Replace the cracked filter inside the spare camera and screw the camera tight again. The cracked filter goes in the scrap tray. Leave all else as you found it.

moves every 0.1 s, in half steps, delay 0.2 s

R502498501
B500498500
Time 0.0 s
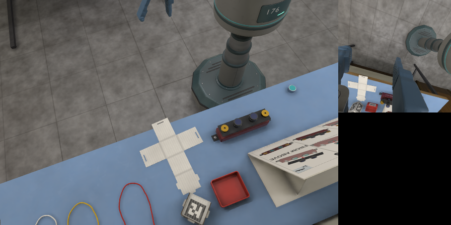C564 R488659427500600501592499539090e541522459

B501493500
R500498503 B502486500
B504478500
B505471500
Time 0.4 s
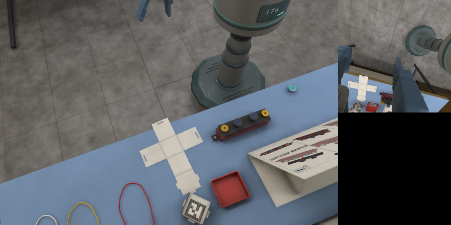C564 R487659426500600501592500539090e540522459

B506464500
B507458499
B509451499
B510445499
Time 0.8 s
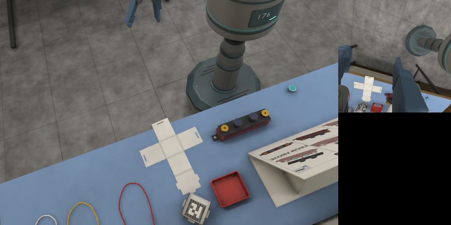C564 R476659420500600501592499539090e530522453

B510440500
B511436500
B511432500
B512429499
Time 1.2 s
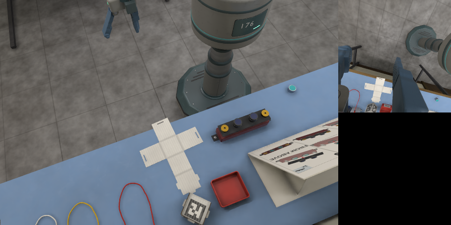C564 R457660408500600501592499539090e512522442

B512426499
B513424499
B513423500
B513422499
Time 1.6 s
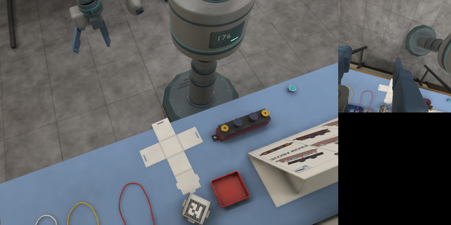C564 R432659393500600501592499538090e488522427

B513423499
B513424499
B513426500
B512429500
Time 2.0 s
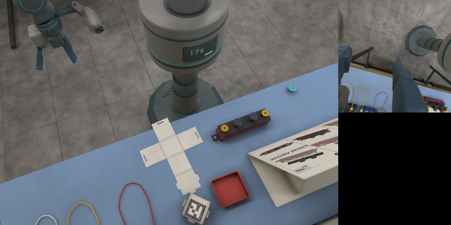C564 R405660376500600501592499538090e462522410

B511432499
B511436499
B510440499
B509446500
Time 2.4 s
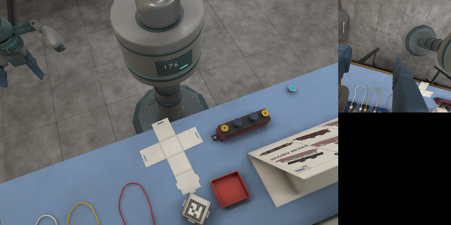C564 R381659361500600501593499538090e437522395

B508452500
B507458500
B506465500
B505472500
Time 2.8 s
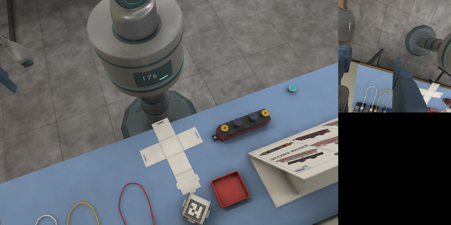C564 R362659350501600501593499538090e418522383

B504479500
B503486500
B501493500
hold
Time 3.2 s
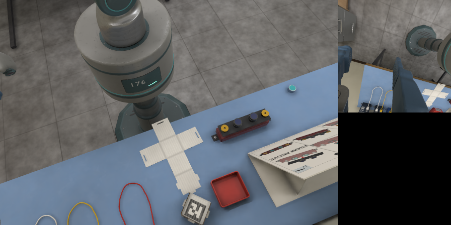C564 R353659344500600501593499538090e407522377

hold
hold
hold
R511500489500504500460
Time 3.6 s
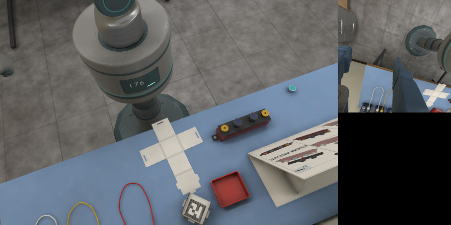C564 R352659344500600501593499538090e406522376

R528502474500512500460
R552506449500520500460
R570508430498526499460
R580510420500530497469
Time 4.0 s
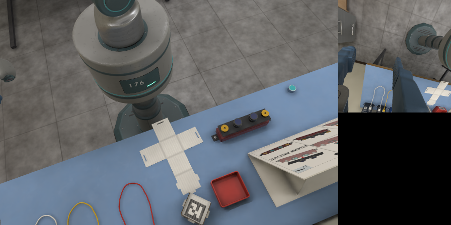C564 R356660341500600501594499533074e406522375

R584510421500532497500
R586512425500532497500
R589512428497532498500
R592512430497532498500
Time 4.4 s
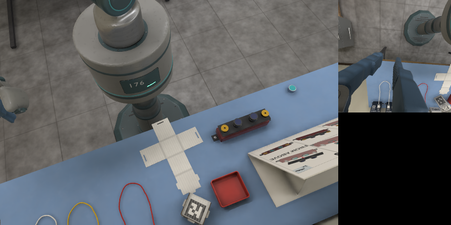C564 R371662325501600502599499513030e412523367

R593510433497532498500
R598510439498532496500
R601510445498532496500
R605510450497532498500
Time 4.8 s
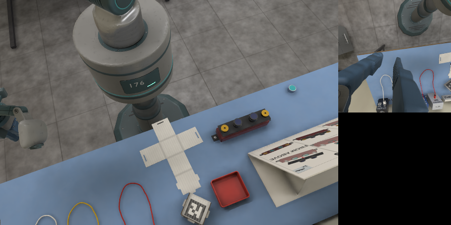C564 R389665310502600501599498490030e419524359

R608510455497532498500
R611510462498532496500
R611512468498532496500
R612512473497532498500
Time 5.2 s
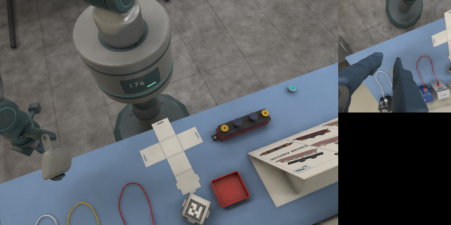C564 R410668300503600500595498468030e428524352

R614512477497532498500
R615510483498532496500
R615510488498532496500
R616510494498532496500
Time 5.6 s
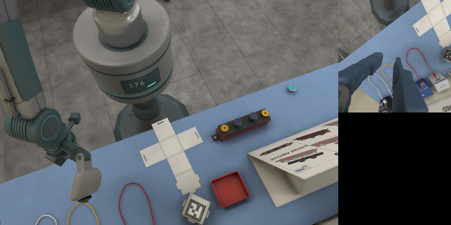C564 R432670294503600498585497448030e438525347

R618510501497532498500
R616510507497532498500
R617510512498530499500
R616512517500530497500
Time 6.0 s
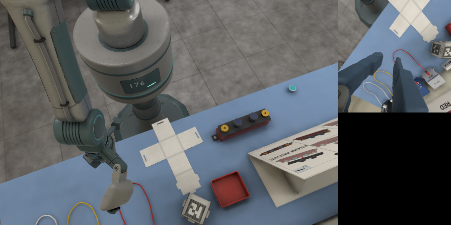C564 R455673293503600496571495430030e450526345

R615512521498532496500
R612512529498532496500
R610510535500532497500
R608510541500530497500
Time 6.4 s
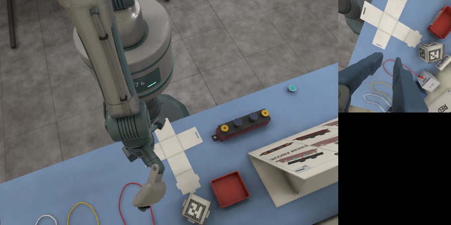C564 R477676296503600495554494416030e463527345

R608510544498530499500
R605510551498530499500
R601512556498532499500
R597512561500532497500
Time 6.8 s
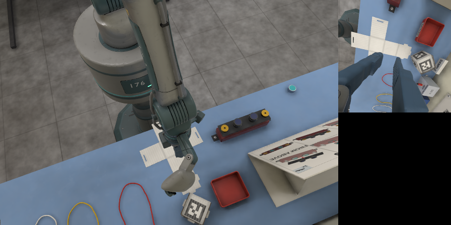C564 R499678304502600493535493407030e476528347

R596510562500532497500
R595510564500530497500
R591512566498530499500
R577524560498526499500
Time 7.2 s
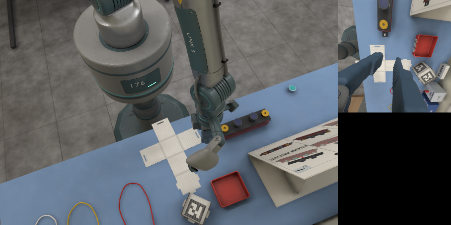C564 R519680315500600492514492401030e489530353

R562536548500522497500
R535542530
R514534511501506498500
R500520503
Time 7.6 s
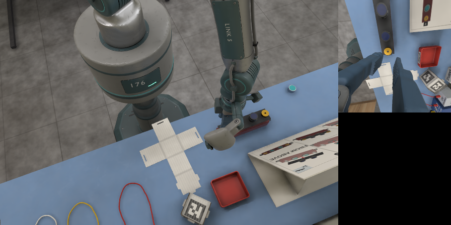C564 R534686326499600491496491401030e502534358

hold
hold
hold
hold
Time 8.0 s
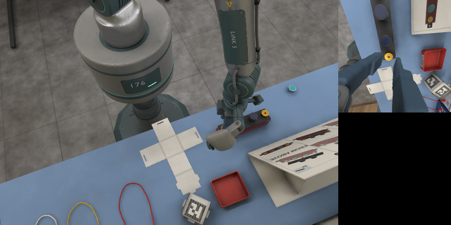C564 R535690327499600491495491401030e506538357

hold
hold
R496496502
R494494501
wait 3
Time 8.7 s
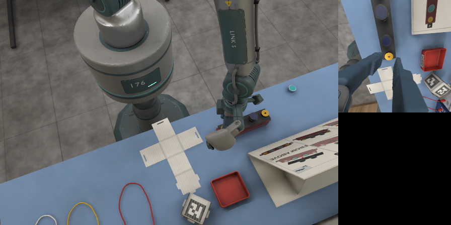C564 R535690327499600491495491401030e506538357

R497514500500498500500
R496532499500496500500
R496546499
R497548500
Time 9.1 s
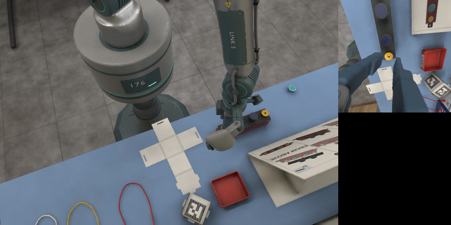C564 R534692327499600491496491400030e506538356

R498538503
R498524503
R498508503
hold
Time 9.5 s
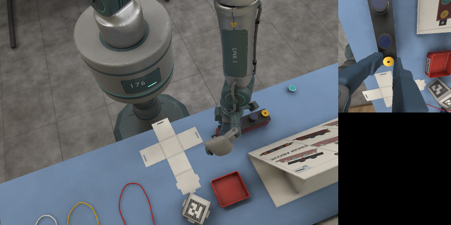C564 R534701327499600491497491400030e511545352

hold
hold
R497498500500500500483
hold
hold
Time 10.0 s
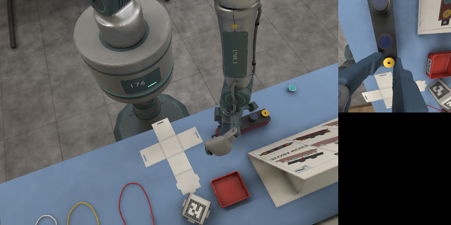C564 R534702327499600491497491400030e511546352

hold
hold
hold
R501496498498478499500
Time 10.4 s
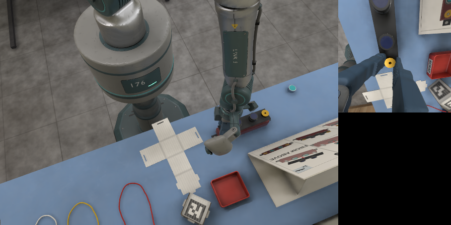C564 R534702327499600491497491400023e511546352

R506496499500440500500
R509496502500412500500
R509496505498408499500
R508496506498412499500
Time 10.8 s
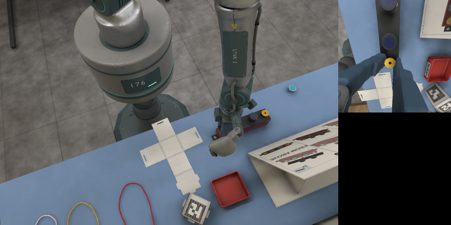C564 R535702327501600492514492401023e511546352

R507496508500416497500
R505496509501418498500
R504496511500418500500
R504496511498416499500
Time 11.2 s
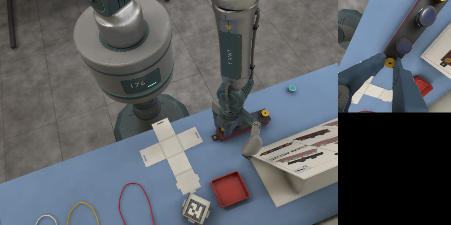C564 R536702328505600494569492428023e511546351

R502496514500412500500
R501496516501408498500
R498496516501398498500
R496496518501388498500
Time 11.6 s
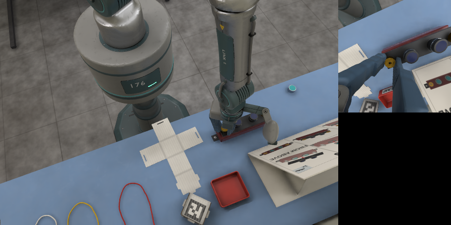C564 R537702329508600498597492478023e510546350

R492496517500380500500
R489496517500376500500
R486496515500376500500
R483496512502376501500
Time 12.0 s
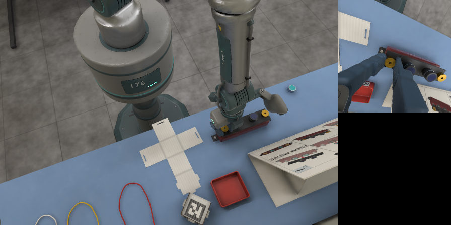C564 R537702331507600504586492551023e510546350

R481496508502376501500
R479496507500376503500
R479496501500376503500
R478496498500378503500
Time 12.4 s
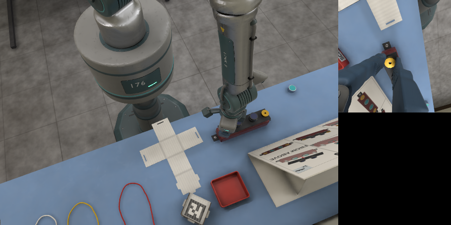C564 R535702333502600508517492598023e510547350

R481496495499378502500
R482496491499376502500
R486496492499402502500
R489496494499448502500
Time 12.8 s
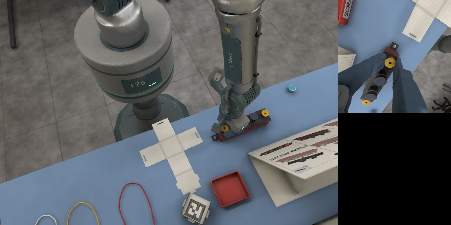C564 R533702333495600507437492577023e511547350

hold
hold
hold
R494496501499514502510
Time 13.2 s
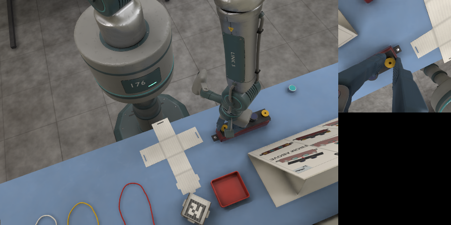C564 R532702332493600504410492542023e511547351

R495496504499534502507
R497496508499572502500
R504496511500606500500
R510498513500624500500
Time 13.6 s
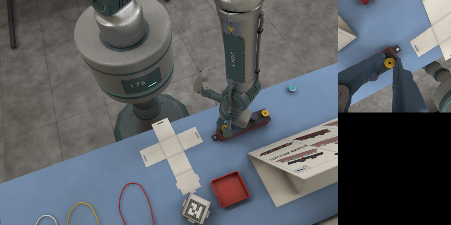C564 R532701332493600505414492550030e511547351

R514498508501628498500
R515498504501628498500
R514498501501628498500
R514498498501628498500
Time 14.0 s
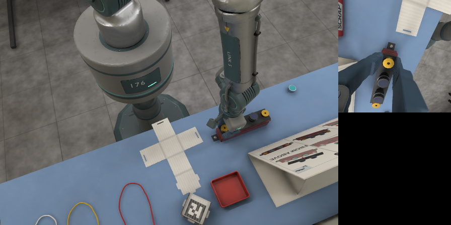C564 R533701334497600508476492597030e511547350

R513496493501628498500
R511496489500626497500
R508496486498626499500
R504498488500620500500
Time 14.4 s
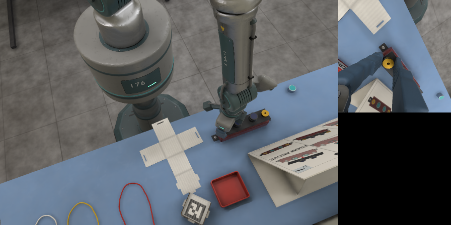C564 R537702333504600507561492579030e510547350

R501498488500614500500
R497498488498604499500
R496498489498594499500
R493498489498588499500
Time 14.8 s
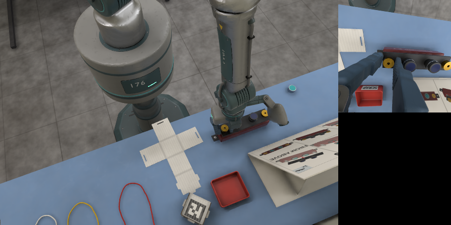C564 R538702331508600501599492507030e510546350

R493498489500584500500
R492498491500584500500
R491498493499582502500
R486498495499584502500
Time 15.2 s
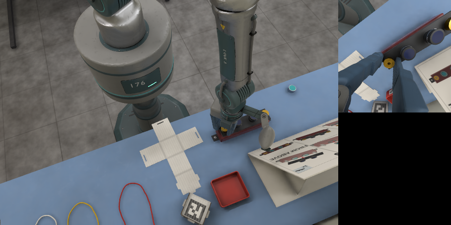C564 R538702328507600496584491447030e510546351

R486496495500588500500
R486496495498590499500
R490496497497564500500
R494498501499530502500
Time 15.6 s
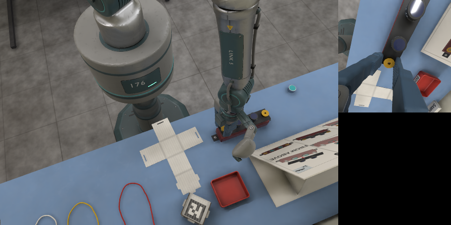C564 R536702327504600493541492409030e511546351

R497498500
hold
hold
R499498504500486500484
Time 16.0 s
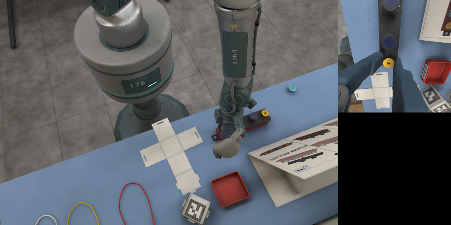C564 R535702327501600491513491401030e511546352

R501498506500470500500
R502498507500446500500
R505496504500428500500
R506496505500416500500
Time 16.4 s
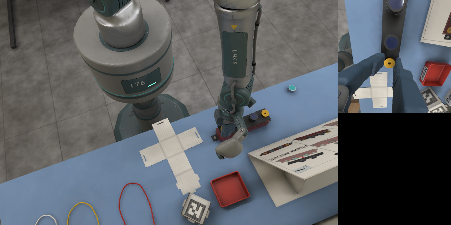C564 R535702327501600492522492403024e511546352

R505496506500416497500
R504496508500418497500
R504496508498420499500
R503496510498416499500
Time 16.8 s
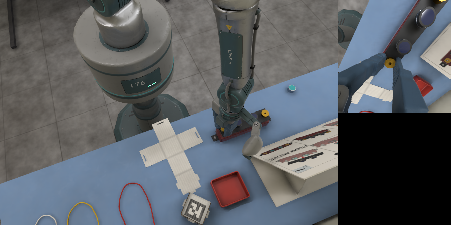C564 R537702328505600494569492428023e511546351

R501496511500414500500
R500496513500410500500
R499496514501400498500
R498496516501386498500
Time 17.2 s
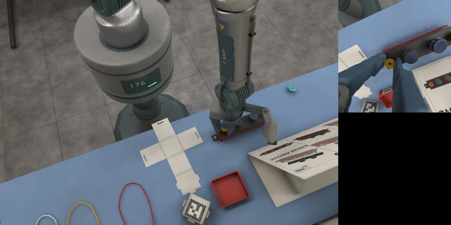C564 R537702329508600498597492477023e510546350

R493496515500378500500
R491496515500374500500
R487496513500372500500
R484496511502370501500
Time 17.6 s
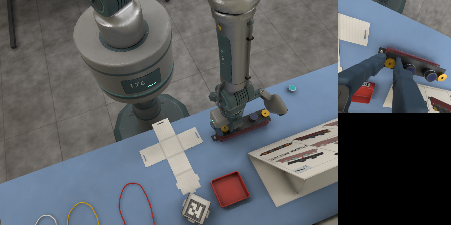C564 R537702332507600504586492550023e510546350

R484496508502370501500
R482496504502372501500
R482496501500372500500
R481496498499372502500
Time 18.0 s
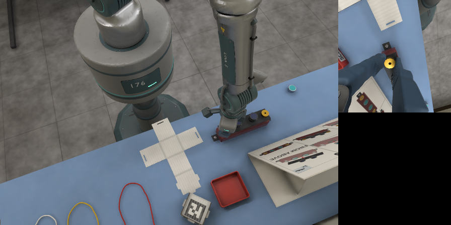C564 R535702333501600508515492598023e510547350

R484496495499372502500
R486496492499374502500
R489496494499410502500
R492496497
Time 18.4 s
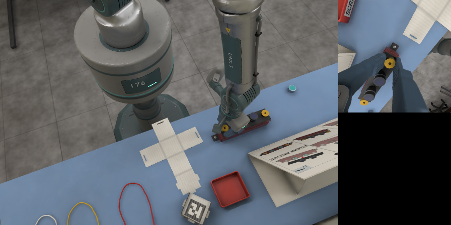C564 R533702333495600506433492574023e511547350

R494496501499492502500
hold
hold
R495496504500514503510
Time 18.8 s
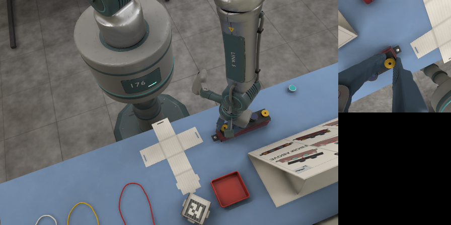C564 R532702332493600504410492542023e511547351

R496496505502534501507
R500496510500572500500
R503496512500606500500
R510498513500624500500
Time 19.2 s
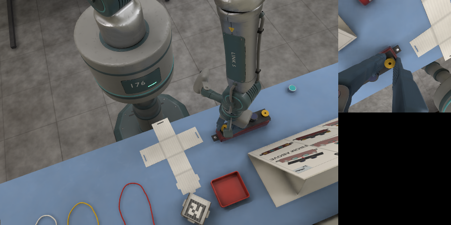C564 R532702332493600505414491550025e511547351

R514498508501628498500
R515498504501628498500
R514496498501628498500
R514496495501628498500
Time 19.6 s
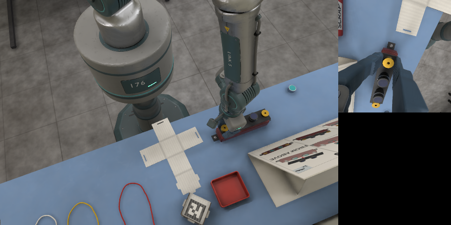C564 R534702334497600508476492597030e511547350

R513498493501628498500
R512498491501628498500
R510498487498626499500
R505496486498620499500
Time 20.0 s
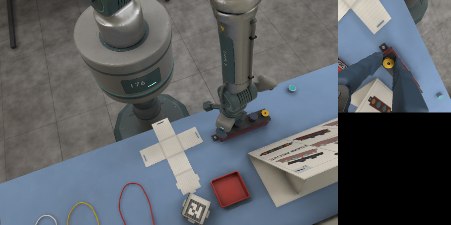C564 R537701333505600507561491579030e510547350

R500496487498614499500
R497496488500604500500
R496498489500594500500
R496498489498586499500
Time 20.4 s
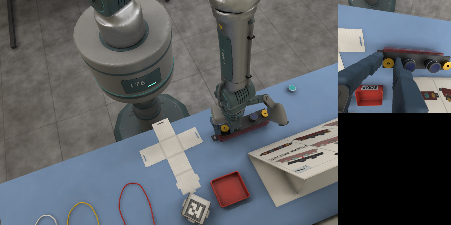C564 R538701331508600501599492507030e510546350

R492498491498584499500
R491498493499584502500
R488498493499584502500
R488498493500584500500
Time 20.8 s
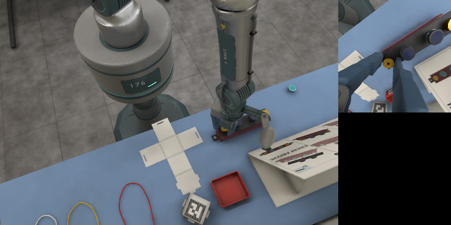C564 R538701328508600496584491447030e510546351

R488496493498588499500
R486496495500590500500
R490498497499564502500
R494498498500530500500
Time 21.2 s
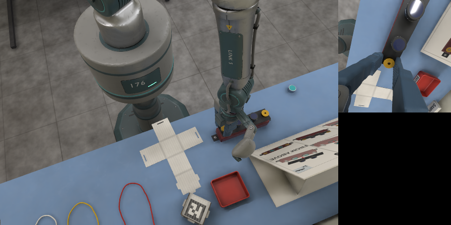C564 R536701327504600492541491409030e511546351

R497498500
hold
hold
R499498504499486502483
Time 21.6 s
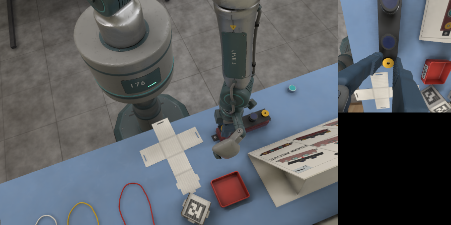C564 R535701326501600492513491401030e511546351

R501498506499470502500
R502498507500446500500
R506496505501428498500
R506496505500416500500
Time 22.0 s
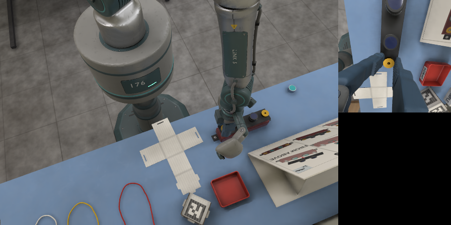C564 R535702327501600491522491403024e511546352

R507496508498414499500
R507496508498416499500
R505496509500418497500
R504496511500414497500
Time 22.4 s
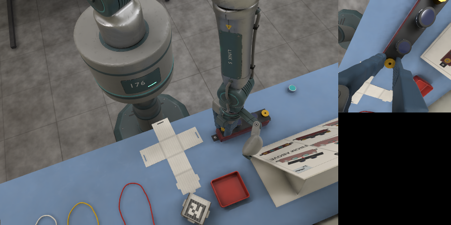C564 R537702328505600494569492428023e511546351

R503496512498410499500
R502496514500406500500
R499496514500396500500
R498496516501384498500
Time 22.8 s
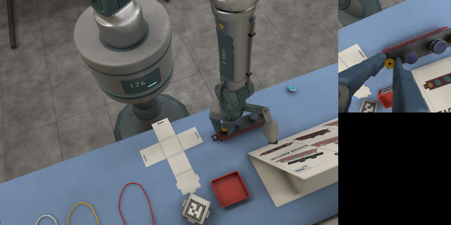C564 R537702329508600498597492479023e510546351

R493496515501376498500
R491496515500372500500
R487496513500372500500
R487496510500372500500
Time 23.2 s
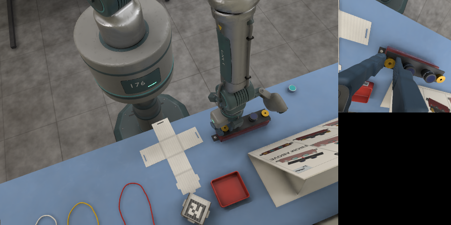C564 R537702332507600504584492553023e510546350

R484496508502372501500
R484496505502372501500
R483496499500372503500
R482496496499372502500
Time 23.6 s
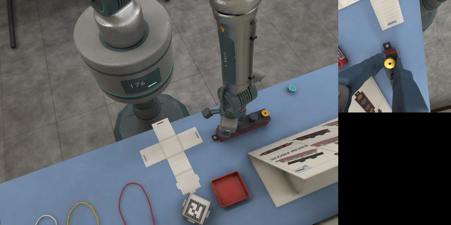C564 R535701333501600508511492599023e510547350

R485496493499370502500
R486496492499378502500
R491496495499420502500
R494496498
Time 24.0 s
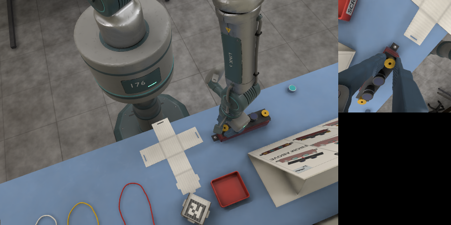C564 R532701333494600506430492571023e511547350

hold
hold
R496496502500514500510
R496496505500534500507
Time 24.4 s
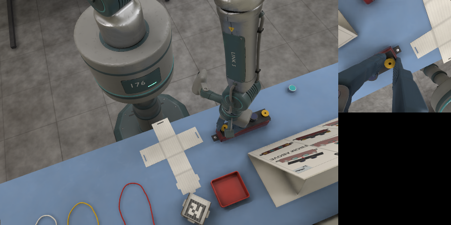C564 R532701332493600504410492542023e511547351

R500496510500572500500
R506498512500604500500
R511498511502624501500
R514498508501628498500
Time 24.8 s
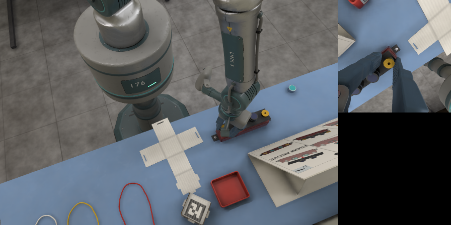C564 R532701333494600505422492562032e511547351

R515498504501628498500
R513496503501628498500
R514496498501628498500
R513496493500628497500
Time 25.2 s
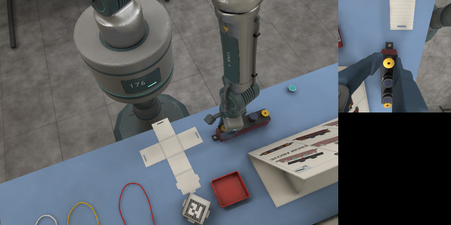C564 R534701334499600508498492600030e510547350

R511498489500626497500
R508498486498626499500
R504498488500620500500
R501496488500614500500
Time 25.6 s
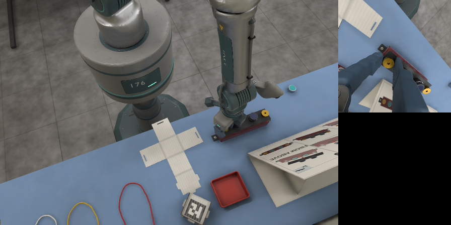C564 R537701333506600506577491564030e510546350

R497496488498604499500
R495498486498596499500
R494498488498590499500
R493498489500586500500
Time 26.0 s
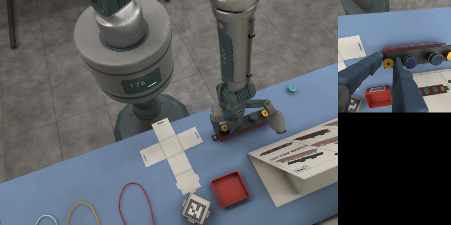C564 R538701330508600499599492489030e510546350

R491498493500584500500
R489498494500584500500
R489498494499586502500
R486496495499588502500
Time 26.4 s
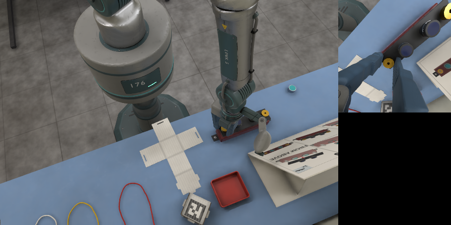C564 R537701328507600495575492434030e510546351

R486496495500588500500
R490496497498560499500
R493498499499528502500
hold
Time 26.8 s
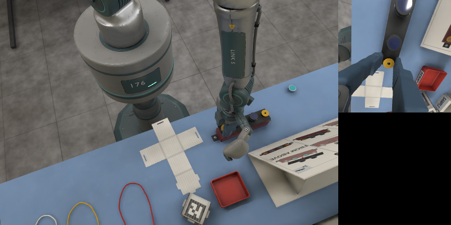C564 R535701327502600492525492403030e511546352

R499498502500500500500
hold
hold
hold
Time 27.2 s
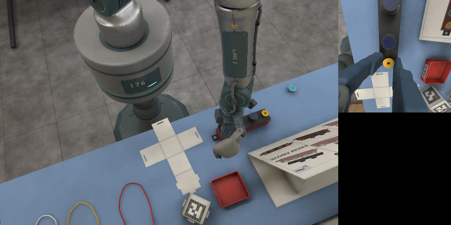C564 R535701327501600491513491401030e511546352

R498498503500486500483
R501498506500470500500
R502498507500446500500
R505496506500428500500
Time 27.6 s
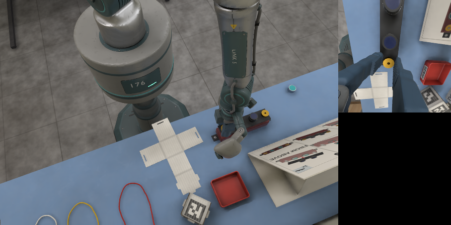C564 R535701327501600491519491402029e511546352

R506496505500416500500
R507496508500416500500
R507496508500416500500
R505496509500416500500
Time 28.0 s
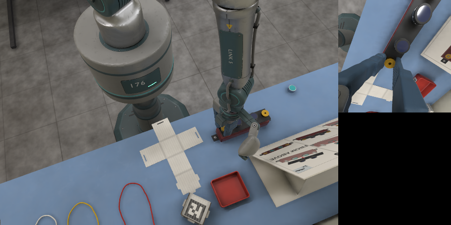C564 R536701328505600493563492423023e511546352

R504496511501414498500
R503496512501412498500
R502496514501406498500
R499496514498394499500
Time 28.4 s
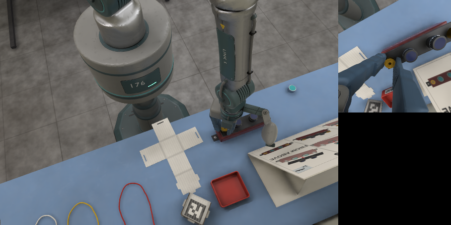C564 R537701329508600497595492471023e510546351

R498496516498384499500
R493496515500376500500
R491496515503374500500
R487496513502372501500
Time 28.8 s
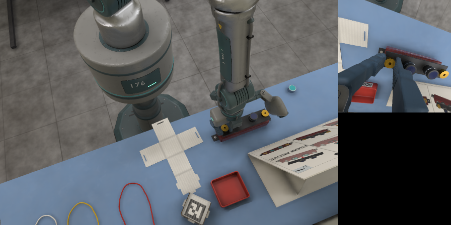C564 R537701331507600503590492544023e510546350

R486496512502370501500
R484496508502370501500
R484496505502372501500
R483496499499372502500
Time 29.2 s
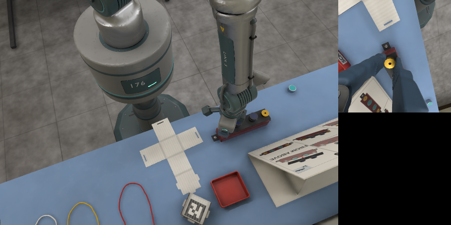C564 R535701333502600508522492597023e510547350

R482496496499370502500
R485496493499370502500
R486496492500380503500
R491496495499422502500
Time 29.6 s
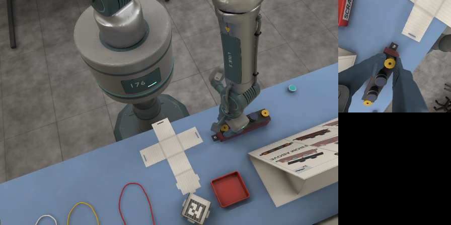C564 R533701333495600507438492578023e511547350

R494496498499466502500
hold
hold
R495496504500514500510
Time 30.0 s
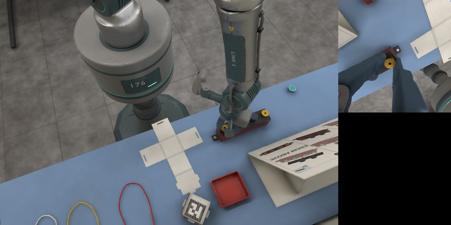C564 R532701332493600504410492542023e511547351

R496496505500534500507
R500496510502572501500
R506498512502606501500
R511498511500624500500
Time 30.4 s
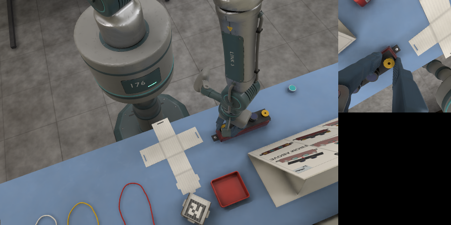C564 R531701332493600505417492555033e511547351

R513498510500628500500
R514496505501628498500
R514498501501628498500
R514498495500628497500
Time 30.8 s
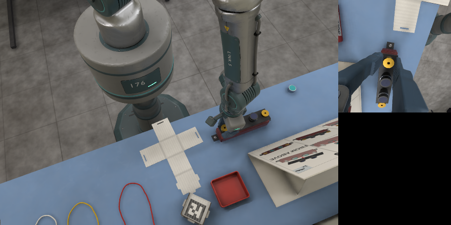C564 R534701334498600508487492599030e511547350

R513498493500626497500
R510496490500626497500
R510496487501626498500
R505496486500622500500
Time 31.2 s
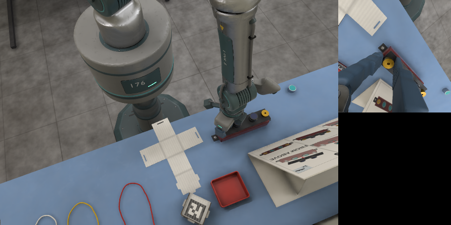C564 R537701333506600506569492572030e510546350

R501498486500616500500
R497498488498604499500
R496498489498596499500
R495496491498590499500
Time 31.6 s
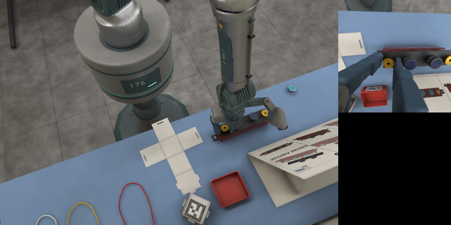C564 R538701330508600500600492497030e510546350

R493498489500586500500
R490498490499586502500
R489498491499586502500
R489496494499588502500
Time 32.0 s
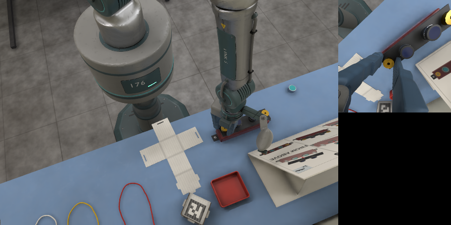C564 R538701328507600495579491440030e510546351

R486496495500592500500
R486498495498586499500
R490498497498558499500
R494498501
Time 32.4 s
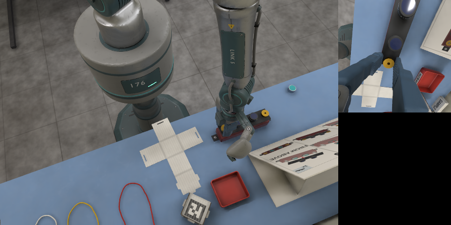C564 R536701327503600492530492405030e511546352

hold
hold
R499498504500486500483
R501498506500470500500
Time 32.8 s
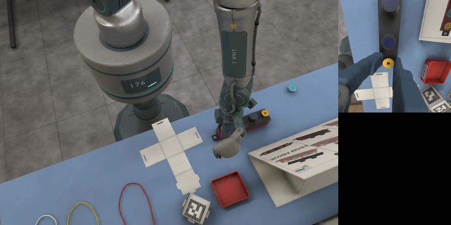C564 R535701326501600491513491401030e511546352

R502498507500446500500
R505498506500428500500
R506496505500418500500
R507496508500416500500
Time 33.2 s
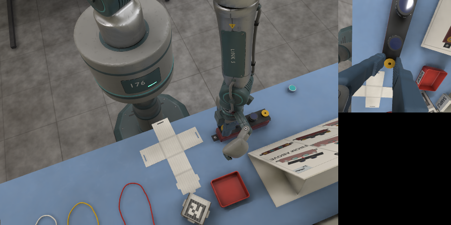C564 R536701327503600492538491408023e511546352

R505496509500416500500
R505496509498416499500
R504496511498414499500
R503496512500410500500
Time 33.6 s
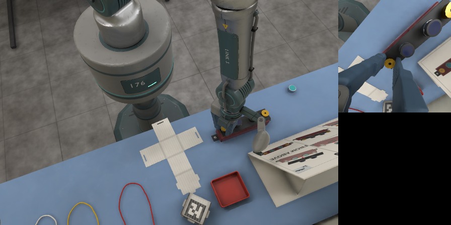C564 R537701328507600495582492444023e510546351

R500496513500406500500
R499496514501394498500
R498496516501384498500
R493496515500376500500
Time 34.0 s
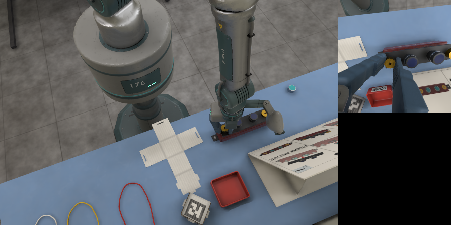C564 R538701330508600500600492504023e510546351

R491496515500374500500
R487496513500372500500
R487496510502370501500
R484496508502370501500
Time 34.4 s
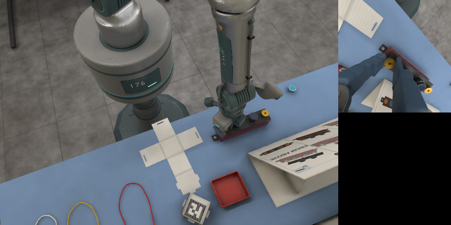C564 R536701333505600506562492578023e510546350

R484496505500372500500
R484496501500372500500
R484496498499370502500
R485496493499370502500
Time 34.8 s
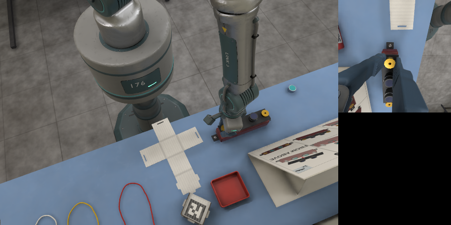C564 R534701333499600508478492597023e510547350

R488496493499380502500
R491496495499420502500
hold
R496496502499494502500
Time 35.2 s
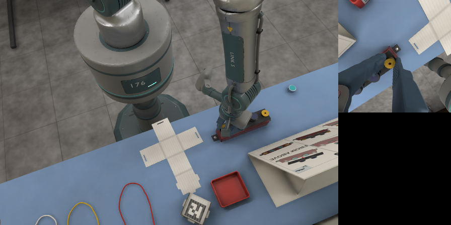C564 R532701332493600504413492548023e511547351

hold
hold
R496496505500514500510
R498496506500532500507
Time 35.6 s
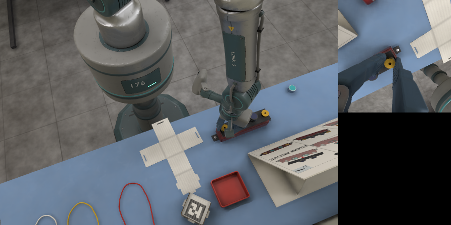C564 R532701332493600503410492542023e511547351

R500496510502570501500
R503498512502606501500
R507498511500626500500
R511498509501628498500
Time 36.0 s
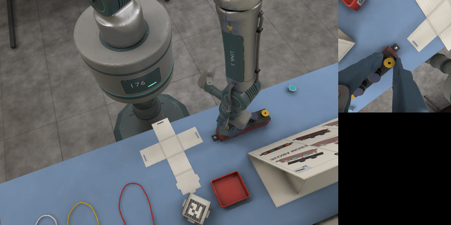C564 R532701333494600506428491569030e511547351

R515496504501628498500
R516498499501628498500
R515498497501628498500
R514498495500626497500
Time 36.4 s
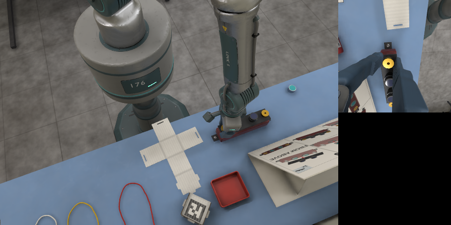C564 R535701334500600509510491599030e510547350

R510496490498626499500
R508496486498626499500
R505498486500622500500
R503498487501614498500
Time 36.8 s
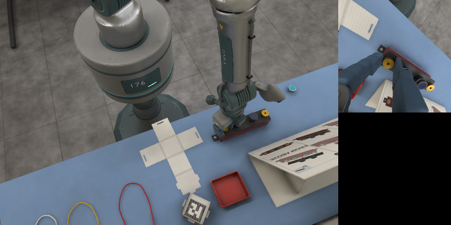C564 R538701333507600505583492555030e510546350

R499498489498604499500
R494496488498596499500
R493496489498590499500
R493498489500588500500
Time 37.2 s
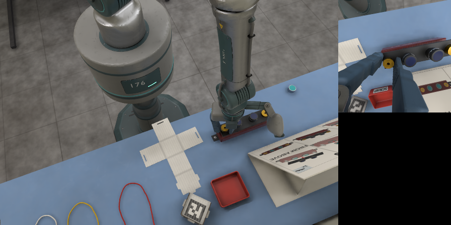C564 R538701330508600499598492481030e510546350

R491498493499586502500
R489498491499586502500
R488496493500588500500
R486498495500590500500
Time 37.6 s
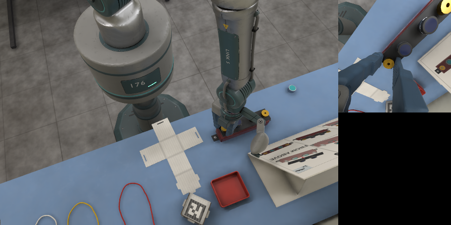C564 R537701328506600494569492428030e510546351

R486498495500586500500
R491498498499556502500
R494496501499524502500
hold
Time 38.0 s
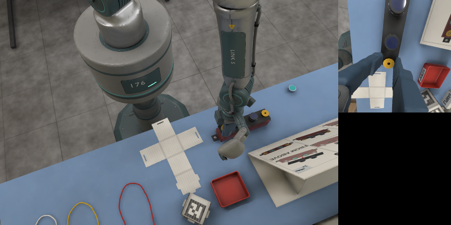C564 R535701327502600492517492402030e511546352

R497498500
hold
hold
R499498504500486500483
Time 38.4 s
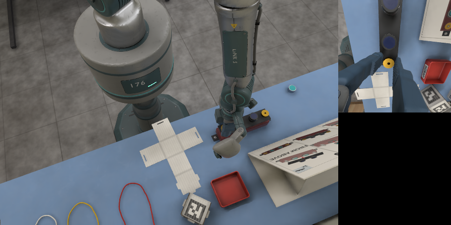C564 R535701327501600491513491401030e511546352

R501496506500470500500
R502496507500446500500
R505498506500428500500
R508498506501418498500
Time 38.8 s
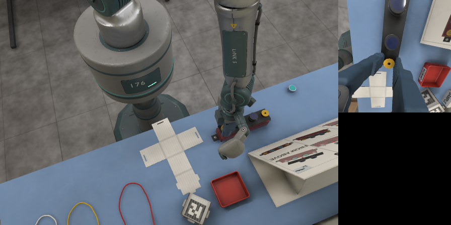C564 R535701327501600492526492404024e511546352

R507498508501416498500
R505498509500416497500
R505496509498416499500
R504496511498414499500
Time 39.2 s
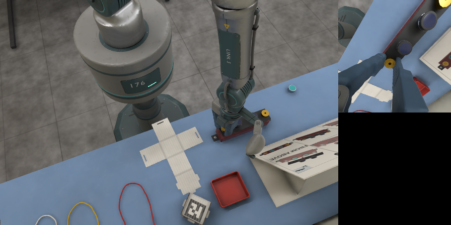C564 R537701328506600495574492433023e510546351

R503496512498410499500
R502496514498406499500
R499496514501394498500
R498496516501384498500
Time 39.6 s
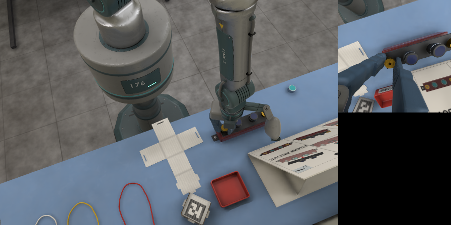C564 R537701330508600498599492487023e510546351

R495496516501376498500
R491496515500374500500
R487496513500372500500
R487496510500370500500
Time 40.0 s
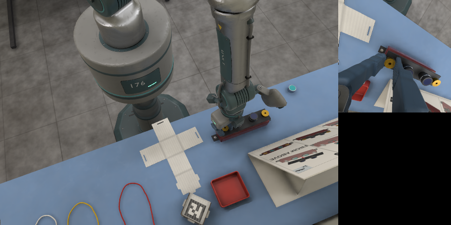C564 R537701332506600505578492562023e510546350

R484496508502370501500
R484496505502372501500
R484496501499372502500
R484496498499370502500
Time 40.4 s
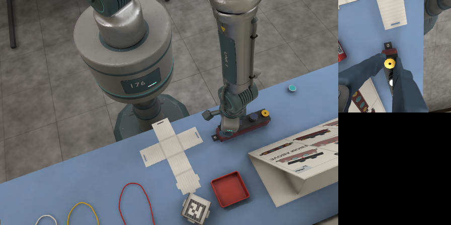C564 R535701333500600508500492600023e510546350

R485496493499370502500
R488498493500378503500
R491498495499420502500
R494498498499466502500
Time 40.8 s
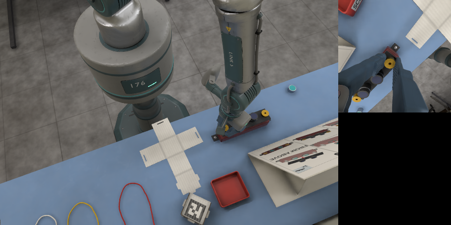C564 R532701332494600505423492563023e511547351

hold
hold
R496498502500500503510
R496498502500500503507
hold
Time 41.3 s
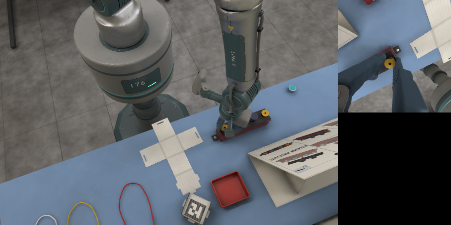C564 R532701332493600504410492542023e511547351

hold
R499496502500508500500
R499496507500544500500
R501496511500584500500
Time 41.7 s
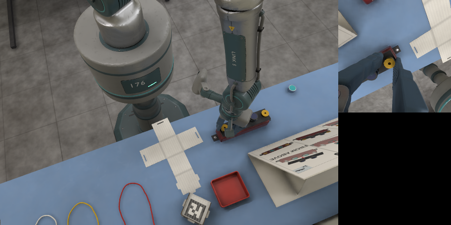C564 R532701332492600504410491542030e511547351

R506498512500608500500
R508498509501612498500
R509498507501612498500
R512498504500612497500
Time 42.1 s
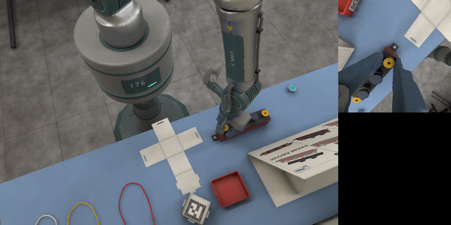C564 R532701333494600507439491579030e511547351

R514498501500612497500
R514496498501612498500
R512496494501612498500
R511496493501612498500
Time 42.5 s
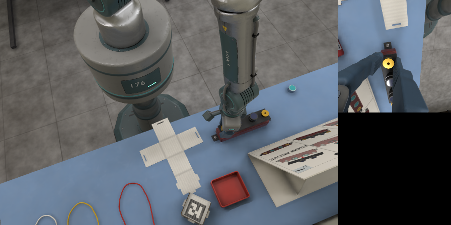C564 R535701334501600508513492599030e510547350

R509498492498612499500
R507498491498604499500
R502498494498566499500
R498496499500526500500
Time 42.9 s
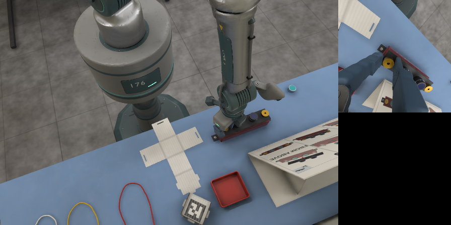C564 R538701333506600506579491560030e510546350

R497496500500504500500
hold
hold
R497498500498498499483
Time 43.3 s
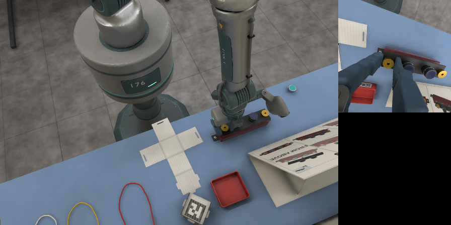C564 R538701332508600503594492534030e510546350

hold
hold
hold
hold
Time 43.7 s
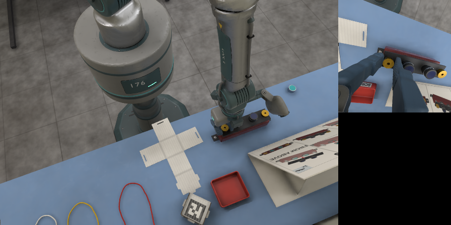C564 R538701332508600503594492534026e510546350

hold
R502496504500478500500
R497496508500436500500
R494494511500400500500
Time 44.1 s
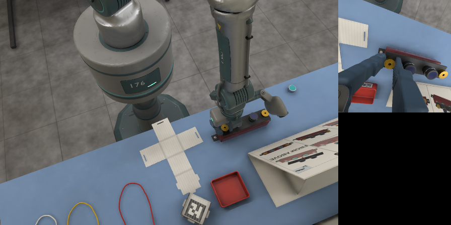C564 R537701331508600503594492534023e510546350

R491494511500386500500
R490492510500386500500
R488492509500386500500
R488492506500386500500
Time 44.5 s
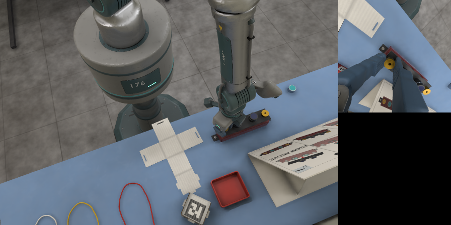C564 R536701333505600506560492579023e510546350

R488490503500386500500
R487490500500386500500
R487492497499386502500
R486496495500386503500
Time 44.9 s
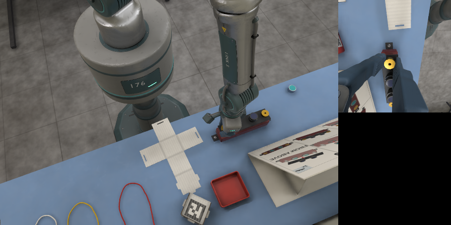C564 R534701333499600508487492599023e510546350

R489498494499386502500
R492498494499410502500
R494498498499452502500
hold
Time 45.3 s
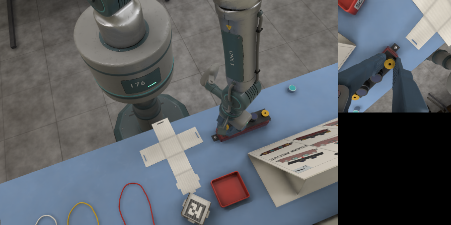C564 R532700332493600505420491560023e511546351

hold
R497482500
R498466499501506498500
R507462485501524498500
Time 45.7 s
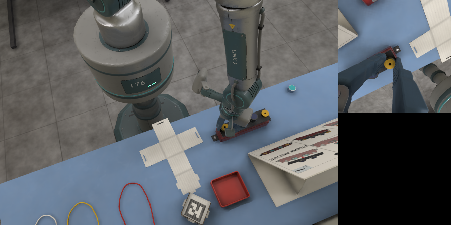C564 R532700332492600503410491542023e511546352

R513472470500546500500
R524486450500570500500
R528496441500584500500
R527518442501580498500
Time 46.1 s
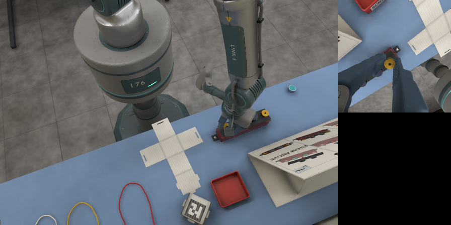C564 R533694329492600505417491556023e508543352

R521540453500564497500
R511570473498538499500
R503586490498516499500
R500580500
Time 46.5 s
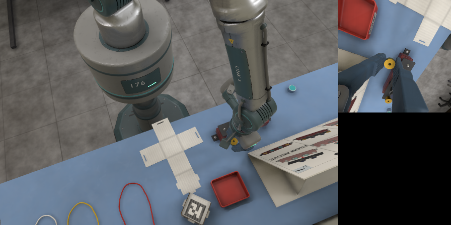C564 R539698318495600509457490590023e509550345

R499556502
R497532500
R497518500498500499500
R497508500
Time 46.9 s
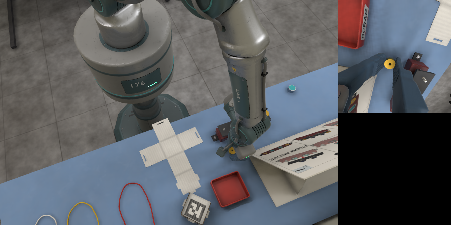C564 R539713316496600509464491593023e514562339

hold
R499498502
hold
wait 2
R497498500500500500510
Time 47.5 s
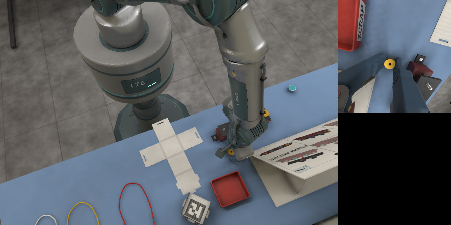C564 R539716316496600508464491593023e514564338

R497498500500500500507
hold
hold
R498496503
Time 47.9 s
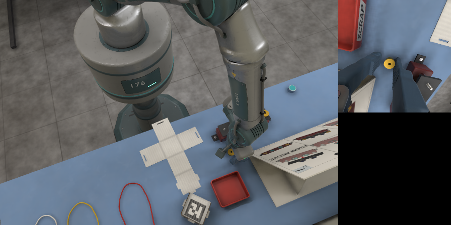C564 R539716316496600508464491593033e514564338

R498484503
R496466505
R496434505
R498408506
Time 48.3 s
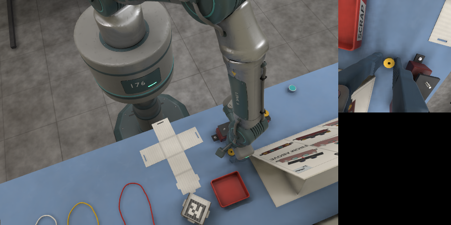C564 R539715316496600508464491593030e514563339

R507396511500504500500
R518406522500508500500
R544438544500516500500
R565468563502524501500
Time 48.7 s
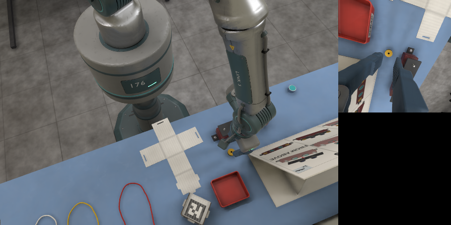C564 R540697318497600508465492593030e509551345

R578490576503528500500
R582496577501528498500
R580498580501528498500
R578498579501528498500
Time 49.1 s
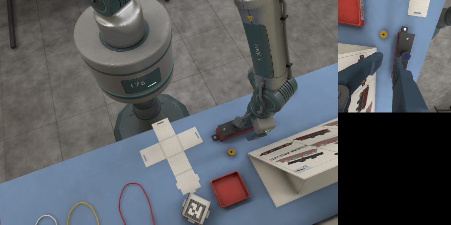C564 R553691330498600508481492598030e513546354

R572500571501526498500
R560504559501522498500
R537514537501514498500
R515522517
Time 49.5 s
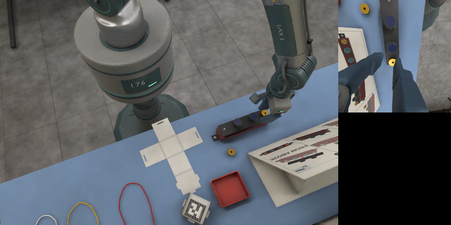C564 R569692345499600508500492600030e521548364

R502518504501502498500
hold
hold
hold
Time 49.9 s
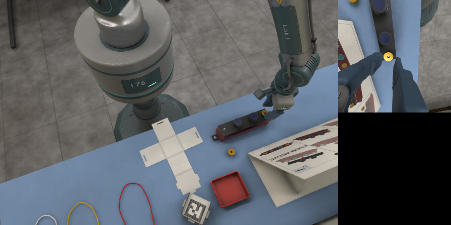C564 R573696348500600509505491600030e525551366

hold
R496512499
R494526498500498500500
R495532496
R498522496
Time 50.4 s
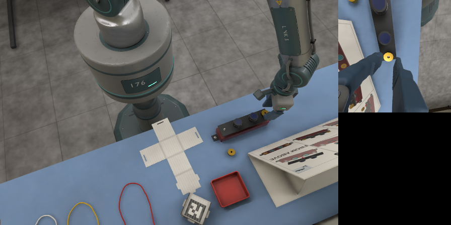C564 R572697348500600509505491600030e525552366

R498510499
hold
hold
R496498502
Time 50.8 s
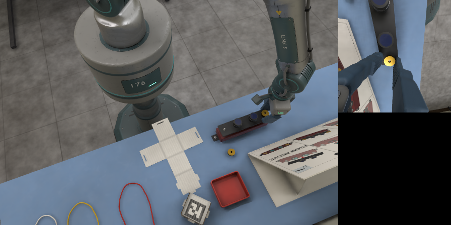C564 R572702347500600509504491600030e527556364

hold
R497498500498500499483
hold
hold
R499496502
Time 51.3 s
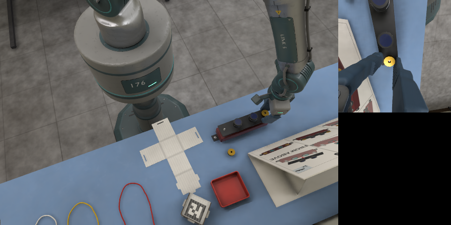C564 R572702347500600508504492600030e527556364

hold
hold
R495496506500476500500
R491496505500436500500
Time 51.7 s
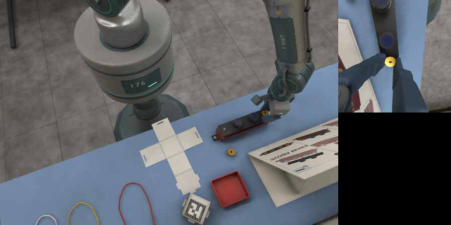C564 R572702347500600508504492600023e527555364

R486496505500402500500
R483496502500390500500
R483496499500388500500
R484496498499388502500
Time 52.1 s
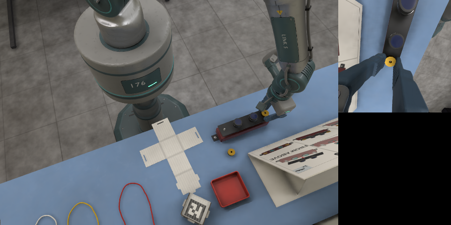C564 R571702347497600508458492590023e528556364

R485496496499388502500
R488496493499388502500
R489496491499386502500
R490496490499386502500
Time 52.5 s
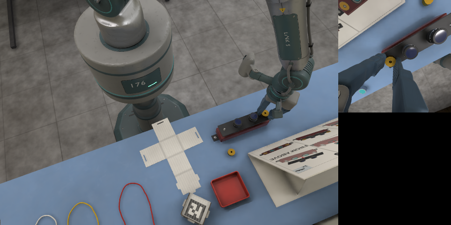C564 R568702346492600503407492536023e528556365

R493496489497388500500
R494496488497388500500
R497496488497388500500
R500496487499388502500
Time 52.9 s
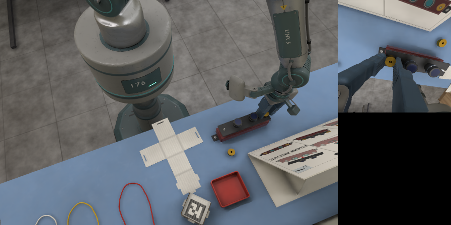C564 R568702343492600497409492460023e528555366

R500496490499412502500
R498496496497452500500
hold
hold
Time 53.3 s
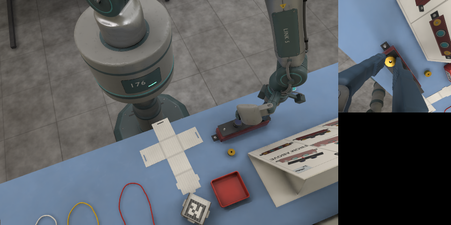C564 R569702341496600493453492412023e527554366

R494496501499512502510
R493496502500532500507
R489496507500570500500
R489498511500604500500
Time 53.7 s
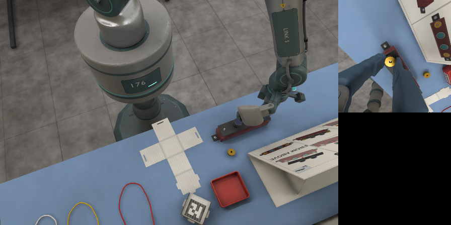C564 R568702341496600493451492414029e527554367

R492498517500624500500
R496498518500628500500
R501498518502628501500
R504498518503628500500
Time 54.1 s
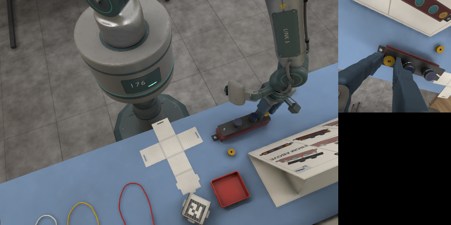C564 R567702344492600497406492467030e528554366

R508496516503628500500
R510496513501628498500
R513496510501628498500
R515498507501628498500
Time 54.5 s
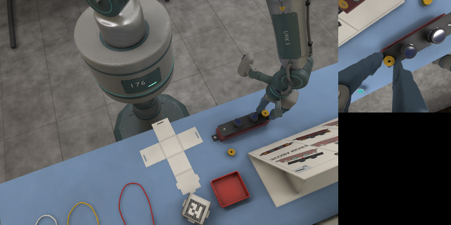C564 R568702347492600504416491553030e528555366

R516496502501628498500
R514496498501628498500
R514496495501626498500
R512498491501618498500
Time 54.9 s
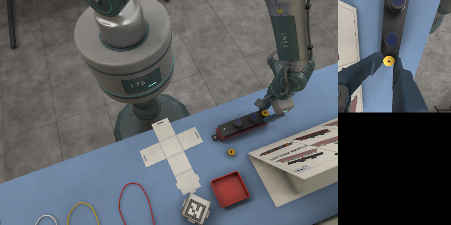C564 R572702348498600508489492599030e528556365

R508498493501578498500
hold
R499496502498504499500
hold
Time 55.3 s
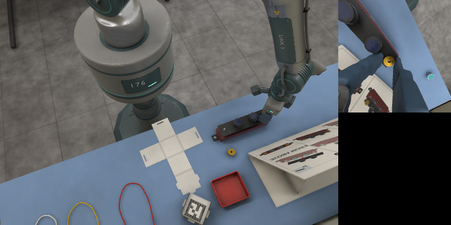C564 R574702346504600508554491584030e527555364

hold
hold
R494498501500486500484
R492498501500468500500
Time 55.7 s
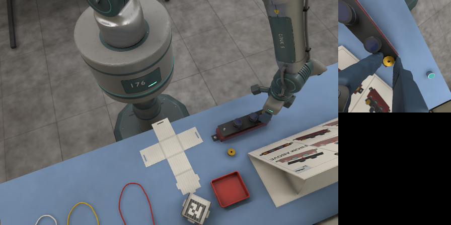C564 R574702346504600507554492584030e527555364

R489496504500430500500
R488496509500396500500
R485494509498374499500
R484494505498370499500
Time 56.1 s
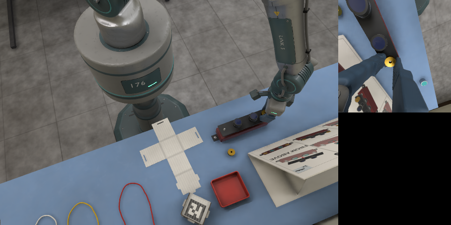C564 R573702346502600508524491597023e527555364

R483496502500370500500
R483496499499372502500
R485496496499372502500
R485494493499372502500
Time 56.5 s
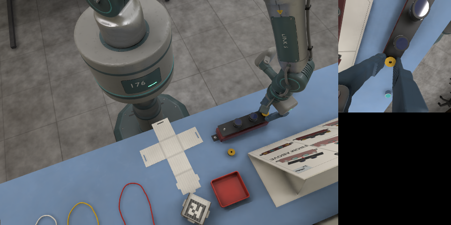C564 R570702347495600507439492579023e527556365

R487494490499372502500
R490494490499372502500
R493494487497370500500
R495496486497370500500
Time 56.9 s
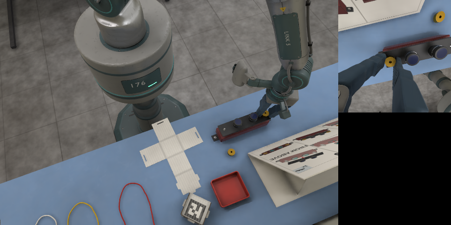C564 R568702345492600501400492503023e528555366

R500496487497372500500
R501496488497380500500
R501496493497420500500
hold
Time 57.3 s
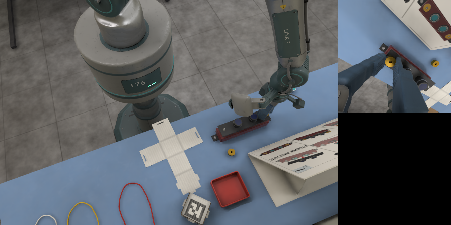C564 R568702342494600494435492424023e528555366

hold
hold
R494496501497514500510
R492496504497532500507
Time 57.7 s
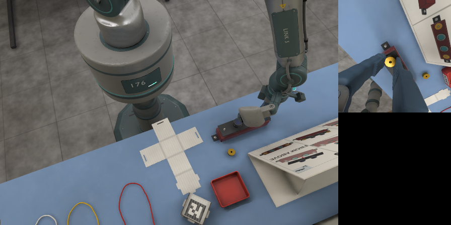C564 R569702341496600493456492411023e527554366

R489496507500570500500
R490496513500604500500
R493498515500626500500
R496498518500628500500
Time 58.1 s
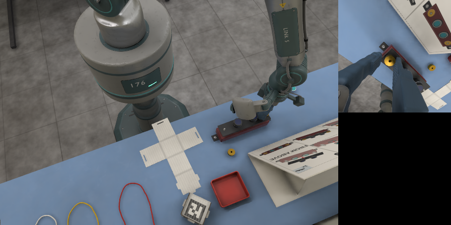C564 R567701342494600494429492430030e527554367

R501498518503628500500
R502496517503628500500
R506496515503628500500
R510498513501628498500
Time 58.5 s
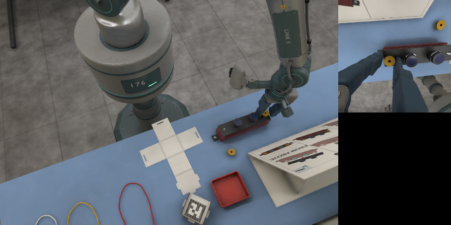C564 R567702345491600501401491511030e528555366

R514498511501628498500
R515498507501628498500
R516496502501628498500
R514496498501628498500
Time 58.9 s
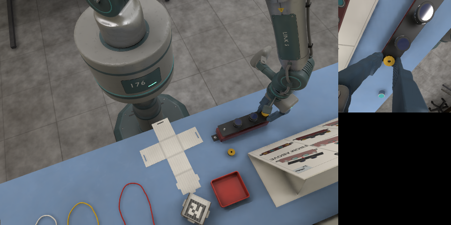C564 R570702348495600507447492584030e528556365

R514496495501628498500
R511496493501618498500
R508496493501576498500
R501496498500532497500
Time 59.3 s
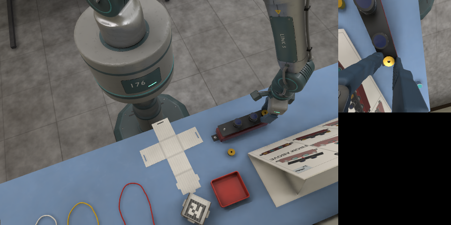C564 R573702347502600508533492594030e527555364

hold
hold
R499498502500498500500
hold
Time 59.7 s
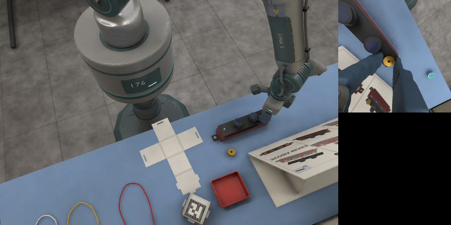C564 R574701346505600507554491584030e527555364

hold
R494496501500486500484
R492496501500468500500
R489496504500430500500
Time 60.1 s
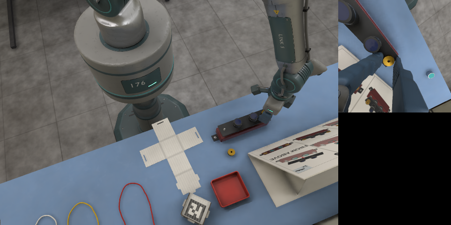C564 R574702346505600507553491584030e527555364

R487498507500396500500
R484498508500376500500
R482498506498372499500
R482498504497370500500
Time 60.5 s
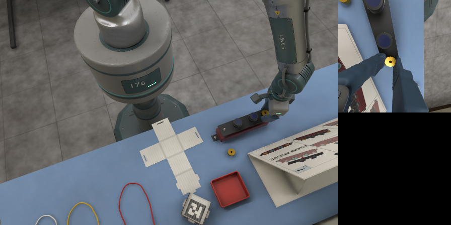C564 R572702347500600509502491600023e527555364

R483498499499370502500
R482498496499372502500
R485496493499372502500
R487496490499372502500
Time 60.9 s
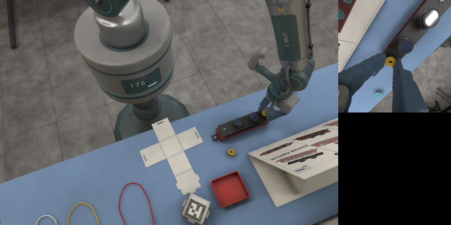C564 R569701346494600505423492564023e528555365

R490496490499372502500
R493496487499372502500
R495496486497372500500
R500498487497372500500
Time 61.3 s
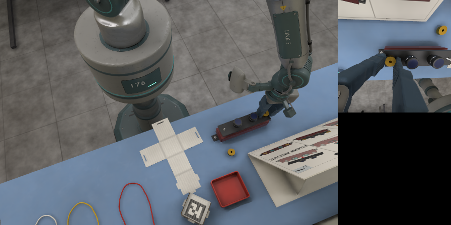C564 R568701344492600499402492480023e528555366

R501498488497380500500
R501498493497420500500
hold
hold
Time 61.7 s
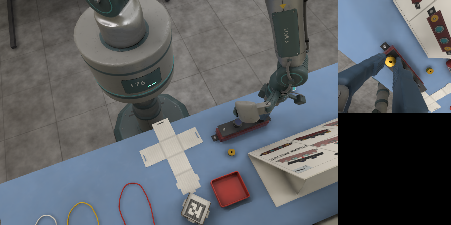C564 R568701342496600494450492413023e527554367

hold
R494498501497514500510
R493498502497532500507
R489498507500570500500
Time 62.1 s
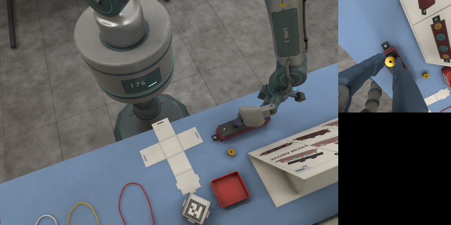C564 R569701341496600493455492411023e527554367

R490496513500606500500
R493496515500626500500
R496498518500628500500
R501498518503628500500
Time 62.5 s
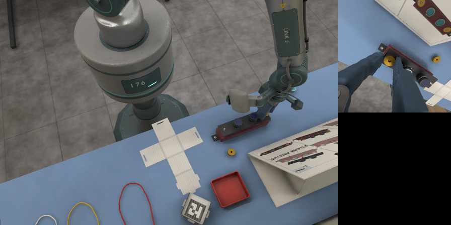C564 R567701343493600495415491447030e528554367

R504498518503628500500
R508496516501628498500
R510496513501628498500
R513496510501628498500
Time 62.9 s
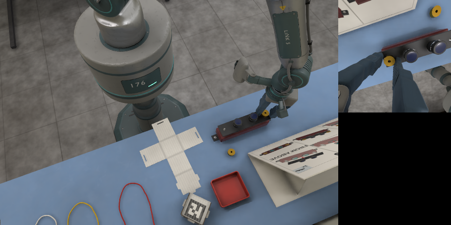C564 R568702346491600502406491533030e528555366

R515498507503628500500
R516498502501628498500
R515496497501628498500
R512496494501626498500
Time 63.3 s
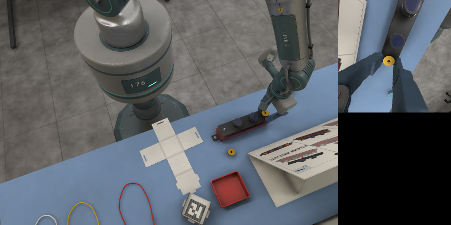C564 R571702348496600508467491594030e528556365

R511496493501618498500
R508498496500578497500
hold
R499496502498504499500
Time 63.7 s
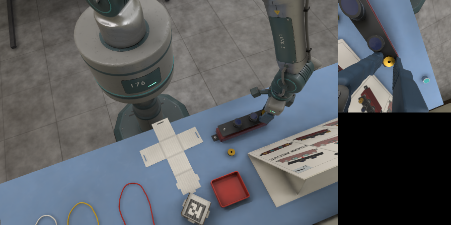C564 R574701346504600508549491587030e527555364

R497496500
hold
hold
R494498501500486500484
R493498502500466500500
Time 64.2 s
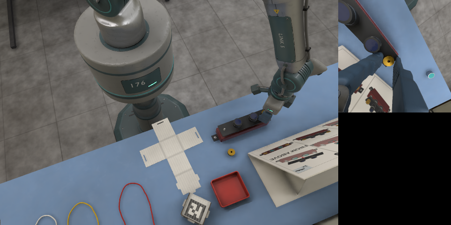C564 R574701346505600507554492584030e527555364

R489498504500430500500
R488496509500396500500
R485496509500376500500
R484496505500370500500
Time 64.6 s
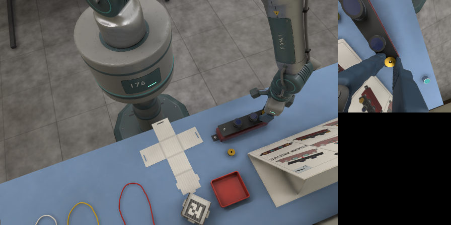C564 R573702346503600508533491594023e527555364

R483496502500370500500
R483496499500370500500
R485496496499370502500
R485496493497370500500
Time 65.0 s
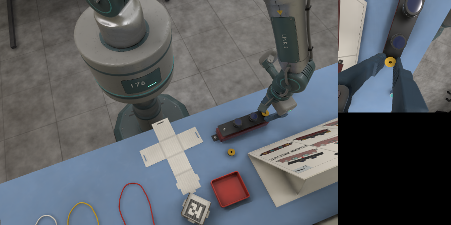C564 R570702347496600508449491586023e528556365

R489494491497372500500
R490494490499372502500
R494494488499372502500
R497496488499370502500
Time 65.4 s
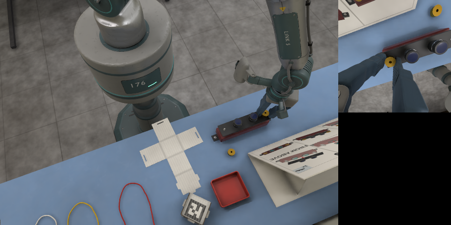C564 R568702345492600501401492514023e528555366

R500496487497370500500
R501496488497378500500
R501496493497420500500
R497496498497466500500
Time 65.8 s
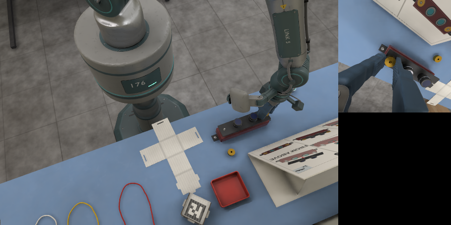C564 R568702342494600495427492432023e528554366

hold
hold
R494496501499514502510
R492496504499532502507
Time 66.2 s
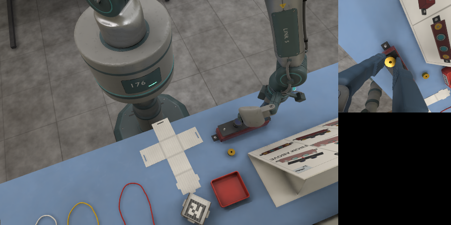C564 R569702341496600493456492411023e527554367

R489496507499570502500
R490496513498604499500
R493498515500626500500
R496498518500628500500
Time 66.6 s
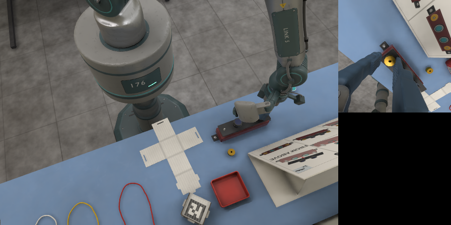C564 R568701342494600494437491423030e527554367

R501498518503628500500
R504496518503628500500
R506496515501628498500
R510498513500628500500
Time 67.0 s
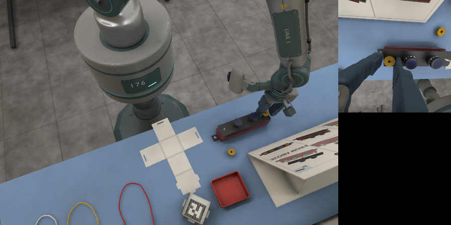C564 R567701345491600499400491500030e528555366

R513498510501628498500
R515496507501628498500
R516496502501628498500
R516496499501628498500
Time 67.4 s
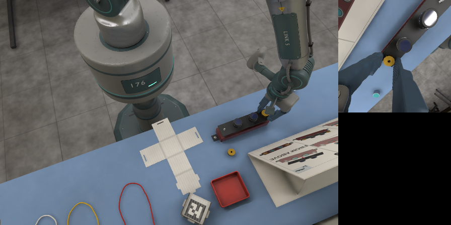C564 R570702347494600506438492578030e528555365

R515498494501628498500
R512496491501618498500
R506496495500578497500
R501496498500532497500
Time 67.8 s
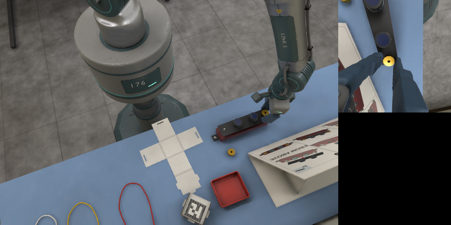C564 R573701347501600508522492597030e527555364

hold
hold
hold
R496498502500486500483
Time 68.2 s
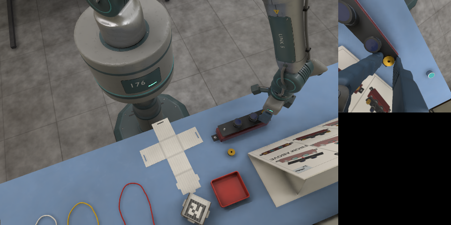C564 R574701346505600507554491584030e527555364

R493498502500466500500
R489498504500428500500
R487496507500396500500
R484496508498376499500
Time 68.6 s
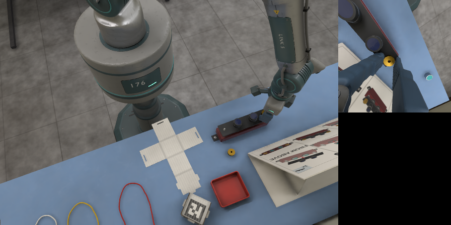C564 R574702346504600508545491589025e527555364

R482496506498372499500
R482496504499370502500
R483496499499372502500
R482496496499372502500
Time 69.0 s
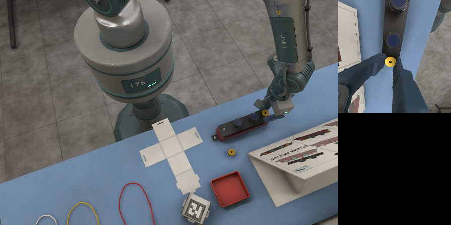C564 R571702347498600508469492595023e527555364

R485494493499372502500
R487494490499372502500
R490494487499372502500
R493494487497372500500
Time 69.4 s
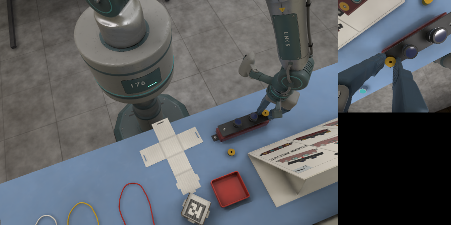C564 R568702346493600503407492535023e528555366

R495496486497372500500
R501496486497372500500
R503496487497380500500
R502496491497420500500
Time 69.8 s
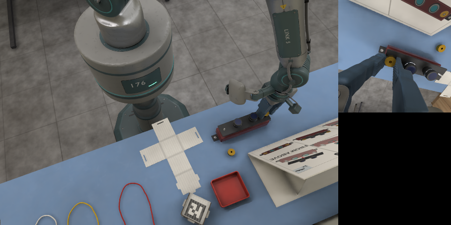C564 R568702343493600496414492449023e528555366

hold
hold
hold
R494496501497514500510
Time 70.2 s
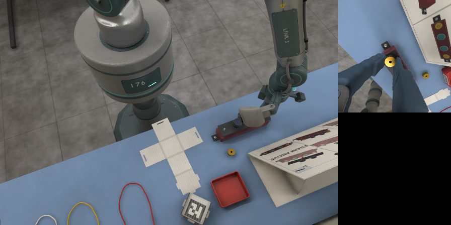C564 R568702341496600493456492411023e527554366

R493496502497532500507
R491496505497570500500
R490496513500604500500
R492498517500626500500
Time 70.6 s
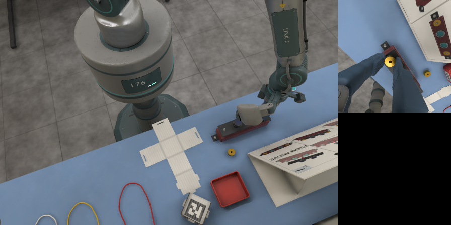C564 R568701341495600493447492415032e527554367

R496498518500630500500
R501498518500628500500
R504496518503628500500
R508496516503628500500
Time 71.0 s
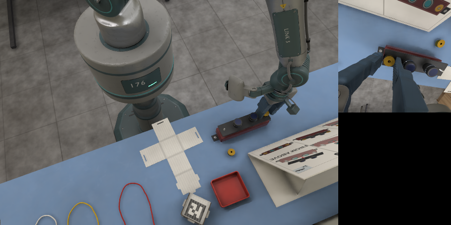C564 R567701344491600497403491478030e528555367

R510496513501628498500
R513498510501628498500
R515498507501628498500
R516496502501628498500
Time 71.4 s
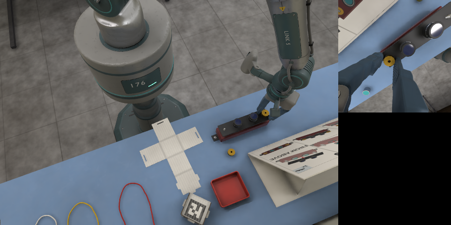C564 R569701347493600505422491562030e528555366

R516496499501626498500
R512496494501626498500
R512498491501620498500
R508496493500578497500
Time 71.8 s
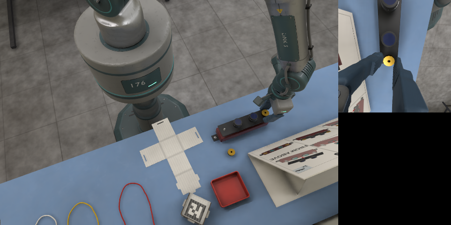C564 R572701348499600508500492600030e527555365

R503496500500532497500
R499496502
hold
hold
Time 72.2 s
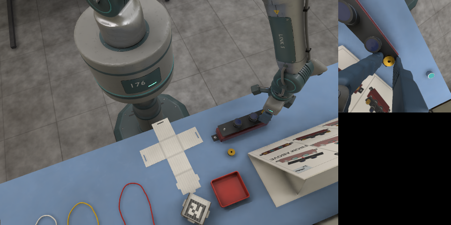C564 R574701346505600508554491584030e527555364

R494498501500486500483
R492498501500466500500
R489498504499428502500
R488496509498396499500
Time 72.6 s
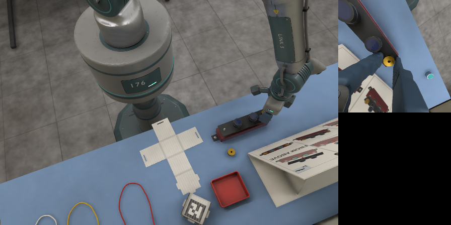C564 R574701346504600508549491587026e527555364

R484496508498376499500
R482496506500372500500
R483496502499370502500
R483496499499370502500
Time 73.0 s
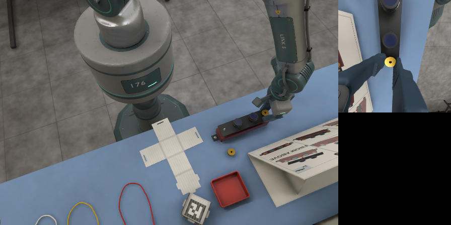C564 R571702347499600508480492598023e527555364

R484496495499372502500
R485496493499372502500
R487496490499372502500
R489496489497370500500
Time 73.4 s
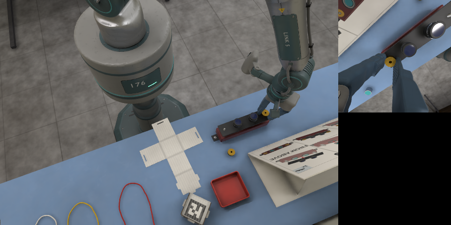C564 R569701346493600504411492546023e528555365

R493496487497370500500
R495496486497372500500
R500496487497372500500
R501496488497380500500
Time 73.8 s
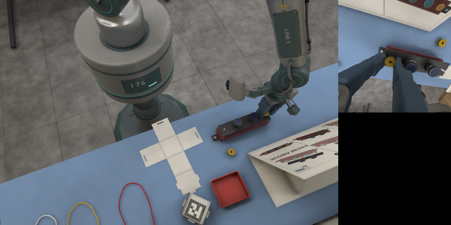C564 R568701343492600497409492459023e528555366

R501496493497420500500
R500496497497466500500
hold
hold
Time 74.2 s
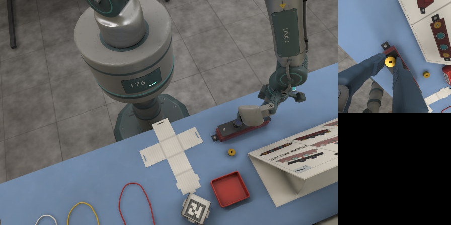C564 R569701341496600493455492411023e527554367

R494496501497514500510
R493496502497534500507
R489496507499570502500
R487496510500604500500
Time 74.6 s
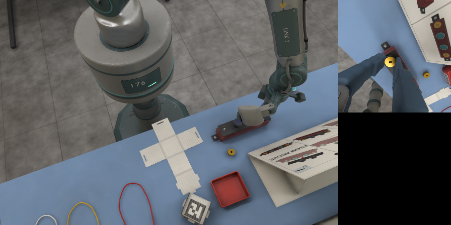C564 R568701342496600493451492413023e527554367

R493498515500624500500
R496498518500628500500
R501498518500628500500
R504496518500628500500
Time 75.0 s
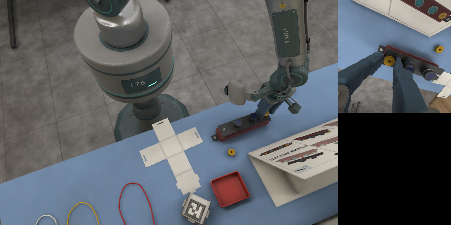C564 R567701343492600497406491467030e528554366

R508496516503630500500
R510496513503628500500
R513498510501628498500
R515498507501628498500
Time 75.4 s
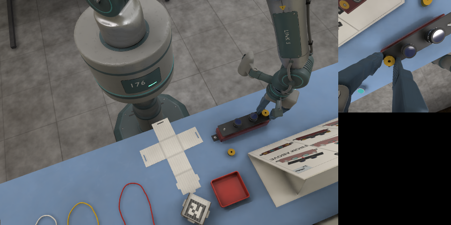C564 R568701347492600504416491553030e528555366

R516498502501628498500
R515496497501628498500
R514496495501628498500
R511496493500618497500
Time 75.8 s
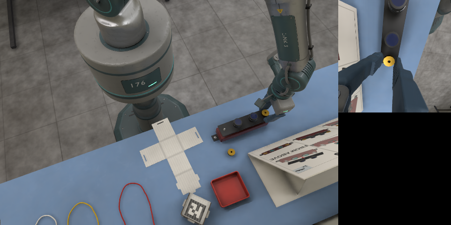C564 R572701348498600508489491599030e528556365

R506496495500576497500
R501496498500532497500
hold
hold
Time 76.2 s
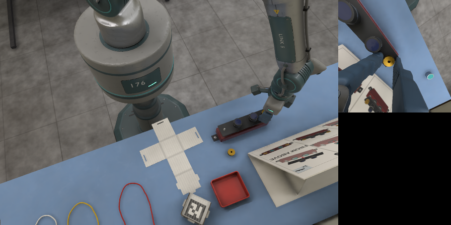C564 R574701346504600507553491584030e527555364

R496498502500484500483
R493498502500466500500
R489498504499430502500
R486496505500396500500
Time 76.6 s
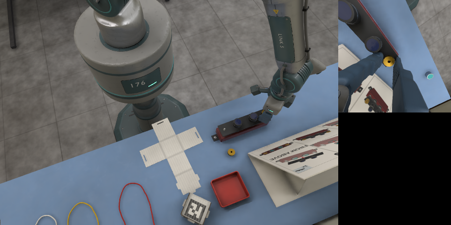C564 R574701346504600508549491587029e527555364

R484496508500374500500
R484496505500370500500
R483496502499372502500
R483496499499372502500
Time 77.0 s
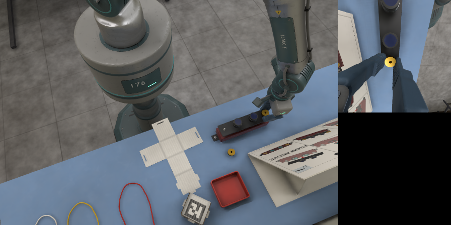C564 R571701347498600509479491597023e527555364

R484496495500372500500
R485496493500372500500
R487496490497372500500
R491496488497372500500
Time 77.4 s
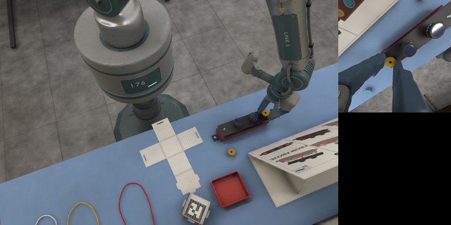C564 R569701346493600505411491545023e528555365

R493496487497372500500
R495496486499372502500
R500496487497372500500
R501496488497380500500
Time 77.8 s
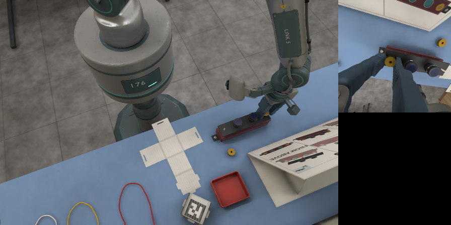C564 R568701343493600497409492459023e528555366

R501496493497422500500
R498496496497468500500
hold
hold
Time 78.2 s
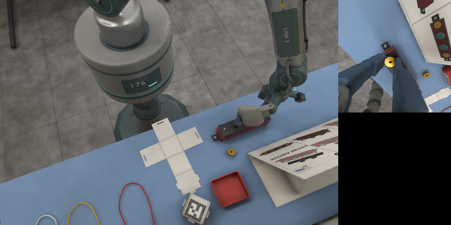C564 R569701341496600493455492411023e527554367

R494496501497514500510
R493496502497534500507
R489496507499572502500
R489496511500606500500
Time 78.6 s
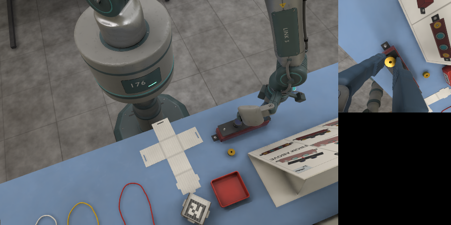C564 R568701341496600493451492413023e527554367

R493498515500624500500
R496498518500628500500
R501498518502628501500
R504498518503628500500
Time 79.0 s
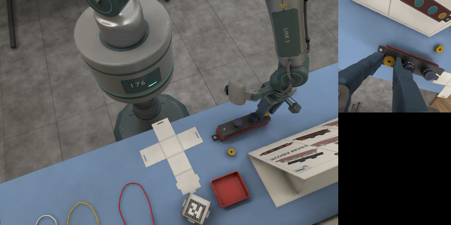C564 R567701343492600497406491467030e527554367

R508498516501628498500
R510496513501628498500
R513496510501628498500
R515496507501628498500
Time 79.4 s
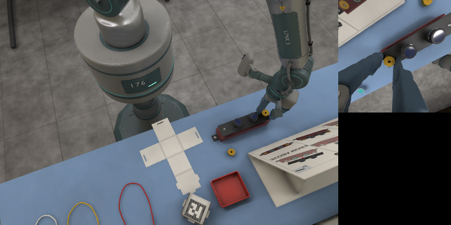C564 R568701347492600504416491553030e528555366

R516498502501628498500
R514496498501628498500
R513496493501628498500
R512496491501618498500
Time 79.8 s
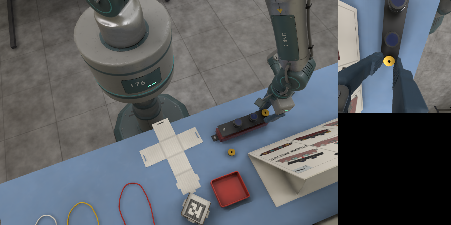C564 R572701348498600508489492599030e527555365

R508498496501576498500
R503498500500532497500
hold
R497496500
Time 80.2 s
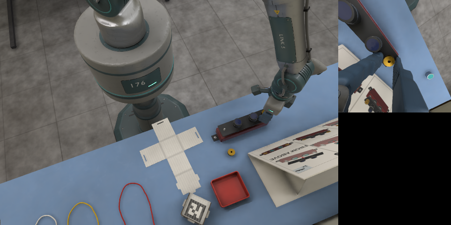C564 R574701346504600508554491584030e527555364

R496496502500498500500
hold
hold
R496498502500486500483
R493498502500468500500
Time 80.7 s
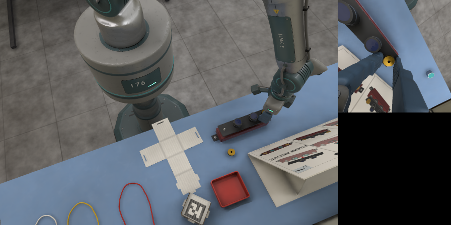C564 R574701346505600507554491584030e527555364

R489498504500430500500
R488496509498396499500
R484496508498374499500
R484496505500370500500
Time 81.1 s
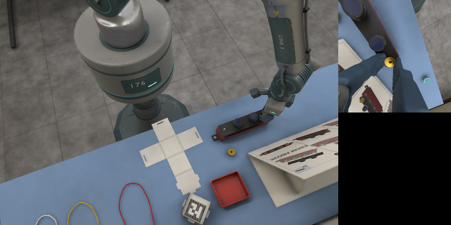C564 R573701346503600508533491594023e527555364

R483496502499370502500
R483496499499372502500
R484496495499372502500
R485496493499370502500
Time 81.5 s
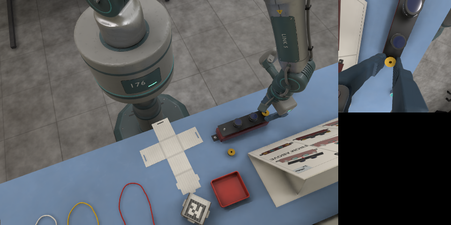C564 R570701347496600507449492586023e527555365

R487496490499370502500
R490496487499370502500
R493496487497372500500
R497496485497372500500
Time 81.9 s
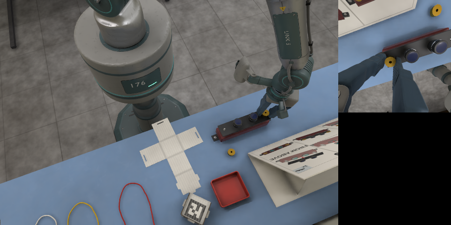C564 R568701345492600502401492514023e528555366

R501496486497372500500
R503496487497380500500
R502496491497422500500
R500496497497468500500
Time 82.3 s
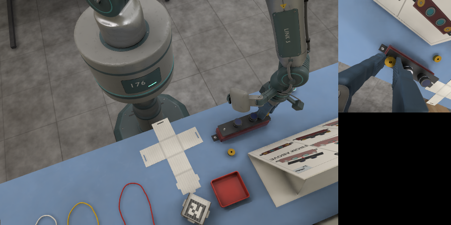C564 R568701342494600495428492431023e528554367

R497496500497494500500
hold
hold
R497496500497500500510
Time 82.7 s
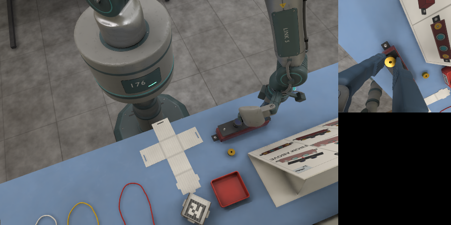C564 R569701341496600493456492411023e527554367

R497496500497500500507
hold
R497496500
R496498502500524500500
R491498505500566500500
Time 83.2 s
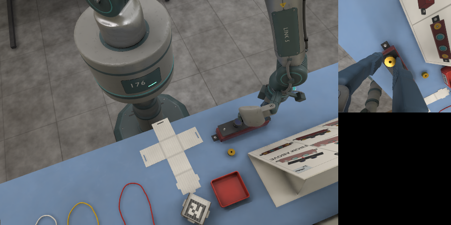C564 R568701341496600492456491411030e527554367

R490498510500600500500
R492496514500612500500
R495496516501612498500
R496498518501612498500
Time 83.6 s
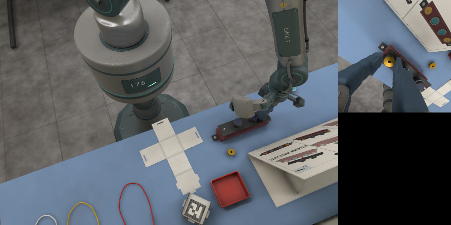C564 R567701342493600494426491434030e528554367

R499498517501612498500
R503498515502612501500
R504496511502588501500
R502498507503548500500
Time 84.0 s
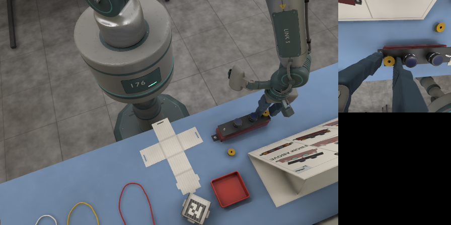C564 R567701345492600500401492506030e528555366

R500496503501514498500
hold
R497496500
R497498500500498500483
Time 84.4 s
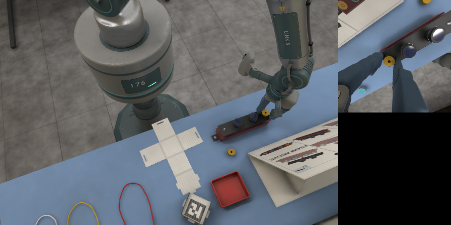C564 R568701347492600504411491545030e528555366

hold
hold
R493496502500500500500
R493496502500494500500
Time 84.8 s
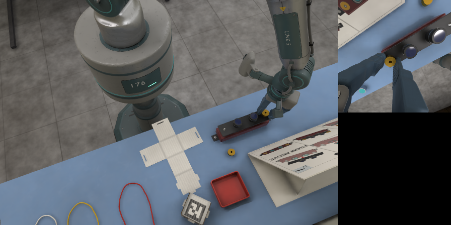C564 R569701346492600504411491544024e528555366

R491496498500456500500
R491494493500416500500
R490494490500392500500
R493492487497388500500
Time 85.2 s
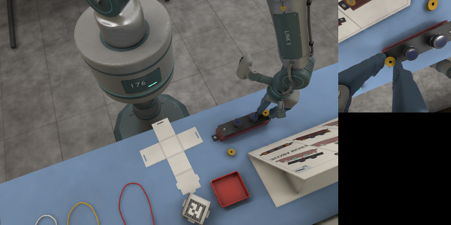C564 R568701346492600503404491527023e528555366

R495492486497386500500
R498494486497388500500
R501496488499388502500
R503496490497394500500
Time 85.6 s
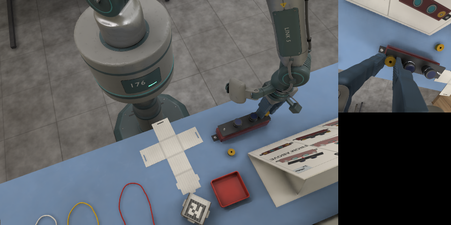C564 R568700343492600496413492451023e527554367

R502496494498430499500
hold
hold
hold
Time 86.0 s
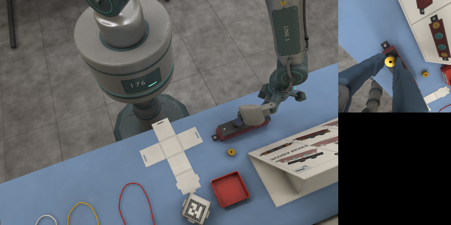C564 R568700341496600492456491411023e527553367

R497480500
R499466502500504500500
R508462503500522500500
R519472508500542500500
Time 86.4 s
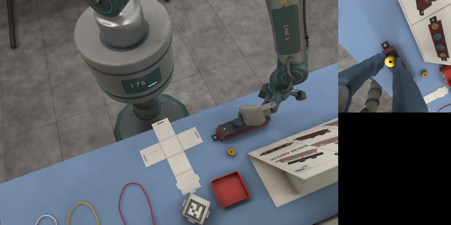C564 R569698341496600492455491411023e527553367

R534484509500566500500
R543492510500584500500
R547498511503594500500
R549498512503596500500
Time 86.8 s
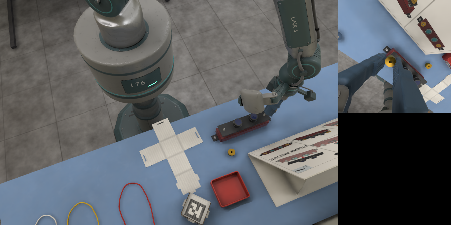C564 R573694342494600493428491431023e526551369

R547496511501596498500
R546500513501592498500
R538518509501580498500
R529542508501562498500
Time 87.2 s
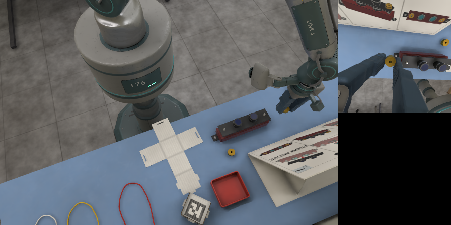C564 R584694344491600499401491491023e531557369

R518570504501536498500
R508586503500516497500
R500578500
R497556500
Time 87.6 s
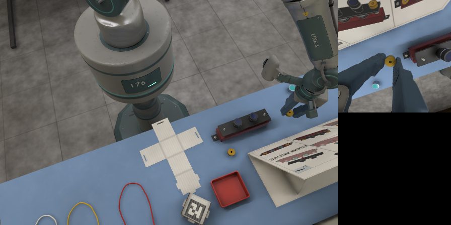C564 R589704346491600503404490528023e536566368

R497532500
R496520502
hold
R497500500
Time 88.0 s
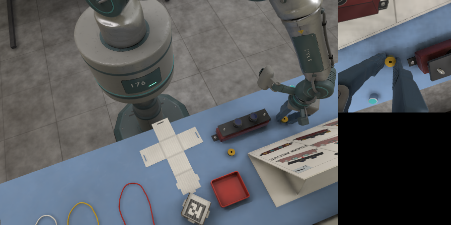C564 R589716345492600503405491529023e539576367

hold
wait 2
R497498500500500500511
hold
hold
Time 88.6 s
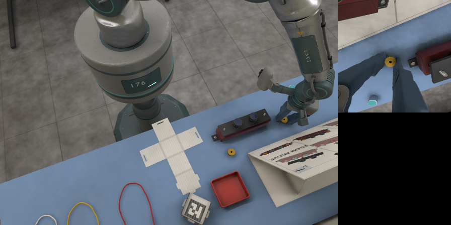C564 R589716345492600502405491529023e539577366

hold
R496490502
R495478504
R495450504
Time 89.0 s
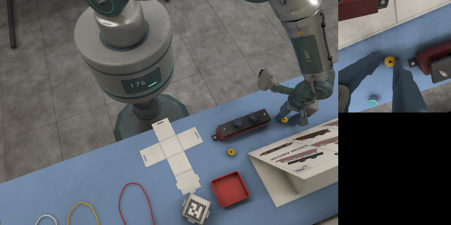C564 R589716345492600502405491529034e539577366

R496420502
R492400501500502500500
R481398498500508500500
R458416495500522500500
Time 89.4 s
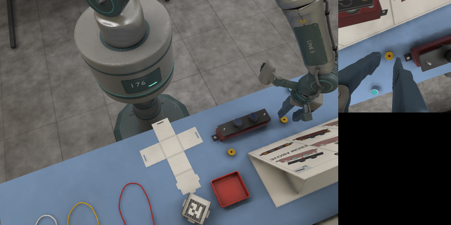C564 R589705346492600502405492529034e537570367

R429448488500542497500
R404476486498556496500
R391492484498564496500
R390496485495566496500
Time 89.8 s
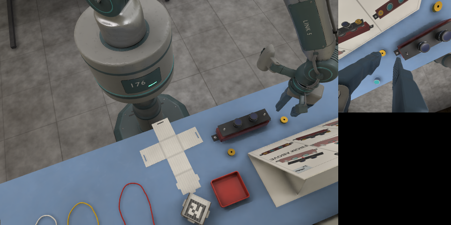C564 R579692344494600503412493547034e528554368

R389498482495566496500
R395498485497560498500
R403498485497556498500
R425500489496544499500
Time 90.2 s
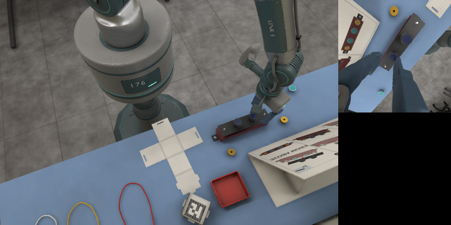C564 R557691341499600502442498581034e518544364

R452504493497526500500
R478506498499510502500
R493504499
R497498500500500500500
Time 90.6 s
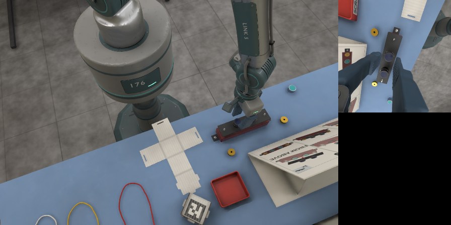C564 R544692339500600500465500594034e512540361

R497496500
hold
hold
hold
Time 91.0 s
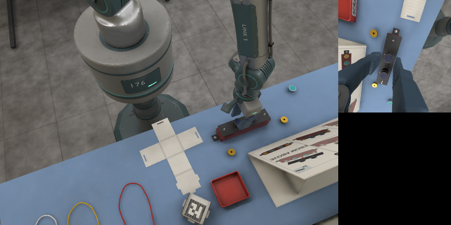C564 R544692339500600500465500594034e512540361

R498508499
R498520499
R498532499
R498534499
R498526499
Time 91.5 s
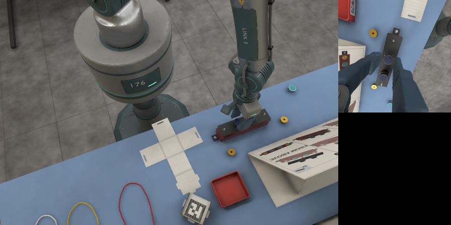C564 R544695338500600500465500594034e513542360

R498516499
R498506499
hold
hold
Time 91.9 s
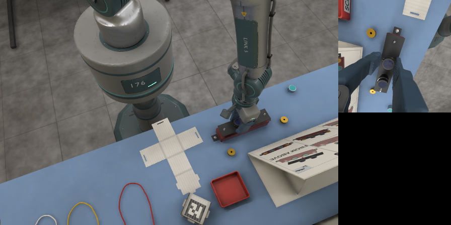C564 R544700338500600500465500594034e516546358

hold
R499498502500500500483
hold
hold
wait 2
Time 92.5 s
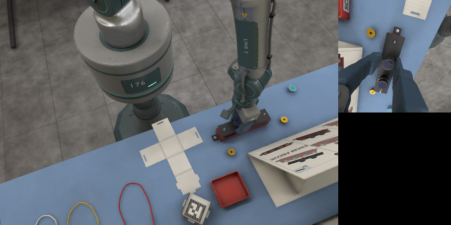C564 R545701338500600500465500594028e516547357

hold
R496490502
R496480502
R498468503
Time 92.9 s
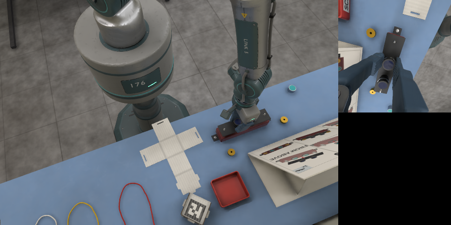C564 R545701338500600500465500594027e516547357

R495460506
R489460524
R479472552
R471496576
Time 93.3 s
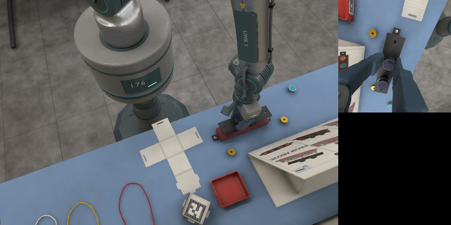C564 R544695338500600500465500594027e514543359

R469518585
R473548570
R484576541
R491586515
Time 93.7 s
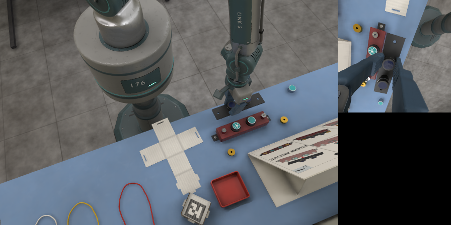C564 R539695353500600499465500594027e514539366

R496568502
R497542500
R499524502
R499512502
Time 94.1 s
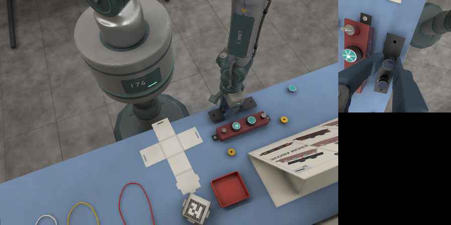C564 R538711356499600500465500594027e523551364

R499504502
R497498500
hold
hold
R497500500500500500510
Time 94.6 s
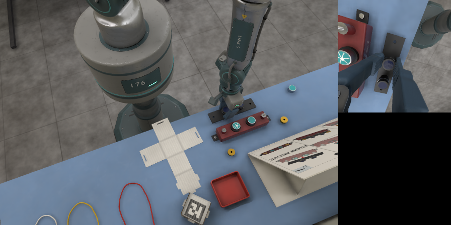C564 R538713356500600500465500594027e526554363

R497500500500500500508
hold
hold
hold
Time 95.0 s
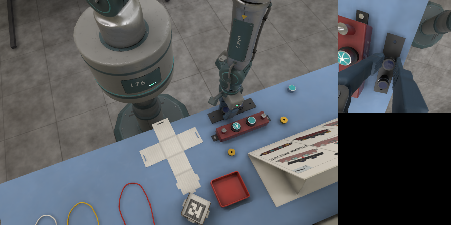C564 R538713356500600500465500594029e526554363

R499496502
R498488503
R496476505
R498452503
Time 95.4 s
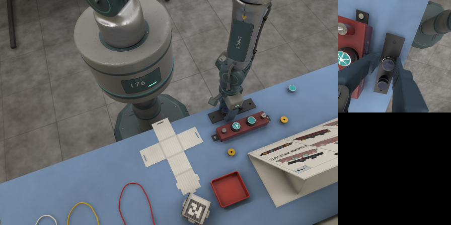C564 R538714356500600500465500594035e526554362

R500424497
R510418477506500502500
R524436453514500505500
R537464433518500506500
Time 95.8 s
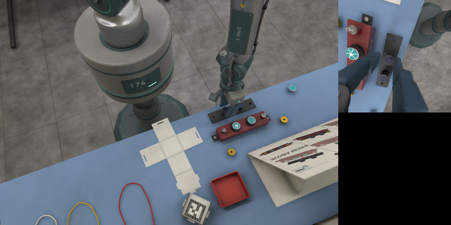C564 R538705356500600500465500594035e521547365

R541484428518500506500
R531496443514500505500
R516506467509500505500
R505508486
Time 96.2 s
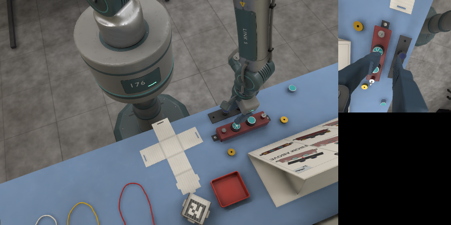C564 R544697345496599510466489593035e515544359

hold
hold
hold
hold
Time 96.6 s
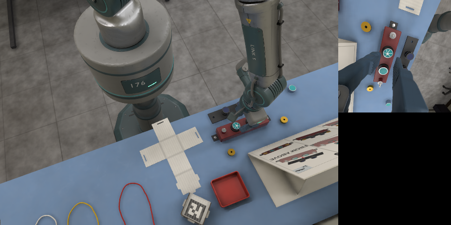C564 R547698340494599515466484593035e516548355

hold
R490506497
R482516494
R481528492
R488534496
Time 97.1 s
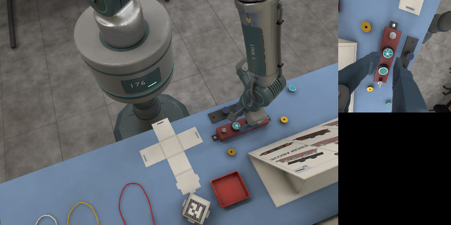C564 R547698340494599514466484593035e516549355

R495530496
R497520498
hold
hold
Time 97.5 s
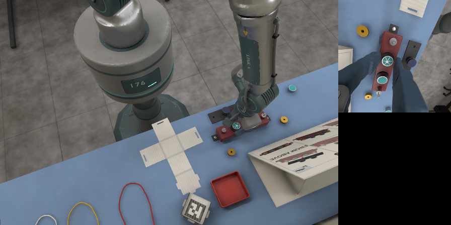C564 R544705339494599515466484593035e518553352

hold
R499498502501500498482
hold
hold
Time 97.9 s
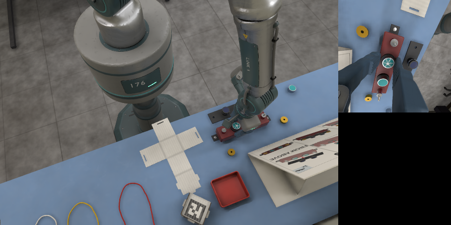C564 R544706338494599515466484593035e518554351

hold
hold
hold
hold
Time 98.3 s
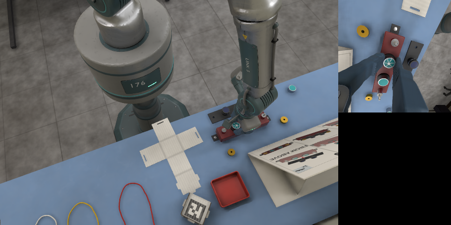C564 R544706338495599515466484593026e518554351

R496488502
R496476502
R496450499
R495432491
R489432461
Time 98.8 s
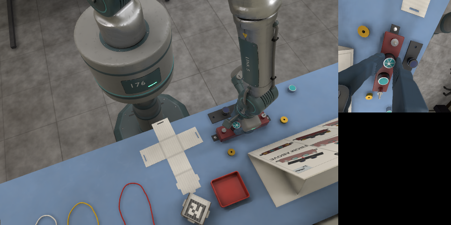C564 R544704338495599515466484593025e517553352

R483450431
R477472403
R472488392
R470496388
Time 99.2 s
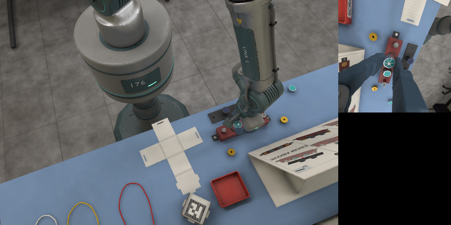C564 R543693331495599515466484593025e510545352

R473498388497500500500
R473498388
R474502391
R475518405
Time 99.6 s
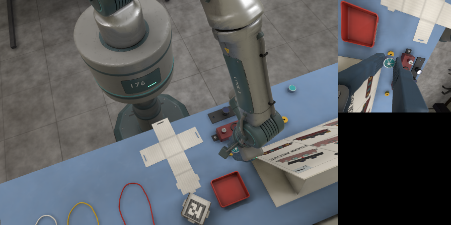C564 R538691309495599516466483593025e504550341

R482536425
R488544457
R495538484
R497520500
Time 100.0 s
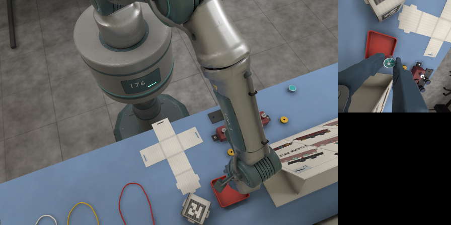C564 R533695290495599516466483593025e501559331

R499506504
hold
hold
hold
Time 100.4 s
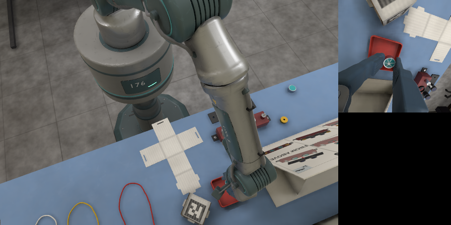C564 R533701287495599515466484593025e501563328

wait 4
R502516497
R503536492
R502554494
R500554497
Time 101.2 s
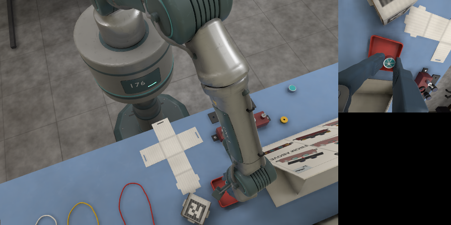C564 R533703287495599515466484593025e502564328

R497542500
R497524500
R499508502
R499500502
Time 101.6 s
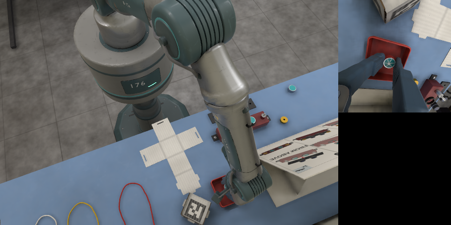C564 R533713286495599515466484593025e504572325

hold
hold
R497498500500500500510
hold
hold
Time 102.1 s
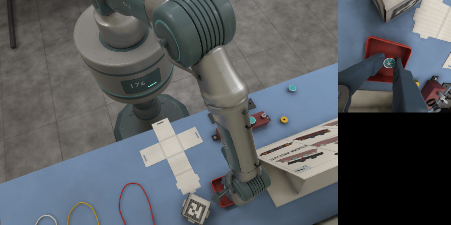C564 R533714286495599515466484593025e504573324

hold
R498488503
R498474506
R498448506
R498418503
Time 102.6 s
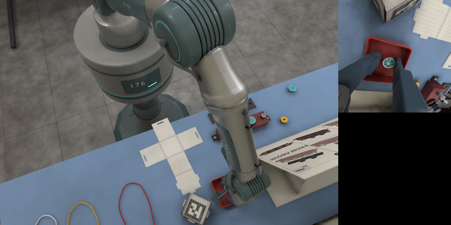C564 R533713286495599515466484593036e504573325

R503404512
R511410534
R522436563
R532466586
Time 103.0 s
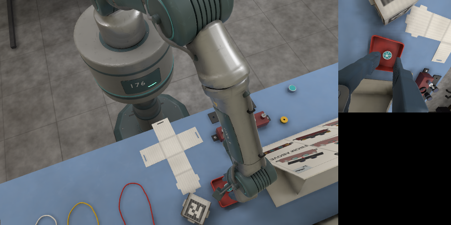C564 R534700287495599515466485593036e501562329

R539490603
R542498609
R545498606
R550498602
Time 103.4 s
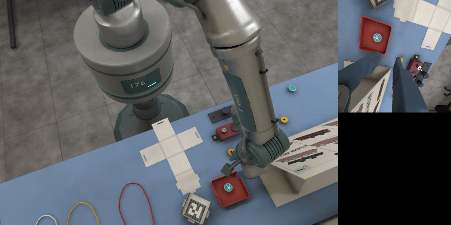C564 R540692303495599514466485593036e505552339

R558496598
R566496594
R571498588
R576498585
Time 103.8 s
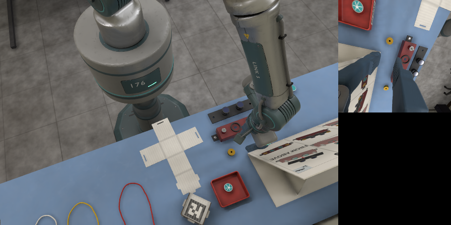C564 R550692323494599514466485593036e512549350

R577498583
R577496583
R577496583
R579496581
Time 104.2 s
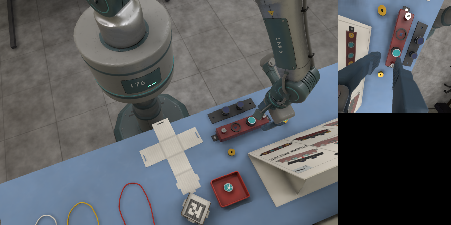C564 R565692340494599514466485593036e521550360

R579498581
R579496581
R579496581
R577496583
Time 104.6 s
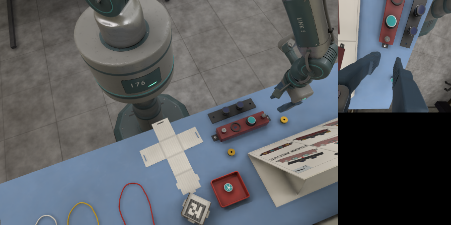C564 R581692356494599514466485593036e529554370

R577500580
R574508578
R559530564
R538558542
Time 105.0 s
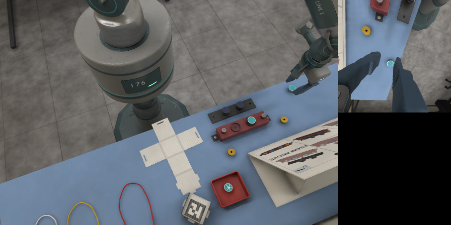C564 R598692372494599514466485593036e536560380

R517568521
R505556506
R499530502
R497510500
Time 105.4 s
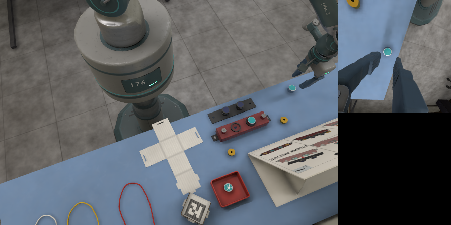C564 R607702382494599514466484593036e543571385

hold
R497498500
hold
hold
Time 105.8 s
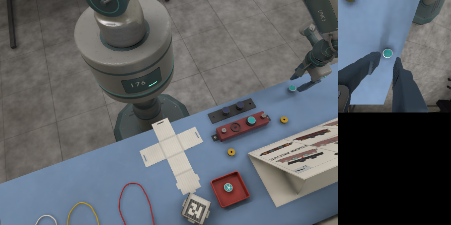C564 R607706382495599514466484593036e544574385

hold
hold
R496496499
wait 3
R493508499
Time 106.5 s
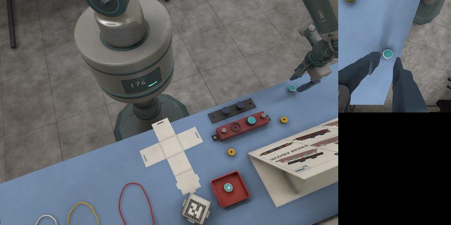C564 R607706382495599515466485593036e544574385

R488518496
R486522495
R489516494
R491508498
hold
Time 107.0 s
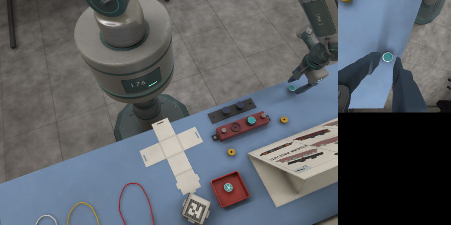C564 R606709381495599515466484593036e544575384

R497498500
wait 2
R497506500
R497514500
R498518499
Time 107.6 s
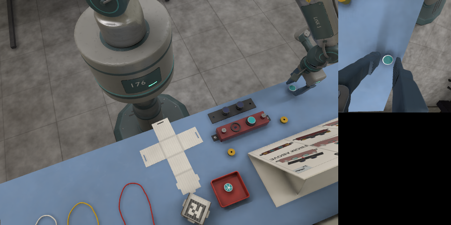C564 R605711380495599515466484593036e544576384

R500514497
R498506499
R497500500
hold
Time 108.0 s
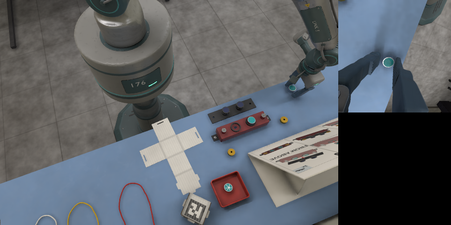C564 R605714380494599515466484593036e545579383

hold
R499498502500500500482
hold
hold
R497496500
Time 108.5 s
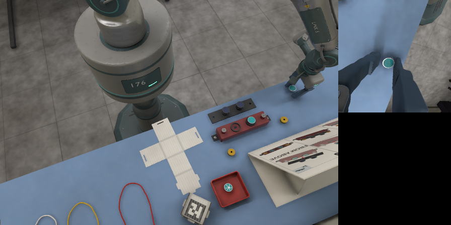C564 R605715380494599515466484593035e545579383

hold
hold
R497486500
R497468500
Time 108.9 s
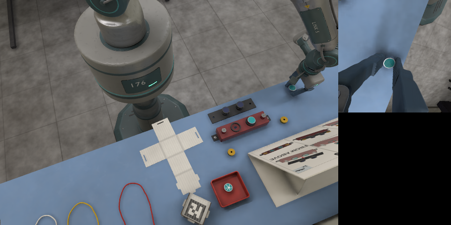C564 R605715380494599515466484593026e546579383

R497438500
R496406502
R483396492
R460410476
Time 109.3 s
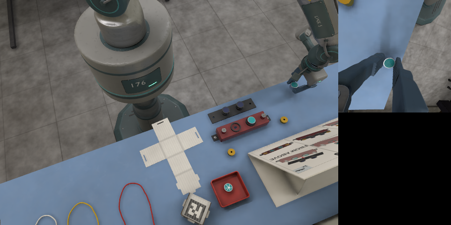C564 R605707380495599514466485593026e544575384

R435442457
R415472444
R404492435
R399498431
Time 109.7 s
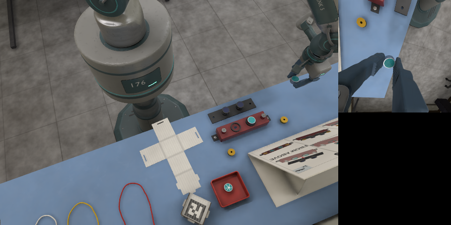C564 R596692374495599515466485593026e536559382

R399498431
R399498431
R399498431
R400498433
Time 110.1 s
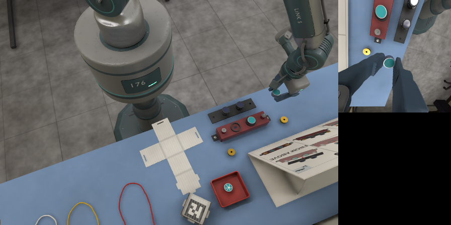C564 R577692360495599515466484593026e528551373

R399498434
R400498433
R408514439
R427540451
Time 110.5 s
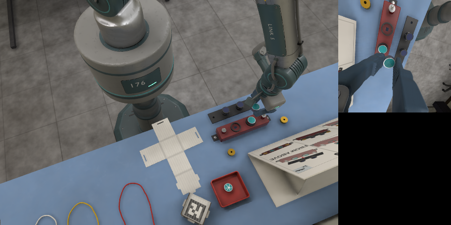C564 R557691347495599515466484593026e519546364

R455556470
R480552487
R494534498
hold
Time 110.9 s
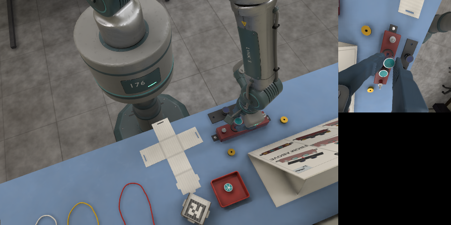C564 R545699338495599516466484593026e515548354

hold
hold
R497498500
hold
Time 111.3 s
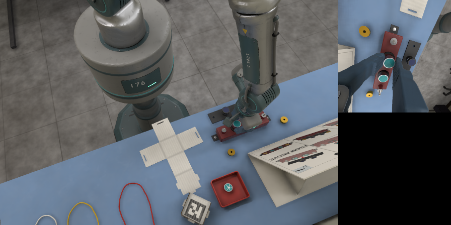C564 R544703338494599515466484593026e517551352

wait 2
R497502500
R498508499
R498512499
R498510499
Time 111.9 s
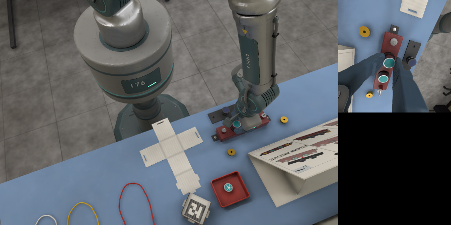C564 R544703338494599515466484593026e517552352

R497506500
R497504500
R499502502
R499500502
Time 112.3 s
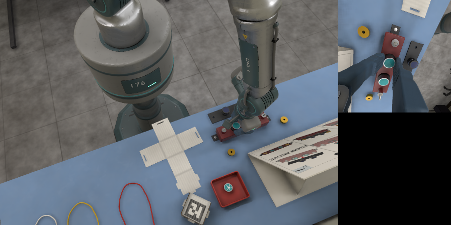C564 R544706338494599515466484593026e518554351

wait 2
R497500500500500500510
R497500500500500500508
hold
R499498502
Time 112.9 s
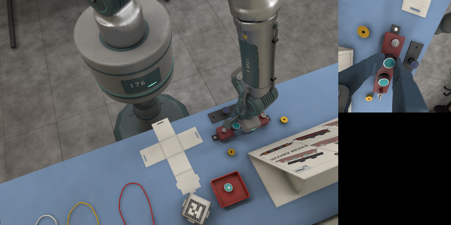C564 R544706338494599515466484593028e518554351

R498490503
R496476505
R494460511498500499500
R492444519497500498500
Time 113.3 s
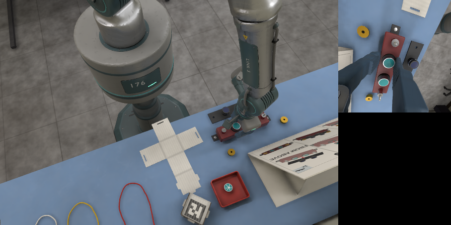C564 R544706338494599515466484593035e518554351

R491450541491500495500
R486470570484500495500
R481498589482498494500
R482518585484498495500
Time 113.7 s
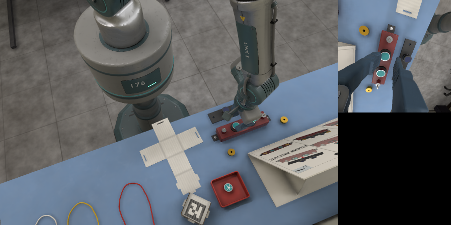C564 R544697341496599512466487593034e514545357

R486530557488498496500
R492534529
R497524508
R497512500
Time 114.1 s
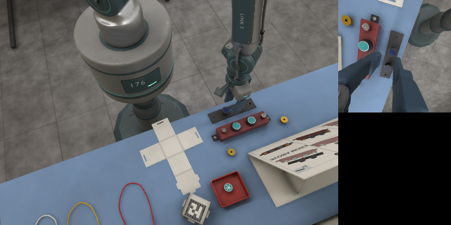C564 R541699357499600500464500593034e519543368

hold
hold
hold
hold
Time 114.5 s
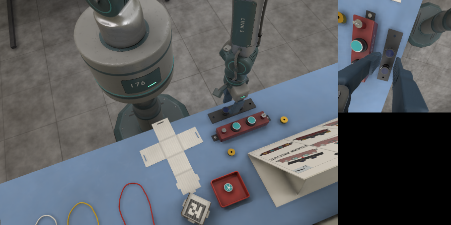C564 R540703358500600500464500593034e521545368

R491504498
R486512495
R482516494
R485514493
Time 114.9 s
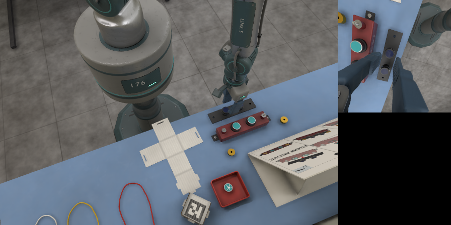C564 R540704358500600500464500593034e521546368

hold
hold
R496498502
hold
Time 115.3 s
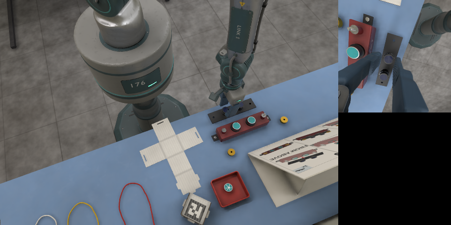C564 R538706357500600500464500593034e522548365

R497498500
R500506500
R499520502
R497530500
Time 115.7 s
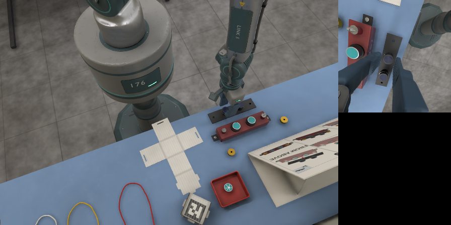C564 R538706357500600500464500593034e522548365

R500530497
R500522497
R498510499
hold
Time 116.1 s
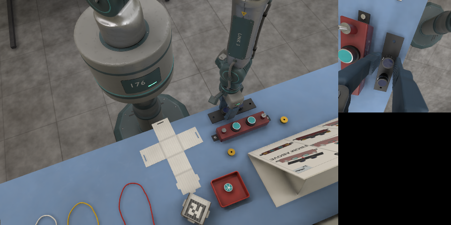C564 R538712356500600500464500593034e525553363

hold
hold
R497498500500498500483
hold
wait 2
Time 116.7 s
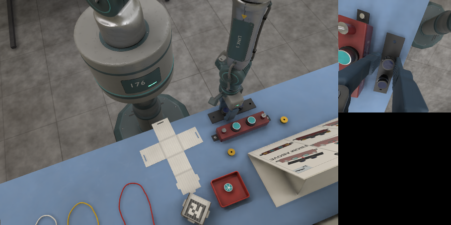C564 R538713356500600500464500593034e525554363

hold
hold
R499494502
R499476502
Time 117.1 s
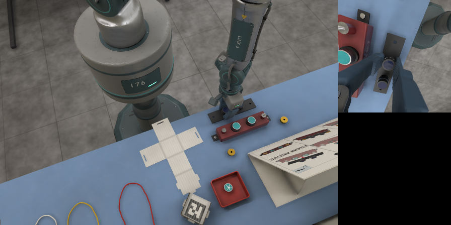C564 R538713356500600500464500593027e525554363

R499452502
R497418500
R499398494
R509410469500502500500
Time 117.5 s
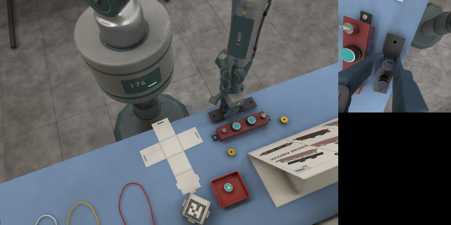C564 R538709356500600500463500593027e523550364

R521440440
R529472417500504500500
R531490415
R518508441
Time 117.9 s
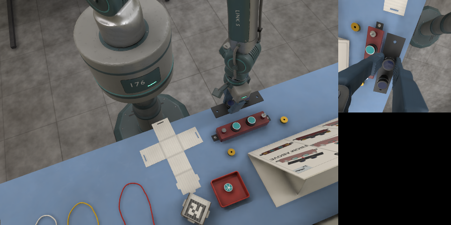C564 R540693351500600500464500593027e513538366

R508518471
R501514493
hold
hold
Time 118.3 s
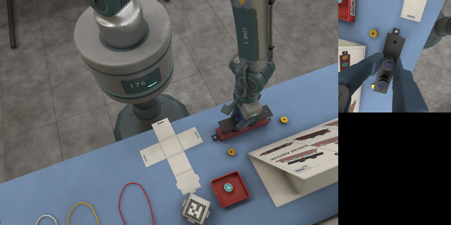C564 R544694338500600500466499594027e513542360

R497502500
R497508500
R497510500
R497508500
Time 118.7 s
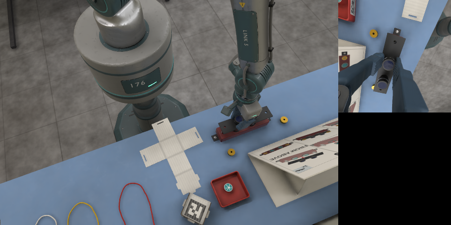C564 R544695338500600500465500594027e513543359

R497510500
R499512502
R496514502
R499514502
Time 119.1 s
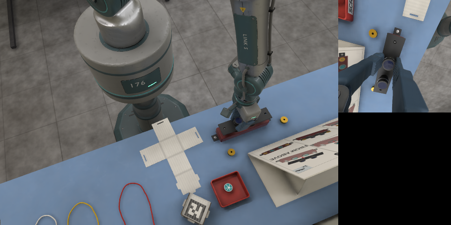C564 R544698337501600500465500594027e514544358

hold
hold
R499500502
R499494502
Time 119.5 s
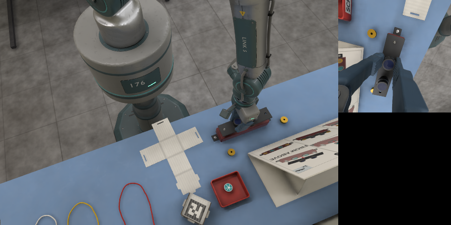C564 R544700337501600500466501594027e515546358

R498492503500498500500
R498490503500496500500
hold
hold
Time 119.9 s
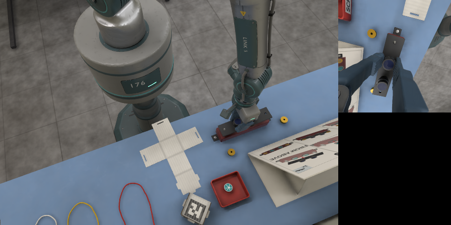C564 R544699338500600500465500594027e515546358

hold
hold
R500498500
R500502500
R500504500
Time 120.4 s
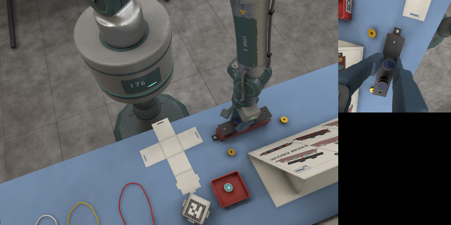C564 R544699338500600500464500593027e515545358

R499506502
R499506502
hold
hold
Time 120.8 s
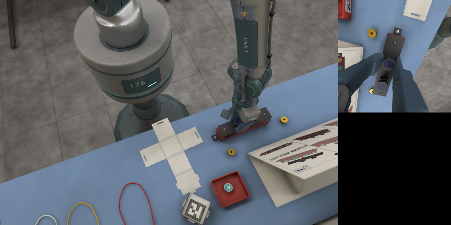C564 R544700338500600500464500593027e516546358

R496500502500502500500
hold
hold
R497500500501500498500
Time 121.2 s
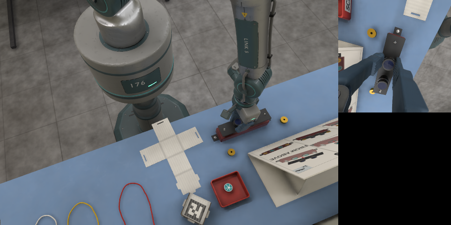C564 R544700338499600500464500593027e516547358

hold
hold
hold
R499500502501500498510
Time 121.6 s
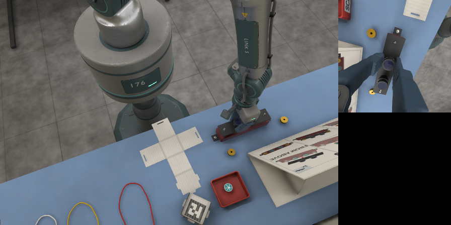C564 R544700338499600500464500593027e516547357

R499500502501500498504
R498492503
R496478505
R501460506498498499500
R511448506500492500500
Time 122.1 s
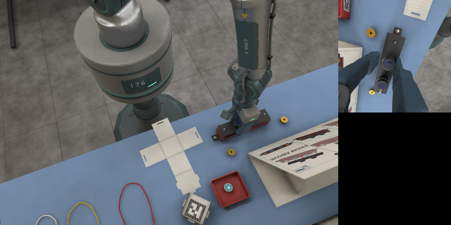C564 R544701338500600500464499593036e516547357

R535454510502478501500
R568474517504460501500
R591492523505446504500
R603498524505438504500
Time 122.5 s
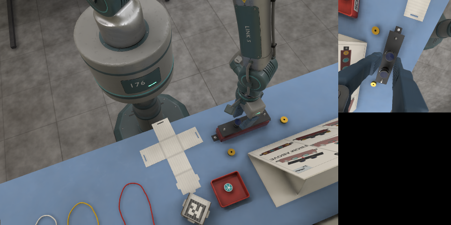C564 R547692339500600500458500591031e513541361

R606496524505436504500
R604496525505438504500
R600502525503440502500
R594514522503444502500
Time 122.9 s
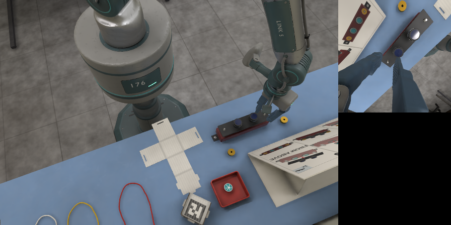C564 R567692343496600503426495567031e522548366

R573536516502454501500
R544562509500472500500
R518570504
R503554502498498499500
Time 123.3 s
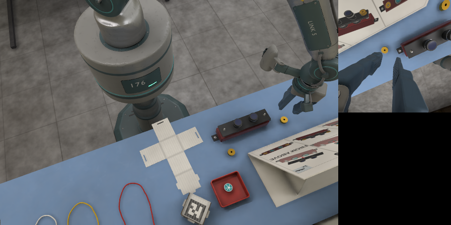C564 R586695347491600503406491534031e532559369

R499530502
hold
hold
hold
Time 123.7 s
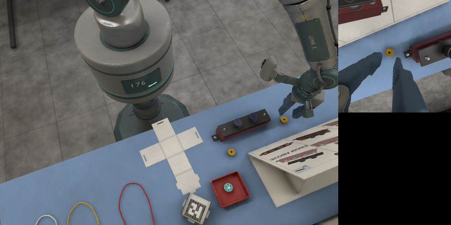C564 R589706348491600502405491529031e537569369

hold
hold
R495506496
R496516492
R496522489
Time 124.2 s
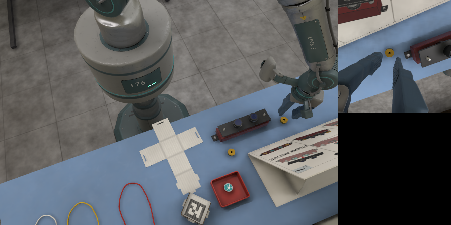C564 R589707348491600502405491529031e537569369

R499518492
hold
hold
R497496500
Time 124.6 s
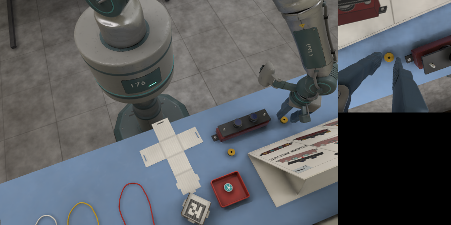C564 R589711346491600502405491529031e538572367

hold
hold
R497508500
R497518500
R500524500
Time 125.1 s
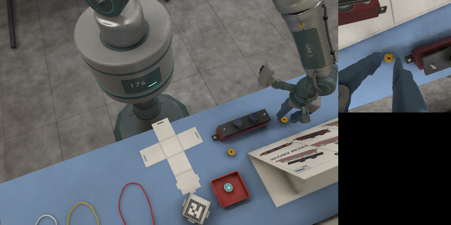C564 R589711346491600502405491529031e538572367

R501518498
R500510500
hold
hold
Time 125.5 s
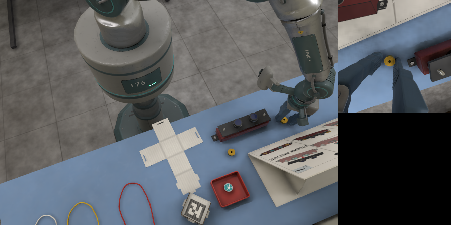C564 R589716345491600502405491529031e539576366

hold
R499496502500500500482
hold
hold
hold
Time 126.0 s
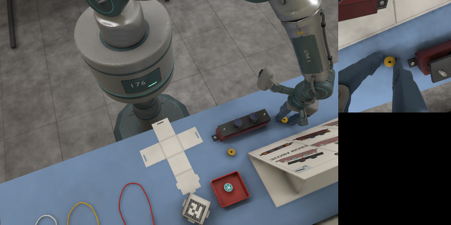C564 R589716345491600502405491529027e539577366

hold
hold
R497488500
R497470500
R497440500
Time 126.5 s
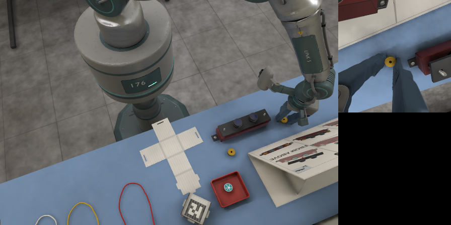C564 R589716345491600502405491529023e539577366

R497410500
R492400501500490500500
R483410499500474500500
R471438495502450501500
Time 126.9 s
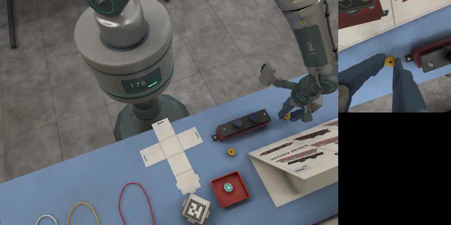C564 R589706345492600502405491529023e537569368

R461466492502428501500
R452488490499412502500
R448496492497404500500
R448496492497402500500
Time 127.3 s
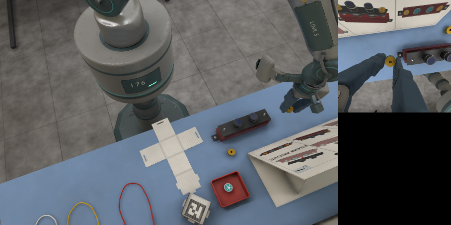C564 R584693344491600501400491498023e531557369

R448496492499404502500
R452500490499412502500
R458506492498424499500
R471512495498446499500
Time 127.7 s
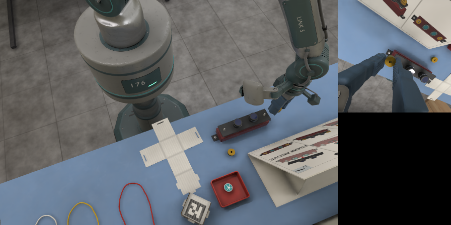C564 R575693342493600495424492436023e527551369

R483522499500472500500
R494522501499490502500
R497512500
hold
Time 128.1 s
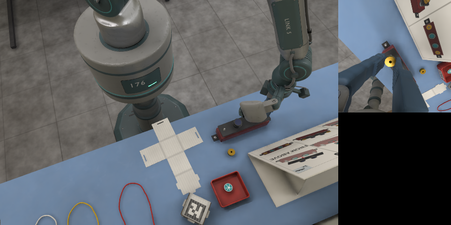C564 R569696341496600493455492411023e525550368

hold
hold
R499504502
R499508502
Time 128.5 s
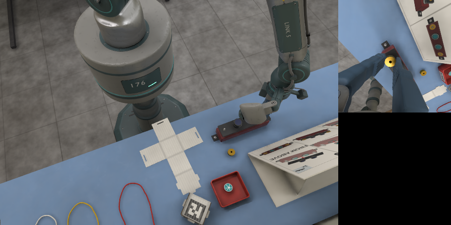C564 R568698341496600492456491411023e526551368

R499510502
R499506502
R499504502
R499504502
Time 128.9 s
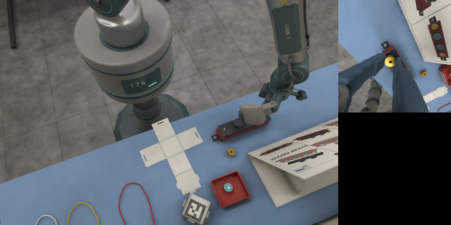C564 R569699341496600492455491411023e527553367

R497504500
R497504500501502498500
R496500502500512500500
R495500504500532500500
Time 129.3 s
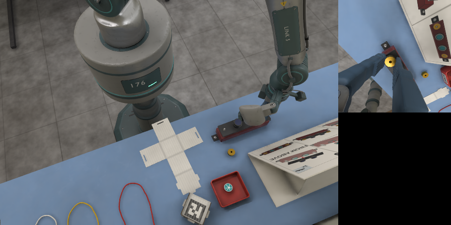C564 R569701341496600492455491411023e527554367

R494500508500570500500
R493500512500606500500
R495500516500624500500
R498500516501628498500
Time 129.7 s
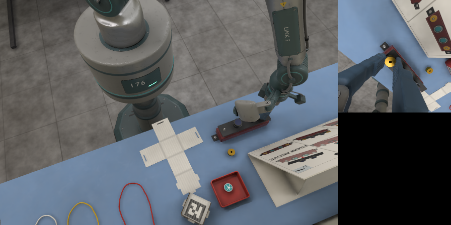C564 R568701342494600493436491423023e528554367

R501500516501630498500
R503500515503630500500
R507500513503630500500
R509500512501630498500
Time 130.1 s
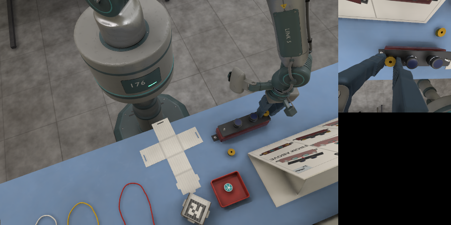C564 R568701345491600499400491500023e528555366

R511500509501630498500
R514500505501628498500
R513500503501628498500
R513500500502630497500
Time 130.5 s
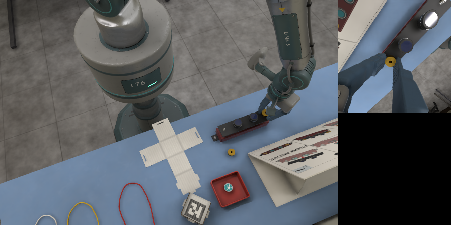C564 R570701347494600506438491578023e528556365

R512500497502630497500
R511500493501622498500
R505500496501580498500
hold
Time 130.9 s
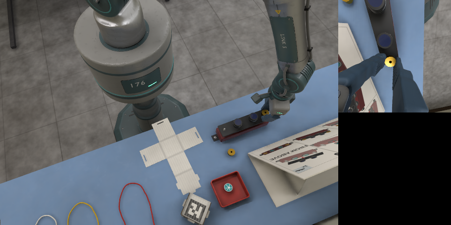C564 R573701346501600508521492597023e527555364

hold
hold
R499500504501488498510
R498500506501470498507
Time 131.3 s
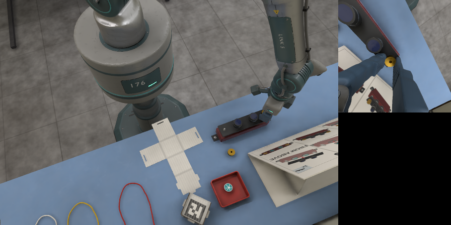C564 R574701346504600507553492584023e527555364

R494500511501430498500
R487498513501396498500
R481496511500376500500
R481496505500372500500
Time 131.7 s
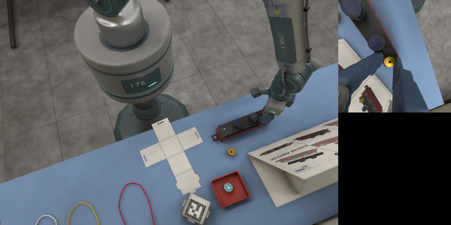C564 R573702346502600508533492594030e527555364

R480496500500372500500
R481496495500372500500
R481496492500372500500
R483496489497372500500
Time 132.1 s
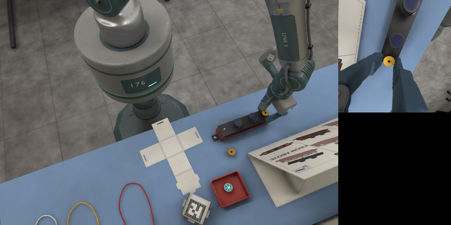C564 R570701348496600508449491586030e528555365

R487496485497372500500
R491496485497372500500
R495498484499372502500
R498498483499372502500
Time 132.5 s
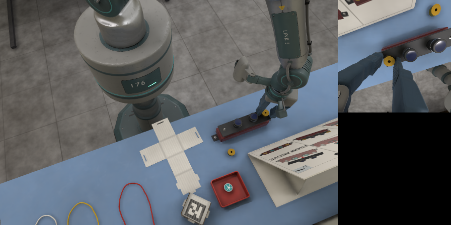C564 R567701345492600501401492514030e528555366

R502498484497374500500
R505496486497382500500
R503496492498422499500
R500496497498468499500
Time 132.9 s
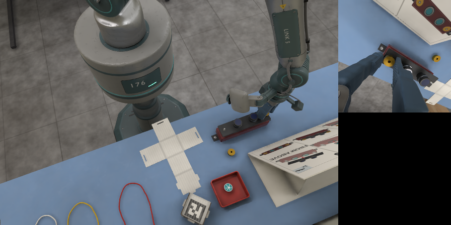C564 R567701342494600495428492432030e527554366

R497498500
hold
hold
R498498503500514500483
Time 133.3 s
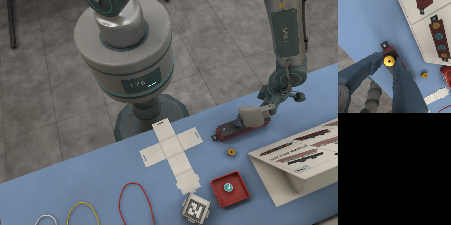C564 R568701341496600492455492411030e527554366

R497498508500532500500
R496496512500570500500
R493496515500604500500
R495496516503624500500
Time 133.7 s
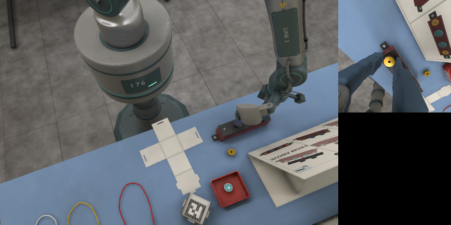C564 R568701341495600493447491416030e527554367

R496496518503628500500
R501496516501628498500
R503496515501628498500
R506496515501628498500
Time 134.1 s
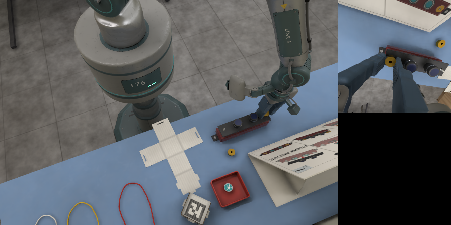C564 R568701344491600498403491479023e528555367

R509496512503628500500
R511496509501628498500
R512496507501628498500
R513496503501628498500
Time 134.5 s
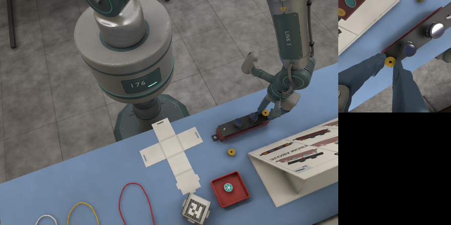C564 R569701346493600505423491563023e528556365

R513496500501628498500
R512496497501628498500
R509496495501620498500
R505496496501578498500
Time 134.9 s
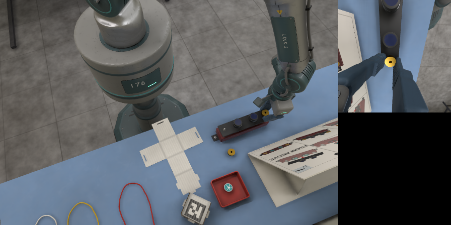C564 R572701347499600508501492600023e527555364

hold
R500496503500504497500
hold
hold
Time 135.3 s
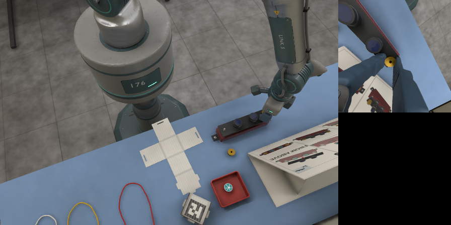C564 R574701345504600507554492584023e527555364

hold
R499496504501486498510
R497496508501466498507
R493496512501428498500
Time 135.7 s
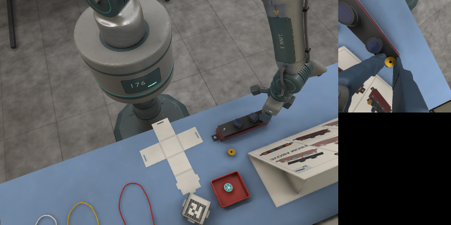C564 R574701345504600507554492584023e527555364

R489496514501394498500
R483498509500374500500
R480498502500370500500
R480496500500372500500
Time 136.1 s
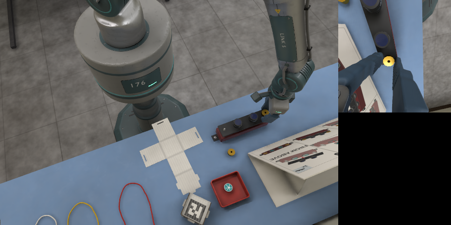C564 R572701348500600509503491600030e527555364

R481496495500372500500
R481498492497372500500
R483498489497372500500
R487496487499372502500
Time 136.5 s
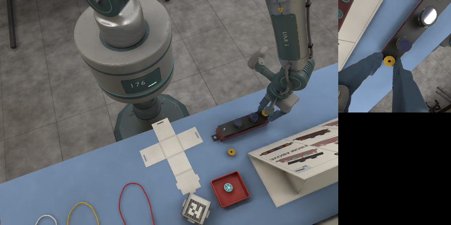C564 R569701347494600506424491564030e528555365

R491496485499372502500
R495498484499372502500
R498498483497374500500
R502498484497374500500
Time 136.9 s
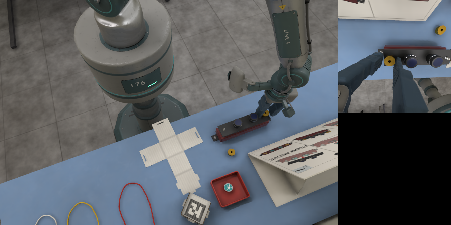C564 R567701344492600499402492480030e528555366

R504496485498380499500
R505496491498422499500
R501496496498468499500
hold
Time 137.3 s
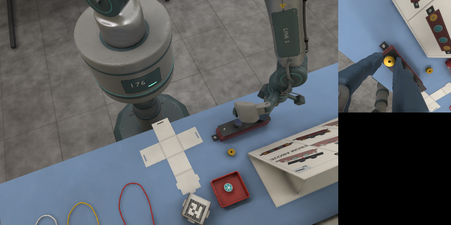C564 R568701341496600493450492414030e527554366

hold
R496498505500514500483
R497498508500534500500
R496498512500572500500
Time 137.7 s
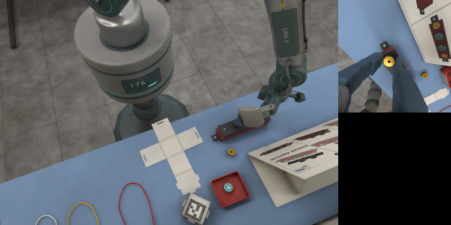C564 R568701341496600492455492411030e527554366

R492496514500606500500
R495496516500624500500
R496496518503628500500
R499496517501628498500
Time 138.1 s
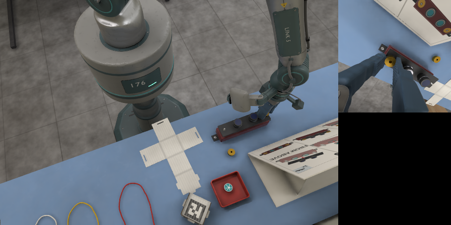C564 R568701343492600495415491448023e528554367

R503496515501628498500
R506496515501628498500
R509496512501628498500
R511496509501628498500
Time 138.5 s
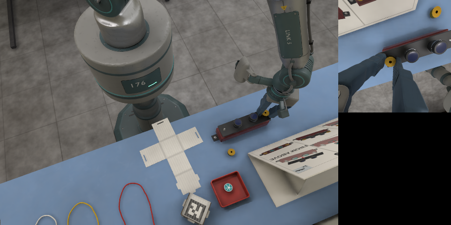C564 R568701346491600502406491534023e528555366

R512496507502628497500
R513496503502628497500
R513496500501628498500
R512496497501628498500
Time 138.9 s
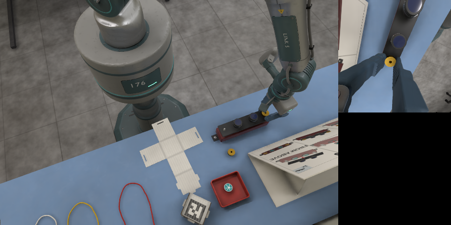C564 R571701347497600508468492594023e528556365

R511496496501620498500
R505496496501578498500
R503496500501532498500
hold
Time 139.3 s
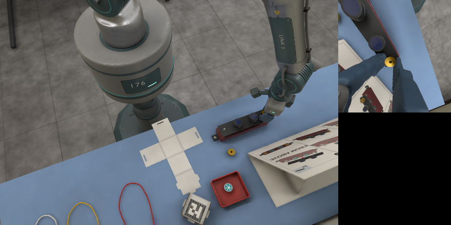C564 R573701346503600507549492587023e527555364

hold
R499496504501486498510
R497496508501466498507
R493496512501428498500
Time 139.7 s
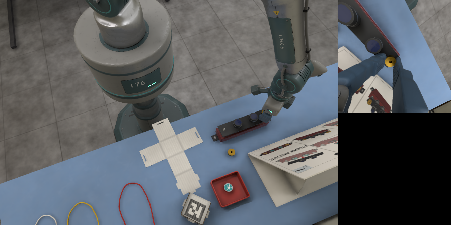C564 R574701346504600507554492584023e527555364

R487496510498394499500
R483498509498376499500
R481498505500372500500
R480498500500372500500
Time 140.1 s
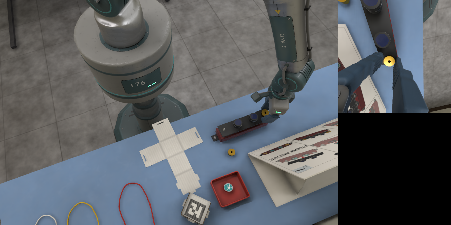C564 R572701347500600508502492600030e527555364

R481496495499372502500
R482496491499372502500
R483496489499372502500
R485498486499372502500
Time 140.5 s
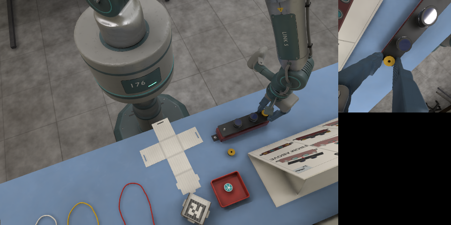C564 R569701347494600505424492564030e528555365

R491498485499372502500
R495498484499372502500
R498496483497372500500
R502496484498374499500
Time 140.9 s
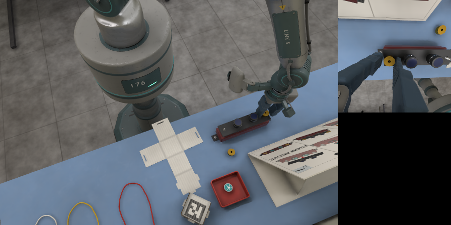C564 R567701344491600499402491480030e528555366

R505496486498382499500
R505498491497422500500
R500498497497468500500
hold
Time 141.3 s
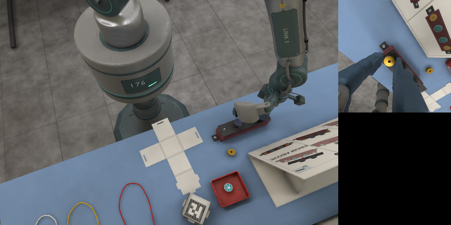C564 R568701341496600493450492414030e527554366

hold
hold
R498496503500514500483
R497496508500532500500
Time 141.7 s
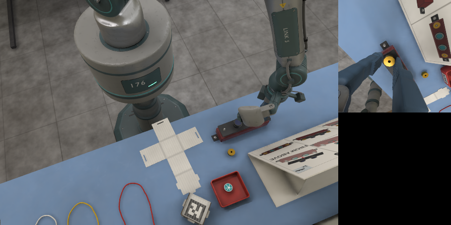C564 R568701341496600492455491411030e527554367

R496498512501570498500
R495498514501604498500
R495498516501624498500
R498498516502628501500
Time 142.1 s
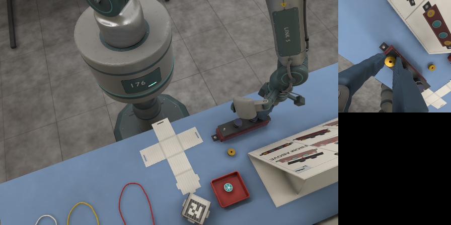C564 R568701342494600494429491430023e528554367

R501498516503628500500
R503498515501628498500
R507498513501628498500
R509498512501628498500
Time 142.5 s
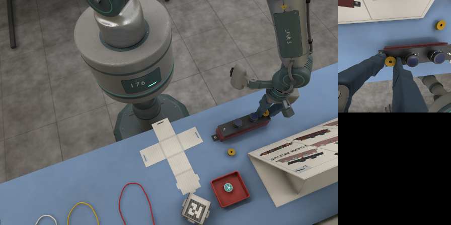C564 R568701345491600501401491512023e528555366

R511498509501628498500
R512498507501628498500
R513498503501628498500
R513498500501628498500
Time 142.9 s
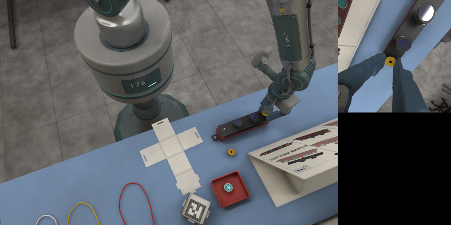C564 R570701347495600507447491585023e528556365

R512498497501628498500
R509498495501620498500
R505498496500578497500
R502496501500532497500
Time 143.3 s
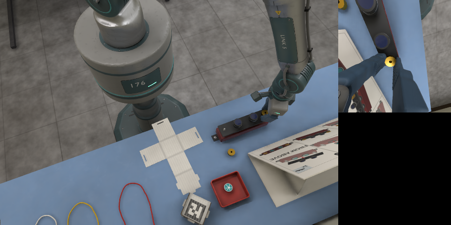C564 R573701346502600508533492594023e527555364

hold
hold
R498496506501484498510
R497496508501466498507
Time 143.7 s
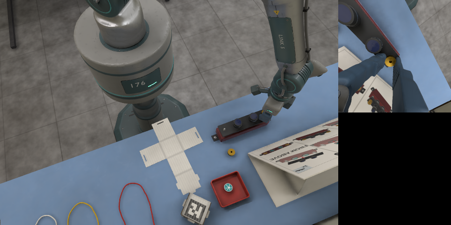C564 R574701345504600507555492583023e527555364

R493496512501428498500
R489498514501394498500
R483498509500374500500
R480498502500372500500
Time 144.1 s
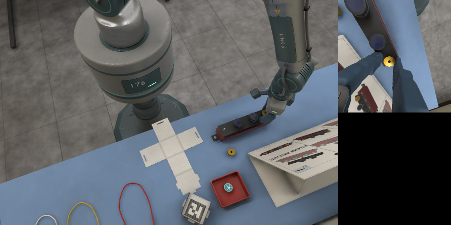C564 R573701347502600508524492597030e527555364

R480496500500372500500
R481496495500372500500
R481496492499370502500
R483498489499372502500
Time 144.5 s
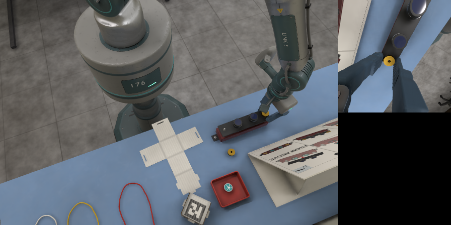C564 R570701348495600507440491580030e528555365

R487498487499372502500
R492498484498372499500
R495496484498372499500
R498496483497374500500
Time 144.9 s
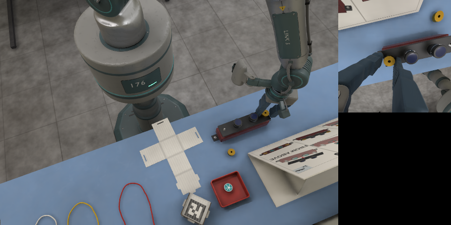C564 R567701345491600502401491514030e528555366

R502496484497374500500
R505498486497380500500
R502498491497422500500
R500498497498468499500
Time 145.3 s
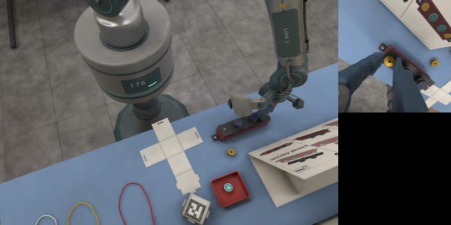C564 R568701342495600494435492424030e527554366

hold
hold
hold
R498496503500514500484
R497496508500532500500
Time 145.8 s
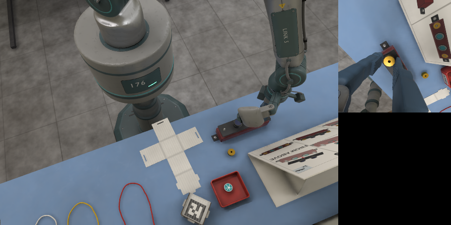C564 R568701341496600492455492411030e527554366

R496498512500570500500
R492498514502606501500
R494498518502626501500
R496498518503628500500
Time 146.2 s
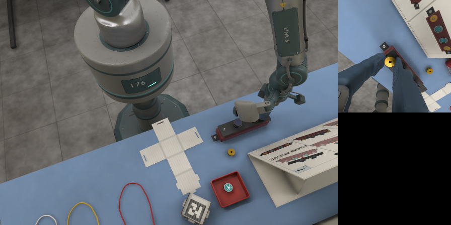C564 R568701342495600493436491424023e528554367

R499498517501628498500
R503498515501628498500
R506498515503628500500
R510498513503628500500
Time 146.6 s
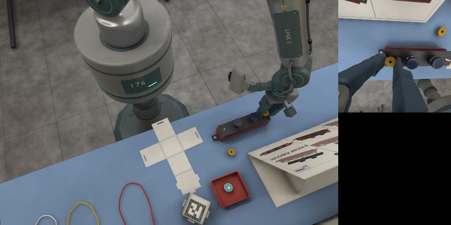C564 R568701345491600500400491501023e528555366

R513498510501628498500
R512498507501628498500
R513498503501628498500
R513498500501626498500
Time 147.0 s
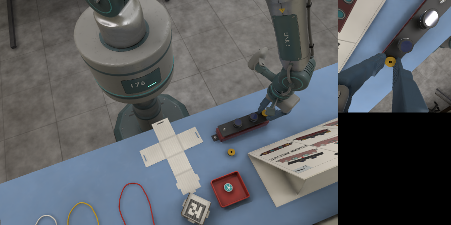C564 R570701347494600506439492578023e528556365

R512498497501626498500
R512498494501620498500
R508498496501580498500
hold
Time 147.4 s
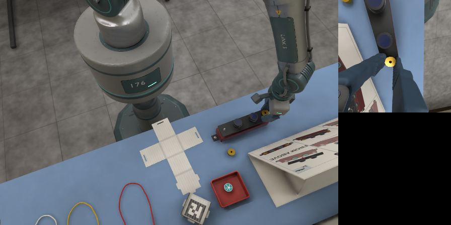C564 R573702346501600508522492597023e527555364

R500498503500504497500
hold
hold
hold
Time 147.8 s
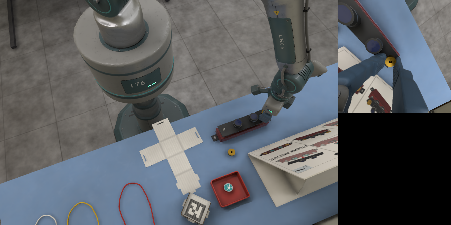C564 R574702346504600507555492583023e527555364

R499496504501486498510
R498496509501466498507
R494498511501428498500
R487498510500394497500
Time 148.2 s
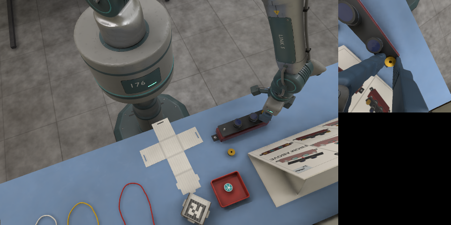C564 R574701346503600507550492586031e527555364

R482496506500376500500
R481496505500372500500
R480498500500372500500
R480498497500372500500
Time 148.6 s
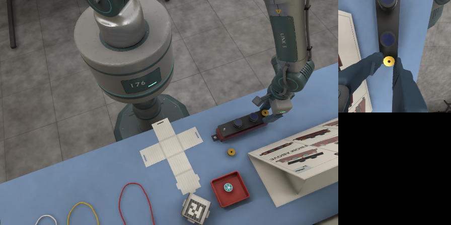C564 R572701348498600508480492598030e527555364

R482496491499372502500
R484496488497372500500
R488498486497372500500
R491498485499372502500
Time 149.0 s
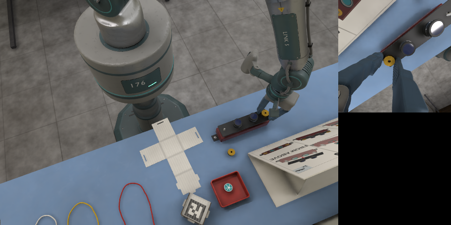C564 R568701346493600504411491546030e528555365

R494498485499372502500
R498496483497372500500
R502496484497372500500
R505496486497382500500
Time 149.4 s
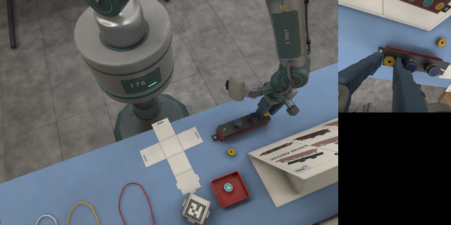C564 R567702343492600497409492459030e528555366

R503498492500422500500
R500498497498468499500
hold
hold
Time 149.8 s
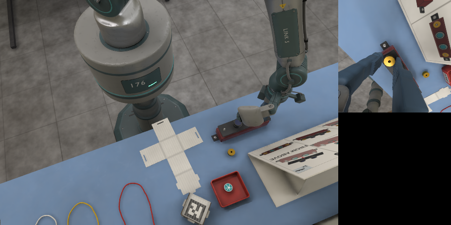C564 R568701341496600493455492411030e527554366

R497496500500502500500
hold
hold
R498498503500514500483
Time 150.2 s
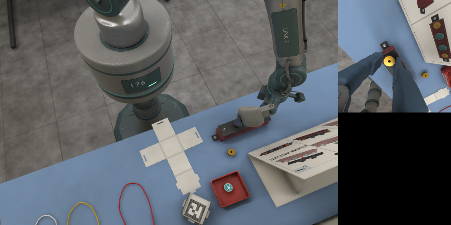C564 R568701341496600492455491411030e527554366

R497498508500532500500
R496498512500570500500
R493496512500604500500
R495496516501624498500
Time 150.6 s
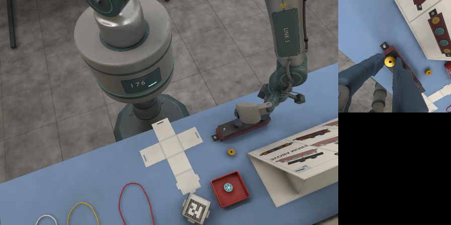C564 R568702342495600493443491418023e528554367

R496496518501630498500
R499496517501630498500
R503496515503628500500
R506496515503628500500
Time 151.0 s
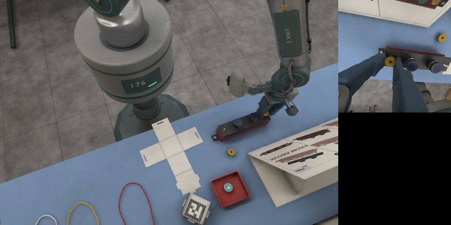C564 R568702344491600498401491490023e528555367

R509496512501628498500
R511496509501628498500
R512496507501628498500
R513496503501628498500
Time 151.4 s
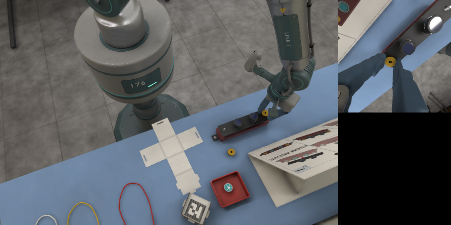C564 R570702347493600506430491571023e528556365

R513496500501628498500
R512496497501628498500
R509496495501620498500
R505496496500578497500
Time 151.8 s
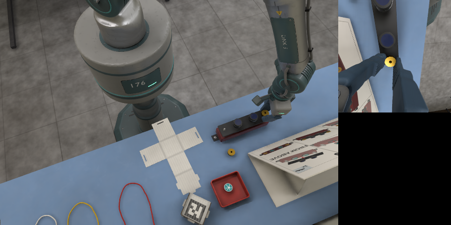C564 R572702346500600508512492599023e527556364

R503496500500532497500
hold
hold
R499496504501486498510
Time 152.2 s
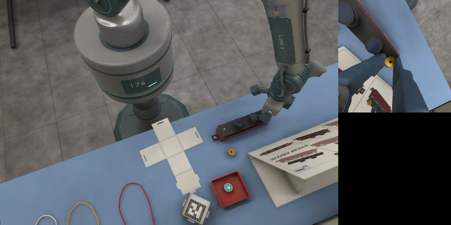C564 R574702345504600507555492583023e527555364

R497496508501466498507
R493496512501428498500
R489496511498394499500
R484496508498374499500
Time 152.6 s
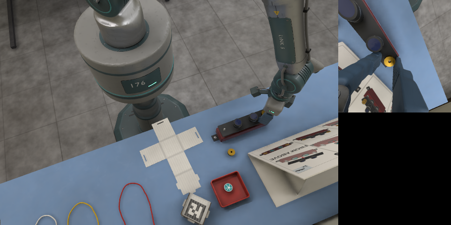C564 R574702346503600508542491590030e527555364

R481496505500372500500
R478498498500372500500
R478498496499372502500
R481498492499372502500
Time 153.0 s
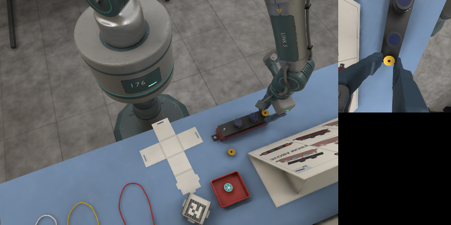C564 R571701348497600508459491591030e527555365

R485496491499372502500
R488496486499372502500
R491496483497372500500
R495498484497372500500
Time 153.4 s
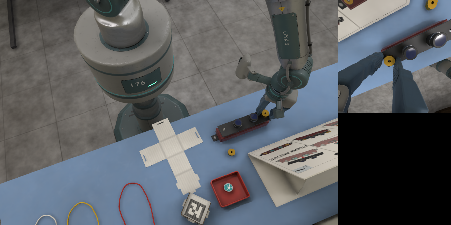C564 R568702346492600503403492525030e528555366

R498498483497372500500
R502498484499372502500
R505496486499382502500
R503496492498422499500
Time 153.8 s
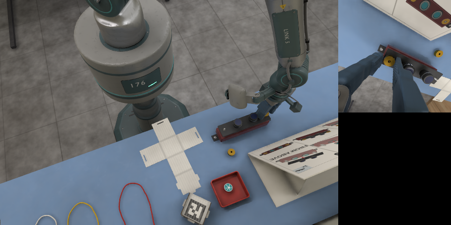C564 R567702342493600495421492440030e528555366

R500498497498468499500
R497498500
hold
hold
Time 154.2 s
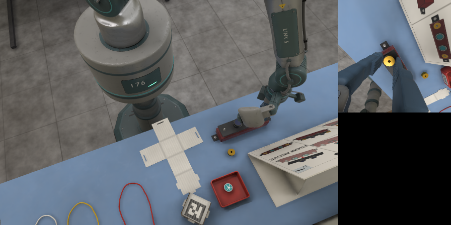C564 R568702341496600493456492411030e527554366

R498496503500514500483
R497496508500534500500
R496498512500572500500
R493498515500604500500
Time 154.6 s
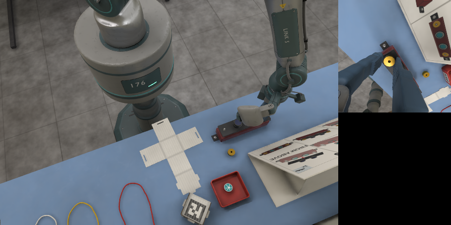C564 R568701341495600493450491414029e527554366

R495498516501624498500
R496498518501628498500
R499498517501628498500
R503498515503628500500
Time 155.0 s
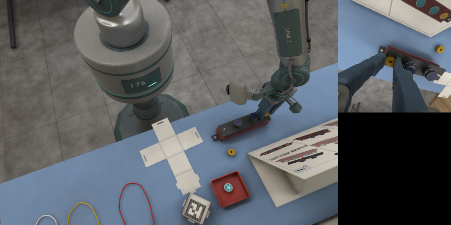C564 R568702344492600497406491468023e528555367

R506498515501628498500
R509498512501628498500
R511498509501628498500
R512498507502628497500
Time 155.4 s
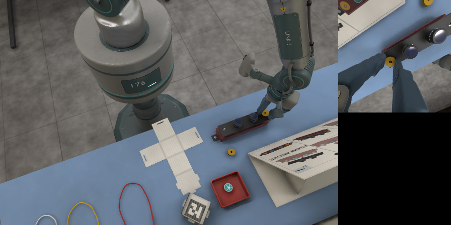C564 R569702346492600504416491554023e528556366

R513498503502628497500
R513498500501628498500
R512498497501628498500
R511496496501620498500
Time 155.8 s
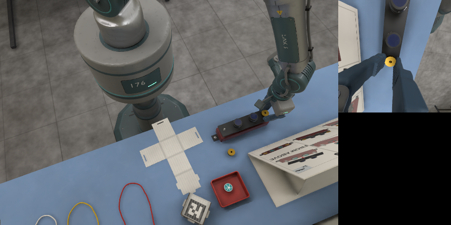C564 R572702347498600508489491599023e528556364

R505496496501578498500
hold
R500496503
hold
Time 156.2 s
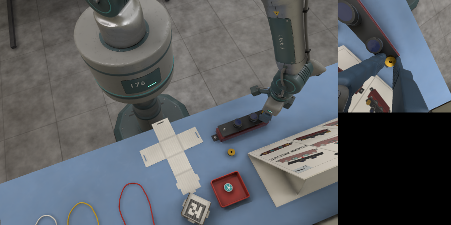C564 R574702346504600507554492584023e527555364

hold
R499496504501496498510
R501496506501486498507
R497496510500448497500
R490498513498408499500
R483498509500386500500
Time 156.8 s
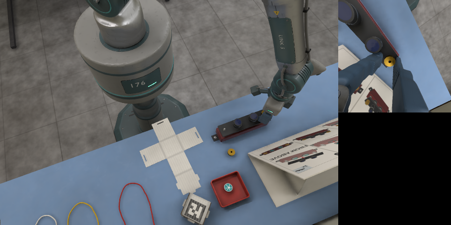C564 R574702346504600508549491587033e527555364

R482498506500382500500
R482496501500382500500
R481496498500382500500
R482496494499382502500
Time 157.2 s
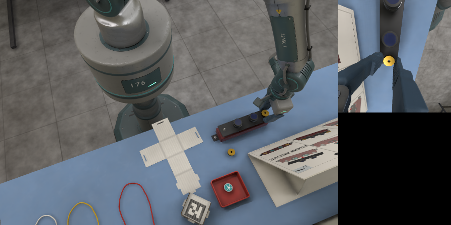C564 R571702348498600508474492596030e527555365

R483498492499382502500
R486498492499382502500
R486498489499382502500
R491496485499384502500
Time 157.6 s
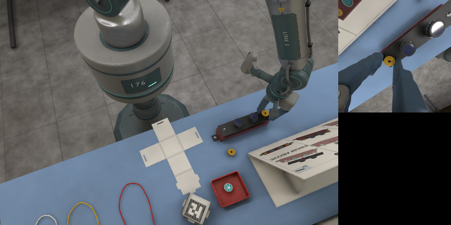C564 R568702347493600504412491546030e528555365

R494496485498390499500
R497496490498428499500
hold
R496498502499496502500
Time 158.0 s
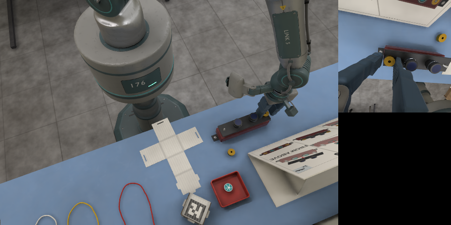C564 R567702344492600498405492470030e528555366

hold
hold
R499496502500506500484
R502496504500514500500
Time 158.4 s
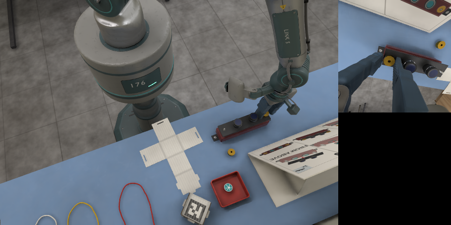C564 R567702344492600497407491465030e528555366

R504498508500552500500
R503498512500590500500
R503498515501614498500
R505498514501618498500
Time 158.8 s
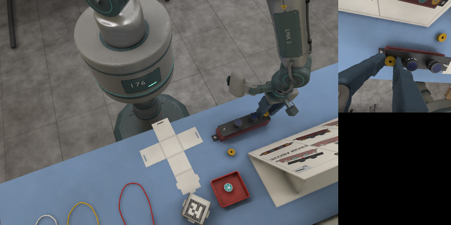C564 R568702344491600499401491487023e528555366

R507498511501618498500
R508498509501618498500
R509498507501618498500
R512498504501618498500
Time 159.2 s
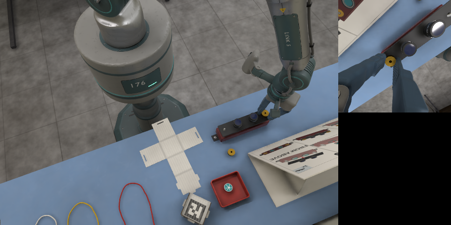C564 R569702347493600505423491564023e528556365

R512498501501618498500
R511498499501616498500
R510498497501616498500
R509498495501610498500
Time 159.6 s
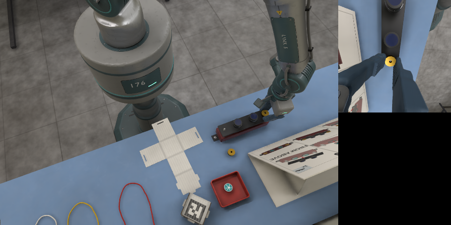C564 R572702347499600508495491600023e527556364

R505498496501572498500
R502498501501530498500
hold
hold
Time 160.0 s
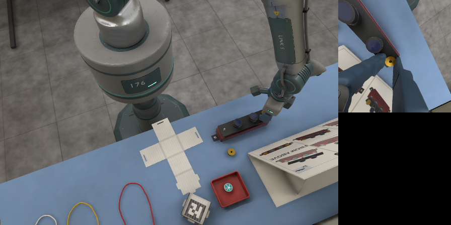C564 R574702345504600507554492584023e527555364

R499498504501498498510
R499498504501498498507
hold
hold
R497496500498492499500
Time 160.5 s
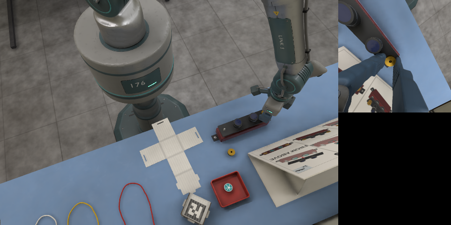C564 R574702346504600507554492583029e527555364

R494496505498456499500
R491496511500416500500
R486498512500392500500
R484498508500388500500
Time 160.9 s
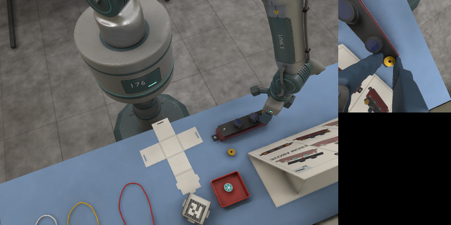C564 R574702346504600507545492589030e527555364

R482496504500388500500
R483496499500388500500
R482498496499388502500
R484498495499394502500
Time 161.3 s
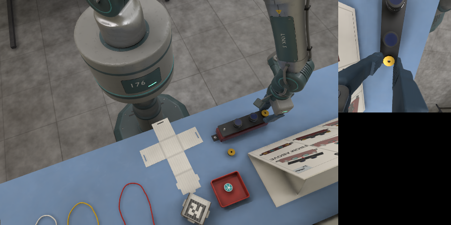C564 R571702348498600508471491595030e527556365

R490498497499432502500
R493496499500472500500
hold
hold
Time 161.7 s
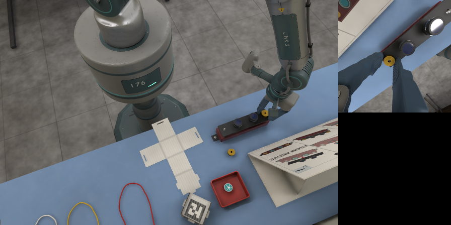C564 R569702347493600505417491556030e528556365

hold
R499498502500502500484
hold
R497498500500500500500
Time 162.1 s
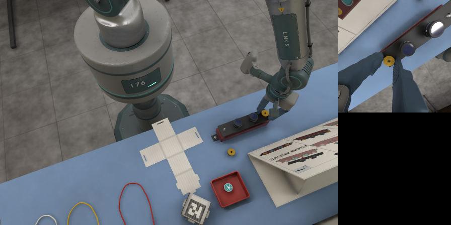C564 R568702347493600505416491554030e528555365

hold
hold
hold
R495496504500516500500
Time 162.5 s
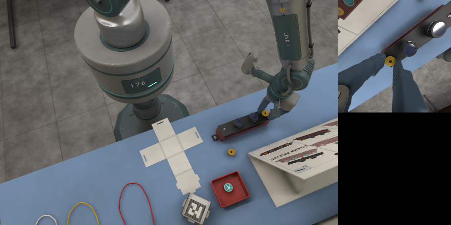C564 R569702347493600505416491554023e528556365

R499496504500544500500
R504496505500568500500
R505496504500576500500
R505496504500576500500
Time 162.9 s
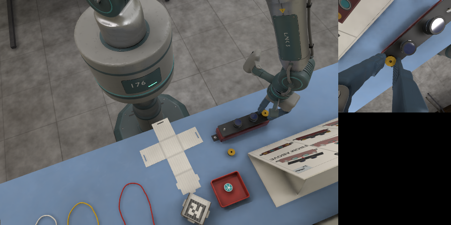C564 R570702347493600506424491564023e528556365

R505496504500574500500
R506496502500574500500
R504496501500574500500
R504496501501574498500
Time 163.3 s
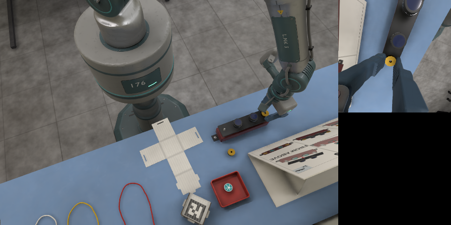C564 R571702347497600508465492593023e528556364

R506496499501574498500
R504496498503576500500
R504496498502576501500
R501496498500562500500
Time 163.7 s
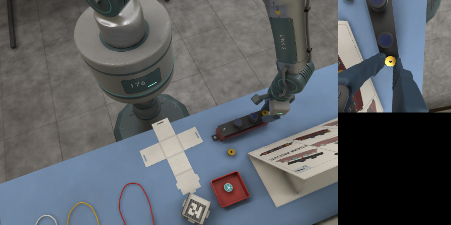C564 R573702346501600508514492599023e527555364

R500496500500536500500
hold
hold
R498498503501504498510
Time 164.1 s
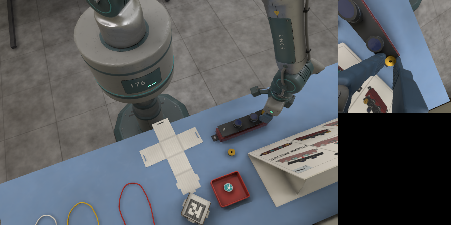C564 R574702346504600507549492587024e527555364

R498498503501504498507
hold
hold
R499494502
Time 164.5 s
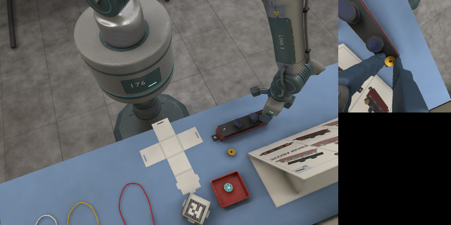C564 R574702346504600507551492586030e527555364

R499480502
R498462503500498500500
R486448495500490500500
R470446479500478500500
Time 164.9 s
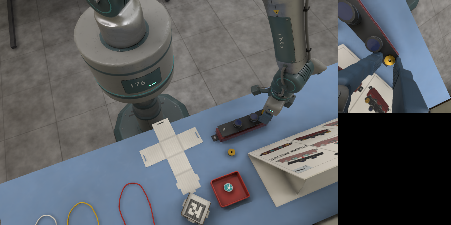C564 R574700346505600508552491585031e526555364

R443462453500458500500
R422482431500440500500
R408498423500430500500
R407500420499428502500
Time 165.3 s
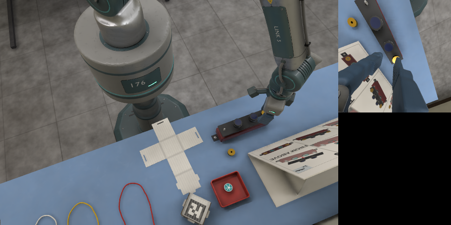C564 R567692340503600508533491594031e520547363

R408504423499428502500
R414514428499434502500
R435544447499452502500
R461570469499470502500
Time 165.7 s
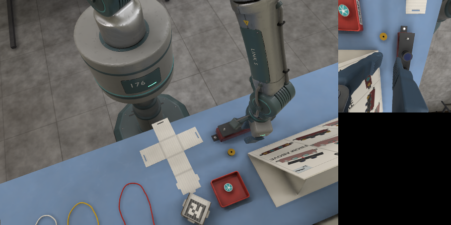C564 R549692324499600509483491598031e512546352

R484570488
R495550496
R497524500497500500500
hold
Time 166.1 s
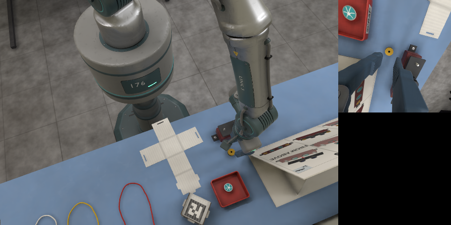C564 R542704318497600509465490593031e512554344

hold
hold
hold
R491508498
R485516496
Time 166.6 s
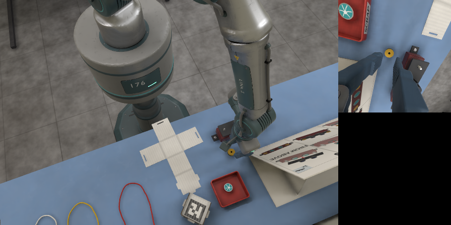C564 R542707318497600508465491593031e513556343

R482522494
R486518495
R492510497
hold
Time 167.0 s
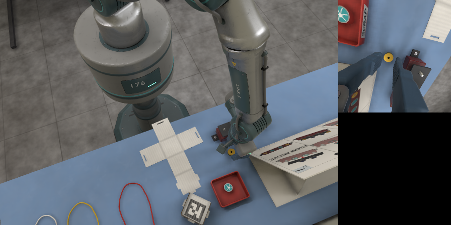C564 R540710317497600508466491593031e513558341

hold
hold
R497508500
R497518500
R498524499
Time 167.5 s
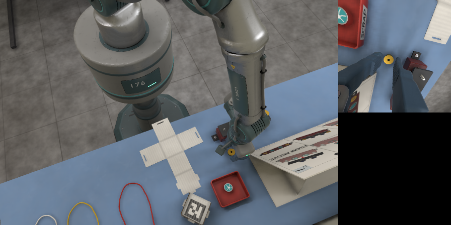C564 R539711317497600508465491593031e513560340

R500518497
hold
hold
hold
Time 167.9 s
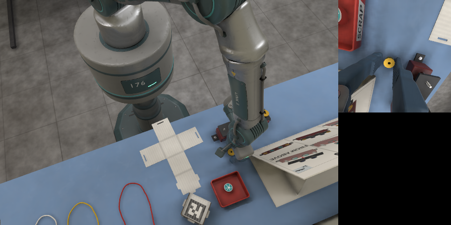C564 R539716317497600508465491593031e514563339

R497498500
hold
hold
R499496502500500500483
hold
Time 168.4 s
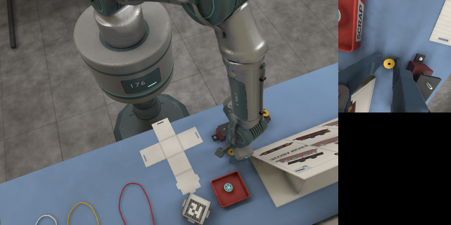C564 R539716316497600508465491593031e514564338

hold
hold
R497498500
hold
R497494500
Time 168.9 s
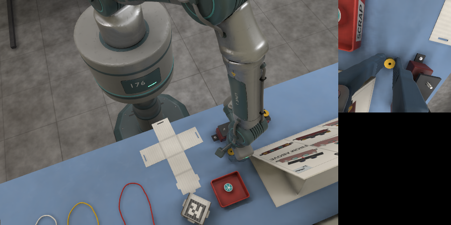C564 R539716317497600508465491593023e514564338

R499480502
R499458502
R499424502
R496402505500496500500
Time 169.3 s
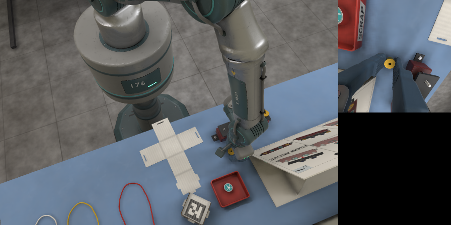C564 R539714316497600508465491593023e514563339

R491402515500478500500
R481424531502456501500
R472456549502432501500
R469482559499416502500
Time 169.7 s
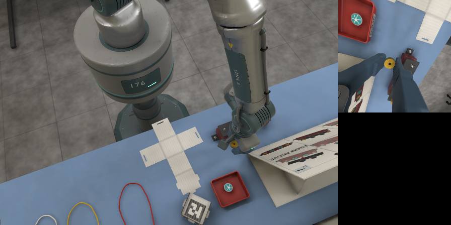C564 R539697318497600507457492590023e508550345

R467500558499418502500
R472508549500430503500
R482518529502456501500
R492526514500480500500
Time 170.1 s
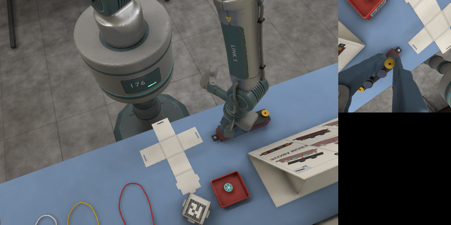C564 R533693329493600504417492555023e507542352

R496520505500496500500
hold
hold
hold
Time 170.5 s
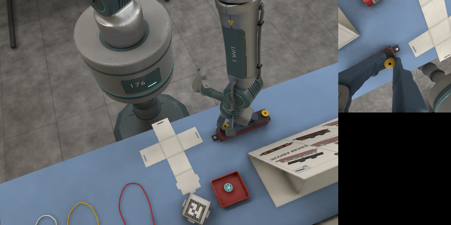C564 R532698332492600504410491542023e510544352

R498502499
R498506499
R498508499
R497506500
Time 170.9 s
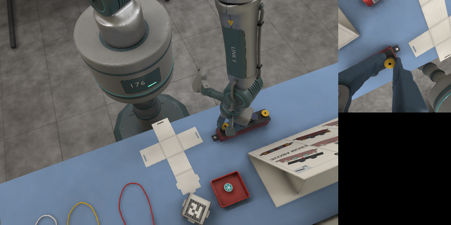C564 R532698332492600504410491542023e510545352

R497506500
R496506502
R497506500
R499504502500502500500
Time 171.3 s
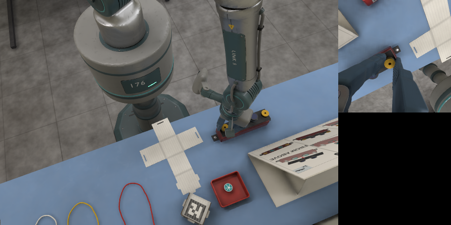C564 R532700331492600504410491542023e511546351

R499502502500514500500
R499502504500532500500
R502502507501570498500
R505502509501604498500
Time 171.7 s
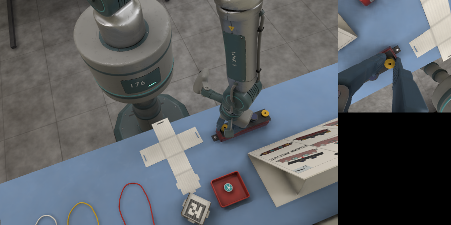C564 R532701332492600504412491547023e511547351

R508502509500624500500
R509502507500628500500
R512502504501630498500
R513502503501630498500
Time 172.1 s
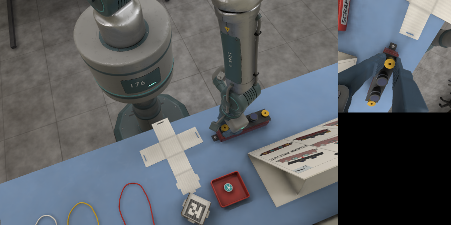C564 R533701333496600508464491593023e510547350

R511502499501630498500
R511502496501628498500
R511502493501628498500
R507502491501628498500
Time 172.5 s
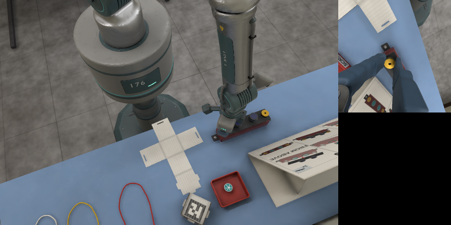C564 R536701333504600508551492586023e510546350

R506502489501624498500
R503502490500616497500
R500502490498606499500
R497502490500596500500
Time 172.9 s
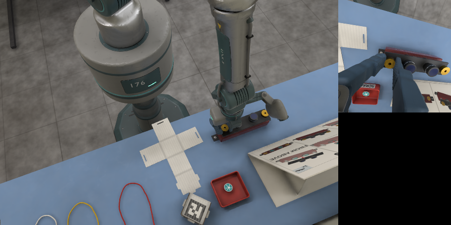C564 R537701331508600502598492517023e509546350

R496502492501590498500
R495502494498586499500
R493502492498584499500
R492502494498584499500
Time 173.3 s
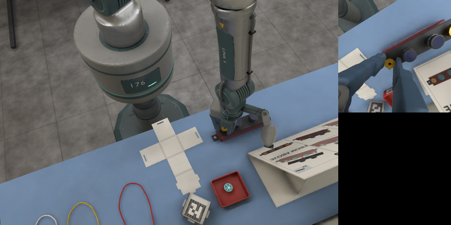C564 R537701329507600497588492453023e510546351

R491502495498586499500
R489502494498588499500
R488502496498590499500
R491502498498564499500
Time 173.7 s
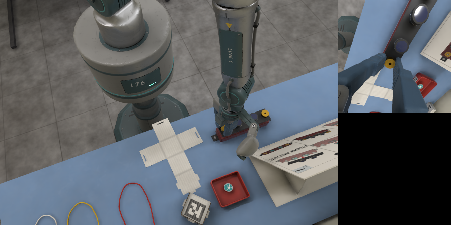C564 R536701328504600493548492413023e511546352

R494502498500530500500
hold
hold
hold
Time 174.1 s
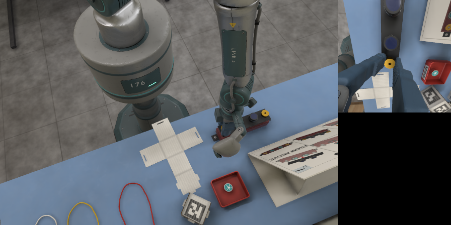C564 R535701327501600492513492401023e511546352

R498502499497496500510
R500502497497488500507
R501500498500460500500
R506496502500432500500
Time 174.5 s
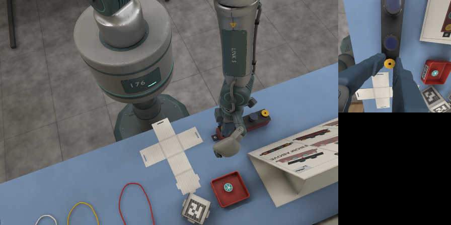C564 R535701327501600491515491401031e511546352

R508496503500416500500
R508498506500414500500
R507498508500416500500
R507496511500416497500
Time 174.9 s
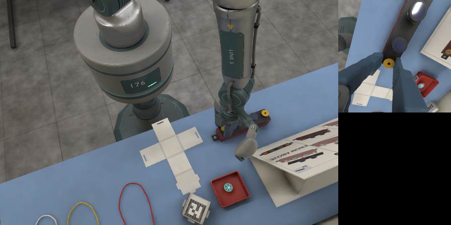C564 R537701327504600493557492418030e511546351

R506496512500414497500
R503496512501412498500
R502498514500406500500
R499498514500396500500
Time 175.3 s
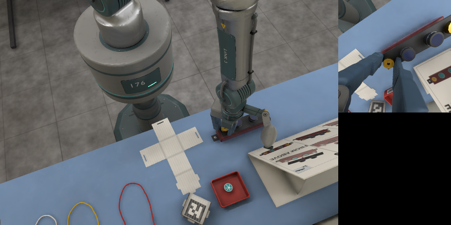C564 R538701329508600497593491464030e510546351

R498496516500388500500
R493496515501382498500
R491496515501378498500
R485498513500374500500
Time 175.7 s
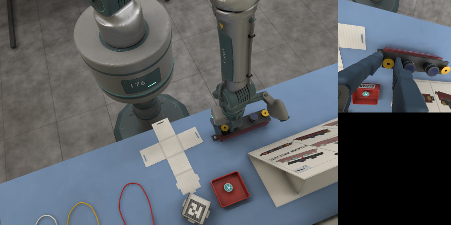C564 R538701332507600503593492535030e510546350

R484498511500374500500
R482498506500376500500
R482498504500376500500
R480496500500376500500
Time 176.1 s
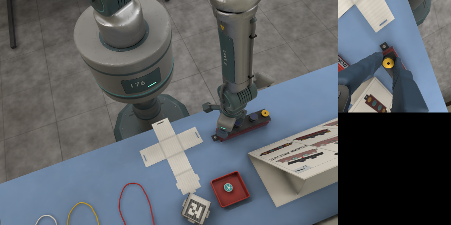C564 R536701334503600508534492594030e510546350

R481498498499376502500
R482498494499376502500
R485498493499390502500
R492496494499434502500
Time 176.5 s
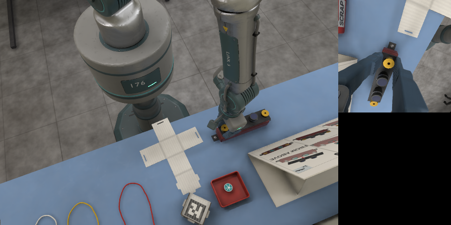C564 R533701334496600507450492586030e510547350

hold
hold
hold
R499498502500514500483
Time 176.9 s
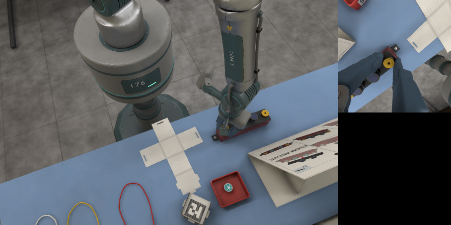C564 R532701333493600505420492560030e511547351

R502498501500534500500
R506498505501570498500
R509498507501604498500
R512498507501624498500
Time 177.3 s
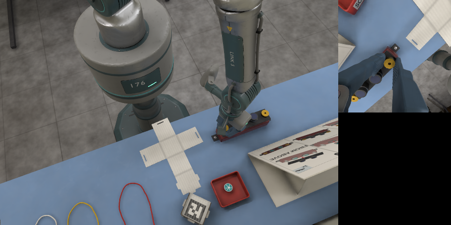C564 R532701333494600506430491571024e511547351

R512498504501628498500
R513498503501628498500
R514498498501628498500
R511498496501628498500
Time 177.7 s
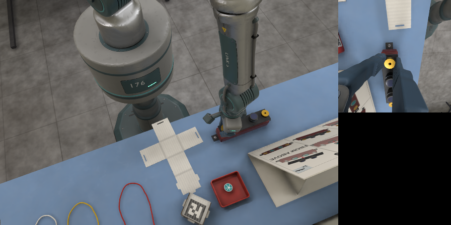C564 R535701333500600509507491599023e510547350

R511498493501628498500
R507498491501628498500
R506498489501626498500
R503498490501616498500
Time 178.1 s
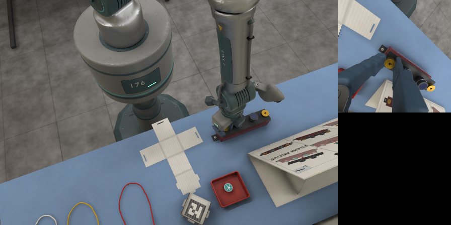C564 R537701332507600505582492556023e510546350

R500498490501606498500
R497498490500596500500
R496498492498590499500
R495498491498584499500
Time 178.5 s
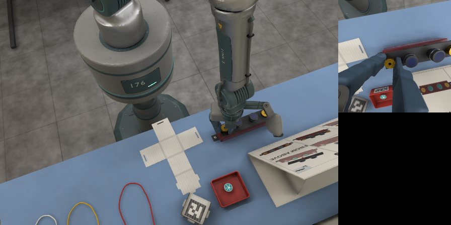C564 R537701330508600499598492481023e510546350

R493498492498582499500
R492498494498582499500
R491498493498584499500
R489498494498586499500
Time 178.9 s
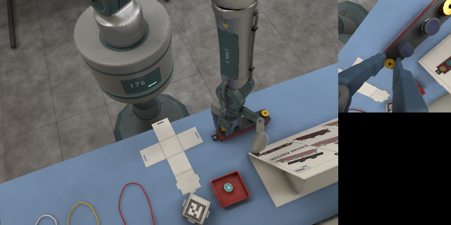C564 R537701328506600494571492430023e510546351

R488498496500592500500
R487498497500596500500
R490498497498574499500
R494498498498536499500
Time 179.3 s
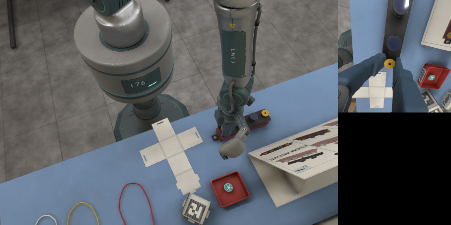C564 R535701327501600492517492402023e511546352

hold
hold
R500498497500486500510
R500498497500470500507
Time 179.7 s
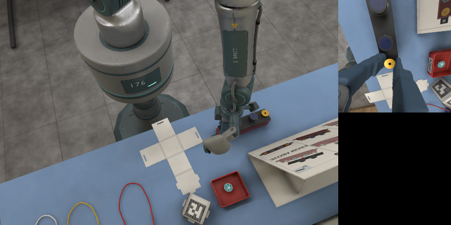C564 R534701327499600492492492401023e511546352

R505498496498442499500
R507498501498420499500
R510496503498408499500
R508496506500410500500
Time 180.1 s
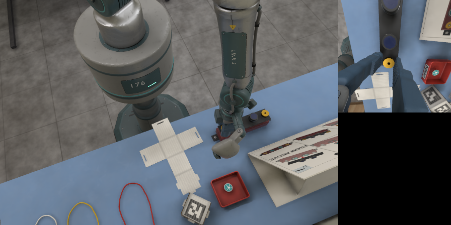C564 R535701327502600492520492402030e511546352

R508496509500412500500
R507498511498414499500
R506498512500414497500
R503498512501416498500
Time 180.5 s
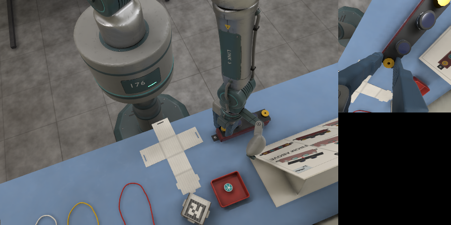C564 R537701328506600494573492432030e510546351

R503496512500412500500
R502496514500402500500
R499496514500394500500
R496498515501386498500
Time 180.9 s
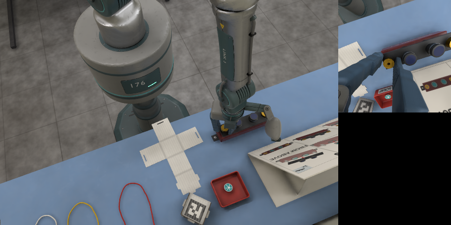C564 R538701330508600498599492486030e510546351

R492498514501378498500
R488498516500372500500
R485496513500372500500
R483498509500372500500
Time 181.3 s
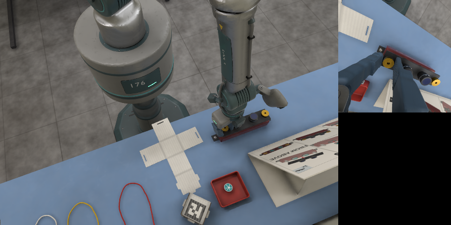C564 R538701333507600505578492562030e510546350

R481498505500372500500
R480498502500372500500
R481496498500372500500
R482498494499372502500
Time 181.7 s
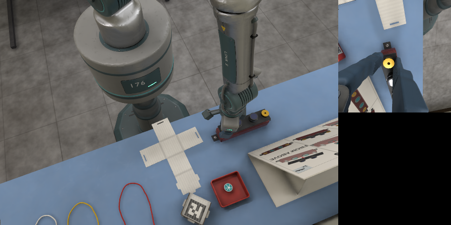C564 R535701334500600508501492600030e510547350

R483498492499378502500
R488498496500418503500
R494496498499464502500
R497498500499494502500
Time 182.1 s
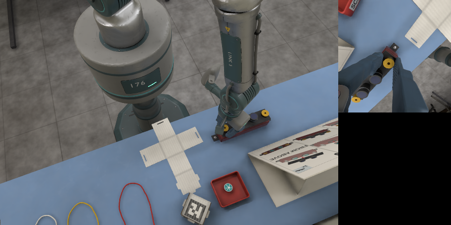C564 R532701333494600506425492565030e511547350

hold
hold
R500496500500514500483
R503496502500534500500
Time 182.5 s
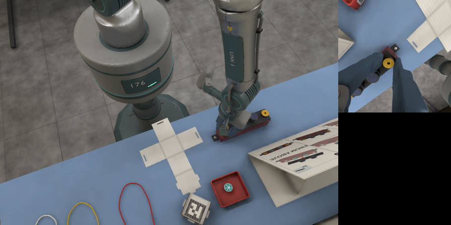C564 R531701333493600505420491560030e511547351

R508498503500570500500
R509498507501604498500
R511498506501624498500
R512498504501630498500
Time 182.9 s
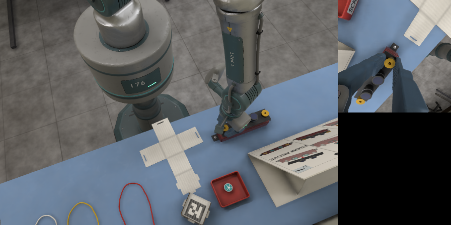C564 R533701333494600507444491582023e511547351

R512498501500628500500
R511498499498628499500
R511498496500628497500
R509498495501628498500
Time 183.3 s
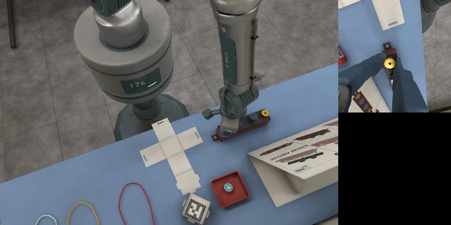C564 R535701333502600509529491595023e510547350

R507498491501628498500
R506498489501626498500
R503498490500616500500
R500498490500606500500
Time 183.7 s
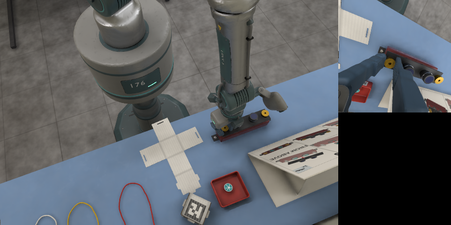C564 R537701331508600503593492537023e509546350

R499498492498596499500
R496498492498590499500
R495498494500584500500
R495498494498582499500
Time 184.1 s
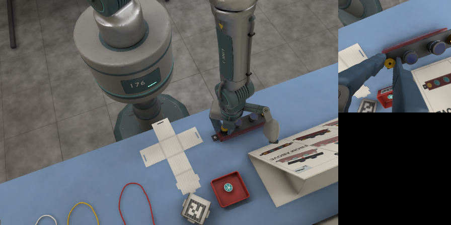C564 R537701329508600497594492466023e510546351

R492498494498582499500
R492498494498582499500
R491498495498586499500
R490498497498592499500
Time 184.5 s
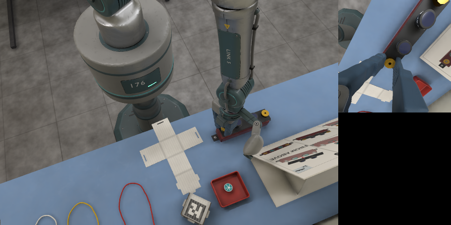C564 R536701328505600493560492420023e510546351

R488498499500598500500
R491498498500572500500
R494498498498536499500
hold
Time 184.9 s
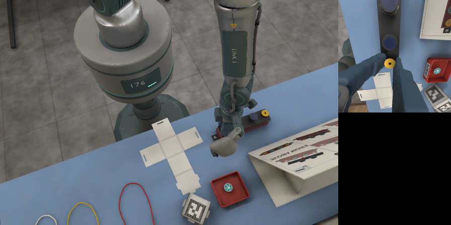C564 R534701327500600492500492400023e511546352

R498498499
hold
R498498499500494500510
R500498497500482500507
R502498497500464500500
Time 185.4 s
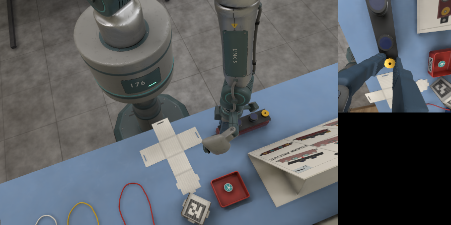C564 R534701327499600492492492401023e511546352

R507496501498438499500
R509496502498418499500
R509498505498410499500
R508498506500412500500
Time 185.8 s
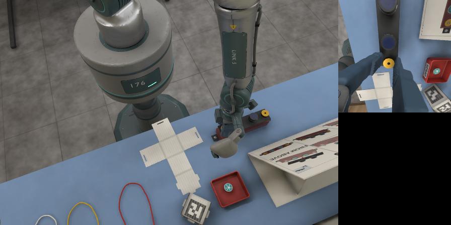C564 R535701327501600492516492402030e511546352

R507498508500414500500
R505498509500416500500
R504498511498416499500
R503496512500416497500
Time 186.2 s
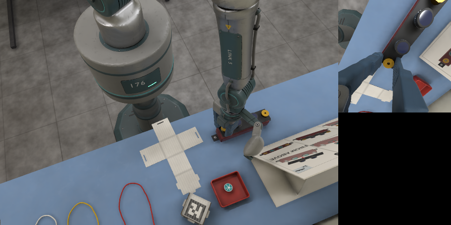C564 R537701328505600494569492428030e511546351

R503496512501410498500
R502496514500402500500
R499498514500394500500
R495498516500384500500
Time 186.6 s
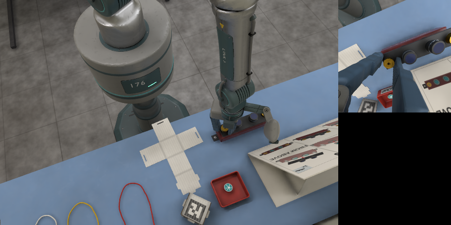C564 R538701330508600498597491479030e510546351

R491496515501376498500
R488496516500372500500
R486496512500372500500
R483498509500372500500
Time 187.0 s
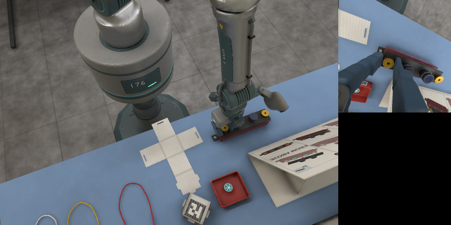C564 R538701332507600504583492555030e510546350

R481498505502372501500
R479498501500372500500
R481498498499372502500
R482498494499372502500
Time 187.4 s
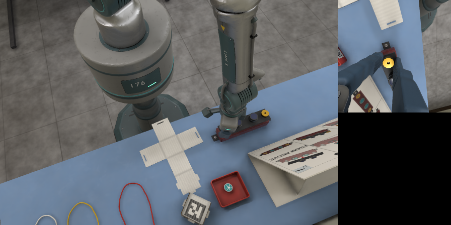C564 R535701334501600508510492599030e510547350

R486498492499380502500
R489498494500422503500
hold
R497498500500496500500
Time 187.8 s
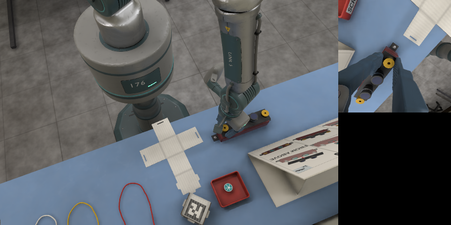C564 R532701333494600506429492570030e511547350

hold
hold
hold
R500496503500514500483
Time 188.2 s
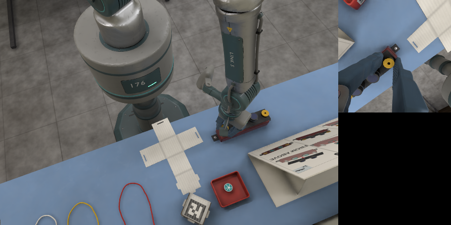C564 R531701333493600505420491559030e511547350

R503496502500534500500
R508498503500572500500
R508498506500604500500
R509498507500624500500
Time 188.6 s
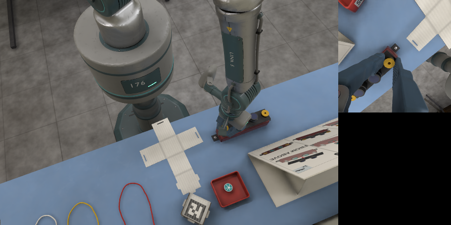C564 R532701333494600506427491567024e511547351

R512498504501628498500
R512498501500628497500
R511498499500628497500
R511498496501628498500
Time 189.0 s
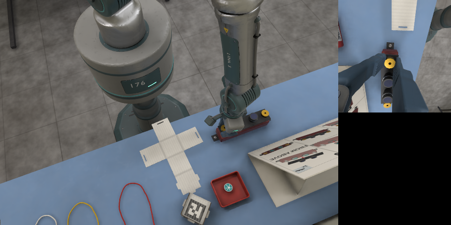C564 R534701333499600509496491600023e510547350

R509498495501628498500
R507498491501628498500
R505498491501626498500
R503498490501616498500
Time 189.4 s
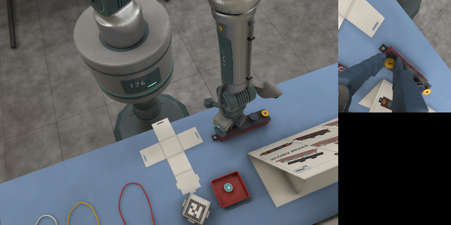C564 R537701332506600506575492565023e510546350

R500498490501606498500
R499498492501598498500
R496498492500590500500
R495498494498584499500
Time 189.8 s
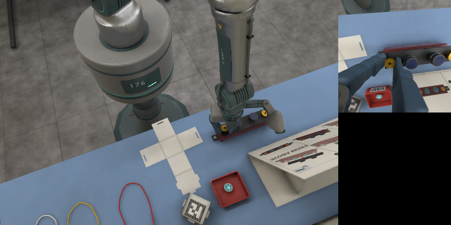C564 R537701330508600499599492489023e510546350

R495498494498582499500
R492498494498582499500
R492498494498582499500
R491498495500584500500
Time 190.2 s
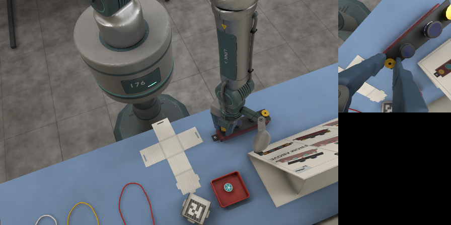C564 R537701328506600495575492435023e510546351

R490498497500592500500
R487498497498598499500
R491498498498574499500
R494498498500536500500
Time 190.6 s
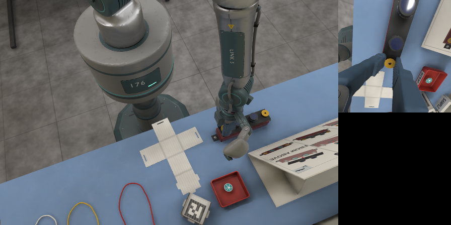C564 R535701327502600492525492404023e511546352

hold
R498498499
hold
R498498499499494502510
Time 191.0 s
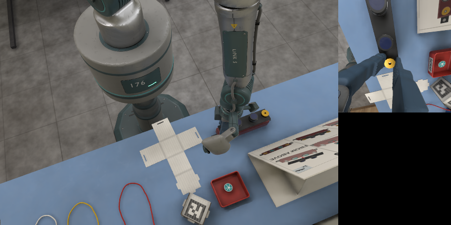C564 R534701327499600492492492401023e511546352

R500498497497482500507
R501498498500464500500
R506496502500438500500
R510496500500416500500
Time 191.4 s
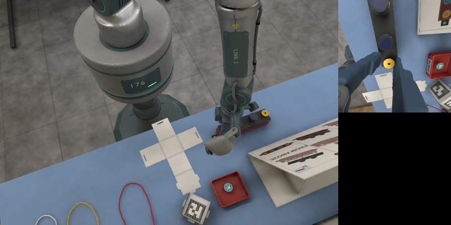C564 R534702327500600491499491400033e511546352

R510498503498408499500
R508498506500412500500
R505498509500416500500
R507496511501416498500
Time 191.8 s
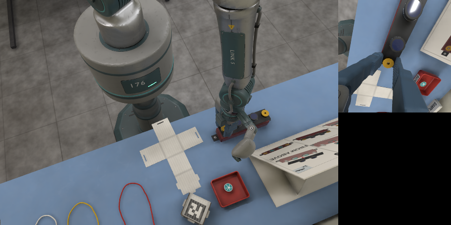C564 R537701327504600493552491415030e511546351

R504498511500416497500
R504498511500414497500
R503498512500410500500
R502496514500402500500
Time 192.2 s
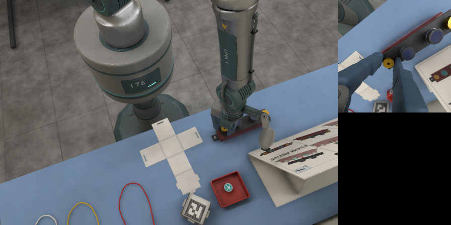C564 R538701329508600496590491458030e510546351

R498496516500394500500
R493496515501384498500
R492496514501376498500
R489498514500372500500
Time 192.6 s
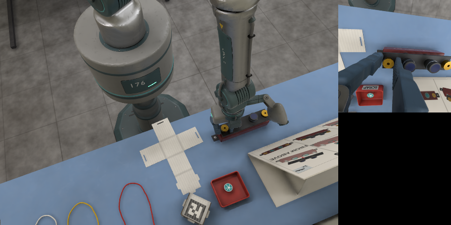C564 R538701331508600502596492525030e510546350

R485498513500372500500
R481498511500372500500
R481498505500372500500
R482498501499372502500
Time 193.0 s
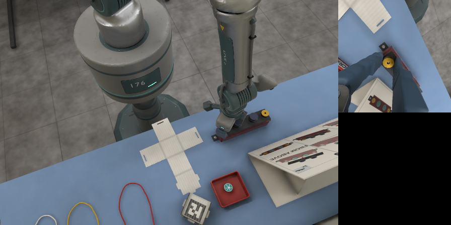C564 R536701334504600508542492591030e510547350

R481498498499372502500
R482498494499372502500
R483498492500382503500
R489496494500422503500
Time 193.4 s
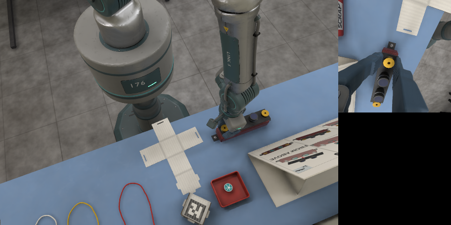C564 R533701334497600507455492589030e511547350

hold
R497496500500496500500
hold
hold
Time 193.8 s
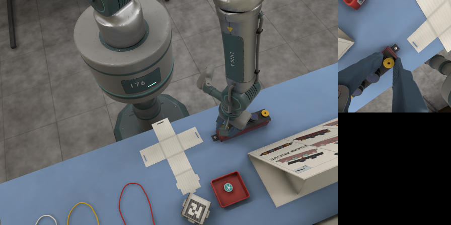C564 R532701333493600505420491559030e511547351

hold
R500498503500514500483
R503498502500532500500
R506498505500570500500
R508498506500604500500
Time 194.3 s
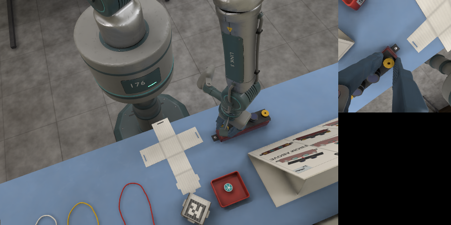C564 R532701333493600506422491562030e511547351

R511498506501626498500
R512498504500628497500
R512498501498628499500
R511498499500628500500
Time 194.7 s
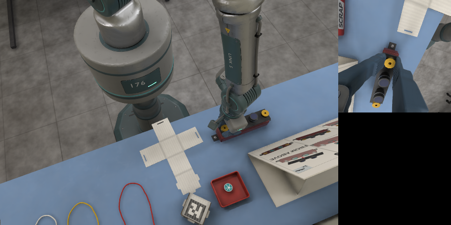C564 R534701333497600509474491596023e511547350

R511498496501628498500
R509498495501628498500
R506498492501628498500
R505498491501626498500
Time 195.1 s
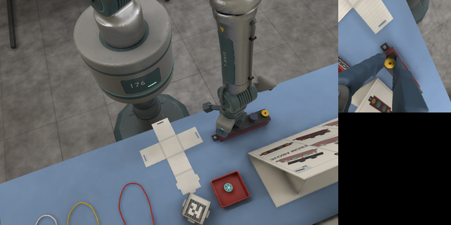C564 R536701333504600507559492580023e510547349

R502498491501616498500
R499498492500606497500
R499498492498598499500
R496498492498590499500
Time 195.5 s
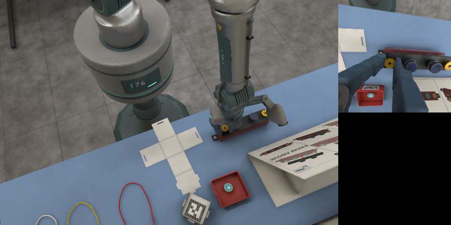C564 R537701330508600501599492507023e510546350

R495498494498584499500
R495498494500582500500
R492498494500582500500
R491498495498584499500
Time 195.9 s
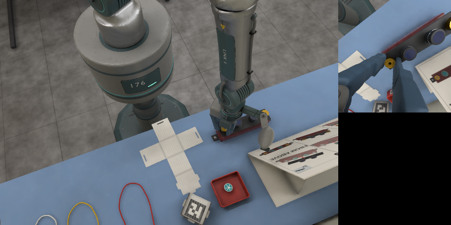C564 R537701329507600496584492446023e510546351

R491498495498586499500
R490498497498592499500
R488498499500596500500
R491498498500574500500
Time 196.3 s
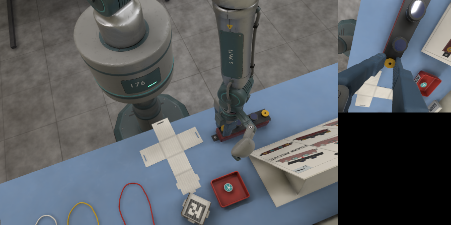C564 R536701328503600493540492409023e511546352

hold
R498498499500508500500
hold
hold
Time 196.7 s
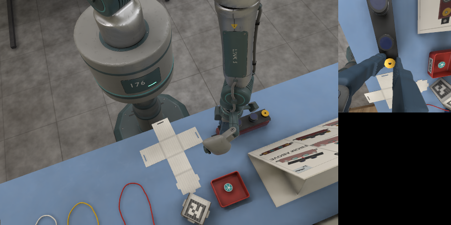C564 R534702327499600492493492401023e511546352

R500498497498486499510
R502498497498470499507
R507498498500442500500
R510498497499420502500
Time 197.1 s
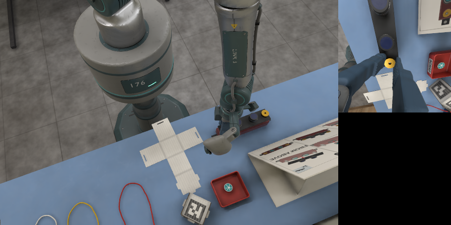C564 R534702327500600492498492400023e511546352

R510498500498408499500
R508496506498410499500
R507496508498414499500
R507496511500416500500
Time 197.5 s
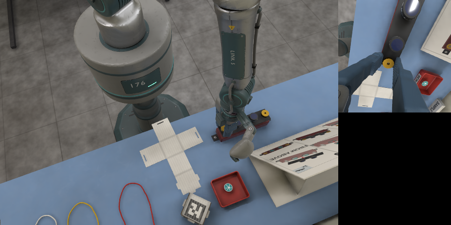C564 R536702327504600493549492413030e511546351

R504498511501416498500
R504498511501416498500
R501498511500412497500
R502496514498404499500
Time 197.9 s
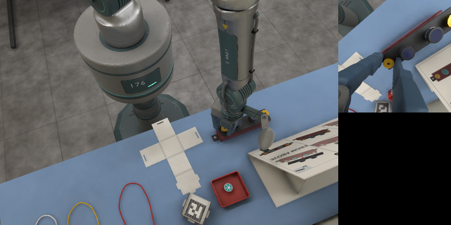C564 R538702329507600496589492455030e510546351

R499496514500396500500
R498496516500386500500
R492498517500378500500
R488498516500372500500
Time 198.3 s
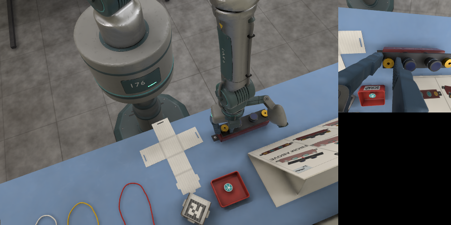C564 R538701331508600501597492521030e510546350

R485498513500370500500
R483498509502372501500
R481498505502372501500
R482496501500372500500
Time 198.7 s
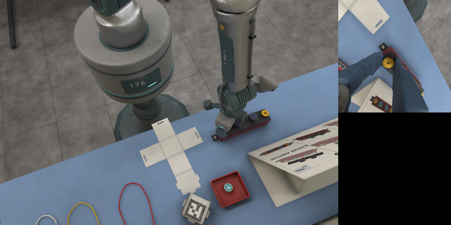C564 R536702334504600507545492589030e510547350

R480496500500372500500
R481498495499372502500
R483498492499376502500
R489498494499414502500
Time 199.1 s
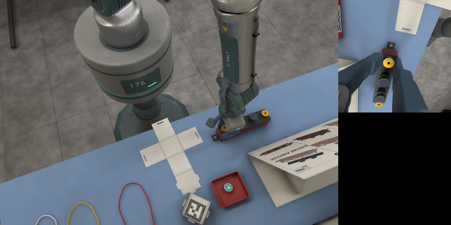C564 R533701334497600508459492591030e510547350

R494496498499460502500
hold
hold
hold
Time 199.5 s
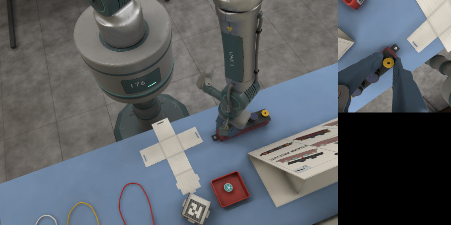C564 R531701333493600505420492559030e511547351

R500498500500516500483
R503498502501534498500
R506498505501570498500
R507498508501604498500
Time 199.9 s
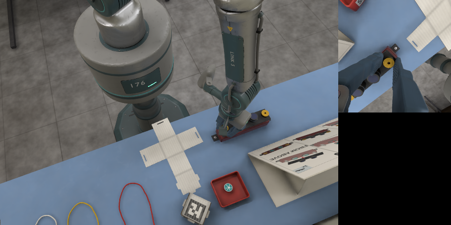C564 R532701333493600505424491565025e511547351

R509498507500624500500
R511498506500630500500
R512498501501630498500
R513498500501630498500
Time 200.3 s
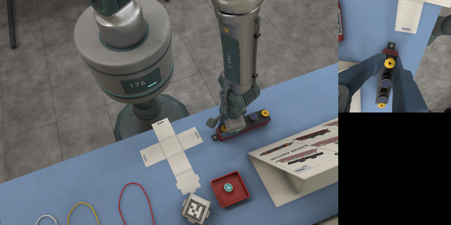C564 R534701333498600508484492598023e511547350

R511498496501628498500
R509498495501628498500
R509498492501628498500
R505498491501626498500
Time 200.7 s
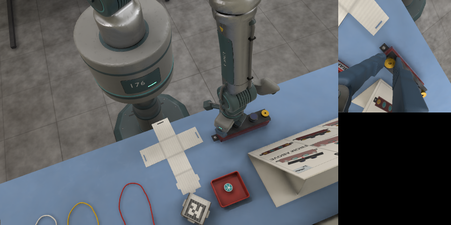C564 R537701332505600506567492574023e510547350

R503498490500618497500
R500498490500608497500
R499498492498598499500
R496498492498590499500
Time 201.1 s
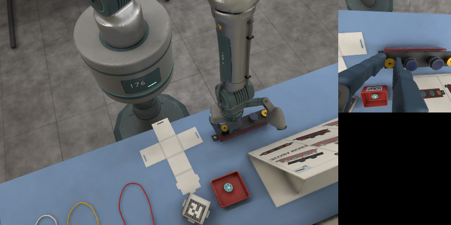C564 R537702330508600500600492498023e510546350

R495498494498586499500
R495498494498584499500
R494498495498582499500
R491498495498582499500
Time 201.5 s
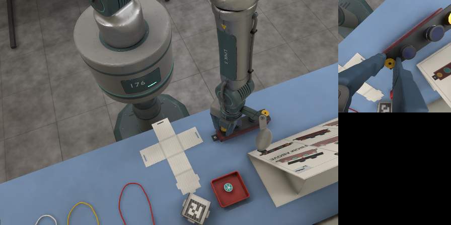C564 R537702328506600495580492440023e510546351

R491498495498586499500
R490498497498592499500
R488498499498598499500
R491498498498574499500
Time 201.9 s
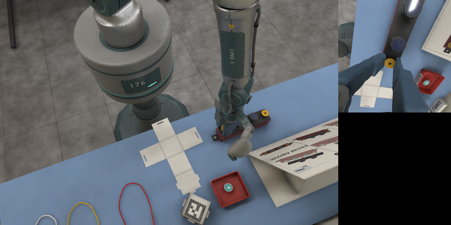C564 R535702327503600492533492406023e511546352

R496498499500536500500
hold
R498498499
hold
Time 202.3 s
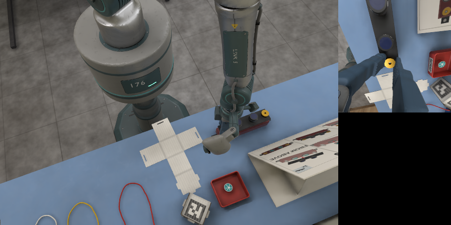C564 R534702327499600492492492401023e512546352

R498498499498498499510
R498498499498498499507
hold
R497496500500500500500
R499496502500488500500
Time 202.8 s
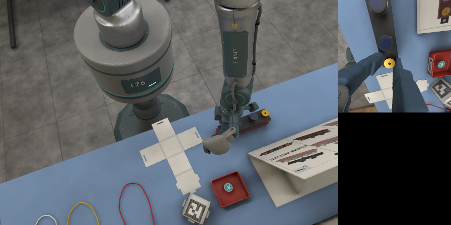C564 R534702327499600491492491401033e511546352

R504498501500452500500
R508498499500420500500
R510498500500406500500
R509498505498408499500
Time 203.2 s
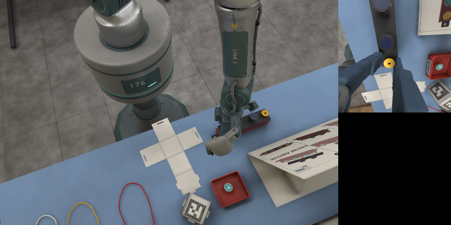C564 R535702327500600492505492400030e511546352

R507498508498412499500
R505498509500416500500
R504496511500416500500
R506498512501414498500
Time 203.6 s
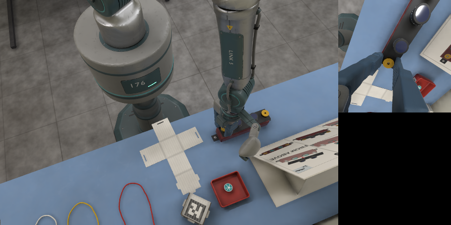C564 R537702327505600493563491423030e511546351

R503496512501412498500
R503498512501406498500
R499496514498398499500
R498498516498390499500
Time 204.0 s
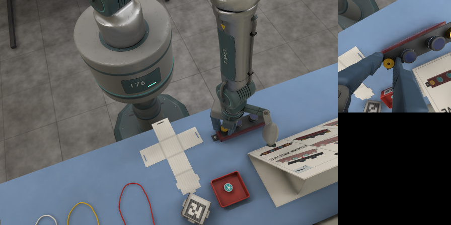C564 R538702329508600498595492471030e510546351

R495496516500388500500
R493498512500400500500
R494498508501438498500
R495498504
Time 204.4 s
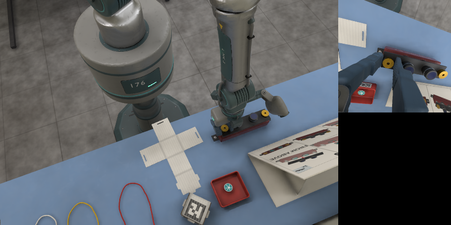C564 R538702332508600503590492543030e510546350

hold
hold
R497496500500500500484
hold
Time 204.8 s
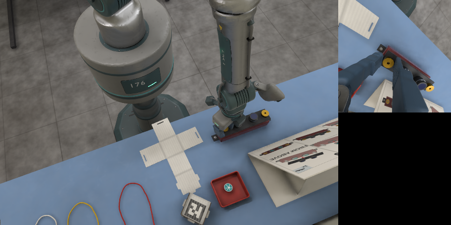C564 R538702333507600506575491566030e510547350

hold
hold
R502496507500502500500
R503496502500528500500
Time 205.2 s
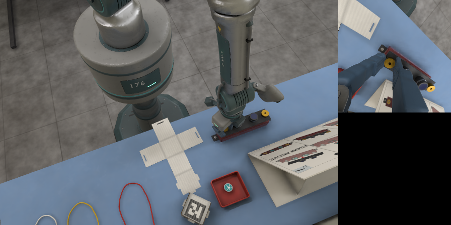C564 R537702332507600506575491566023e510547349

R502496497500562500500
R502496494500588500500
R503496492500596500500
R501496493500598500500
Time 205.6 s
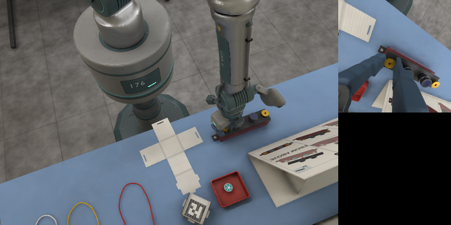C564 R537702332508600504586491550023e510547350

R501496493500598500500
R498496493500592500500
R498496493500582500500
R496496495501576498500
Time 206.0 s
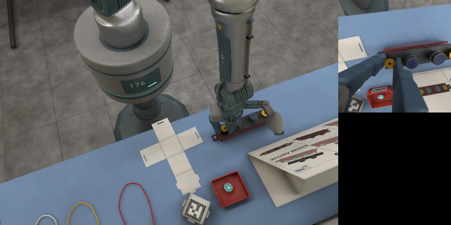C564 R537702330508600499599492486023e510546350

R496496495501574498500
R494496495500574500500
R494496495500574500500
R492496497498576499500
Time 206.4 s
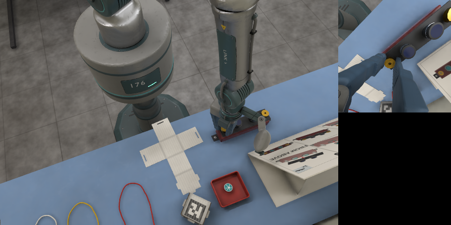C564 R537702328507600495578492437023e510546351

R492496497498576499500
R494496498498556499500
R496496499500530500500
hold
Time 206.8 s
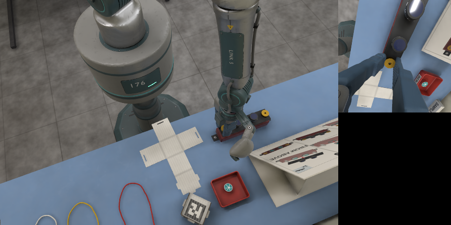C564 R536702327503600492539492408023e511546352

hold
R498496499498504499511
hold
hold
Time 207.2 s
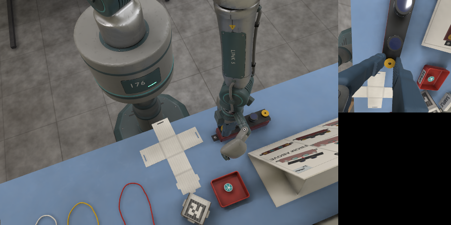C564 R535702327502600492528492404023e511546352

hold
hold
R499490502
R498476499
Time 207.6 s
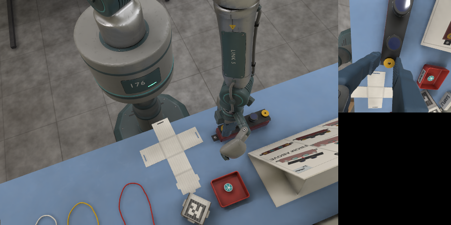C564 R535702327502600492527491404034e511546352

R497450500
R496424502
R493406515503500500500
R489400527506500502500
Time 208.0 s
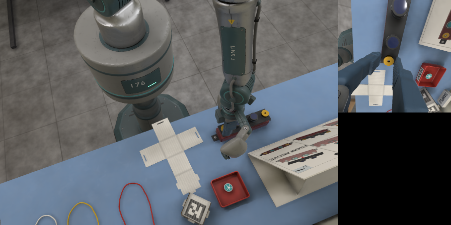C564 R536697327502600492527491404034e509543353

R486406537510500503500
R483416545512500504500
R484438541510500503500
R488458531509500502500
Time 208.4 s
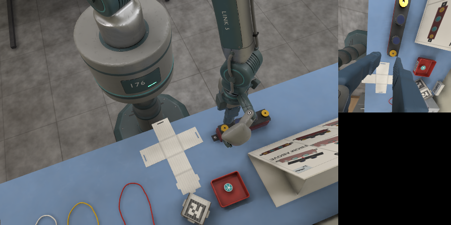C564 R534679331502600494527494404034e498529363

R492478517
hold
hold
hold
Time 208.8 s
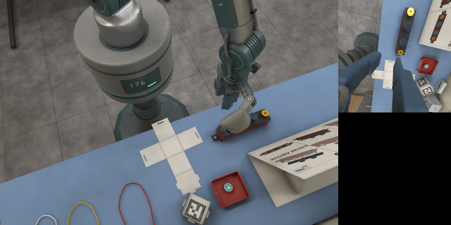C564 R532669337500600500527500404034e492524369

hold
hold
hold
hold
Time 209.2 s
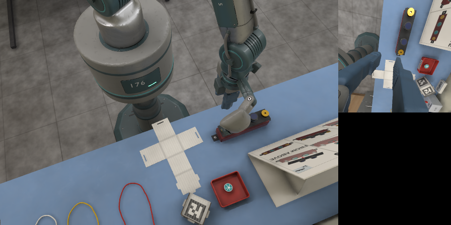C564 R532669337500600500526500404034e492523369

hold
hold
hold
hold
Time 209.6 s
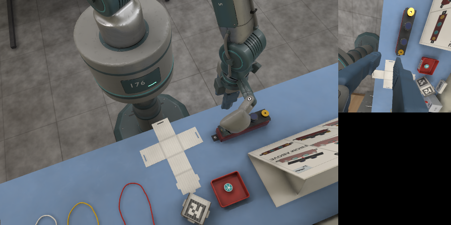C564 R532669337500600500526500404034e492523369

hold
hold
hold
hold
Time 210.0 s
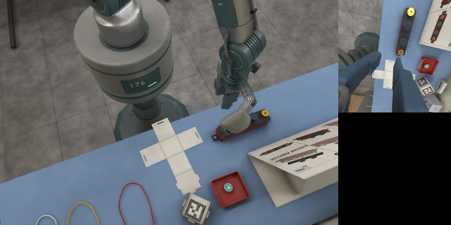C564 R532669337500600500526500404034e492523369

done
